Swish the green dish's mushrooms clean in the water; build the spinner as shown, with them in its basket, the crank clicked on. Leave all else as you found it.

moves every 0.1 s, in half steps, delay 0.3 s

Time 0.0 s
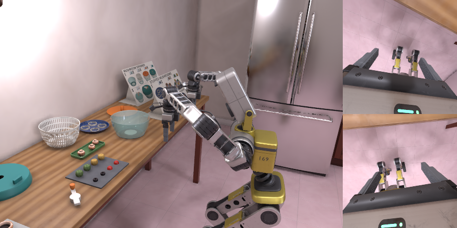C522 R536666672500600500525500597110e594626713 L503665585500600500524500597110e538623524

hold
R500498500 L500498500
R500490500e500490500 L500490500e500490500
R500480500e500480500 L500480500e500480500
R500472500e500470500 L500470500e500470500
R500464500e500464500 L500464500e500464500
R500454500e498458499 L500456500e500458500
R500446500e500454497 L500448500e500456503
R500452500e500456497 L500452500e500456503
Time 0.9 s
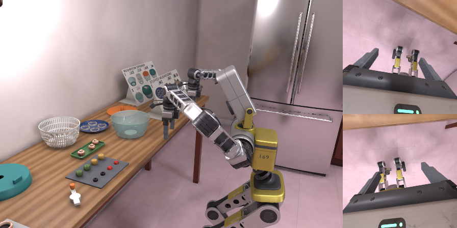C522 R536661672500600500524500597110e594620713 L503660585500600500524500597110e538617524

R500460500e500460500 L500460500e500458500
R500462500e499460502 L500462500e500460500
R500460500e500460500 L500460500e500460500
R500458500e500460500 L500458500e500460500
R500460500e500460500 L500460500e500460500
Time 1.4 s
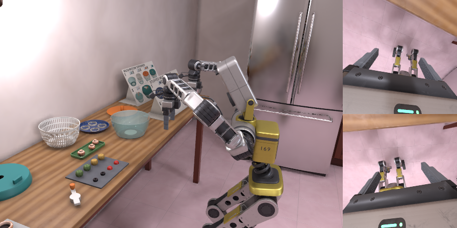C522 R536648672500600500524500597110e594608712 L503647585500600500524500597110e538606524

R500462500e500460500 L500462500e500460500
R500462500e500460500 L500460500e500460500
R500460500e500460500 L500460500e500460500
R500462500e500460500 L500462500e500460500
R500460500e500460500 L500460500e500460500
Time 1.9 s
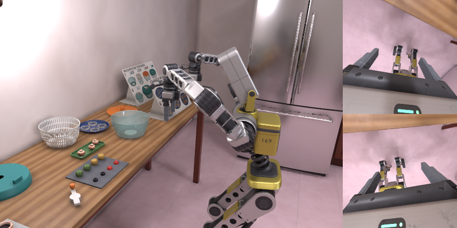C522 R536637672500600500525500597110e594597712 L503636585500600500524500597110e538595524

R500460500e500460500 L500460500e500460500
R500460500e500460500 L500460500e500460500
R500460500e500460500 L500460500e500460500
R500460500e500460500 L500460500e500460500
R500462500e500460500 L500462500e500460500
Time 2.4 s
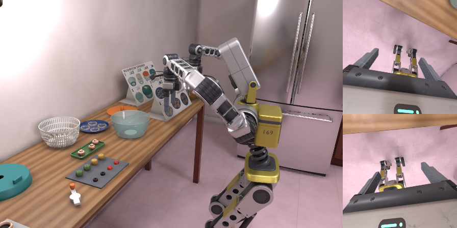C522 R536626672500600500524500597110e594586712 L503625585500600500524500597110e538584524

R500462500e500460500 L500462500e500460500
R500462500e500460500 L500462500e498460499
R500458500e500460500 L500458500e498460499
R500458500e500460500 L500458500e500460500
R500464500e499462502 L500464500e500460500
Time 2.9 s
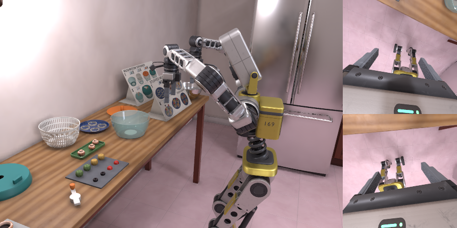C522 R536616672500600500524500597110e594577712 L503615585500600500524500597110e538575524

R500472500e500462503 L500472500e500462497
R500482500e500472503 L500482500e498472496
R500492500 L500492500
hold
hold
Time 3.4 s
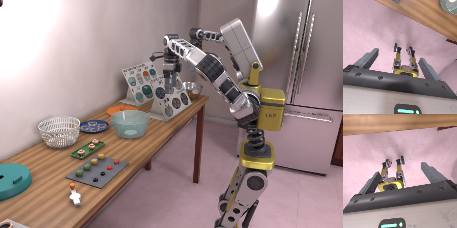C522 R536606672500600500525500597110e594565713 L503605585500600500524500597110e538563524

hold
L500498500
R500498497
R499500492494502501500
R501504483487504500500
R501506473481506498500
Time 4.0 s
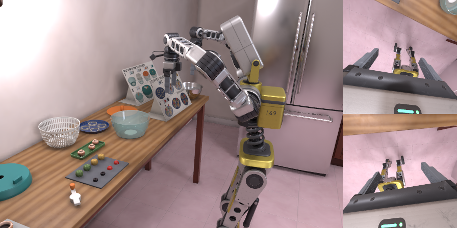C522 R536605672500600500525500597110e594565713 L503604585500600500524500597110e538563524

R498504463476508499500
R501502453467512500500
R503498444460516496500
R504492437454520494500
R503482431449524491500
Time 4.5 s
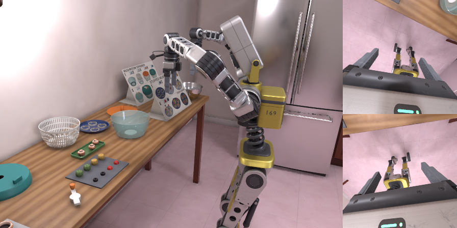C522 R536606665500599484530516594110e594568716 L503604585500600500524500597110e538563524

R505470428441528485500e498538526
R505454428436530478500e501544528
R502440436431534472500e503546528
R499424446427538466500e509548527
R494408459424540458500e515550529
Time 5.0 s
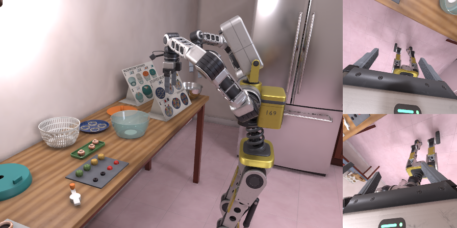C522 R537601647499580440552552568110e594577722 L503604585500600500524500597110e538563524

R488396480418540449500e518552526
R479392504416540439500e523554526
R469392529413538432500e527554524
R459396556409536424500e531554522
R448410583407532417500e536552518
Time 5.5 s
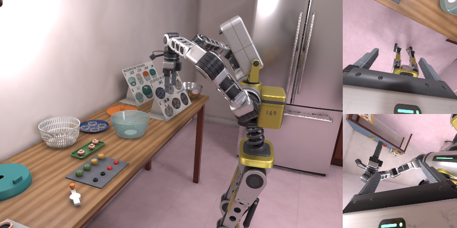C522 R535578636489523403587549502110e598590729 L503604585500600500524500597110e538563524

R442432607405530413500e542552515
R438458624403526409500e549548513
R438488642397522407500e554546509
R441516660391520405500e558540504
R452540673384518407500e560534501
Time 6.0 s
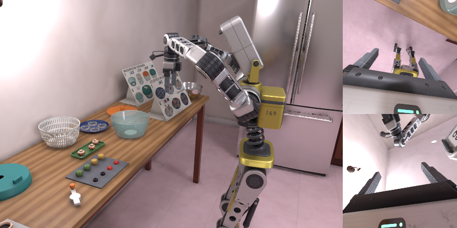C522 R522554657451464421585460466110e608604733 L503604585500600500524500597110e538563524

R468556675381518415500
R486574667379518424500
R504588651380522429500e564508489 Le501500498
R523600630381524435500e564498484
R541612613378530435500e564488479
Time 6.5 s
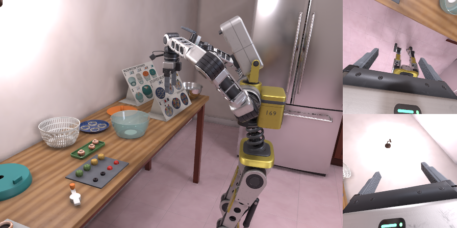C522 R510564701408468476521410539110e625612733 L503604585500600500524500597110e538563524

R557612593384536440500e560480478
R563614579396540444500e550474478
R569612571407546447500e543464478
R574604561417552450500e534460479
R579594549427554453500e526456480
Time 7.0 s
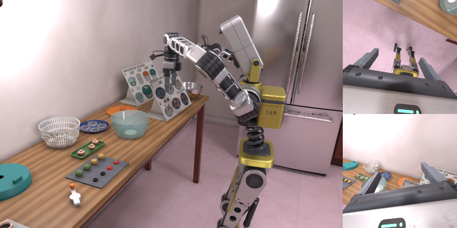C522 R521591732403520512510489599110e641609728 L503604585500600500524500597110e538562524

R580584537433556456500e518452481
R582570528442556457500e512452481
R580556517450554461500e505456484
R577544509455552463500e499454484
R571532500461550465500e494454485
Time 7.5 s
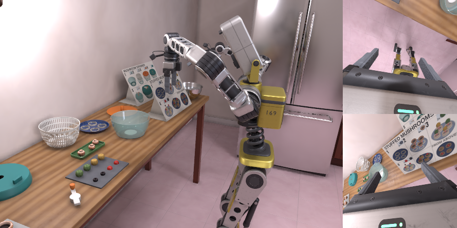C522 R539615745428567520556538573110e647599723 L503604585500600500524500597110e538563524

R565520495467548467500e491456485
R557512491472544468500e490458487
R551506489477540472500e486462489
R544502486481536475500e486466489
R537498485486532476500
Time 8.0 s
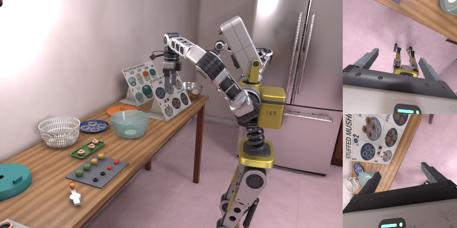C522 R561627746468594513594530515110e647584718 L503604585500600500524500597110e538563524

R531496486487528477500
R524496488489522481500
R520496490493518487500
R515496491495514491500
R509496495496510492500
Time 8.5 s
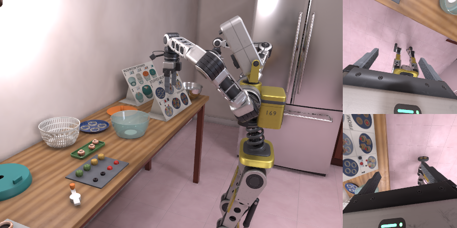C522 R572626742492600503598508482110e643577715 L503604585500600500524500597110e538563524

R504498498
R501500498
R501500498500500500500
hold
hold
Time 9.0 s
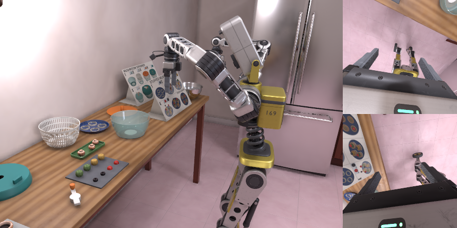C522 R574626741500600500596500472110e642575715 L503604585500600500524500597110e538563524

hold
B502500505
B507500513
B512500522
B516500531
R497500500 B520501540
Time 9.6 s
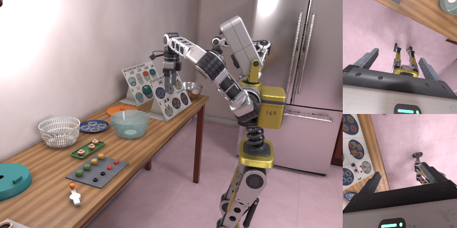C522 R573626740500600500596500473110e639575715 L503604585500600500523500597110e538563523

R498500499 L500500497 B524501548
B528502555
R496500499 B532502562
B535502568
R498500499 B537502573
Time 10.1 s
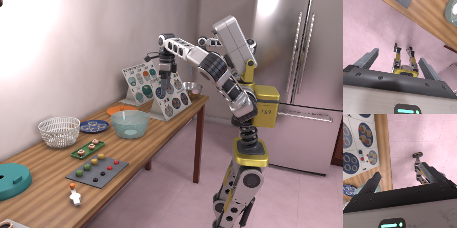C522 R543626735500600500599500487110e609575721 L496604571500600500509500600110e540563514

L501500498 B539503576
B540503579
B541503581
B541503581
B541503581
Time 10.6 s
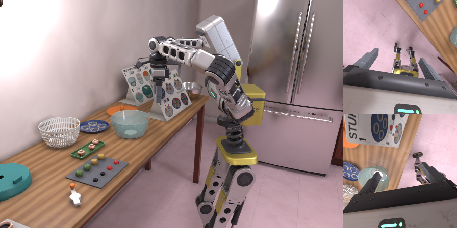C522 R490626715500600500599500514110e556575718 L489604544500600500482500598110e547563501

B540503580
B539503577
B537503573
B535502569
B532502564
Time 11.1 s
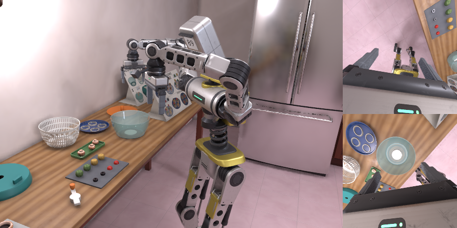C522 R439626676500600500590500544110e502575699 L490604513500600500454500589110e559563489

B529502557
B526501550
L500500500 B522501542
R500500503 L499500502 B517500534
B512500525
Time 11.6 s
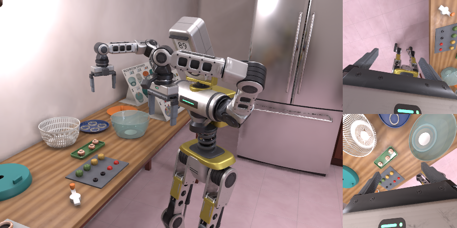C522 R409626635500600500577500564110e466575674 L498604489500600500434500575110e569563483

L500498503 B508500516
R502500504 B504500507
L499500502
hold
hold
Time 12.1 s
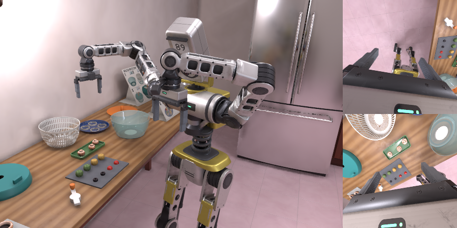C522 R400626616500600500570500571110e455575663 L502604479500600500426500568110e573563481

hold
hold
hold
hold
R499522502500500500460
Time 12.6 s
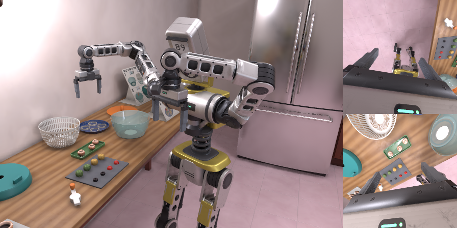C522 R400626616500600500570500571110e455575663 L502604480500600500426500568110e573563481

R499546502500500500460
R499570504500500500460
R498586506500500500479
R498596506
R498598506
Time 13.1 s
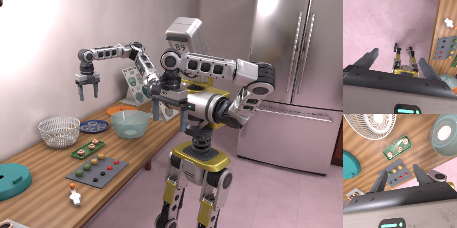C522 R400635617500600500570500571056e454577665 L502604480500600500426500568110e573563481

R498598506
R499598504
R496598505500498500500
R498598506
R498592506
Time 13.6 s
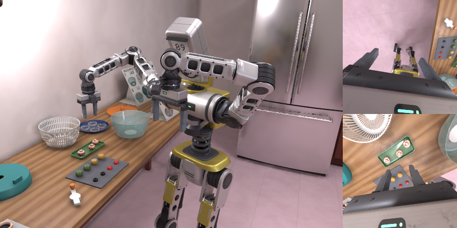C522 R399661619500600500570500571049e449584665 L502604480500600500426500568110e573563481

R499582504
R498562503
R498542503
R499520502
hold
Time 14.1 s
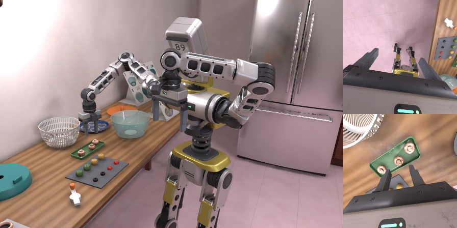C522 R399684620501600500569500572049e442592664 L502604480500600500426500568110e573563481

hold
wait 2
R497528498
R495556496500498500500
R498564496
R498554499
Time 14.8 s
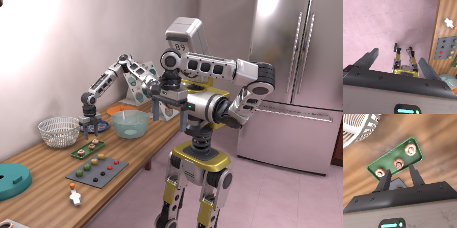C522 R399687620500600500569500572049e441593663 L502604480500600500426500568110e573563481

R500542500
R500530500
R500516500
hold
hold
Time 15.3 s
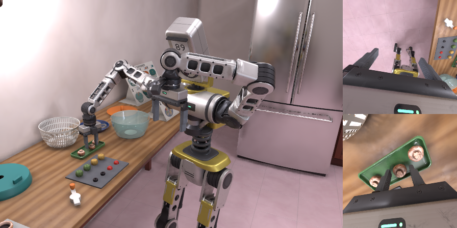C522 R398702619500600500569500573049e436602661 L502604480500600500426500568110e573563481

hold
R500500500500500500497
R500500500500500500496
hold
R500500500500500500497
hold
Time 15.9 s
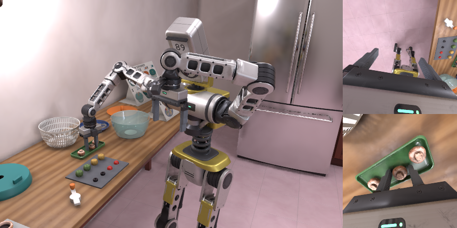C522 R398703619500600500569500573045e435603661 L502604480500600500426500568110e573563481

R500500500500500500497
hold
R500500500500500500497
hold
R500500500500500500497
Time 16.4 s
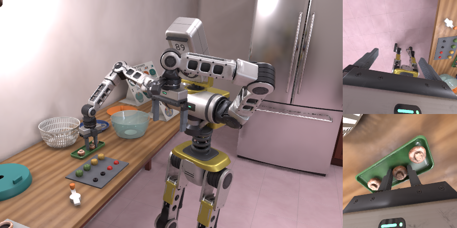C522 R398703619500600500569500573039e435603661 L502604480500600500426500568110e573563481

hold
hold
R500488500
R500468500
R500442500
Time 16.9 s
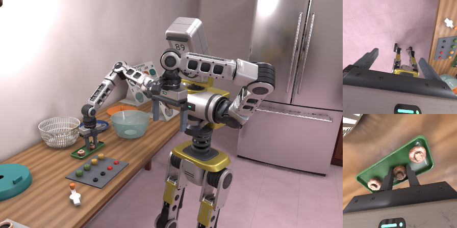C522 R398703619500600500569500573034e435603661 L502604480500600500426500568110e573563481

R500418500
R500404500
R500400500
R500404500
R500410500
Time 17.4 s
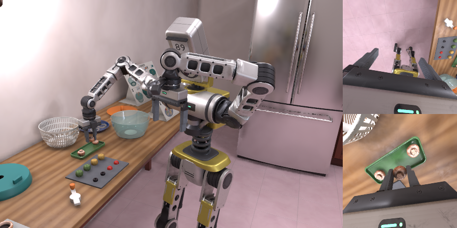C522 R398686619500600500569500572034e441593663 L502604480500600500426500568110e573563481

R500426500
R500448500
R498470499
R498488499
hold
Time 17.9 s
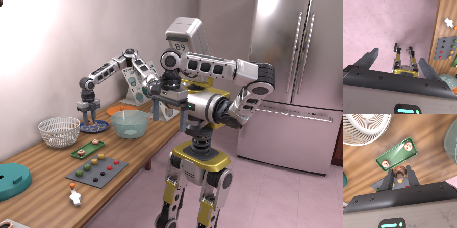C522 R398664619500600500569500573034e448585665 L502604480500600500426500568110e573563481

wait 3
B497500500
B491500501
B484500502
B478500502
B472500502
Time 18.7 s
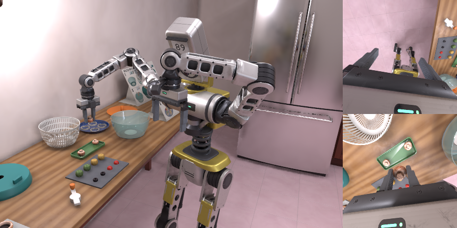C522 R398663620500600500569500573034e449585666 L502604480500600500426500568110e574563482

B465500503
B460500504
B455500505
B450500505
B445499505
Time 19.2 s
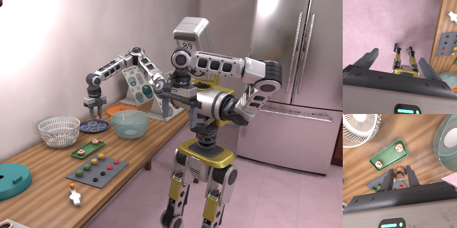C522 R408663629500600500568500573034e459585677 L513604490500600500426500567110e586563495

B441499505
B438500506
B435500507
B432500507
B430499507
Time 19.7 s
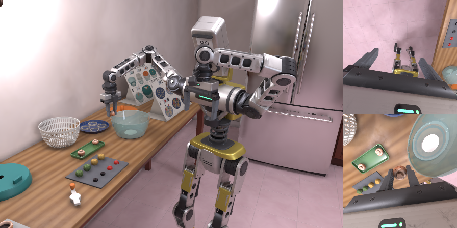C522 R426663648500600500567500575034e478585698 L535604512500600500424500565110e608563518

B428499507
B427500507
B427500507
B427500507
B428499507
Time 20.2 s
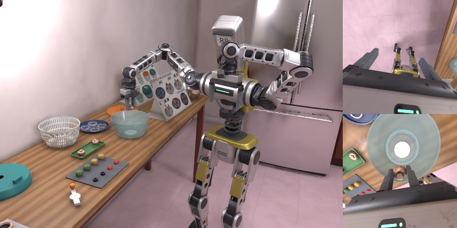C522 R450663674500600500565500576034e500585725 L562604540500600500423500563110e636563549

R499500502 B429499507
B431499506
B433500506
B436500506
B440500506
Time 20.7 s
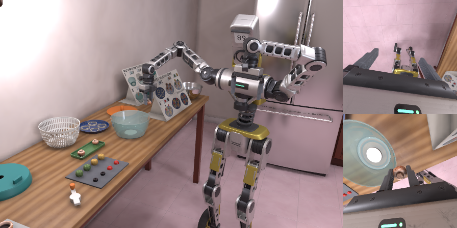C522 R474663701500600500563500578034e523585753 L589604570500600500421500561110e662563580

B444500506
B449500505
B453500504
B458500504
B464500504
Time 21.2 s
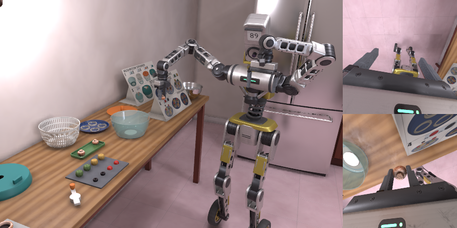C522 R494663724500600500561500579034e541585777 L612604596500600500420500560110e684563607

B470499503
B476499502
B482500502
B488501501
hold
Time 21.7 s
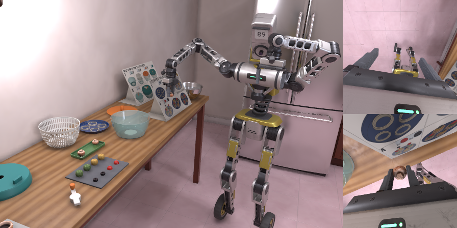C522 R505663737500600500560500580034e549585789 L625604611500600500419500559110e695563620

B499500495
B500499484
B500500469
R502500504 B500500456
L499500502 B500500445
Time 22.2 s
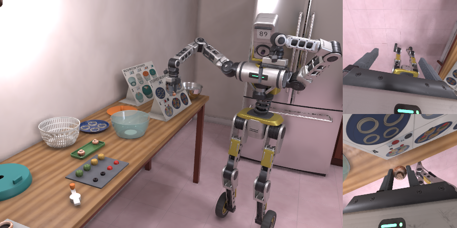C522 R508663742500600500560500580034e554585795 L627604615500600500419500559110e696563624

R499500502 L497500500 B500500436
B500500430
R500500503500502500500 B500500427
L500500500 B499500426
B499500428
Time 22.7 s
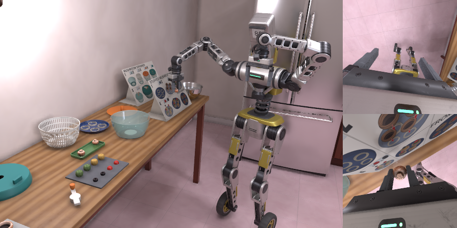C522 R515663770500600500575500566034e572584814 L606604622500600500432500574110e674563617

B500500434
B501500442
R500500497 B500500452
B500500463
L503500500 B500500477
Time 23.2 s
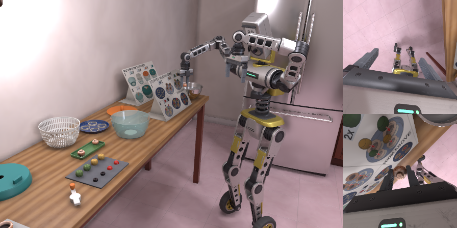C522 R533663805500600500590500544034e599584831 L582604637500600500454500589110e647563614

R498500499 B500500491
R498500496 L501500496
hold
R500500500500498500500
hold
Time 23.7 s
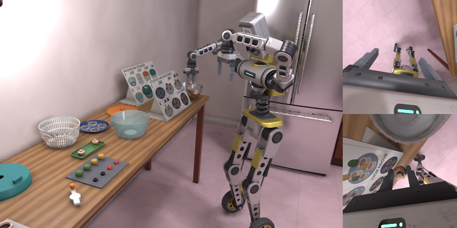C522 R541663815500600500594500535034e607585835 L575604644500600500463500593110e639563614

hold
hold
R502496524
R502492552
R504490579
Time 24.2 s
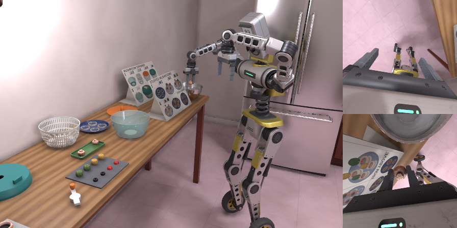C522 R541663815500600500593500536034e607585835 L575604644500600500463500593110e639563614

R505494595
R504514602
R503534601
R503542596
R504540586
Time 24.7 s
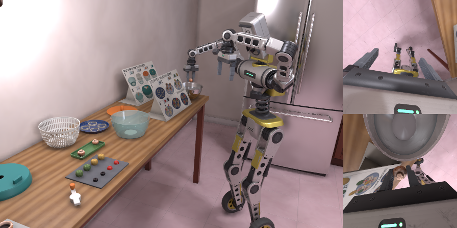C522 R542662836500600499593500536034e611585835 L575604644500600500463500593110e639563614

R502530565
R502520542
R501508521
hold
R500500500
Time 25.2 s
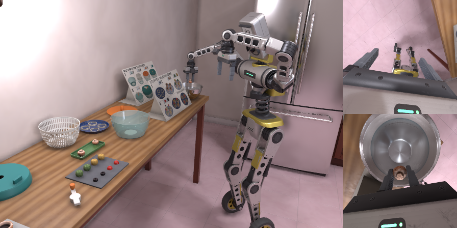C522 R543671855500600499593500536034e608590837 L575604644500600500463500593110e639563614

hold
R500504500
R500520500
R499540502
R499558502
R499568502
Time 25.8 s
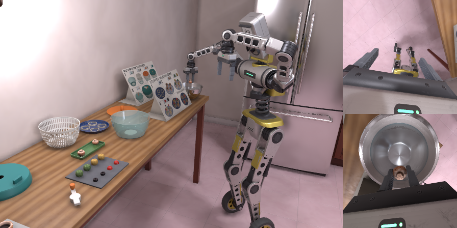C522 R544673857500600500593500536034e607592837 L575604644500600500463500593110e639563614

R500572500
R500572500
R500570500
R498562506
R486538535
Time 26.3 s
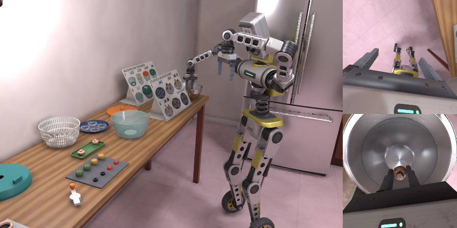C522 R543688857500600500593500536034e603597838 L575604644500600500463500593110e639563614

R478512554
R496500512
R520500452
R533498422
R529498427
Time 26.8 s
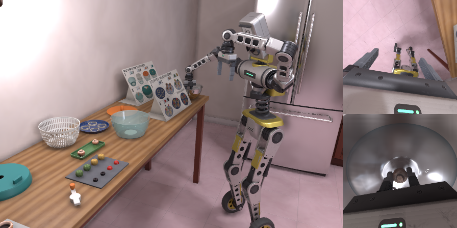C522 R541700864500600499594500535034e596606838 L575604644500600500463500593110e639563614

R505500486
R479500550500500500500
R469502579
R472500569
R496500512
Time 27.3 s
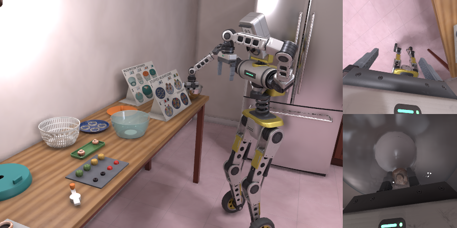C522 R546700852500600500593500536034e600600838 L575604644500600500463500593110e639563614

R520500452
R532498423
R528498428
R504500485
R480502548
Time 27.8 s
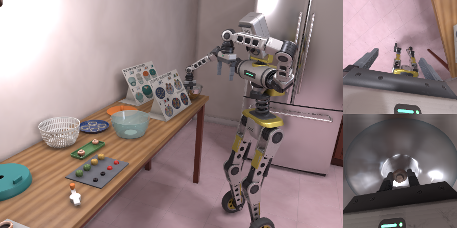C522 R544700857500600500593500536034e599601838 L575604644500600500463500593110e639563614

R469502579
R472502572
R495500514
R520500452
R533498422
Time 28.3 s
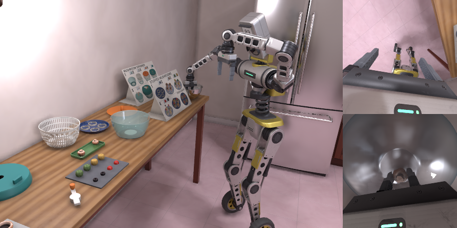C522 R542700862500600500593500536034e596606838 L575604644500600500463500593110e639563614

R528498428
R505500486
R480502548
R469502579
R472500572
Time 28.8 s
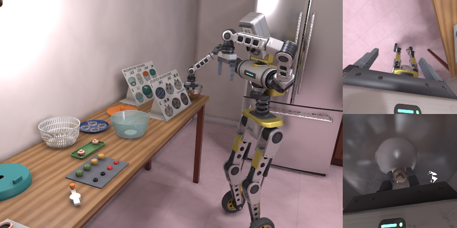C522 R546700850500600500593500536034e600600838 L575604644500600500463500593110e639563614

R495500514
R518500451
R531498421
R528498428
R505500486
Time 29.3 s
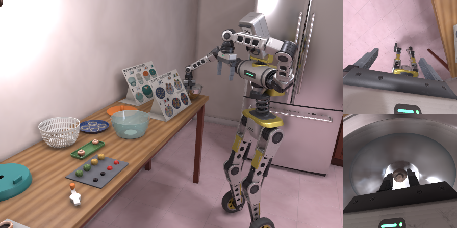C522 R542700861500600500593500536034e598604838 L575604644500600500463500593110e639563614

R482502549
R470502578
R472502572
R495500514
R518500451
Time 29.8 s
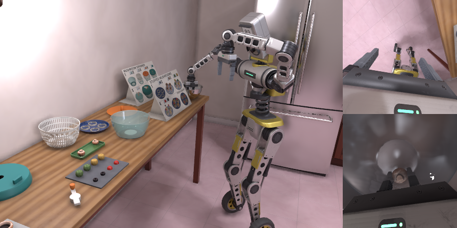C522 R543700858500600500593500536034e598604838 L575604644500600500463500593110e639563614

R531498421
R530498429
R505500486
R482502542
R481502544
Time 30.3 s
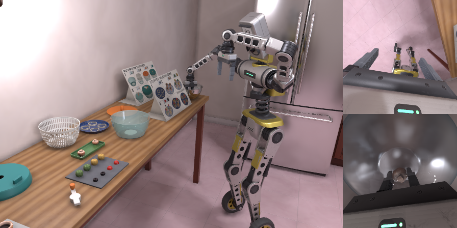C522 R545700853500600500593500536034e600599838 L575604644500600500463500593110e639563614

hold
hold
hold
R500476503
R500448503
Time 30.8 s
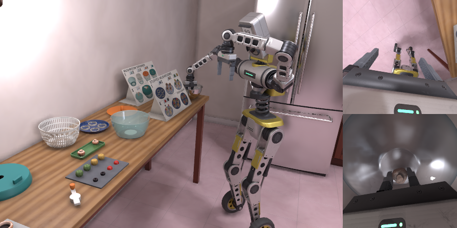C522 R543700857500600500593500536034e598602838 L575604644500600500463500593110e639563614

R500420500
R501404498e536464500
R502394501
R502392504
R504392505
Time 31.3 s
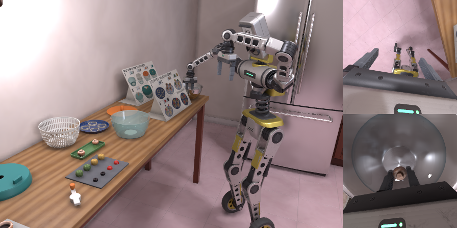C522 R543690857500600500593500536034e602597838 L575604644500600500463500593110e639563614

R505392509
R506392512
R506394512
R506400512
R506408512
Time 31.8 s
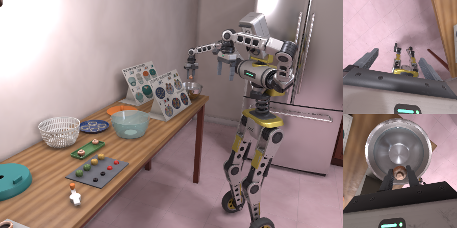C522 R544658859500600500593500536034e612586836 L575604644500600500463500593110e639563614

R504430508
R504454505
R500478503
hold
R500500500
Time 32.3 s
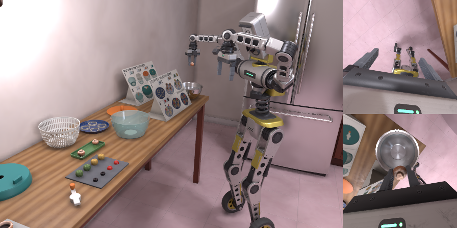C522 R546635862500600500593500536034e613582834 L575604644500600500463500593110e639563614

hold
hold
hold
hold
hold
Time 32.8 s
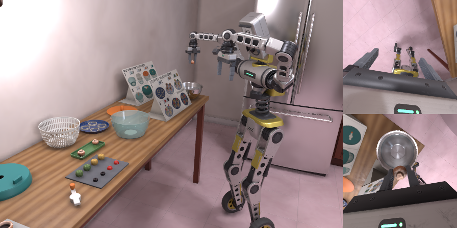C522 R546632862500600500593500536034e613581834 L575604644500600500463500593110e639563614

B503500502
B509500506
B516500511
B523500516
B529501520
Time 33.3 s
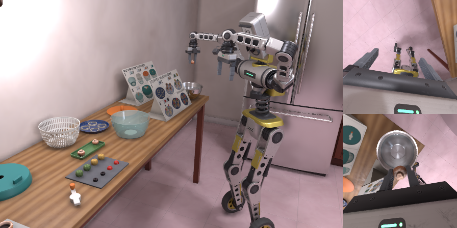C522 R545632861500600500593500536034e610581833 L575604643500600500462500593110e639563614

R497500498 B536501524
B542501528
B547501532
B552502535
L501500498 B556502538
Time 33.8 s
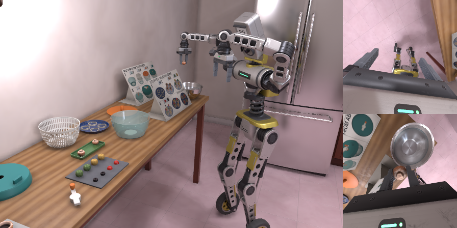C522 R521632847500600500590500543034e586581822 L567604632500600500456500590110e632563606

B560502541
B564502544
R498500499 B567503546
B570503547
B571503548
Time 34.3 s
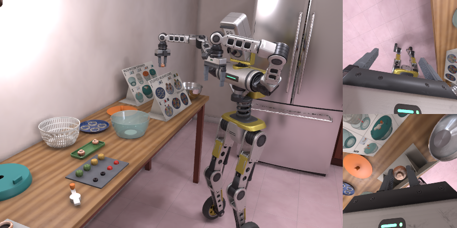C522 R477632814500600500583500555034e543581798 L553604608500600500444500583110e621563591

B572504549
B572504550
B572503549
B572503549
B570503548
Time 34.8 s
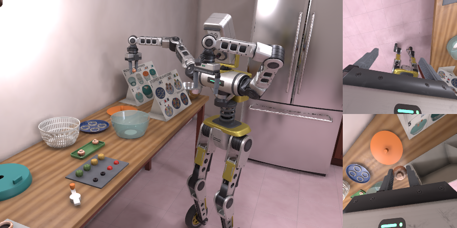C522 R428632763500600500572500569034e496581759 L541604574500600500430500571110e611563570

B567503546
B564503544
B561502541
B558502539
B553502536
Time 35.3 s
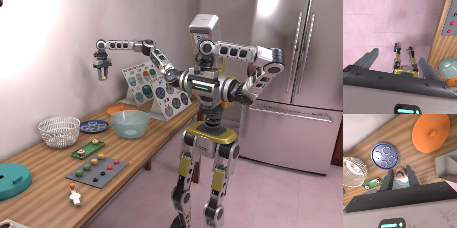C522 R390632705500600500558500581034e458581714 L535604539500600500418500557110e605563548

B548502533
B542501529
R502500504 B536500525
B530500520
B524500516
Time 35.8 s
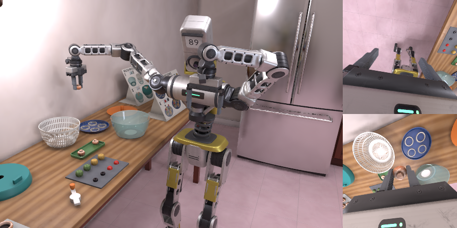C522 R370632661500600500548500588034e439581683 L535604514500600500411500546110e603563534

B517500512
L499500502 B510500507
hold
hold
R500500503
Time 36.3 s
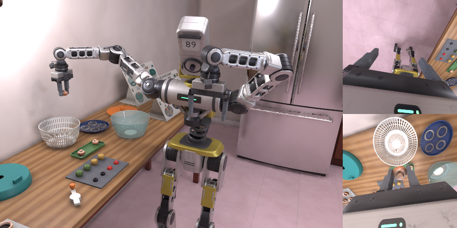C522 R361632633500600500541500591034e428581660 L536604500500600500408500539110e602563525

hold
hold
R500520500
R500544500
R497570500
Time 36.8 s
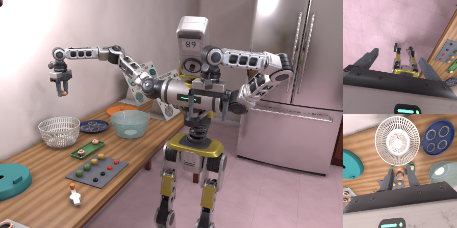C522 R361632633500600500541500591034e428581661 L536604500500600500408500539110e602563525

R497586500
R497594500
R497594500
R497590500
R497580500
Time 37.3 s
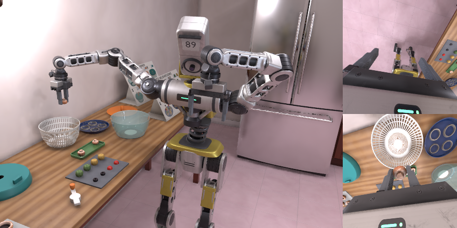C522 R361646633500600500541500591034e427585662 L536604500500600500408500539110e602563525

R498560499
R500538500
R500518500
hold
R500500500
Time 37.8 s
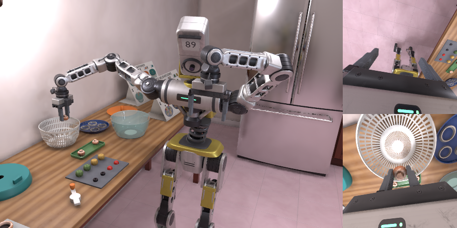C522 R360669633500600500541500591034e423593661 L536604500500600500408500539110e602563525

hold
R500504500
R501524498
R501548498
R501568498
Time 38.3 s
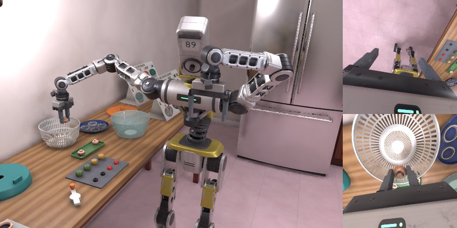C522 R360671633500600500541500591034e422593661 L536604500500600500408500539110e602563525

R501578498
R501582498
R500580500
R500568500
R500550500
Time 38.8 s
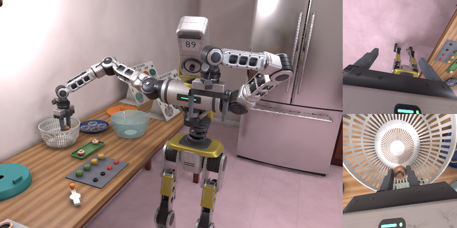C522 R360685633500600500541500591034e419597659 L536604500500600500408500539110e602563525

R500536500
R500526500
R502514501
hold
hold
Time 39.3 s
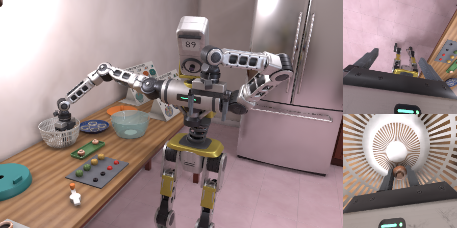C522 R360702633500600500541500591034e415605654 L536604500500600500408500539110e602563525

hold
R498500499500500500514
hold
R500500500
hold
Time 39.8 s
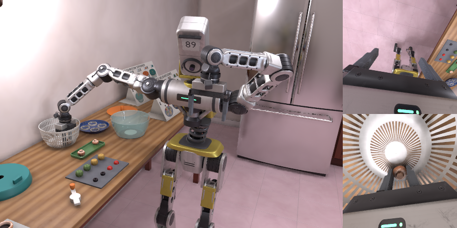C522 R360703633500600500541500591034e415605654 L536604500500600500408500539110e602563525

R500496500
R500476500
R500452500
R500426500
R501408498
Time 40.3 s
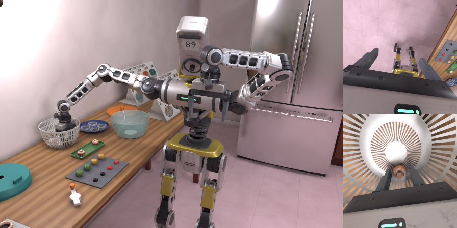C522 R360702633500600500541500591048e415604655 L536604500500600500408500539110e602563525

R504400495
R511404489
R531428466
R553456445
R566484432501502498500
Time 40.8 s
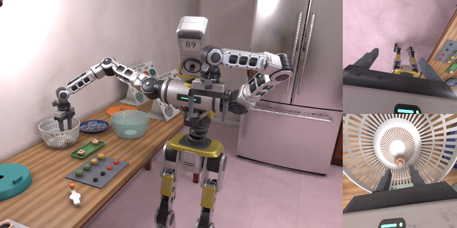C522 R361680632500600500541500591048e422594661 L536604500500600500408500539110e602563525

R571504426
R569524427498502499500
R566540432498502499500
R557552440
R547556450500502500500
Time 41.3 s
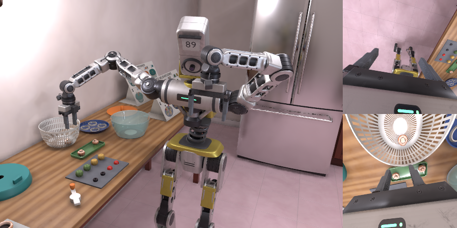C522 R376672616500600501542499591048e424589661 L536604500500600500408500539110e602563525

R533546465
R520532478
R510516490
R502504497
hold
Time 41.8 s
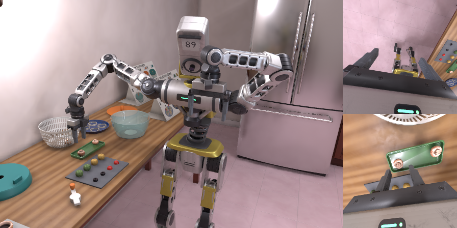C522 R389685603500600501543500590048e419594656 L536604500500600500408500539110e602563525

hold
R497526500
R496552499
R496556499
R497544500
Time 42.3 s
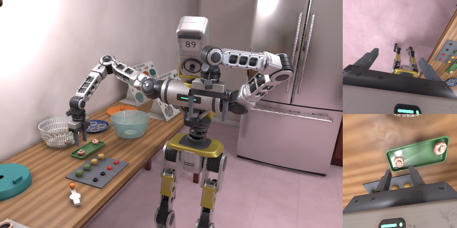C522 R389687602500600500543500590048e418595655 L536604500500600500408500539110e602563525

R500530500
R502520501
R502512504
R501506506
R502504507
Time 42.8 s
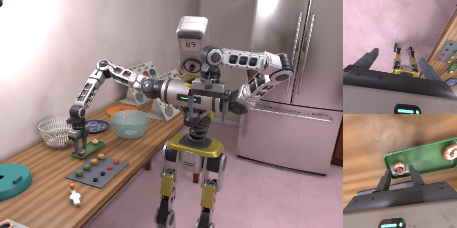C522 R389699602500600500543500590048e415600652 L536604500500600500408500539110e602563525

R504506505
R500510503
R500514500
R500510500
hold
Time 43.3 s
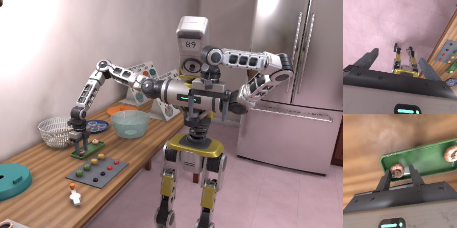C522 R389701603500600500543500590048e415600652 L536604500500600500408500539110e602563525

hold
R500500500500500500497
hold
R500500500500500500497
hold
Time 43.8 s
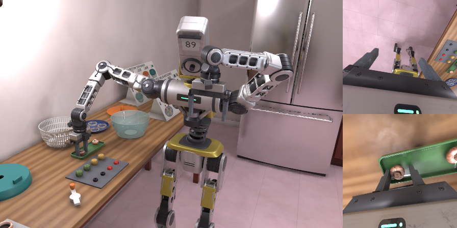C522 R389702603500600500543500590047e414601652 L536604500500600500408500539110e602563525

R500500500500500500497
hold
R500500500500500500497
hold
R500500500500500500497
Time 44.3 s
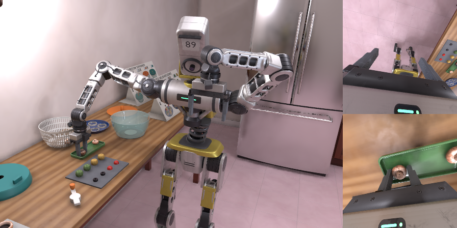C522 R389702603500600500543500590039e414601652 L536604500500600500408500539110e602563525

hold
R500496500
R500474500
R499448502
R497422508
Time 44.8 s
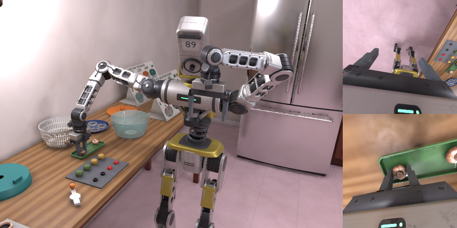C522 R389702603500600500543500590035e414601652 L536604500500600500408500539110e602563525

R492404517
R485400532
R478402544
R474406553
R471408556
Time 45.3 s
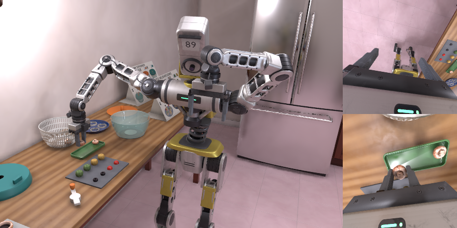C522 R388684606500600500543500590034e422589658 L536604500500600500408500539110e602563525

R473410558
R473410558
R471410556
R473412555
R474414553
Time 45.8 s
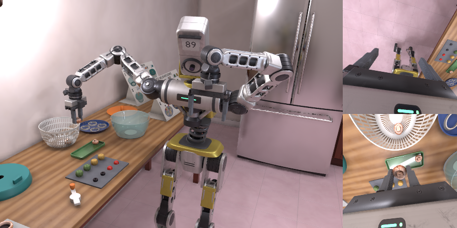C522 R381658620500600500543500590034e434580666 L536604500500600500408500539110e602563525

R476420550
R482438539
R488460526
R493482512
hold
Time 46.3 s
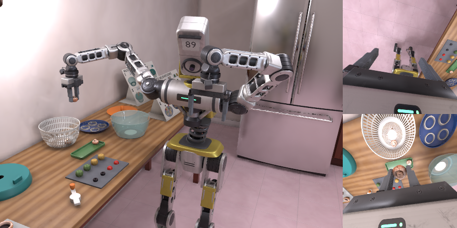C522 R374635635500600500543500590034e439577668 L536604500500600500408500539110e602563525

hold
hold
hold
B498500499
B493500495
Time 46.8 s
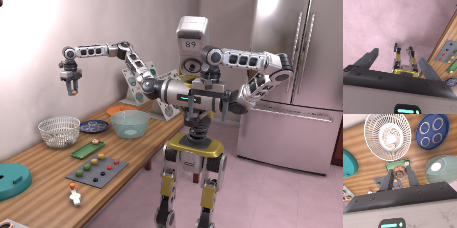C522 R373632637500600500543500590034e439577668 L536604500500600500408500539110e602563525

B486500489
B478500484
B471501479
R501500506 B464501474
B458501469
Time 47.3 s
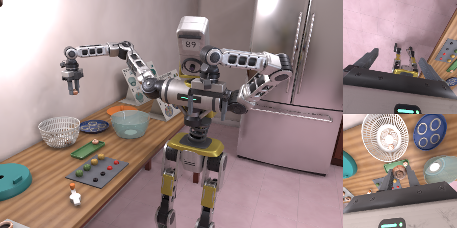C522 R375632642500600500544499590034e441577672 L535604502500600500409500541110e602563526

B452501464
L499498502 B447502460
B442503457
R502498501 L502500501 B438503454
B434503451
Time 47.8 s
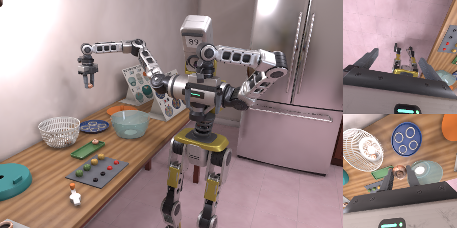C522 R390632682500600500555500584034e462577708 L533604524500600500414500551110e602563541

B432503449
B430503447
L500500500 B428504447
B428504446
B428504447
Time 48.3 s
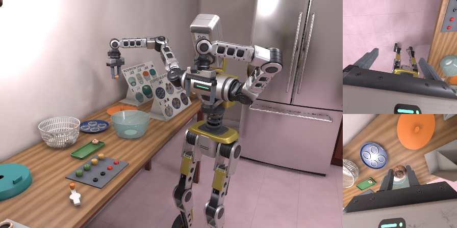C522 R419632733500600500568500574034e491577742 L534604553500600500424500565110e605563557

B430503447
B431503449
B434503451
B437503453
B442502456
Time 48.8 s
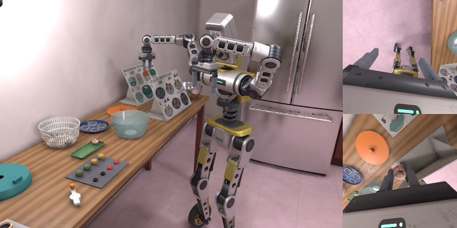C522 R471632793500600500582500557034e548577789 L543604592500600500440500580110e614563583

B446502460
B451502464
B457501468
B464501472
R497500498 B470501477
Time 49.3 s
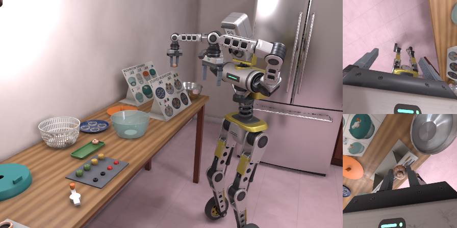C522 R514632826500600500590500544034e584577809 L554604618500600500453500588110e621563595

B477500483
R497500498 L501500496 B485500489
B492500494
L497502498
hold
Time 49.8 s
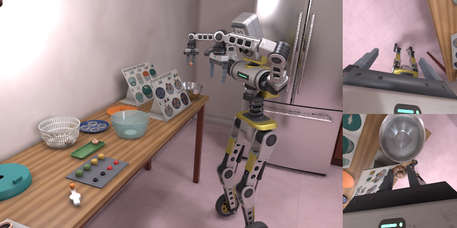C522 R543632844500600500594500535034e611577820 L563604633500600500462500592110e628563604

hold
hold
hold
R498522506
R497546513
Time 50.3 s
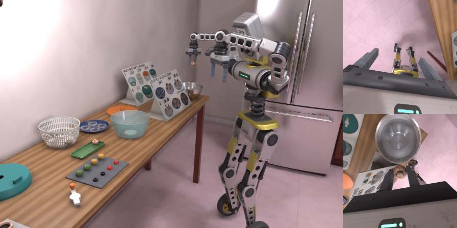C522 R546632846500600500594500534034e614577821 L564604634500600500462500593110e629563604

R494572521
R493586525
R492594527
R493596528
R495592526
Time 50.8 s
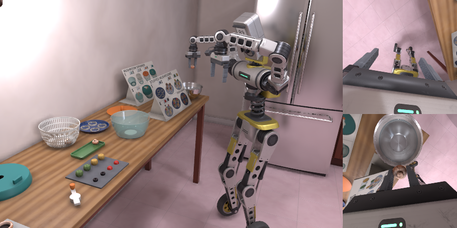C522 R545643849500600500594500534034e612582824 L564604634500600500463500593110e629563605

R494584523
R495562516
R496540512
R499518507
R500506503
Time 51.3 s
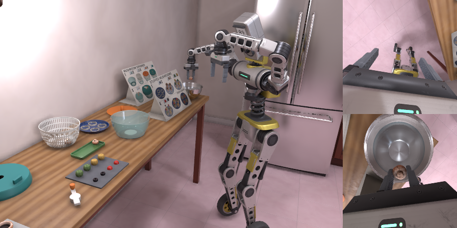C522 R544668856500600500594500534034e606591828 L564604634500600500463500593110e629563604

hold
hold
R500518500
R502540501
R502560501
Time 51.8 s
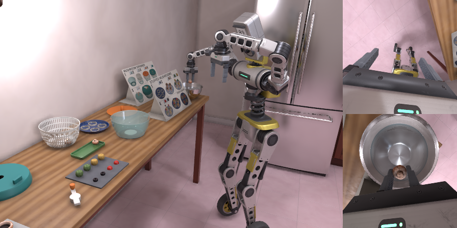C522 R543671857500600500594500534034e605592828 L564604634500600500462500593110e629563605

R500570500
R500572500
R500572500
R500570500
R498562506
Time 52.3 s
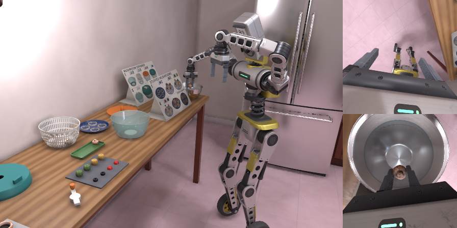C522 R544683857500600500594500534034e602596829 L564604634500600500463500593110e629563605

R487538536
R480512555
R497500510
R518500451
R529498421
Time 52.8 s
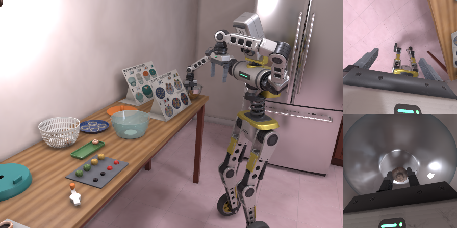C522 R542700862500600500594500534034e592606830 L564604634500600500463500593110e629563604

R527498427
R504500485
R482500549
R471502579
R475502572
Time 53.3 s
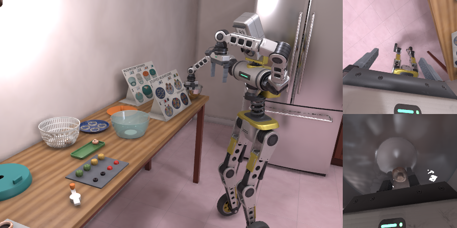C522 R546700850500600500594500534034e597600830 L565604634500600500463500593110e629563605

R495500514
R518498451
R530498422
R528498428
R504500485
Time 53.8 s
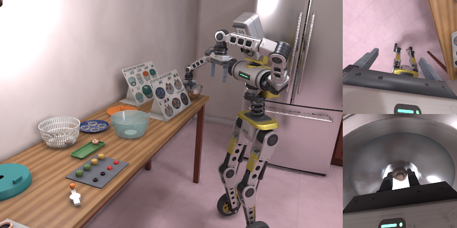C522 R542700861500600500594500534034e594603830 L564604634500600500463500593110e629563605

R480502548
R470502581
R473500573
R495500514
R518500451
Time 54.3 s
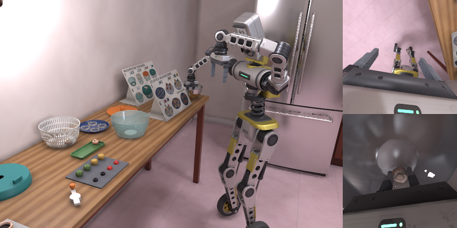C522 R543700858500600500594500533034e594604830 L564604634500600500463500593110e629563605

R531498421
R527498427
R504500485
R482502549
R470502581
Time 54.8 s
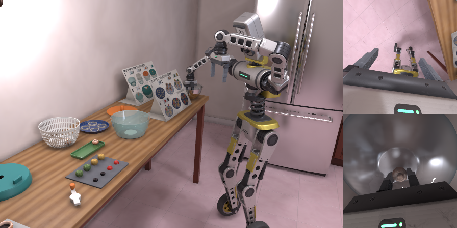C522 R545700855500600500594500534034e596601830 L564604634500600500463500593110e629563605

R472500572
R495500514
R518500451
R530498422
R528498428
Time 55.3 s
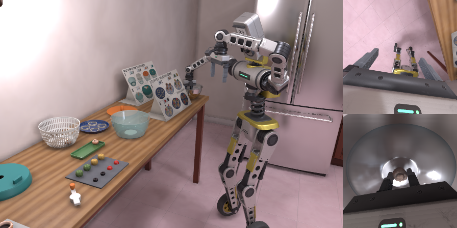C522 R541700864500600500594500534034e591606830 L564604634500600500463500593110e629563605

R505502486
R480502548
R470502578
R473500570
R495500514
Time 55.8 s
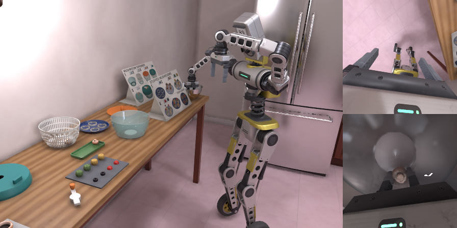C522 R545700854500600501594500533034e595601830 L565604633500600500462500593110e629563605

R517500452
R530498422
R528498428e537470501
R505500486e512498501
R482502542
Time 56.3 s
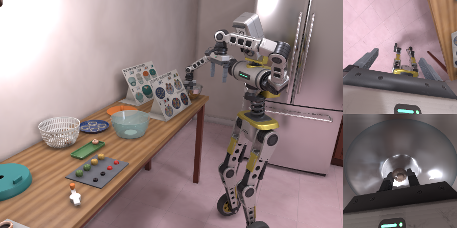C522 R544700857500600500594500534034e596600830 L564604634500600500463500593110e629563605

R483502545
hold
hold
hold
R499478502
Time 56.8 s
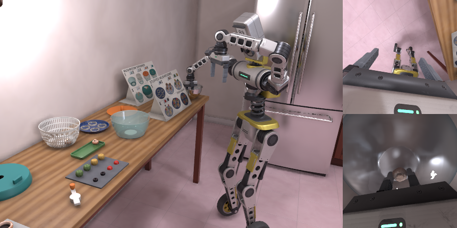C522 R543700857500600500594500534034e595602830 L564604634500600500463500593110e629563605

R499454502
R502428501
R500412500
R495402504500498500500
R486402505500494500500
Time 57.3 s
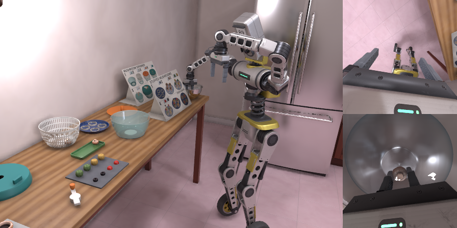C522 R543693857500600500594500534034e599599830 L564604634500600500463500593110e629563605

R469408511500488500500
R454416517500482500500
R445428518498480499500
R445438518500480500500
R459454514500484500500
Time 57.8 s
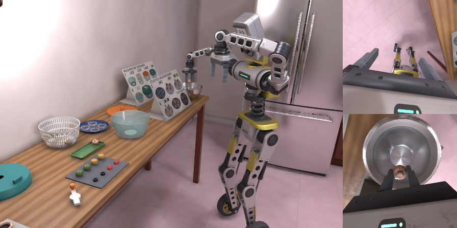C522 R540669859500600501592500538034e602593829 L565604634500600500463500593110e629563605

R474470510500490500500
R486486505
R496498502500498500500
R499500502
hold
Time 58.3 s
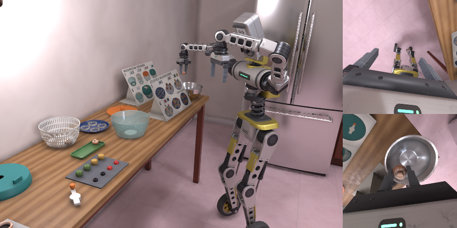C522 R528654863500600500585500552034e591598828 L564604634500600500463500593110e629563605

hold
hold
hold
hold
hold
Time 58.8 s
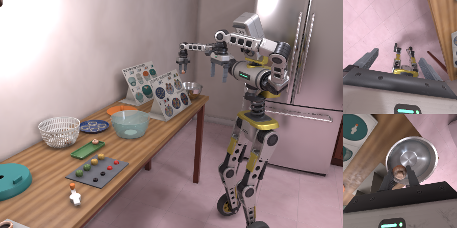C522 R528654863500600500585500553034e591598828 L564604634500600500463500593110e629563605

hold
B502500502
B508500506
B516500512
B524500518
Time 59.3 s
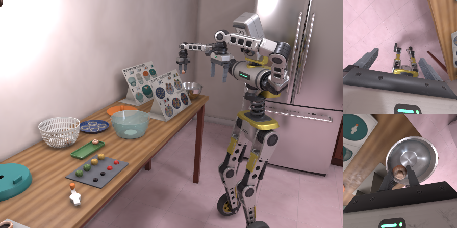C522 R528654863500600500585500553034e590598828 L564604634500600500462500593110e629563604

B531501525
R497500498 B538501530
R498500496 L500500497 B545502535
B550502540
B555502544
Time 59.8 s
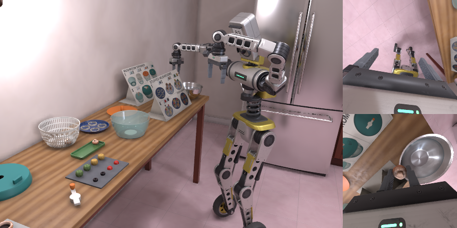C522 R507654851500600500581500558034e569598818 L559604624500600500457500590110e624563598

B560502548
R498500499 B564503551
L500502497 B567504553
B570504555
B571504556
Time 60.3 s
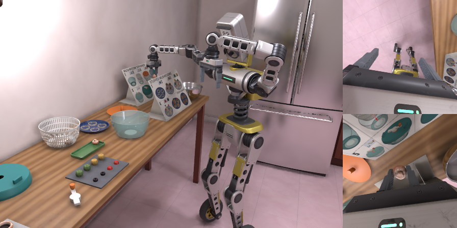C522 R460654814500600500571500570034e524598790 L548604599500600500442500582110e616563583

B572503557
B571503557
B570504556
B568504554
B565503552
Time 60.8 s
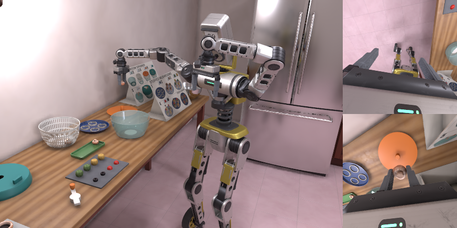C522 R408654756500600500555500584034e476598746 L539604564500600500427500568110e610563563

B562503549
B557502545
B552502541
B546502537
B540501532
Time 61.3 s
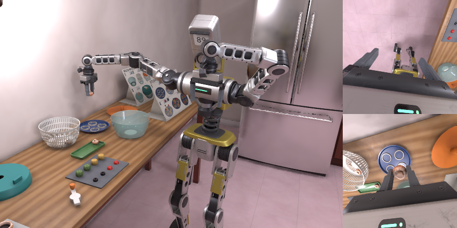C522 R372654692500600500537500593034e441598698 L538604530500600500415500552110e608563544

R500498503 B534501527
B527500521
L499500502 B519500515
R502500504 B510500508
hold
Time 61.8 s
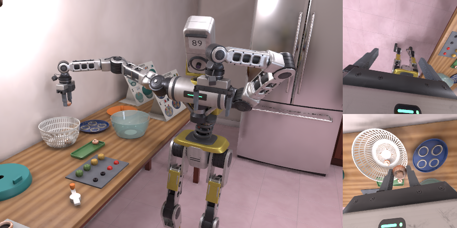C522 R356654650500600500525500597034e425598666 L541604509500600500409500541110e608563532

hold
hold
hold
hold
hold
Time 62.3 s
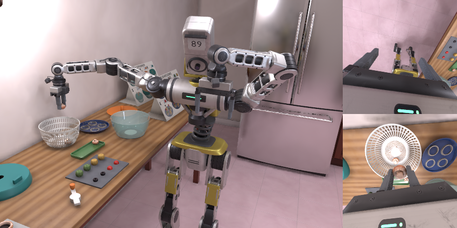C522 R354654643500600500523500597034e424598662 L542604506500600500408500539110e608563531

R500522500
R501546498
R501566496
R501576496
R501582496
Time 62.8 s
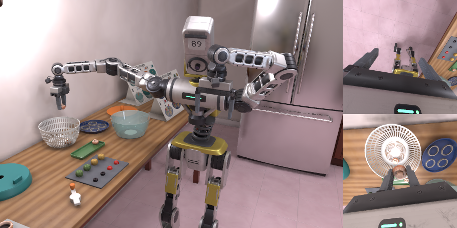C522 R354657643500600500523500597034e424599662 L542604506500600500408500539110e608563531

R501582498
R501582498
R501580498
R501580498
R500578500
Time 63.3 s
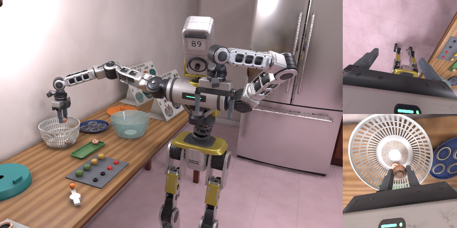C522 R355678642500600500523500597034e421605660 L542604506500600500408500539110e608563531

R499564502
R500548500
R502534501
R502524501
R500512500
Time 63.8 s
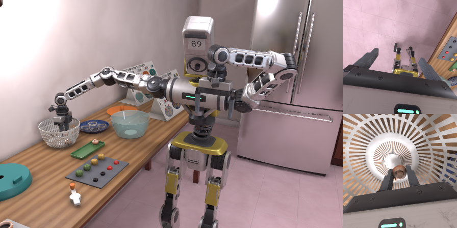C522 R355698642500600500523500597034e418612655 L542604506500600500408500539110e608563531

hold
hold
hold
R500500500500500500514
hold
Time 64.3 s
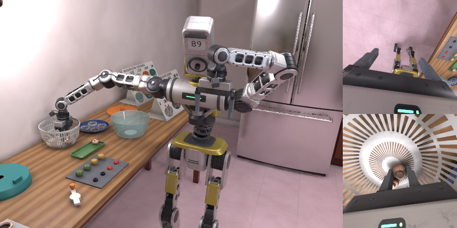C522 R355702642500600500523500597034e417614654 L542604506500600500408500539110e608563531

hold
hold
R500486500
R500462500
R500432500
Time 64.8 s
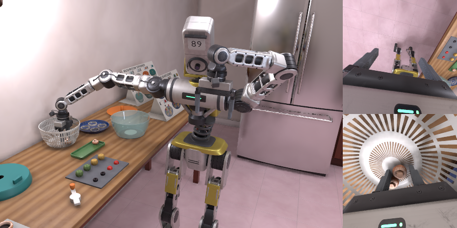C522 R355702642500600500523500597048e417614654 L542604506500600500408500539110e608563531

R500408500
R506396499500496500500
R516396495500490500500
R533416493500482500500
R551450489500472500500
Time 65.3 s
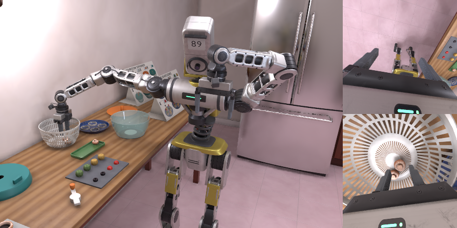C522 R355686642500600500523500597048e421605660 L542604506500600500408500539110e608563531

R562480485498464499500
R565496485500462497500
R564500486500462497500
R564500486500462500500
R567502486500464500500
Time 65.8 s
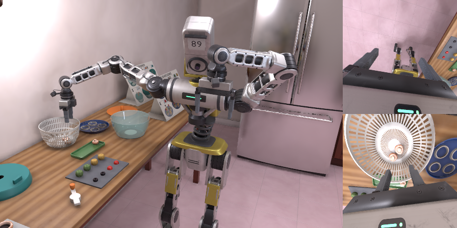C522 R367671639500600500499500600048e430593669 L542604506500600500408500539110e608563531

R567508486500464500500
R564516486498462499500
R564526486500462497500
R562538485501464498500
R559552486500466500500
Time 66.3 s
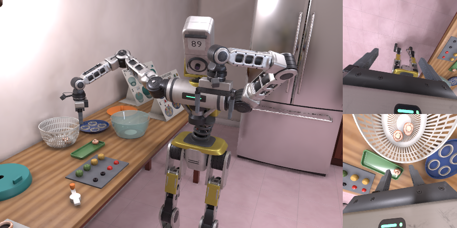C522 R385672635499600500464499593048e438588675 L542604506500600500408500539110e608563531

R551554489500472500500
R536544493498480499500
R519528495498488499500
R507512498
hold
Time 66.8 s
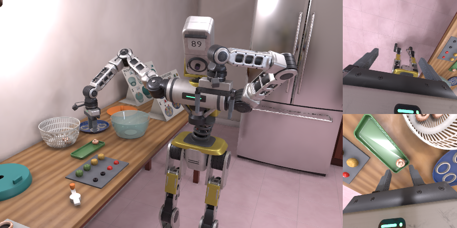C522 R400684631500600500438500578048e439588676 L542604506500600500408500539110e608563531

hold
hold
hold
R499500502500494500494
R499502502500488500500
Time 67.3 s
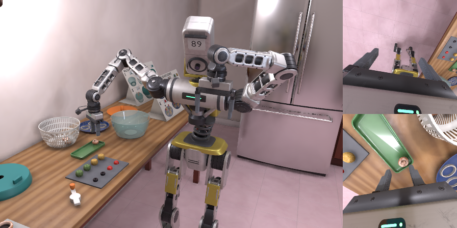C522 R401686631500600500435500576048e438588676 L542604506500600500408500539110e608563531

R498504503500480500500
R496506505500472500500
R495508506500468500500
R495510506500466500500
R494522508500466500500
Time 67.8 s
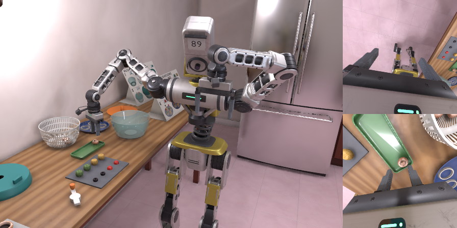C522 R401687632500600500427500568042e438589676 L542604506500600500408500539110e608563531

R495534506500470500500
R499540504500482500500
R499540502
R500534500e486518495
R502524501
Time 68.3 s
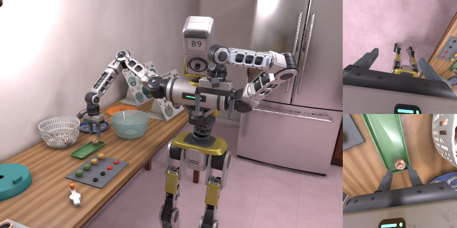C522 R400693633500600500410501544042e436592675 L542604506500600500408500539110e608563531

R504512498
R505506496
R506502495
R507502498
R507504498
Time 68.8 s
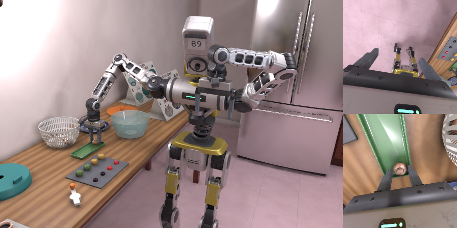C522 R400699633500600500410500543042e433594673 L542604506500600500408500539110e608563531

R504506498
R502512497
R500514500
R502510501
hold
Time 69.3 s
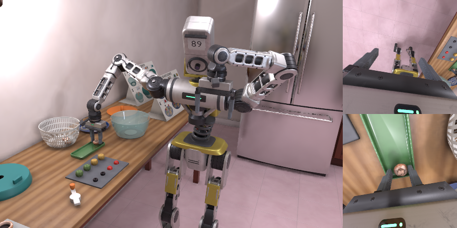C522 R402701632500600500410500543042e432595673 L542604506500600500408500539110e608563531

hold
hold
R500500500500500500497
R500500500500500500496
hold
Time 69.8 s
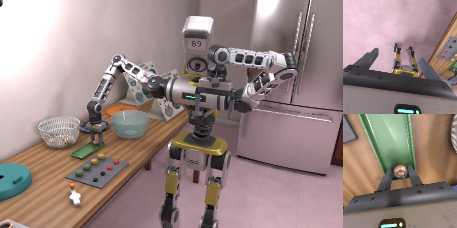C522 R402703632500600500410500543042e432595672 L542604506500600500408500539110e608563531

R500500500500500500497
hold
R500500500500500500497
hold
hold
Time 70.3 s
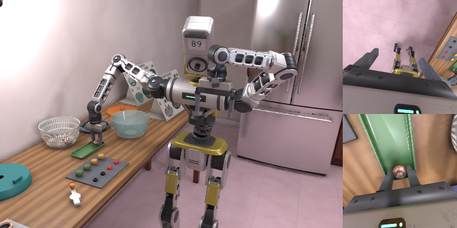C522 R402703632500600500410500543036e432595672 L542604506500600500408500539110e608563531

R500488500
R500466500
R497438500
R492416501
R483404499
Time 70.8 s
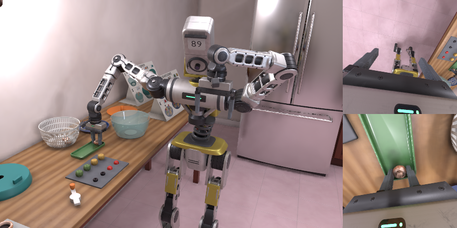C522 R402701632500600500410500543034e434594673 L542604506500600500408500539110e608563531

R472402501
R462404503
R456406504e512496507
R453406502
R453406502
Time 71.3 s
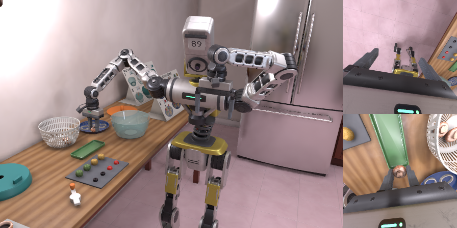C522 R397677633500600500410500543034e442587678 L542604506500600500408500539110e608563531

R455408503
R455408503
R455410503
R456414501
R464430500
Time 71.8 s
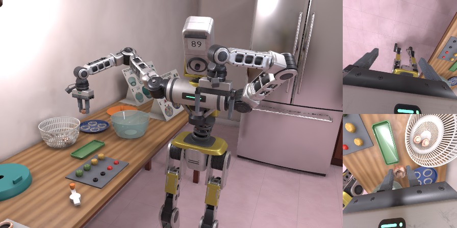C522 R385651634500600500410501543034e441586677 L542604506500600500408500539110e608563531

R474452500502500501500
R486472502
hold
hold
hold
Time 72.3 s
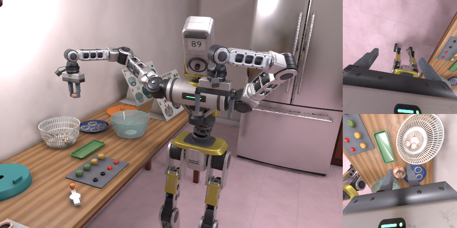C522 R376632634500600500410500543034e437584672 L542604506500600500408500539110e608563531

hold
B499500500
B496500497
B490500493
B483500488
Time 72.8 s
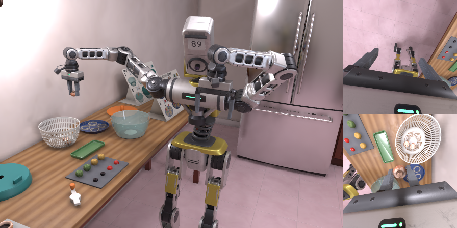C522 R376632634500600500410500543034e437584672 L542604506500600500408500539110e608563531

B475500482
B468501477
B462501473
R500498503 B456501469
L499500502 B450502464
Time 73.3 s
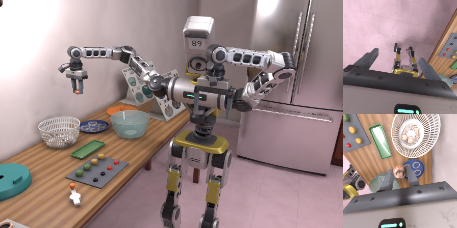C522 R380632649500600500412500547034e445584687 L541604514500600500410500543110e608563537

R500500503 B445502461
B441502458
B437503455
B434503452
R502498501 B431503450
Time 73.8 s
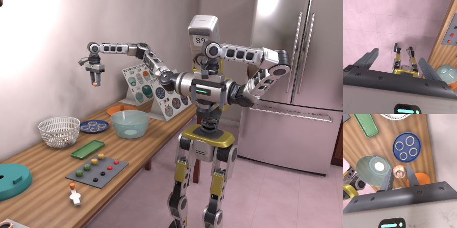C522 R398632694500600500419500558034e468584724 L539604538500600500416500555110e609563553

B429503449
R502500501 B428504449
B428504448
B428504448
B429503449
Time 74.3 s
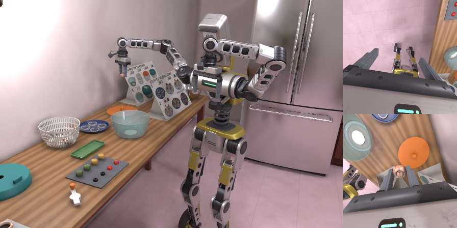C522 R433632752500600500431500572034e508584769 L543604573500600500428500569110e615563575

B431503451
B434503452
B437503455
B441502458
B445502461
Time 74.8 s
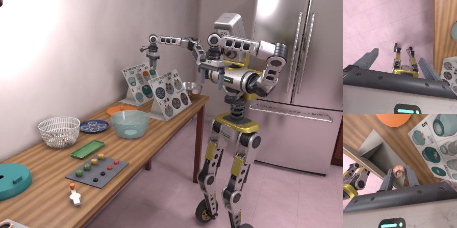C522 R480632804500600500446500584034e557584806 L554604607500600500442500582110e624563595

R498500499 B450502464
B456501468
B462501472
R497500498 B468501477
B475500482
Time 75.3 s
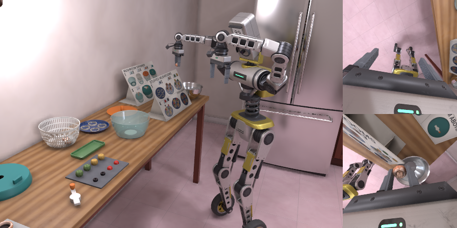C522 R524632838500600500459500591034e597584828 L567604632500600500455500589110e634563609

R497500498 L500500497 B482500487
B489500492
hold
hold
hold
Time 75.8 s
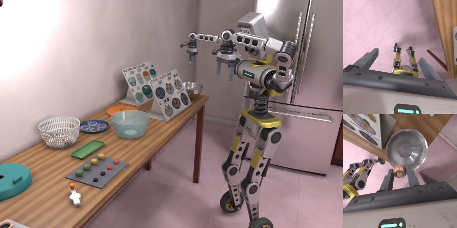C522 R545632851500600500466500594034e616584835 L574604643500600500462500592110e639563614

hold
hold
R499522504
R498546509
R498570516
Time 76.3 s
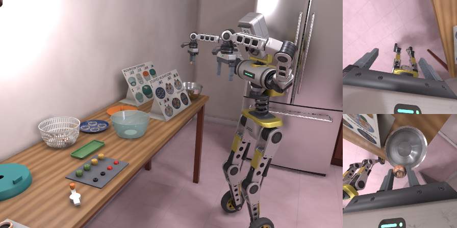C522 R546632851500600500466500594034e616584835 L574604643500600500462500593110e639563614

R498586519
R497596520
R497596520
R497592520
R498584519
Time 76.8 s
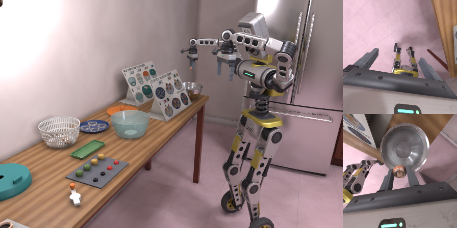C522 R545648855500600500466500594034e615590837 L574604643500600500462500593110e639563614

R499562514
R498538509
R499518504
hold
R500500500
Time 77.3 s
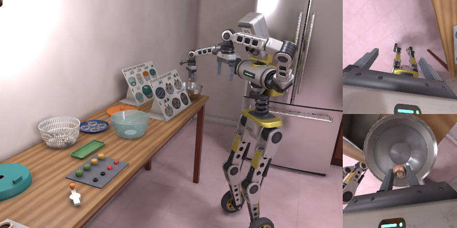C522 R545670860500600500466500594034e611596839 L574604643500600500462500593110e639563614

hold
R500502500
R500518500
R500540500
R500558500
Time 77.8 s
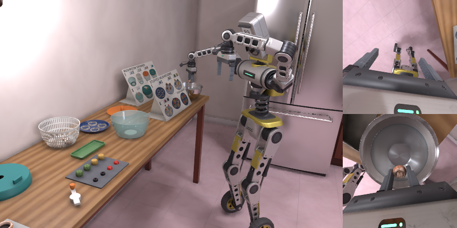C522 R545671860500600500466500594034e611596839 L574604643500600500462500593110e639563614

R500568500
R502572501
R500574500
R500570500
R494562498
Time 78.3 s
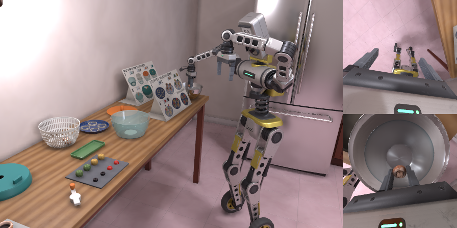C522 R545685860500600500466500594034e606600839 L574604643500600500462500593110e639563614

R466538489
R445512480
R489500494
R549500518
R582498531
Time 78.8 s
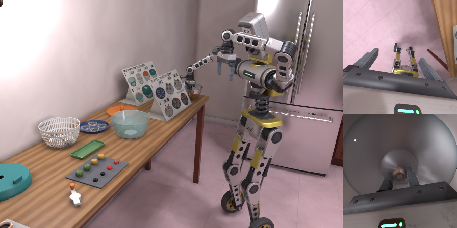C522 R540700858500600500466500594034e597608838 L574604643500600500462500593110e639563614

R573498527
R514500505
R451500482
R419502470
R427502473
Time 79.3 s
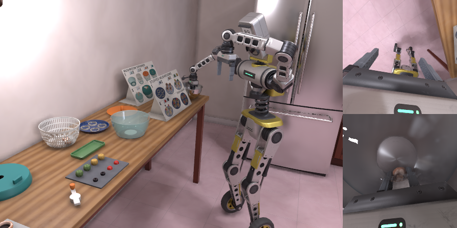C522 R552699863500600500466500594034e604602839 L574604643500600500462500593110e639563614

R486500495
R549498518
R581498530
R573500527
R514500505
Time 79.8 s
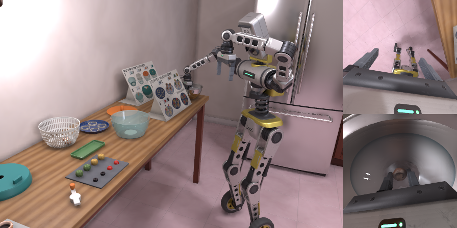C522 R541700859500600500466500594034e600605839 L574604643500600500462500593110e639563614

R451500482
R421502469
R428502472
R486500495
R548500520
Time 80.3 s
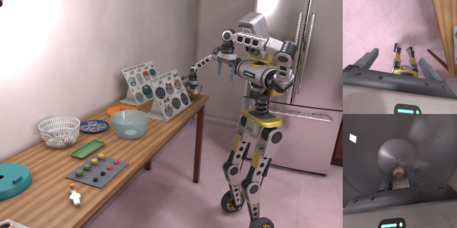C522 R547699861500600500466500594034e602603839 L574604643500600500462500593110e639563614

R581498533
R573500527
R515500504
R451500482
R419502470
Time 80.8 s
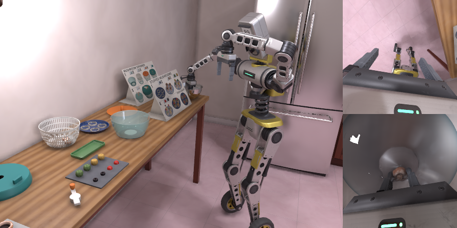C522 R550699862500600500466500594034e604601839 L574604643500600500462500593110e639563614

R427502473
R486500495
R549500518
R581498530
R573498527
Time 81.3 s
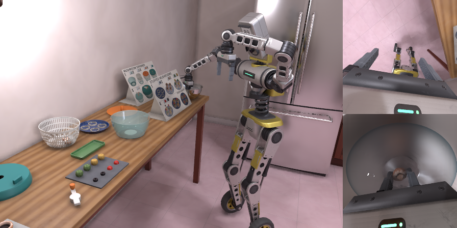C522 R538700857500600500466500594034e597607838 L574604643500600500462500593110e639563614

R514500505
R451502482
R419502470
R427500473
R486500495
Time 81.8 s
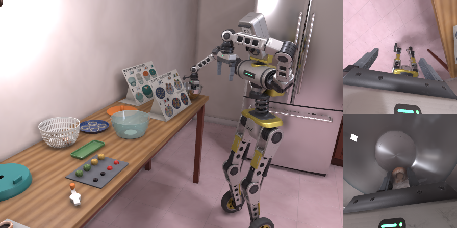C522 R549699861500600500466500594034e601603839 L574604643500600500462500593110e639563614

R549500518e533480506
R582500531
R573500527
R515500504
R455500483
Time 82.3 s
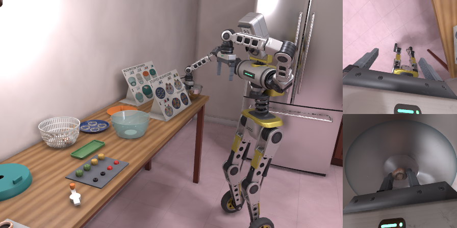C522 R545700860500600500466500594034e602603839 L574604643500600500462500593110e639563614

R454502482
R482500494
hold
hold
R500480500
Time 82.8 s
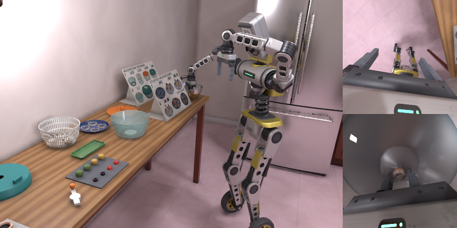C522 R545700860500600500466500594034e601604839 L574604643500600500462500593110e639563614

R500456500
R500432500
R500416500
R502408507
R505408516
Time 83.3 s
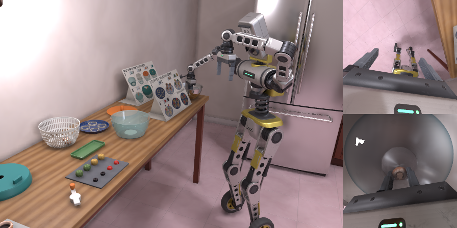C522 R545693860500600500466500594034e604600839 L574604643500600500462500593110e639563614

R513416535
R521426554
R527438567
R527446572
R526452571
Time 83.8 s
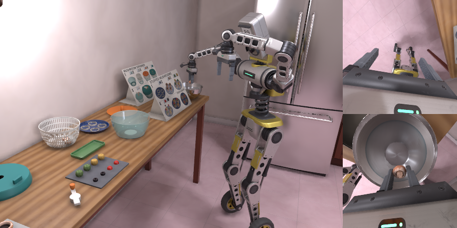C522 R547669866500600500466500594034e611594838 L574604643500600500462500593110e639563614

R524458564
R519468548
R512480530
R506490515
hold
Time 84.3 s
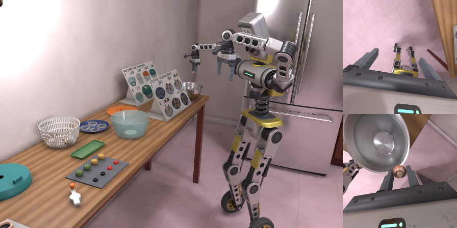C522 R554656883500600500466500594034e610595838 L574604643500600500462500593110e639563614

hold
hold
hold
hold
hold
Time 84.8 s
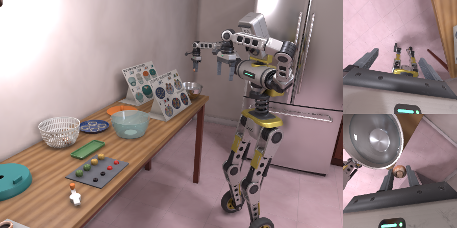C522 R555654886500600500466500594034e609595838 L574604643500600500462500593110e639563614

hold
hold
B504500503
B510500507
B517500512
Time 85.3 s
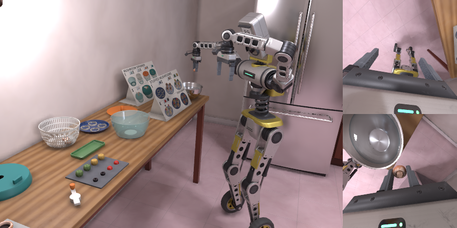C522 R555654886500600500466500594034e609595838 L574604643500600500462500593110e639563614

B524500517
B530501522
R497500498 B536501526
B542501530
B547501534
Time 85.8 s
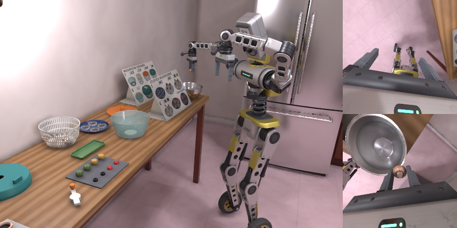C522 R544654880500600500463500593034e599595834 L571604638500600500459500591110e636563612

B552502537
R498500499 L501500498 B556502540
B560503543
B564503546
B567503549
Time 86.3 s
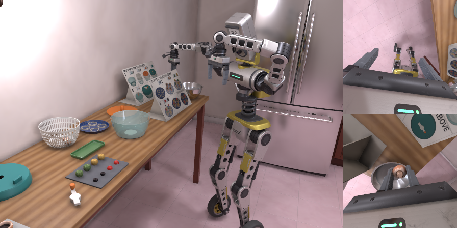C522 R499654853500600500451500587034e556595812 L559604617500600500447500585110e626563597

L500502497 B569503551
R498500499 B571503552
B572504552
B573504552
R501498498 B573504553
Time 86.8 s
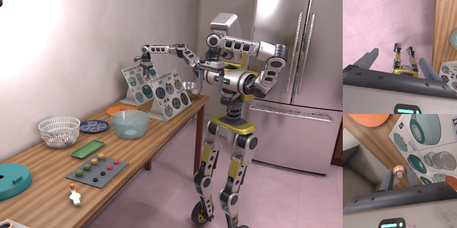C522 R446654807500600500436500577034e508595776 L547604585500600500433500574110e617563578

B572503553
B571503551
B569503550
B567503548
B564503546
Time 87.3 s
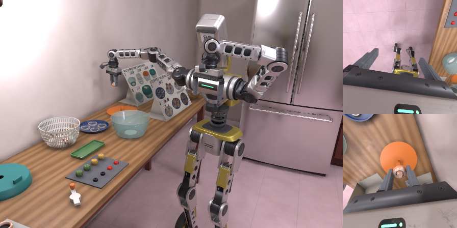C522 R397654746500600500422500563034e465595729 L541604549500600500419500559110e611563556

B560503543
B556502541
B551502538
R500500503 B546501534
B541501530
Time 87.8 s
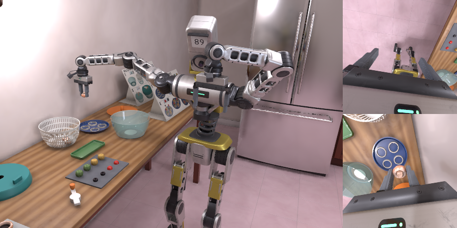C522 R366654685500600500412500548034e436595681 L542604516500600500410500544110e609563536

B536501525
B530501521
B523500517
R502500504 L499498502 B516500512
R501500506 B510500507
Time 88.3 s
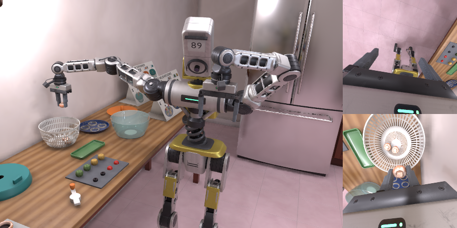C522 R352654646500600500408500538034e424595654 L545604497500600500406500534110e610563525

hold
hold
hold
hold
hold
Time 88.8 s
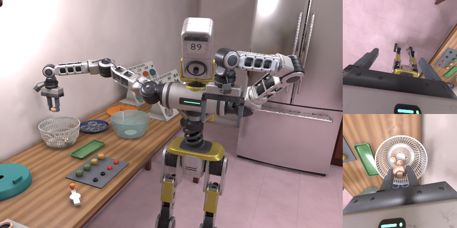C522 R348654631500600500406500535034e419595642 L546604489500600500405500530110e610563521

R500522497
R500546497
R498566496
R499576494
R499580494
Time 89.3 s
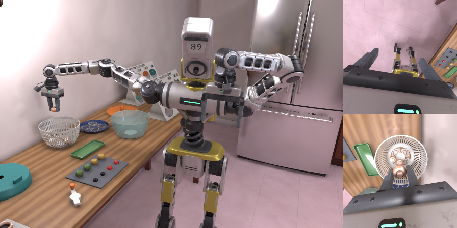C522 R348657632500600500406500535034e419597642 L547604490500600500405500531110e610563521

R498582496
R500582497
R500582497
R500580500
R499576502
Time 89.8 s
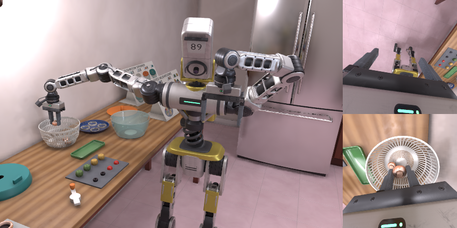C522 R348678630500600500406500535034e416604640 L547604490500600500405500530110e610563521

R500562500
R500546500
R500534500
R500526500
R500514500
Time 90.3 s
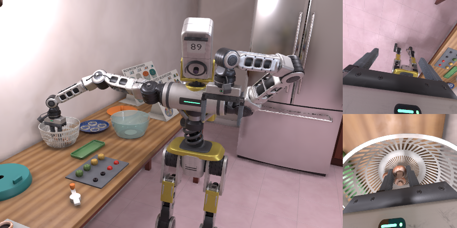C522 R348698630500600500406500535034e412611634 L546604490500600500405500530110e610563521

hold
hold
hold
hold
R500500500500500500514
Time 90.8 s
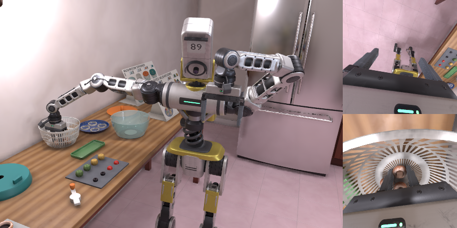C522 R348702630500600500406500535034e411613633 L546604490500600500405500530110e610563521

hold
hold
hold
R500486500
R500462500
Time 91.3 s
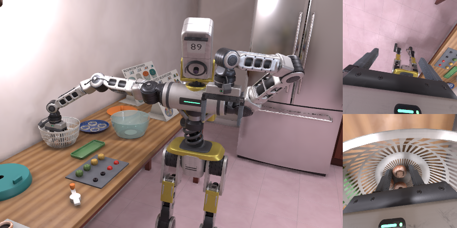C522 R348702630500600500406500535048e411613633 L546604490500600500405500531110e610563521

R500436500
R500412500
R504398498500502500500
R511394496500506503500
R525410487502514504500
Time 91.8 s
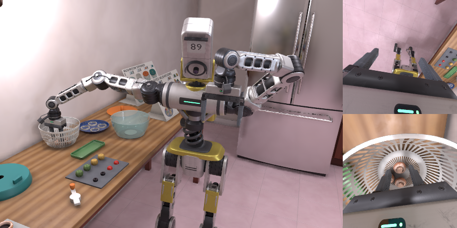C522 R348695630500600500406500535048e413609636 L546604490500600500405500531110e610563521

R543438478504526508500
R555462469506532512500e542436528
R557476469506534512500
R556484470505532509500
R551490474507530508500
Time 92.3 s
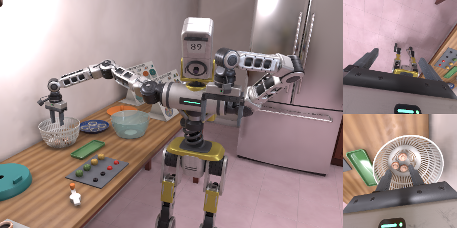C522 R355670626495600503412494548048e424592647 L546604490500600500405500530110e610563521

R542492479505526506500
R528494487504518505500
R515496491502510501500
hold
hold
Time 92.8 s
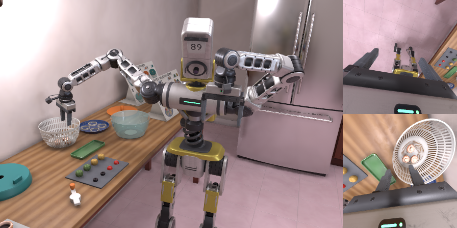C522 R368666619488599512429483568048e431582648 L546604490500600500405500530110e610563521

hold
hold
R500526500500500500486
R500550500
R500554500
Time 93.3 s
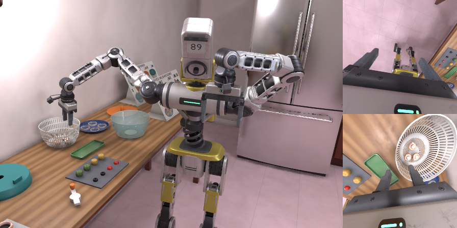C522 R369665619488598512431483570048e431582648 L546604490500600500405500531110e610563521

R500544500
R500534500
R500526500
hold
hold
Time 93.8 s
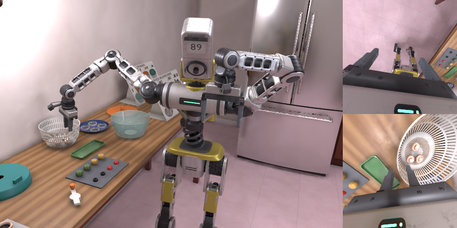C522 R369677619488598512431483570034e427586646 L546604490500600500405500530110e610564521

R500500500
hold
R500500500500500500494
hold
R500500500500500500494
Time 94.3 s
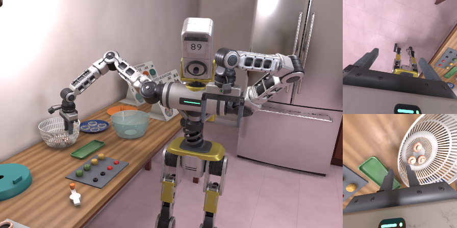C522 R369679619488598512431483570034e426586646 L547604490500600500405500530110e610564521

R500500500
R500500500500500500494
hold
R500500500500500500494
hold
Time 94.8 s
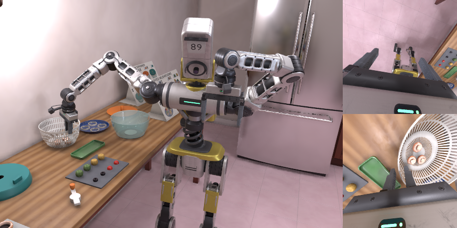C522 R369679619488598512431483570017e426586646 L546604490500600500405500530110e610564521

R500500500500500500496
hold
R500500500500500500497
hold
R500496500
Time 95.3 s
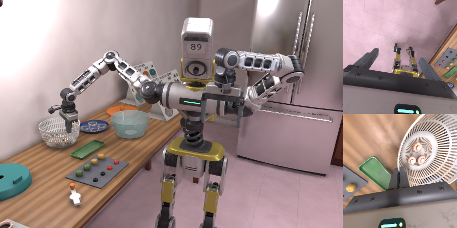C522 R369679619488598512431483570004e426586646 L546604490500600500405500531110e610564521

R500476500
R501450498
R507424491502504501504
R518412476502510501500
R537428453500518500500
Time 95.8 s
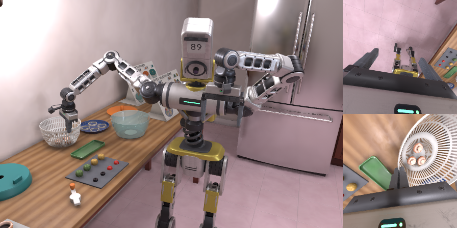C522 R369676619488599512431483570002e428585647 L546604490500600500405500531110e610564521

R553454429500526500500
R561470418500530500500
R562476417500530500500
R564478418500532500500
R565480416500532500500
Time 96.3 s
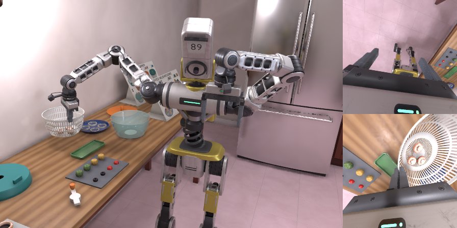C522 R378658607490598514443483580002e431577645 L546604490500600500405500530110e610563521

R564478415500532500500
R564478415500532500500
R564478415500532500500
R564478415499530502500e476494446
R561480418499530502500e480490441
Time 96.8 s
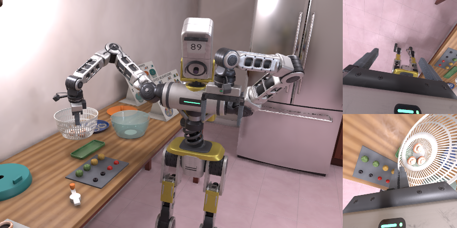C522 R393653586494598517466482593002e427575638 L546604490500600500405500530110e610563521

R558482426500528500500e484488439
R544486443498522499500e491488450
R527490462498514499500
R512494481
R504498495500502500500
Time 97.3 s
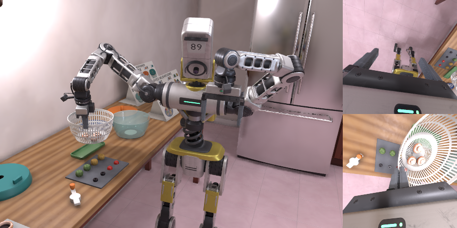C522 R411647562499598518496482598002e421572620 L546604490500600500405500531110e610563521

hold
hold
R500498500503500500500
hold
B497500499
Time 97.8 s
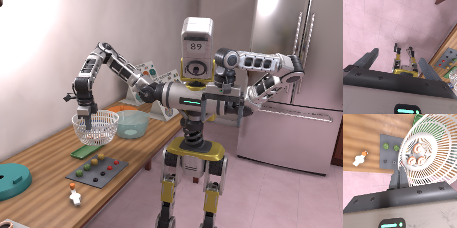C522 R413646559500599517500483599002e421572619 L546604490500600500405500531110e610563521

B489500495
B478500490
B467500485
B457501481
B449501478
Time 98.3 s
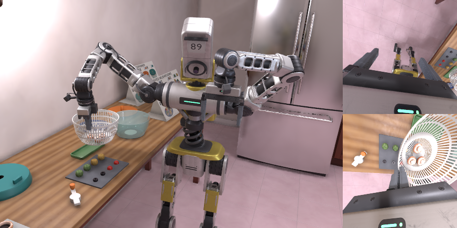C522 R414646562500598518501482598002e422571624 L546605492500600500405500531110e610563524

R500498503 B442501475
B437502472
B434502470
B434502470
L500500500 B436502471
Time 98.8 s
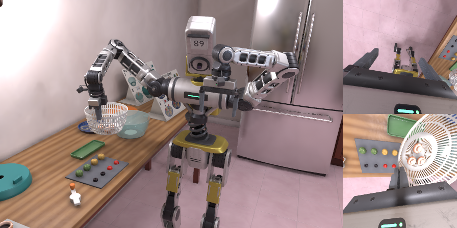C522 R420646598502598518509482598002e435571661 L547604517500600500408500539110e614563544

R500500500 B439502473
B444501475
B451501478
B460501482
B470500486
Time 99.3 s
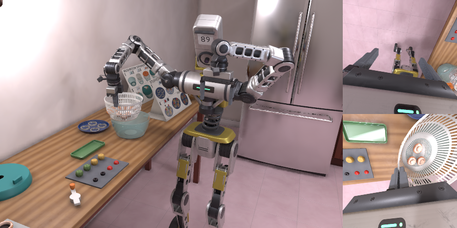C522 R432646639503598517519483597002e451571696 L550604546500600500412500548110e618563564

R499500494 B480500491
R498500496
hold
hold
hold
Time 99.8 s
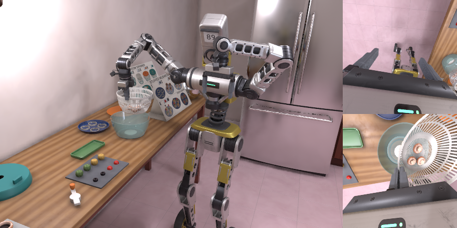C522 R442646665504599517525483595002e464571720 L554604565500600500415500553110e623563578

hold
hold
hold
R492504478
R483508454
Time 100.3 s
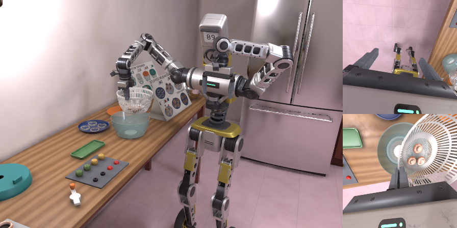C522 R442646664504598517525483595002e464571720 L553604564500600500415500553110e623563578

R476516436
R476524430
R483548454
R494572482
R498584499
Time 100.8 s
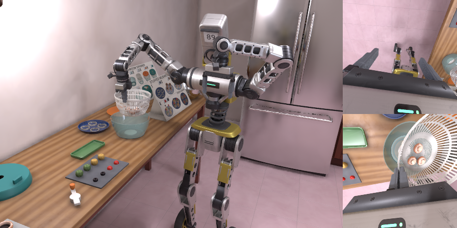C522 R438649654505598517525482595002e458572707 L553604564500600500415500553110e623563578

R502582501
R502570501
R500552500
R500536500
R502526501
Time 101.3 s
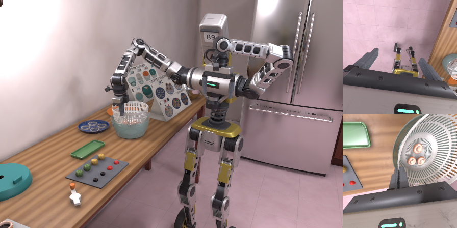C522 R436668650505598517525482595002e452578699 L553604564500600500415500553110e623563578

hold
R500502500
hold
hold
R500500500500500500514
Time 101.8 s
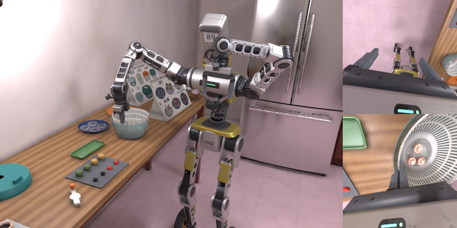C522 R436676650504598517525483595002e451581697 L553604564500600500415500553110e623563578

hold
hold
hold
R500496500e504492495
R500474500
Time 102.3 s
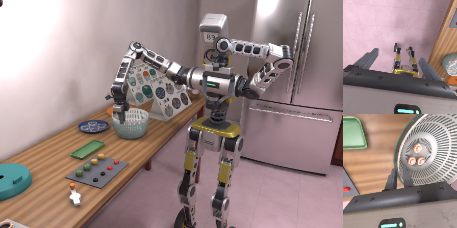C522 R436676650504599517525483595016e451581697 L554604564500600500415500553110e623563578

R499450504
R495436529
R490438558497500500500
R485464585
R483494600497500500500e531506593
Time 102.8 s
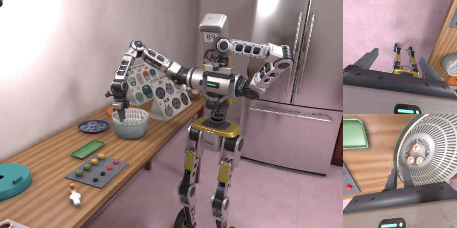C522 R436669651504599517525483595016e454577702 L554604564500600500415500553110e623563578

R480510606496500502500e541496580
R480512606496500502500e548486568
R481510609497500500500e551482555
R481510609497500500500e550480547
R479510608496500502500
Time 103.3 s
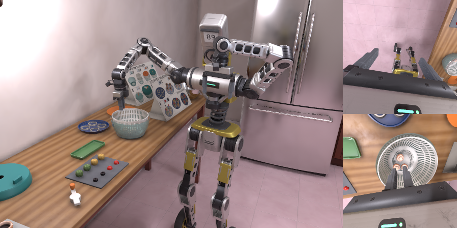C522 R432664675503599512525487596016e464577726 L553604564500600500415500553110e623563578

R479510608
R481512609497500500500
R479516608496500502500
R480520606496500502500
R482524605
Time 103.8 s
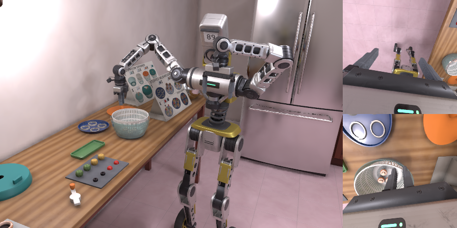C522 R427667704503600509525491596016e476574737 L554604564500600500415500553110e623563578

R480528604499500502500
R480532604496500502500
R480532604496500502500
R481532602496500502500
R482530598
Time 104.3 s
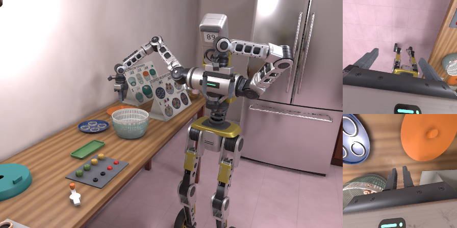C522 R422673733501600504525495597016e480580745 L553604564500600500415500553110e623563578

R483528590497500500500
R487522569
R493514545499500502500
R497506523
hold
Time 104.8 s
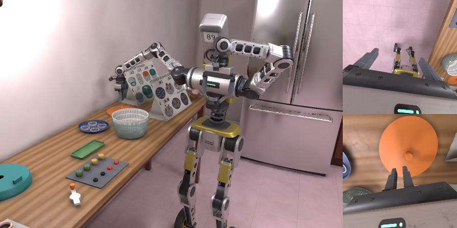C522 R417681759501600500526500597016e479591750 L553604564500600500415500553110e623563578

hold
hold
hold
R500500500500500500532
hold
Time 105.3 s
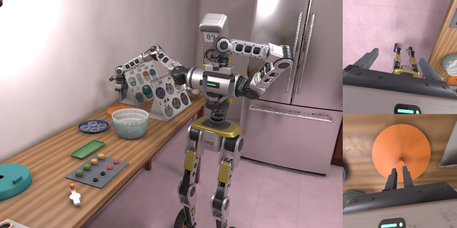C522 R417683763500600500526500597016e479593750 L554604564500600500415500553110e623563578

hold
hold
R500502500
R502518504
R504538508
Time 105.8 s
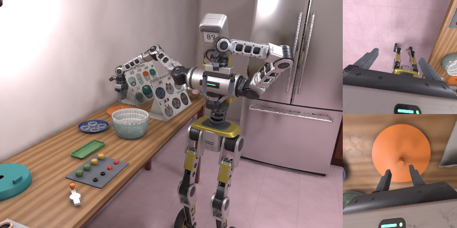C522 R417683763500600500526500597048e479593750 L553604564500600500415500553110e623563578

R502554507
R502560504
R500550500
R500534500
R500524500
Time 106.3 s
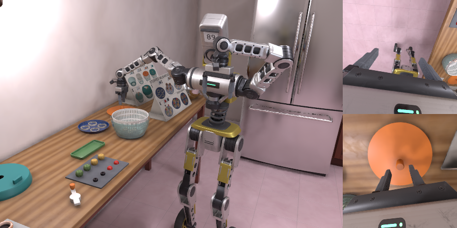C522 R417691765500600500525500597048e476599750 L553604564500600500415500553110e623563578

R500520500
R500512500
hold
hold
R500500500500500500460
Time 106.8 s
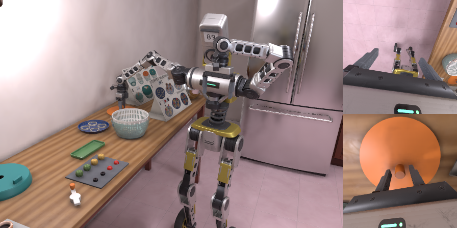C522 R417700765500600500526500597048e474602750 L553604564500600500415500553110e623563578

R500500500500500500460
R500500500500500500460
hold
R500496500
R500476500
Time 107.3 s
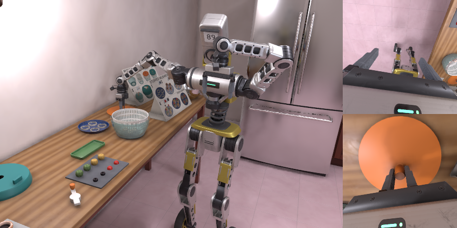C522 R417700765500600500526500597025e474602750 L553604564500600500415500553110e623563578

R500448500
R502418497
R505400491500498500500
R509394479500496500500e532436497
R511396466500494500500
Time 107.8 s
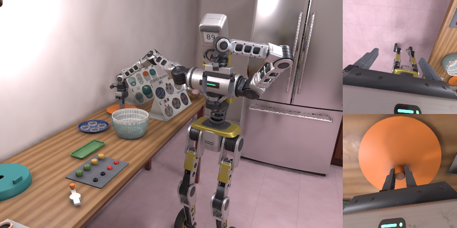C522 R417692764500600500526500597025e477597751 L553604564500600500415500553110e623563578

R517406449500492500500
R520420435498488499500
R528448418498486499500
R532474403498484499500
R536490396498482499500
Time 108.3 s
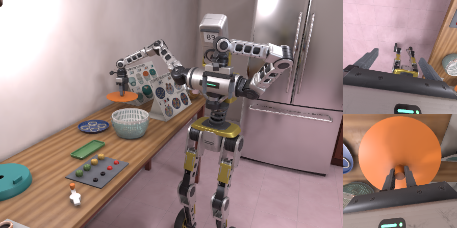C522 R420667757500600501521499598025e485583749 L553604564500600500415500553110e623563578

R536498396500482500500
R536502396499482502500e500474480
R534502395497482500500
R535502393498482499500
R536504396498482499500
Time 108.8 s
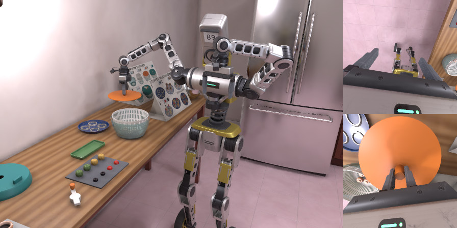C522 R429660729500600501504499600025e491571745 L553604564500600500415500553110e623563578

R535506400498482499500e473504489
R531506408498484499500e470518497
R523504429500488500500e472516496
R516502454500492500500e479508494
R507500478e490502497
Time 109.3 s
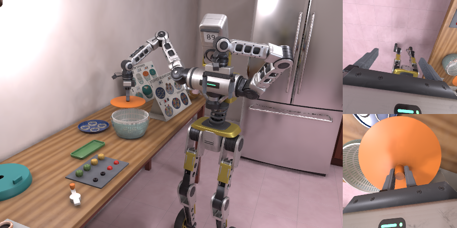C522 R437661703500600500489500599025e487569741 L553604564500600500415500553110e623563578

R503500492e498500499
hold
hold
R503504480
R506510457
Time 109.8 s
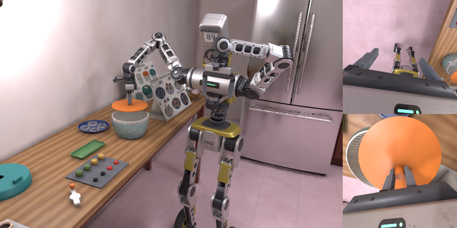C522 R441662692500600500483500598025e482571740 L553604564500600500415500553110e623563578

R511516437
R513518429
R511518440
R508520461
R505522481
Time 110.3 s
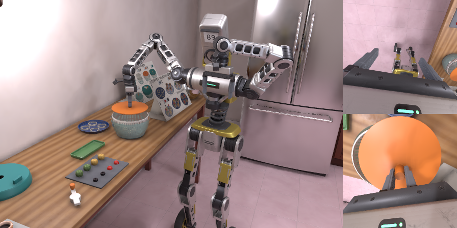C522 R443664682500600501483499598025e473574734 L553604564500600500415500553110e623563578

R502522494
R500514500
hold
hold
R499500502500498500523
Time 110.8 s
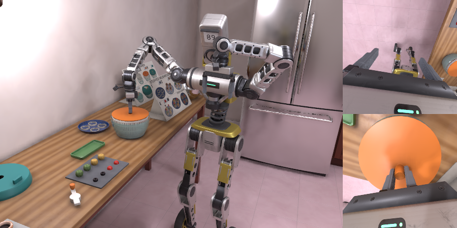C522 R444670674500600500483500598025e467577731 L553604564500600500415500553110e623563578

hold
R500500500500500500500
hold
R500496500
R500476500
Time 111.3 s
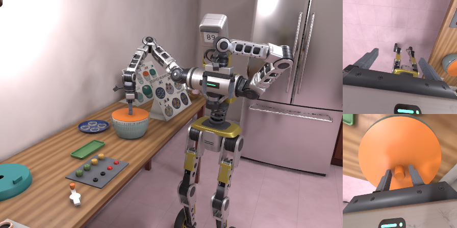C522 R444670675500600500482500598048e468577731 L553604564500600500415500553110e623563578

R496450502
R489430511500494500500
R476426524500486500500
R456460544500476500500
R439502562500468500500
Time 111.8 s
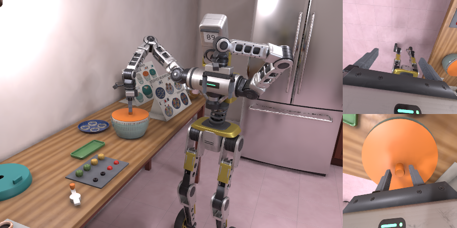C522 R444665675500600500482500598048e470576733 L553604564500600500415500553110e623563578

R432526568501464498500
R430534570501464498500
R432538568502462501500
R432538568500462503500
R432542568502462501500
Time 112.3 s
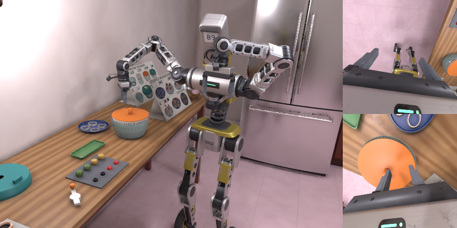C522 R429658689501600500457501590048e474579740 L553604564500600500415500553110e623563578

R432548568500464500500
R435552564500466500500
R441550556502470501500
R458538541502476501500
R472526526500484503500
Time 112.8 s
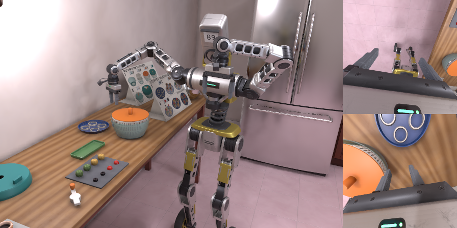C522 R413669706501600500431501573048e470587741 L554604564500600500415500553110e623563578

R487514513
hold
R500500500500500500500
hold
hold
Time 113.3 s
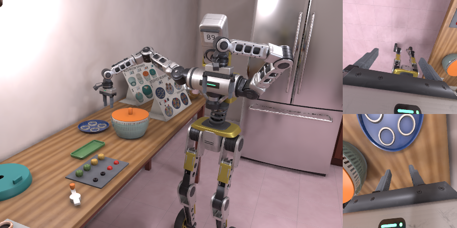C522 R403678716500600500419500559048e465594740 L553604564500600500415500553110e623563578

hold
hold
R500500497
hold
hold
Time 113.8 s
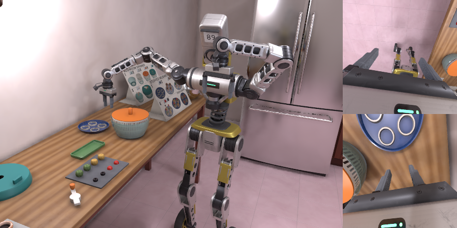C522 R403678716500600500419500559048e465594740 L553604564500600500415500553110e623563578

hold
B502500501
B507500502
B515500505
B523500508
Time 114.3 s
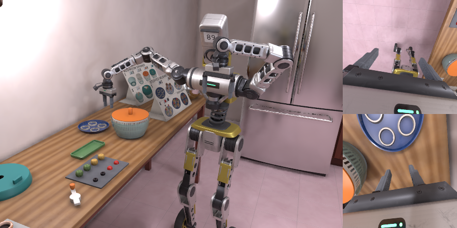C522 R403678716500600500419500559048e465594739 L554604564500600500415500553110e623563578

B530500511
B537501513
B544501515
B550501517
B554501519
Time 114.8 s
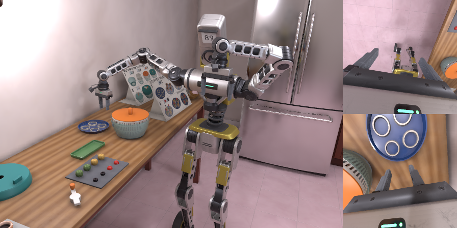C522 R396678702500600500417500556048e456594725 L551604554500600500414500551110e619563568

R498500499 B559501521
B563501523
R500500497 B567501524
B569502524
B571502525
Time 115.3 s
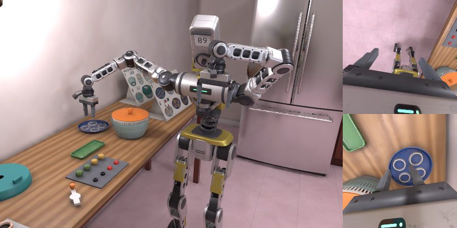C522 R379678664500600500414500550048e437595690 L544604528500600500411500545110e611563546

B571502525
B571501525
B570501525
B569502525
B566502523
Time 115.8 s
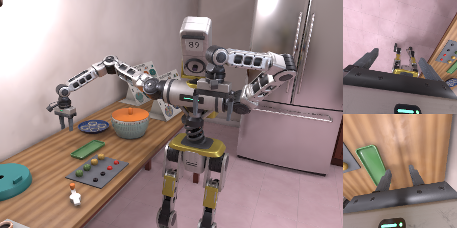C522 R364678618500600500410500543048e420595653 L539604496500600500407500537110e605563523

L503500500 B562501522
B558501521
B554501519
B548501517
B542500515
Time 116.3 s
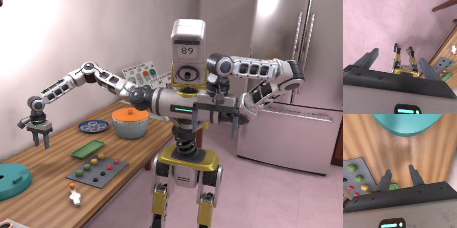C522 R350678563500600500406500534048e402595600 L537604459500600500404500528110e600563490

B535500512
B528500509
R500500503 B520500507
B513500505
hold
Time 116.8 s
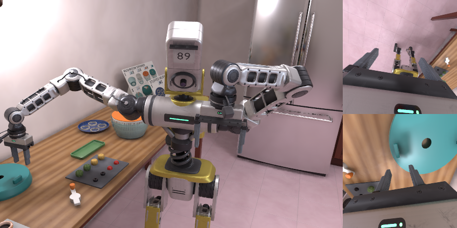C522 R345678531500600500404500528048e395595572 L537604438500600500402500522110e598563473

hold
hold
L499500502
hold
hold
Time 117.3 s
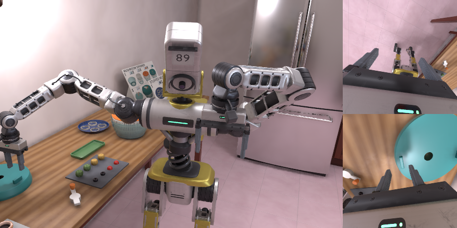C522 R344678525500600500404500527048e394594568 L538604434500600500402500521110e598563471

hold
R495528504500502500488
R491556505500504500500
R494564505
R498556503
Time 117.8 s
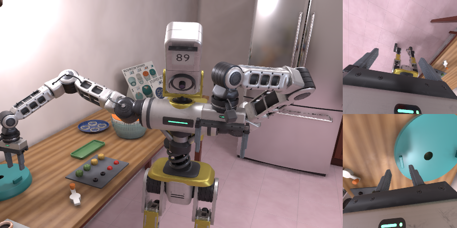C522 R344678525500600500404500528048e394595568 L537604434500600500402500521110e598563471

R500544500
R500530500
R500516500
hold
hold
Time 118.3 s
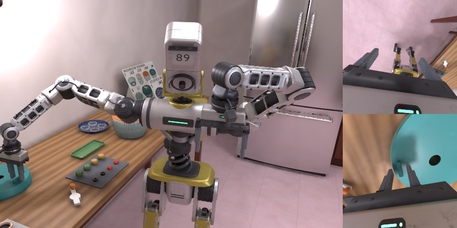C522 R343692526500600500404500529036e391600565 L537604434500600500402500521110e598563471

hold
hold
hold
R499500502
hold
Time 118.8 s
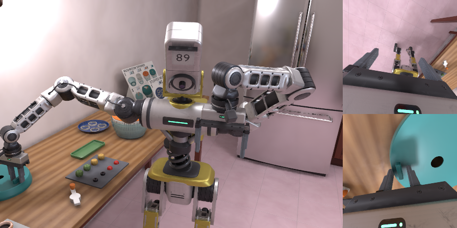C522 R343694526500600500404500529036e391601564 L537604434500600500402500521110e598563471

hold
hold
R500500500500500500464
hold
hold
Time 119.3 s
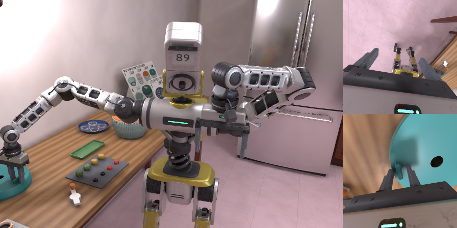C522 R342694526500600500404500529036e391601564 L537604434500600500402500521110e598563471

hold
R500486500
R500462500
R505432496
R515408494
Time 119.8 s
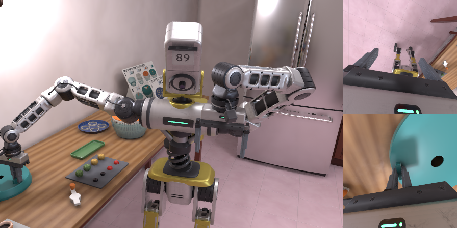C522 R342694526500600500404500529011e391601564 L537604434500600500402500521110e598563471

R534404486
R555414475
R571426464
R579434460
R584438461
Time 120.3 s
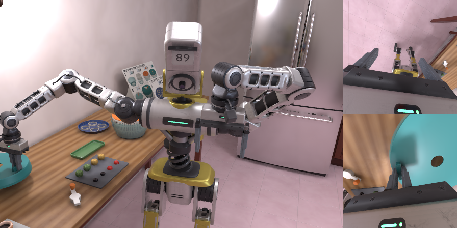C522 R348674523500600500404500529011e397591571 L537604434500600500402500521110e598563471

R584438461
R582440460
R578442462
R566452468
R548466477
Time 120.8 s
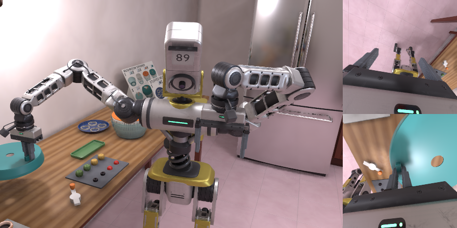C522 R367658514500600500404500529011e402583574 L537604434500600500402500521110e598563471

R528480487
R509490495
hold
hold
R500500500
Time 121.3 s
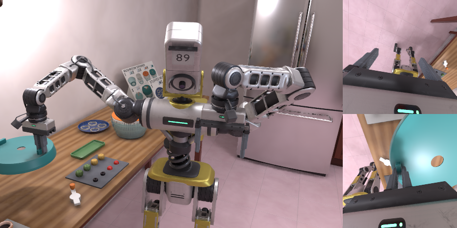C522 R382646506500600500404500529011e404580574 L537604434500600500402500521110e598563471

R500500500500500503500
hold
B497500495
R500498500 B492500485
B486500474
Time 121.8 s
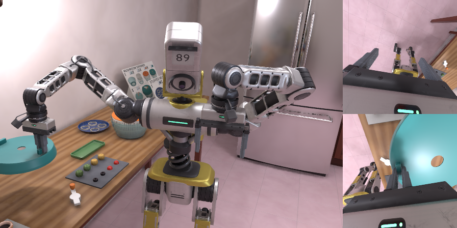C522 R382647506500600500404500529011e404580574 L537604434500600500402500521110e598563471

R499498504 B480501464
R499498504 L499498502 B475501454
B471501446
L499500502 B468502439
B464503432
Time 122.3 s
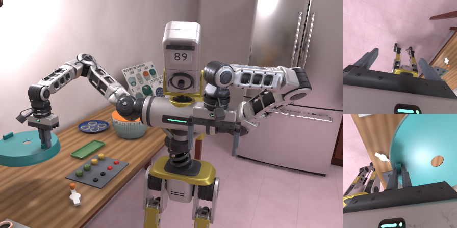C522 R382647525500600500407500537011e411580594 L530604439500600500404500530110e592563470

R500498503 B462503427
B460503423
B458503421
L500500500 B458503420
B459503421
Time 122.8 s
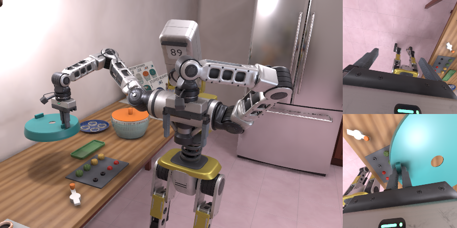C522 R388647577500600500419500559011e435579638 L510604457500600500415500552110e578563472

B460503424
B461502428
B464502432
B468502438
B472502446
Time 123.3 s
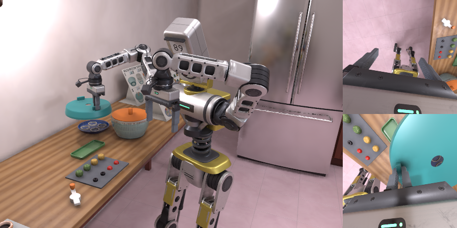C522 R410647629500600500438500579011e467579672 L495604481500600500432500573110e566563476

B476501455
R500498497 L501500498 B481501464
L501500498 B486500474
R498500496 B492500485
L501502496
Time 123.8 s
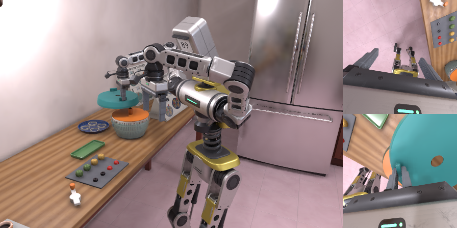C522 R440646669500600500458500591011e507579698 L488604504500600500451500587110e555563484

R497498498
hold
hold
hold
R509502479
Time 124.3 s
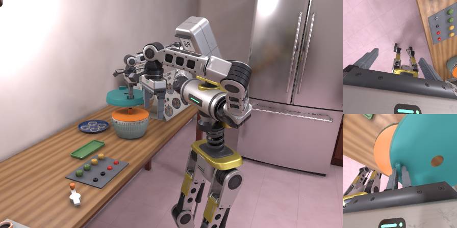C522 R445646673500600500461500592011e511580700 L487604508500600500454500589110e555563485

R519506456
R526508437
R531510428
R531518428
R526530437
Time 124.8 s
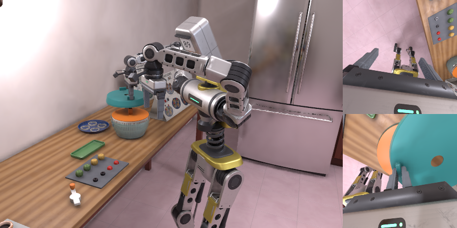C522 R448647667500600500462500592011e511579700 L488604508500600500454500589110e555563485

R515554461501500498500
R504570488
R500566500
R502550501
R502536501
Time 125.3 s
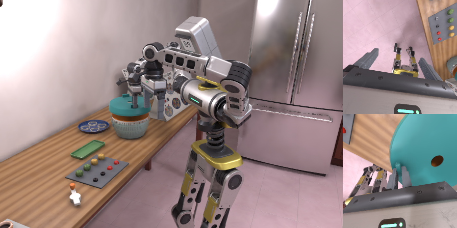C522 R454657652501600501462499592011e503581699 L488604508500600500454500589110e555563485

R500524500
R499512502
hold
hold
hold
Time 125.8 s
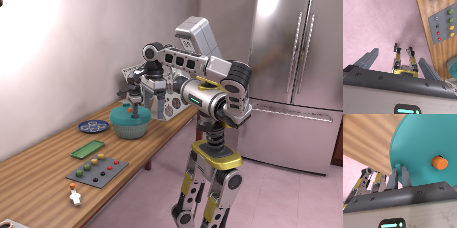C522 R454668652500600501462500592011e499584699 L488604508500600500454500589110e555563485

hold
hold
R500500500500500500525
hold
hold
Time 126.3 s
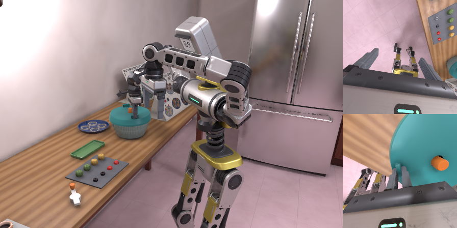C522 R454669653501600501462500592011e499584700 L488604508500600500454500589110e555563485

hold
R500488500
R500462500
R500448503500492500500
R498452509500478500500
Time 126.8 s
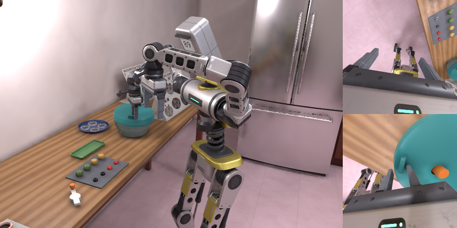C522 R454669653501600501462500592036e499584700 L488604508500600500454500589110e555563485

R497468513500468500500
R495482516500464500500
R495494516500462500500
R496500515500462500500
R496500515500464500500
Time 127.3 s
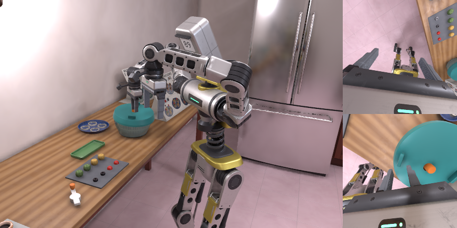C522 R453658654500600501449500586036e504581700 L488604508500600500454500589110e555563485

R496500515500468500500
R497500510500474500500
R498500506500482500500
R499500504500488500500
R499500504500492500500
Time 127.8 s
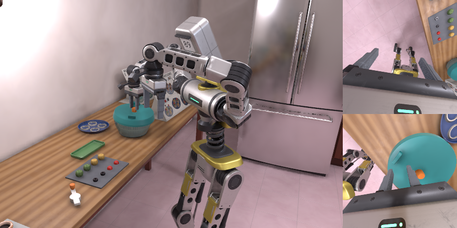C522 R452658659500600500422500562036e507583701 L488604508500600500454500589110e555563485

R500500503500494500500
hold
hold
hold
B502500505
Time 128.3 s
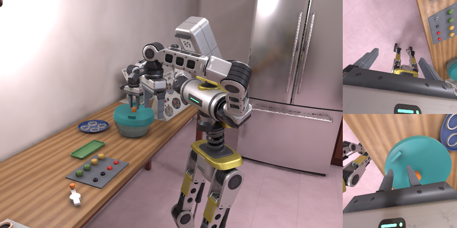C522 R452658660500600500416500555036e508583701 L488604508500600500454500589110e555563485

B504500513
B506500523
R498500499 B508500532
R498500499 L501500498 B510501541
B512501549
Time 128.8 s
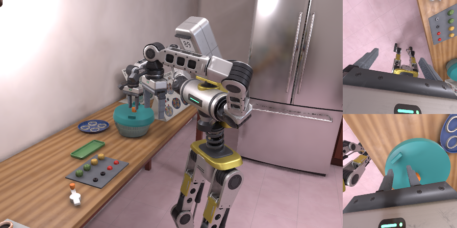C522 R449658657500600500415500552036e502583699 L489604506500600500452500588110e557563484

R500500497 B514501556
L501500498 B516501563
B517501569
B519501573
B520501577
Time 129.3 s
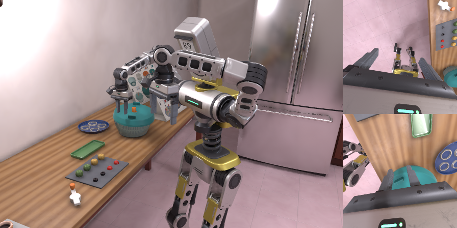C522 R434658633500600500407500537036e477583683 L500604491500600500437500578110e572564482

B520501579
R500500497 B520502581
B520502581
B520502581
B520501579
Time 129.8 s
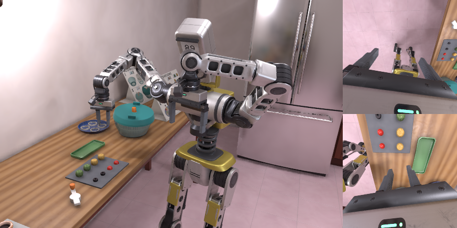C522 R418658590500600500400500509036e445584649 L522604474500600500418500557110e594564485

B519501576
B518501571
B517501566
R500500503 B515501560
B513501553
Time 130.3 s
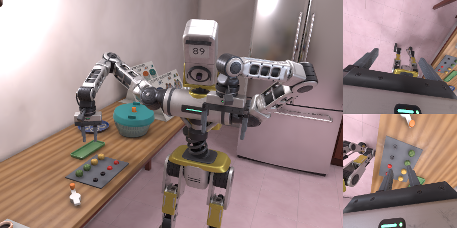C522 R416658543500600500402500479036e424584608 L549604462500600500405500530110e615564495

B511501545
B509500537
B507500529
R499500502 L497500500 B505500519
B503500510
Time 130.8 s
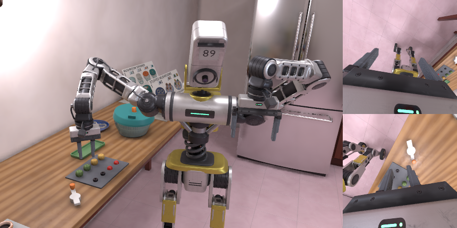C522 R423658512500600500409500460036e417583580 L570604460500600500400500510110e626564504

R499498502
R499500502
hold
hold
R500500500500500500528
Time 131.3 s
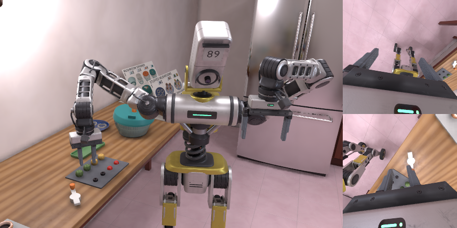C522 R425657505500600500411500455036e417583574 L574604460500600500400500505110e628563506

hold
R500500500
hold
hold
R493514502
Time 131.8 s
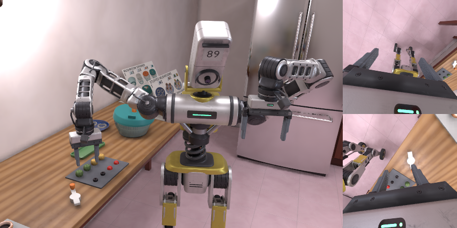C522 R425658505500600500411500455064e417583574 L574604460500600500400500505110e628563506

R479534507
R464556510
R452576513
R446584514
R446584514
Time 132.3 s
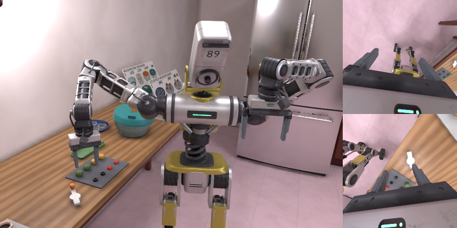C522 R422663506500600500411500455064e416584574 L574604460500600500400500505110e628563506

R456570514
R470548509
R484524505
R493508502
hold
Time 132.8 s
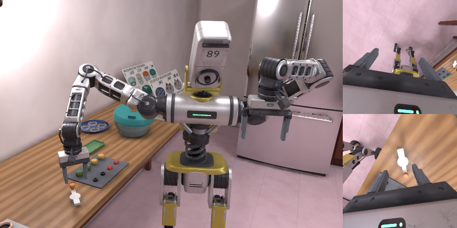C522 R409683510500600500411500455064e413589570 L574604460500600500400500505110e628563506

R500500500
hold
R500514500
R500534500
R500552500
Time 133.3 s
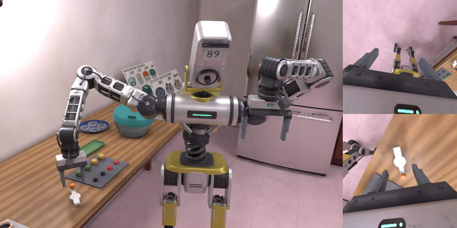C522 R408685510500600500411500455064e413589569 L574604460500600500400500505110e628563506

R500562500
R500558500
R500542500
R500530500
R500524500
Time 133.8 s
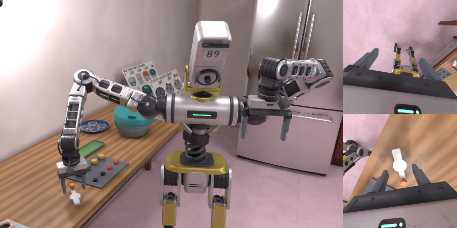C522 R408697510500600500411500455064e410596564 L574604460500600500400500505110e628563506

R500516500
hold
hold
R500500500500500500460
R500500500500500500460
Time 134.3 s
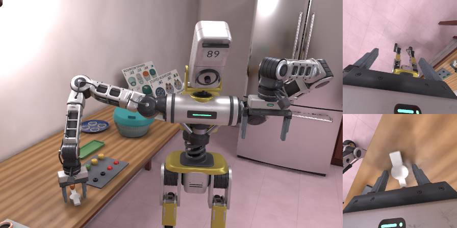C522 R408704510500600500411500455064e408599562 L574604460500600500400500505110e628563506

R500500500500500500460
R500500500500500500490
R500500500500500500490
R500486500500500500490
R500462500
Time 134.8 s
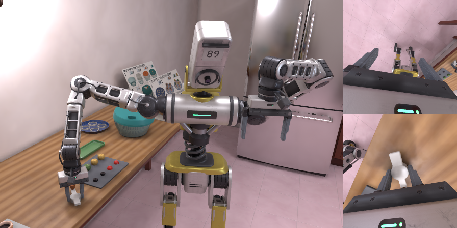C522 R408704510500600500411500455043e408599562 L574604460500600500400500505110e628563506

R500434503500496500500
R504410505500490500500
R507406513500482500500
R514416521500472500500
R516430525501466498500
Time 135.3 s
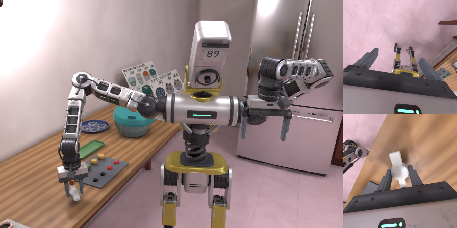C522 R408694511500600500412500453043e412591567 L574604460500600500400500505110e628563506

R516440525501464498500
R516446525500464500500
R515448527500464500500
R515448527500464500500
R516448525501464498500
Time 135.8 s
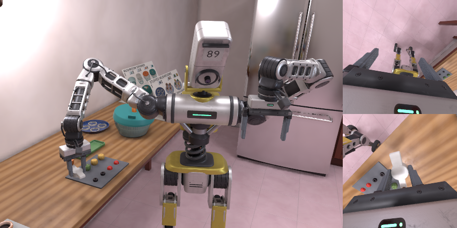C522 R412673516500600500428500430043e420580579 L574604460500600500400500505110e628563506

R516452525501466498500
R513456523500468500500
R511466516500476500500e518506532
R507478511500484500500e507514523
R504488505500492500500e502512514
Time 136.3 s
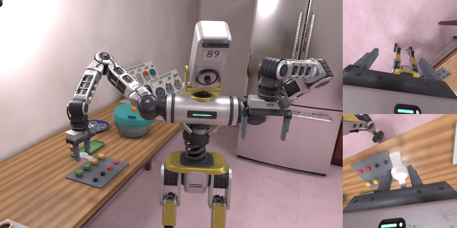C522 R416659523500600500455500411043e429577590 L574604460500600500400500505110e628563506

hold
hold
hold
B498500497
B493500489
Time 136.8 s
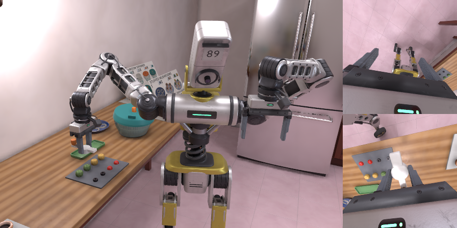C522 R417655525500600500464500407043e430579593 L574604460500600500400500505110e628563506

R499500502 B486500477
R499500504 B480501465
L498498503 B473501455
R500500503 B468501446
B463502438
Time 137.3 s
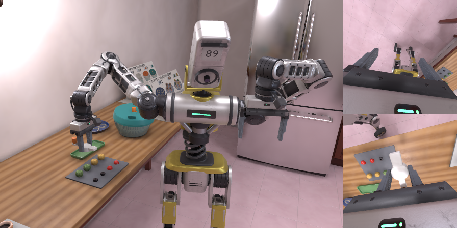C522 R416655535500600500460500408043e433579605 L570604462500600500400500510110e625563505

B459503432
R500498503 L500500500 B456503427
B455503423
B454504421
L500500500 B454504422
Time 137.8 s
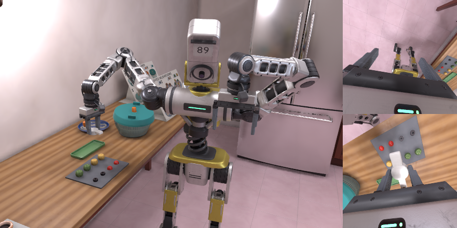C522 R416655582500600500440500420043e450579649 L550604476500600500405500532110e612563506

B455503424
B457503427
B460503432
B464502439
B469501447
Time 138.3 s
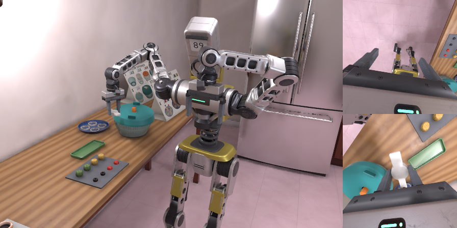C522 R433655640500600500420500440043e484579694 L529604500500600500418500558110e598563511

R500500497 L501500498 B474501456
B481501467
R500500497 B487500478
R498500496 B494500490
L500502497
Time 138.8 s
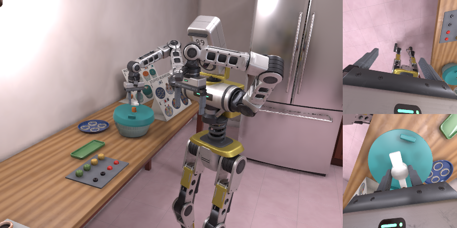C522 R454655677500600500409500458043e512579717 L520604520500600500432500573110e590563516

hold
hold
R500500500
hold
hold
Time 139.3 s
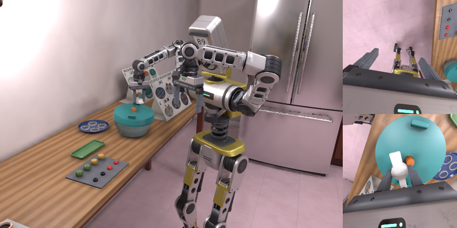C522 R457655681500600500408500460043e515579719 L519604522500600500434500575110e590563516

R486500517500508500500
R472500536500518500500
R454500556500526500500
R444500568500532500500
R439500574500536500500
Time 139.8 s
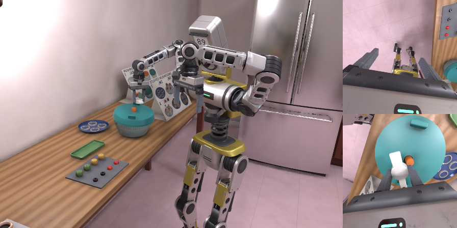C522 R455655684500600500407500464043e514579719 L519604523500600500434500575110e590563516

R439500574502538501500
R438500576502538501500
R438502576500538500500
R438506576500536500500
R439514574502536501500
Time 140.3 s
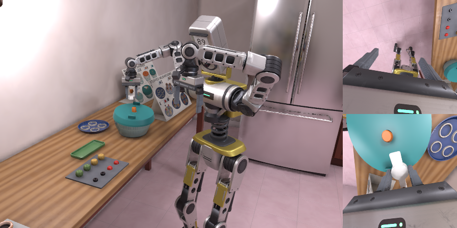C522 R442655700500600500400500492043e508581719 L519604523500600500434500575110e590563516

R443536570502534501500
R449562562502530501500
R464586543502522501500
R478600526502512501500
R486606515502508501500
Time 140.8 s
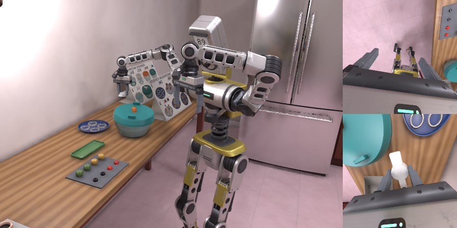C522 R424661722500600499404501528043e493590719 L519604523500600500434500575110e590563516

R490606513502506501500
R493600509500504500500
R496588505500502500500
R497566500
R500544500
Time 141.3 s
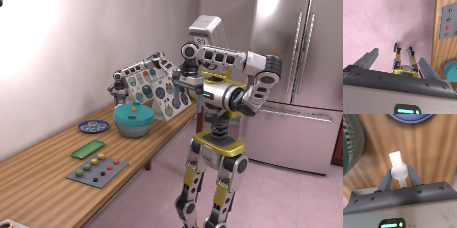C522 R419688729500600500408500539043e482602717 L519604523500600500434500575110e590563516

R500530500
R500522500
R500512500
hold
hold
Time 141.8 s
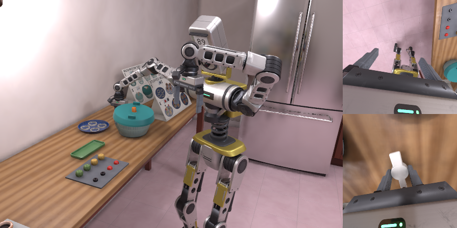C522 R419703729500600500408500539043e477608715 L519604523500600500434500575110e590563516

R500500500500500500521
hold
hold
hold
R500496500
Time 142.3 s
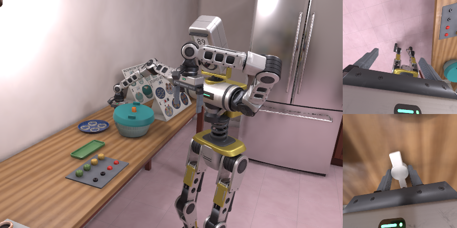C522 R419704729500600500408500539048e477608715 L519604523500600500434500575110e590563516

R500476500
R501450498
R502424497
R504406495500504500500
R507398485499508502500
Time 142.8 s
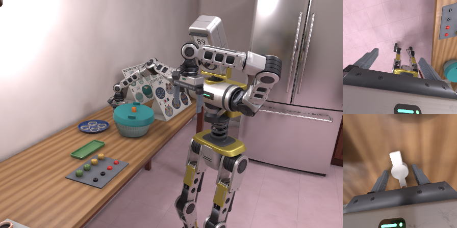C522 R419700729500600500408500539064e479606716 L519604523500600500434500575110e590563516

R510398475499512502500e538446507
R513400467499514502500
R516402459500518500500
R521412450499522502500
R524426443497526500500
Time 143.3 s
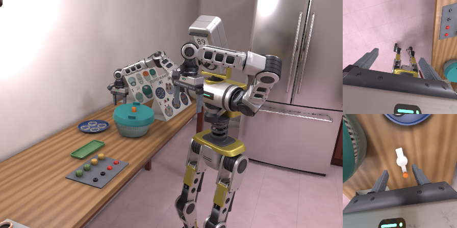C522 R420674725499600500411499545064e489592718 L519604523500600500434500575110e590563516

R527456432497530500500
R530484422499534502500
R533498419498536503500
R533498422498536503500e514466485
R533496422500536503500
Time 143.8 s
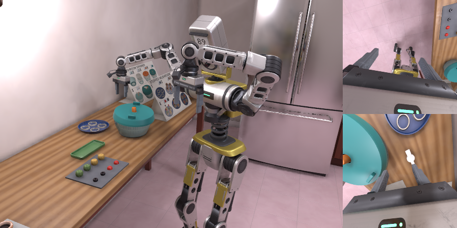C522 R427656709497600500424498565064e498582717 L519604523500600500434500575110e590563516

R531496421500538503500
R531498421499538502500
R533498422499536502500
R533498422499536502500
R533496422500536503500e487492487
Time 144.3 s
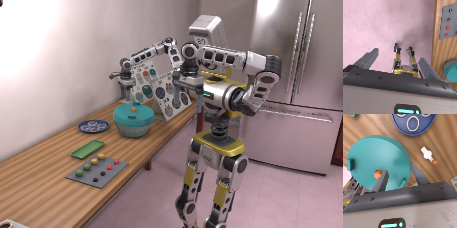C522 R435655688494600502450496587064e500573713 L519604523500600500434500575110e590563516

R531496421500536503500e480498490
R531498421500536503500
R532498426500536503500
R530498432499532502500e469494478
R521498450499524502500e472506491
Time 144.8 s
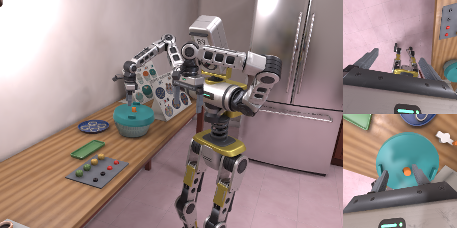C522 R444654666493600505482494598064e495569708 L519604523500600500434500575110e590563516

R513500470500516500500e477512497
R505500486
R502500494498502499500
hold
hold
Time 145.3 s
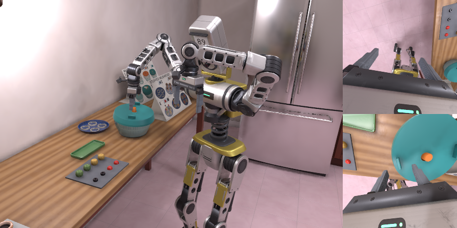C522 R450654653492599507504493600064e489569704 L519604523500600500434500575110e590563516

hold
hold
hold
R497500500
hold
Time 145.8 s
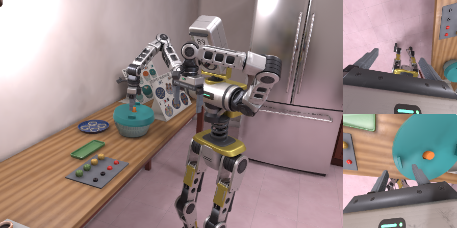C522 R450654652493600506504494600064e489569704 L519604523500600500434500575110e590563516

hold
hold
R499520502502502501472
R496540502
R496548502
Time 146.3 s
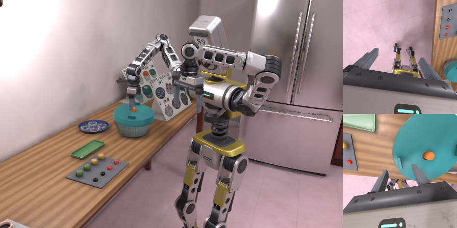C522 R450654652493600506504494600064e489569704 L519604523500600500434500575110e590563516

R498546503
R498540503
R498534503
R498530503
R499524502
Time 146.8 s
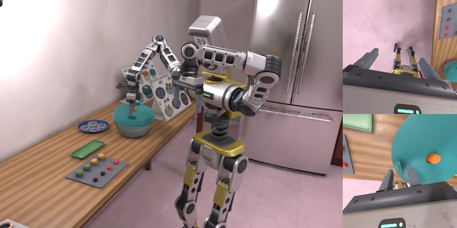C522 R449664653492599507505493600036e482573703 L519604523500600500434500575110e590563516

hold
R500502500
R500500500
hold
R500500500500500500464
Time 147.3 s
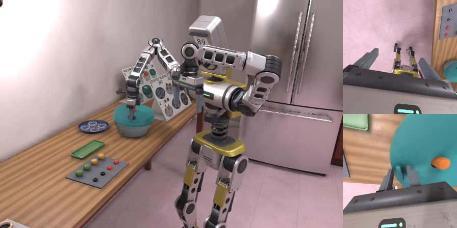C522 R448670653492599507505493600036e480575703 L519604523500600500434500575110e590563516

hold
R500500500
hold
R500496500
R500476500
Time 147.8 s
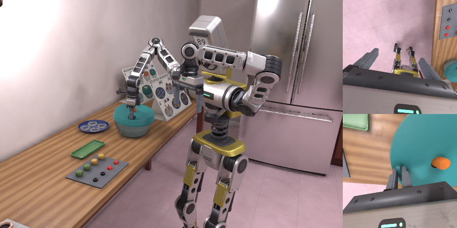C522 R448670653492599507505493600012e480575703 L519604523500600500434500575110e590563516

R500450500
R500424503
R500408510500500500500
R498418539498500496500
R497440569495500494500e572508544
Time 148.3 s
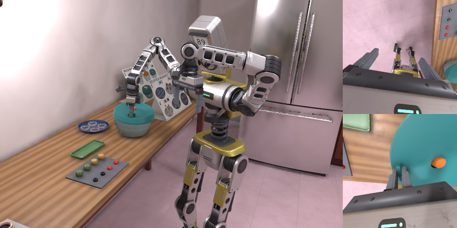C522 R448663653492600506505494600011e486571704 L519604523500600500434500575110e590563516

R496468586493500492500e566528549
R497488589496500492500
R499496570498500493500
R497498546499500494500
R500500523
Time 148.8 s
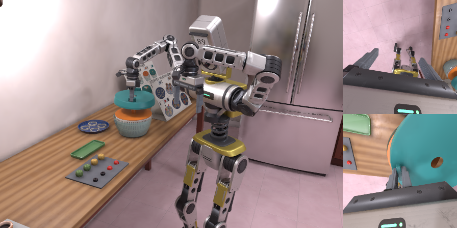C522 R448647668497600501505499600011e504574714 L519604523500600500434500575110e590564516

hold
hold
hold
R497502475
R496506446
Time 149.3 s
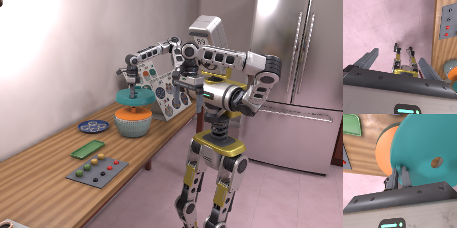C522 R448647677500600499505501600011e507574715 L519604523500600500434500575110e590563516

R498508425503500500500
R497512416
R497528426
R497544445
R501552470
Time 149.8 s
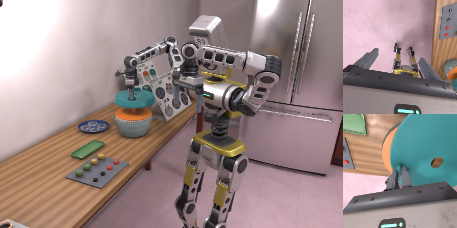C522 R447648665500600501505499600011e495575712 L519604523500600500434500575110e590563516

R500552490
R500546500
R502534501
R499520502
R495508504
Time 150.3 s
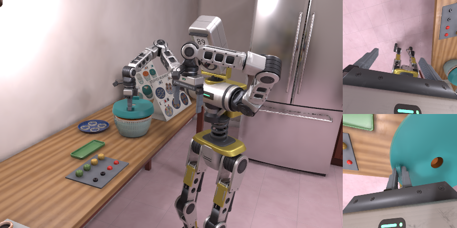C522 R446661655500600500505500600011e484579709 L519604523500600500434500575110e590563516

R491502505
R491502505
R495504504
R499506502
R503510500
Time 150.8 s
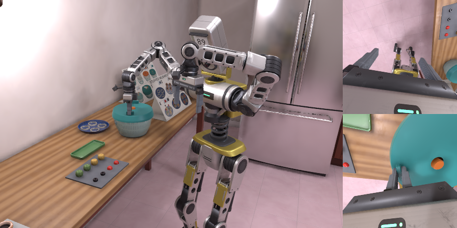C522 R445665655500600500505500600011e483581709 L519604523500600500434500575110e590563516

R503512500
R503512500
R500510500
R500506500
hold
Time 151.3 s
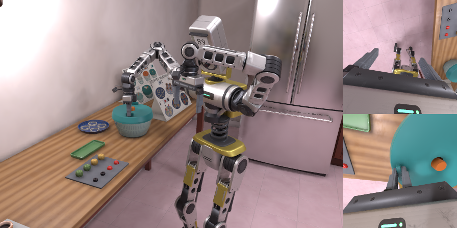C522 R445668655500600500505500600011e482582709 L519604523500600500434500575110e590563516

hold
hold
hold
R502500501502500501525
hold
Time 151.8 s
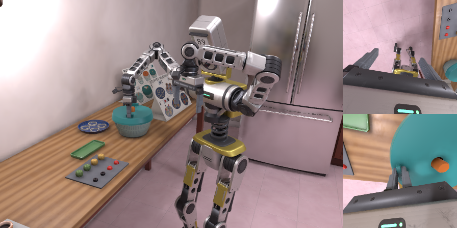C522 R445669655500600500505500600011e481582709 L519604523500600500434500575110e590563516

hold
hold
R499486502
R500464500
R494442511500494500500
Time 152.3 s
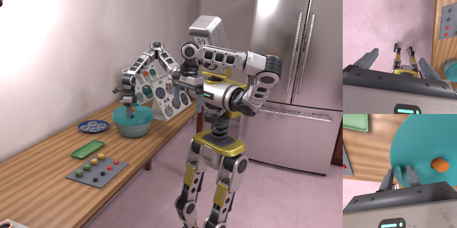C522 R445669655500600501505499600036e481582709 L519604523500600500434500575110e590563516

R488432531500484500500
R481444551498476499500
R476474567498470499500
R472498575501464498500
R471508576503462500500
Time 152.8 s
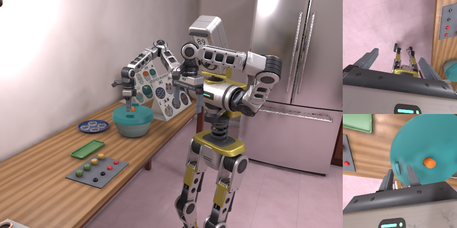C522 R443656660499600501497499600036e490578711 L519604523500600500434500575110e590563516

R473508578502464501500
R473508578500464500500
R473508578500462500500
R472508575500462500500
R472508575502464501500
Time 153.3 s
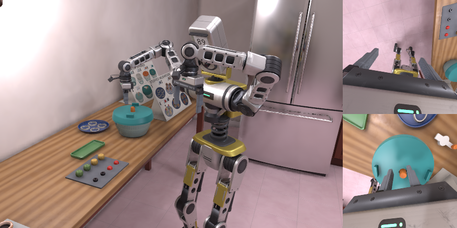C522 R436656680500600500465500594036e496581716 L519604523500600500434500575110e590563516

R471508576502464501500
R471508576500462500500
R471508576500462500500
R471512576502464501500
R474518576503464500500
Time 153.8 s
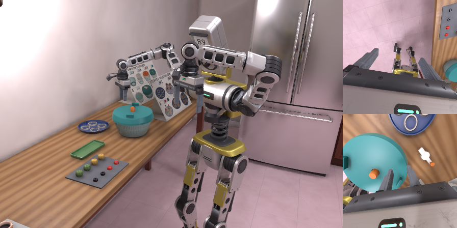C522 R429658701500600500436500577036e496586719 L519604523500600500434500575110e590563516

R475536572502464501500
R478564561500470500500
R480584548500476500500
R485590536502482501500
R490578525502488501500
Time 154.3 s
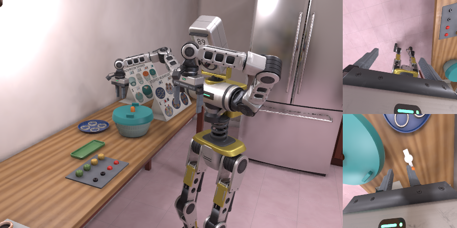C522 R422665721500600499414500551036e491594720 L519604523500600500434500575110e590563516

R495556516502492501500
R497532510502494501500
R498512503
R500502500500500500500
hold
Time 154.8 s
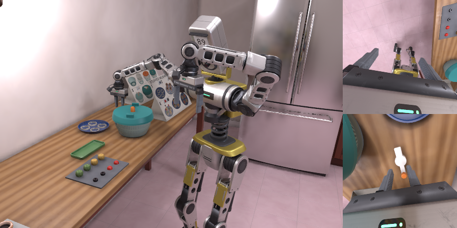C522 R419684729500600500408500540036e485602718 L519604523500600500434500575110e590563516

hold
hold
R500500500500500500528
hold
hold
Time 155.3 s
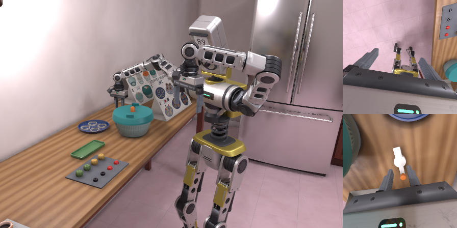C522 R419685729500600500408500539036e484602718 L519604523500600500434500575110e590563516

hold
R500504500
R498522499
R498542499
R498556499
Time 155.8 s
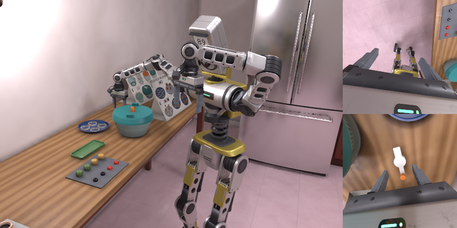C522 R419685729500600500408500539064e484602718 L519604523500600500434500575110e590563516

R500562500
R500552500
R500538500
R500528500
R500522500
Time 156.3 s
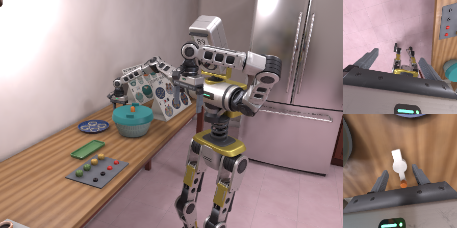C522 R419698729500600500408500539064e479607716 L519604523500600500434500575110e590563516

R500512500
hold
hold
hold
R502500501500500500460
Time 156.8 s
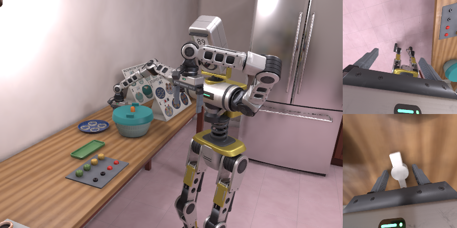C522 R418704729500600500408500539064e477609715 L519604523500600500434500575110e590563516

R500500500500500500460
R500500500500500500460
R500500500500500500490
R500486500500500500490
R500464500500500500490
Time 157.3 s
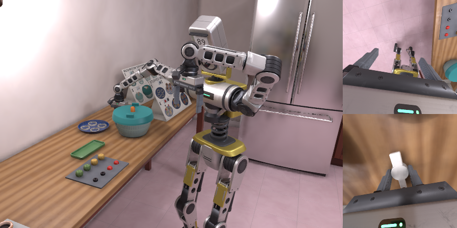C522 R419704729500600500408500539043e477609715 L519604523500600500434500575110e590563516

R500438500
R501414498
R502400497
R502396494500498500500
R503396490
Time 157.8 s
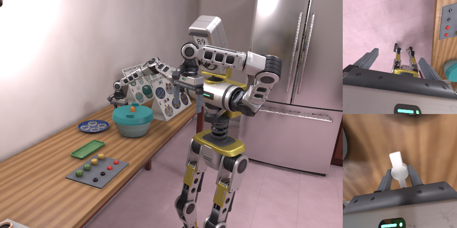C522 R419694729500600500408500539043e482604718 L519604523500600500434500575110e590563516

R506398482498496499500
R512412461498492499500
R520436435500486500500
R526458414500484500500
R531474405500482500500
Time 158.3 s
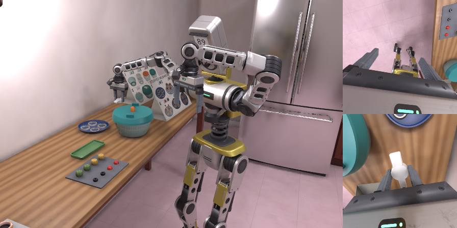C522 R420666726500600500407500537043e491595720 L519604523500600500434500575110e590563516

R532486401498480499500
R533490399498480499500e505484496
R532490401498480499500
R531492405498482499500
R526494421498484499500
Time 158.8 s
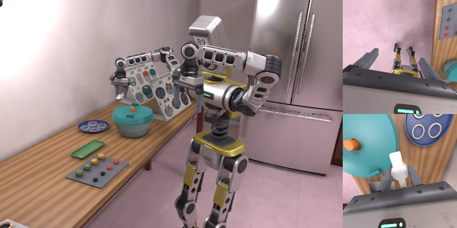C522 R427657702500600500402499521043e496589720 L519604523500600500434500575110e590563516

R517494445498488499500
R509496469
R504500488500498500500
hold
R500500500
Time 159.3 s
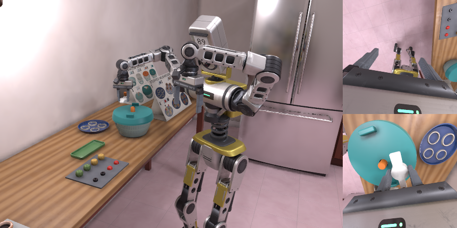C522 R434655681500600500400500507043e494589719 L519604523500600500434500575110e590563516

hold
R511502499
R532508497
R552516495
R565524495
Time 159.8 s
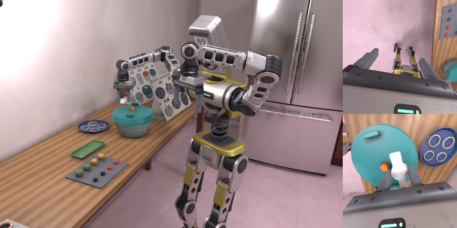C522 R434655680500600500400500506043e494588719 L519604523500600500434500575110e590563516

R554530496
R525536497
R506536499
R500532500
R500528500
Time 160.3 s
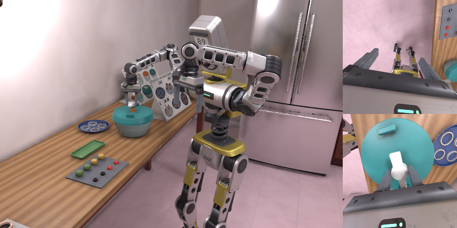C522 R447661679500600500400500506043e502586720 L519604523500600500434500575110e590563516

R500528500
R500534500
hold
hold
hold
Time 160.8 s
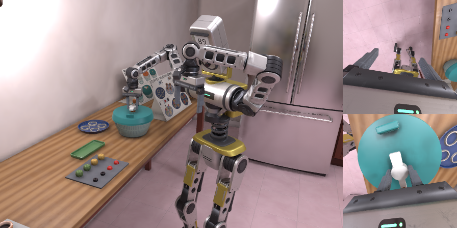C522 R447666679499600500400499506043e501586720 L520604522500600500434500575110e590563516

R499510502
R499494502
R500482500
R500474500
R502482501
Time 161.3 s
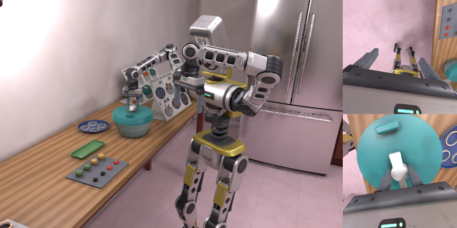C522 R447666679499600500400499506043e501586720 L520605523500600500434500575110e590563516

R500492500
hold
hold
R500508500
R500518500
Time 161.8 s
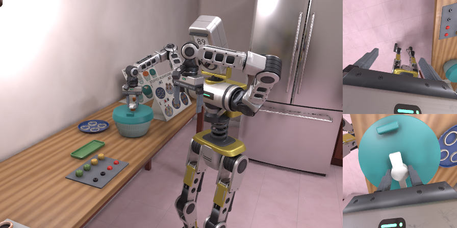C522 R447663679500600500400500506043e502586720 L519604523500600500434500575110e590563516

R500516500
R500510500
hold
hold
hold
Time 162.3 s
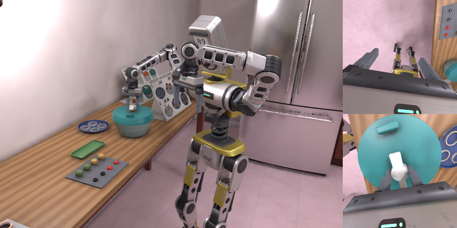C522 R447666679500600500400500506043e501586720 L519604523500600500434500575110e590563516

R500500500500500500521
hold
hold
hold
R500490500
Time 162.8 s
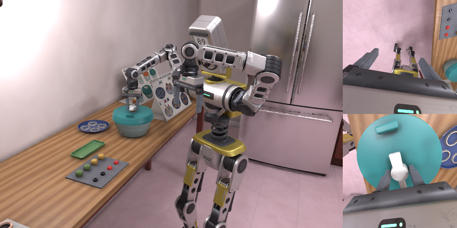C522 R447666679500600500400500506064e501586720 L519604523500600500434500575110e590563516

R500470500
R500444500
R499424502
R487414507
R472414516
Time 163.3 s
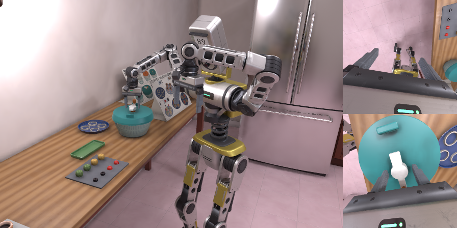C522 R447662679500600500400500506064e503585720 L519604523500600500434500575110e590563516

R459424524
R452438529
R455454526
R467468520
R481482511500500500500
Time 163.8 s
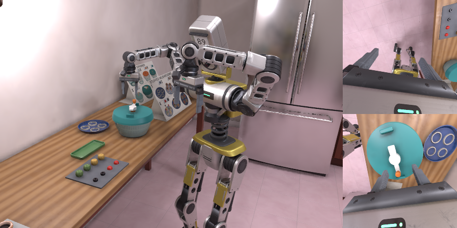C522 R440640683500600500400500506064e502583719 L519604523500600500434500575110e590563516

hold
R497500500
hold
R500500500
hold
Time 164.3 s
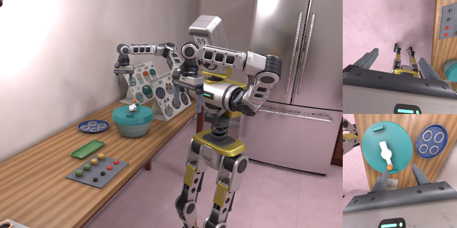C522 R434634687500600500400500506064e499584719 L519604523500600500434500575110e590563516

hold
hold
hold
hold
hold
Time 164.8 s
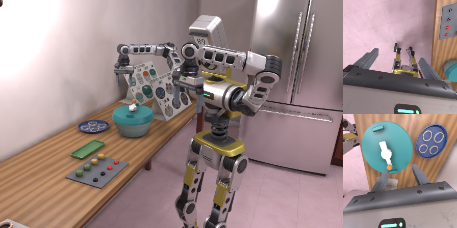C522 R434634687500600500400500506064e499584719 L519604523500600500434500575110e590563516

hold
hold
hold
hold
hold
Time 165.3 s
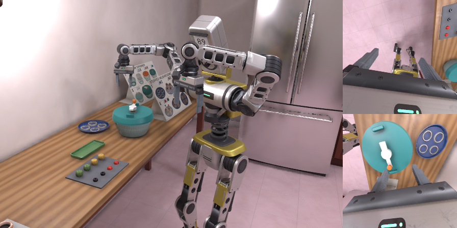C522 R434634687500600500400500506064e499584719 L519604523500600500434500575110e590563516

hold
hold
hold
hold
hold
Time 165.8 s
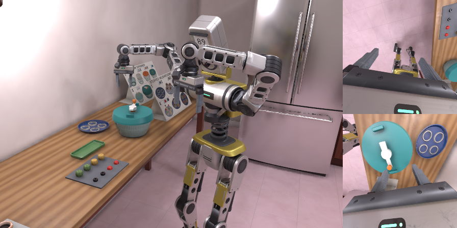C522 R434634687500600500400500506064e499584719 L519604523500600500434500575110e590563516

done
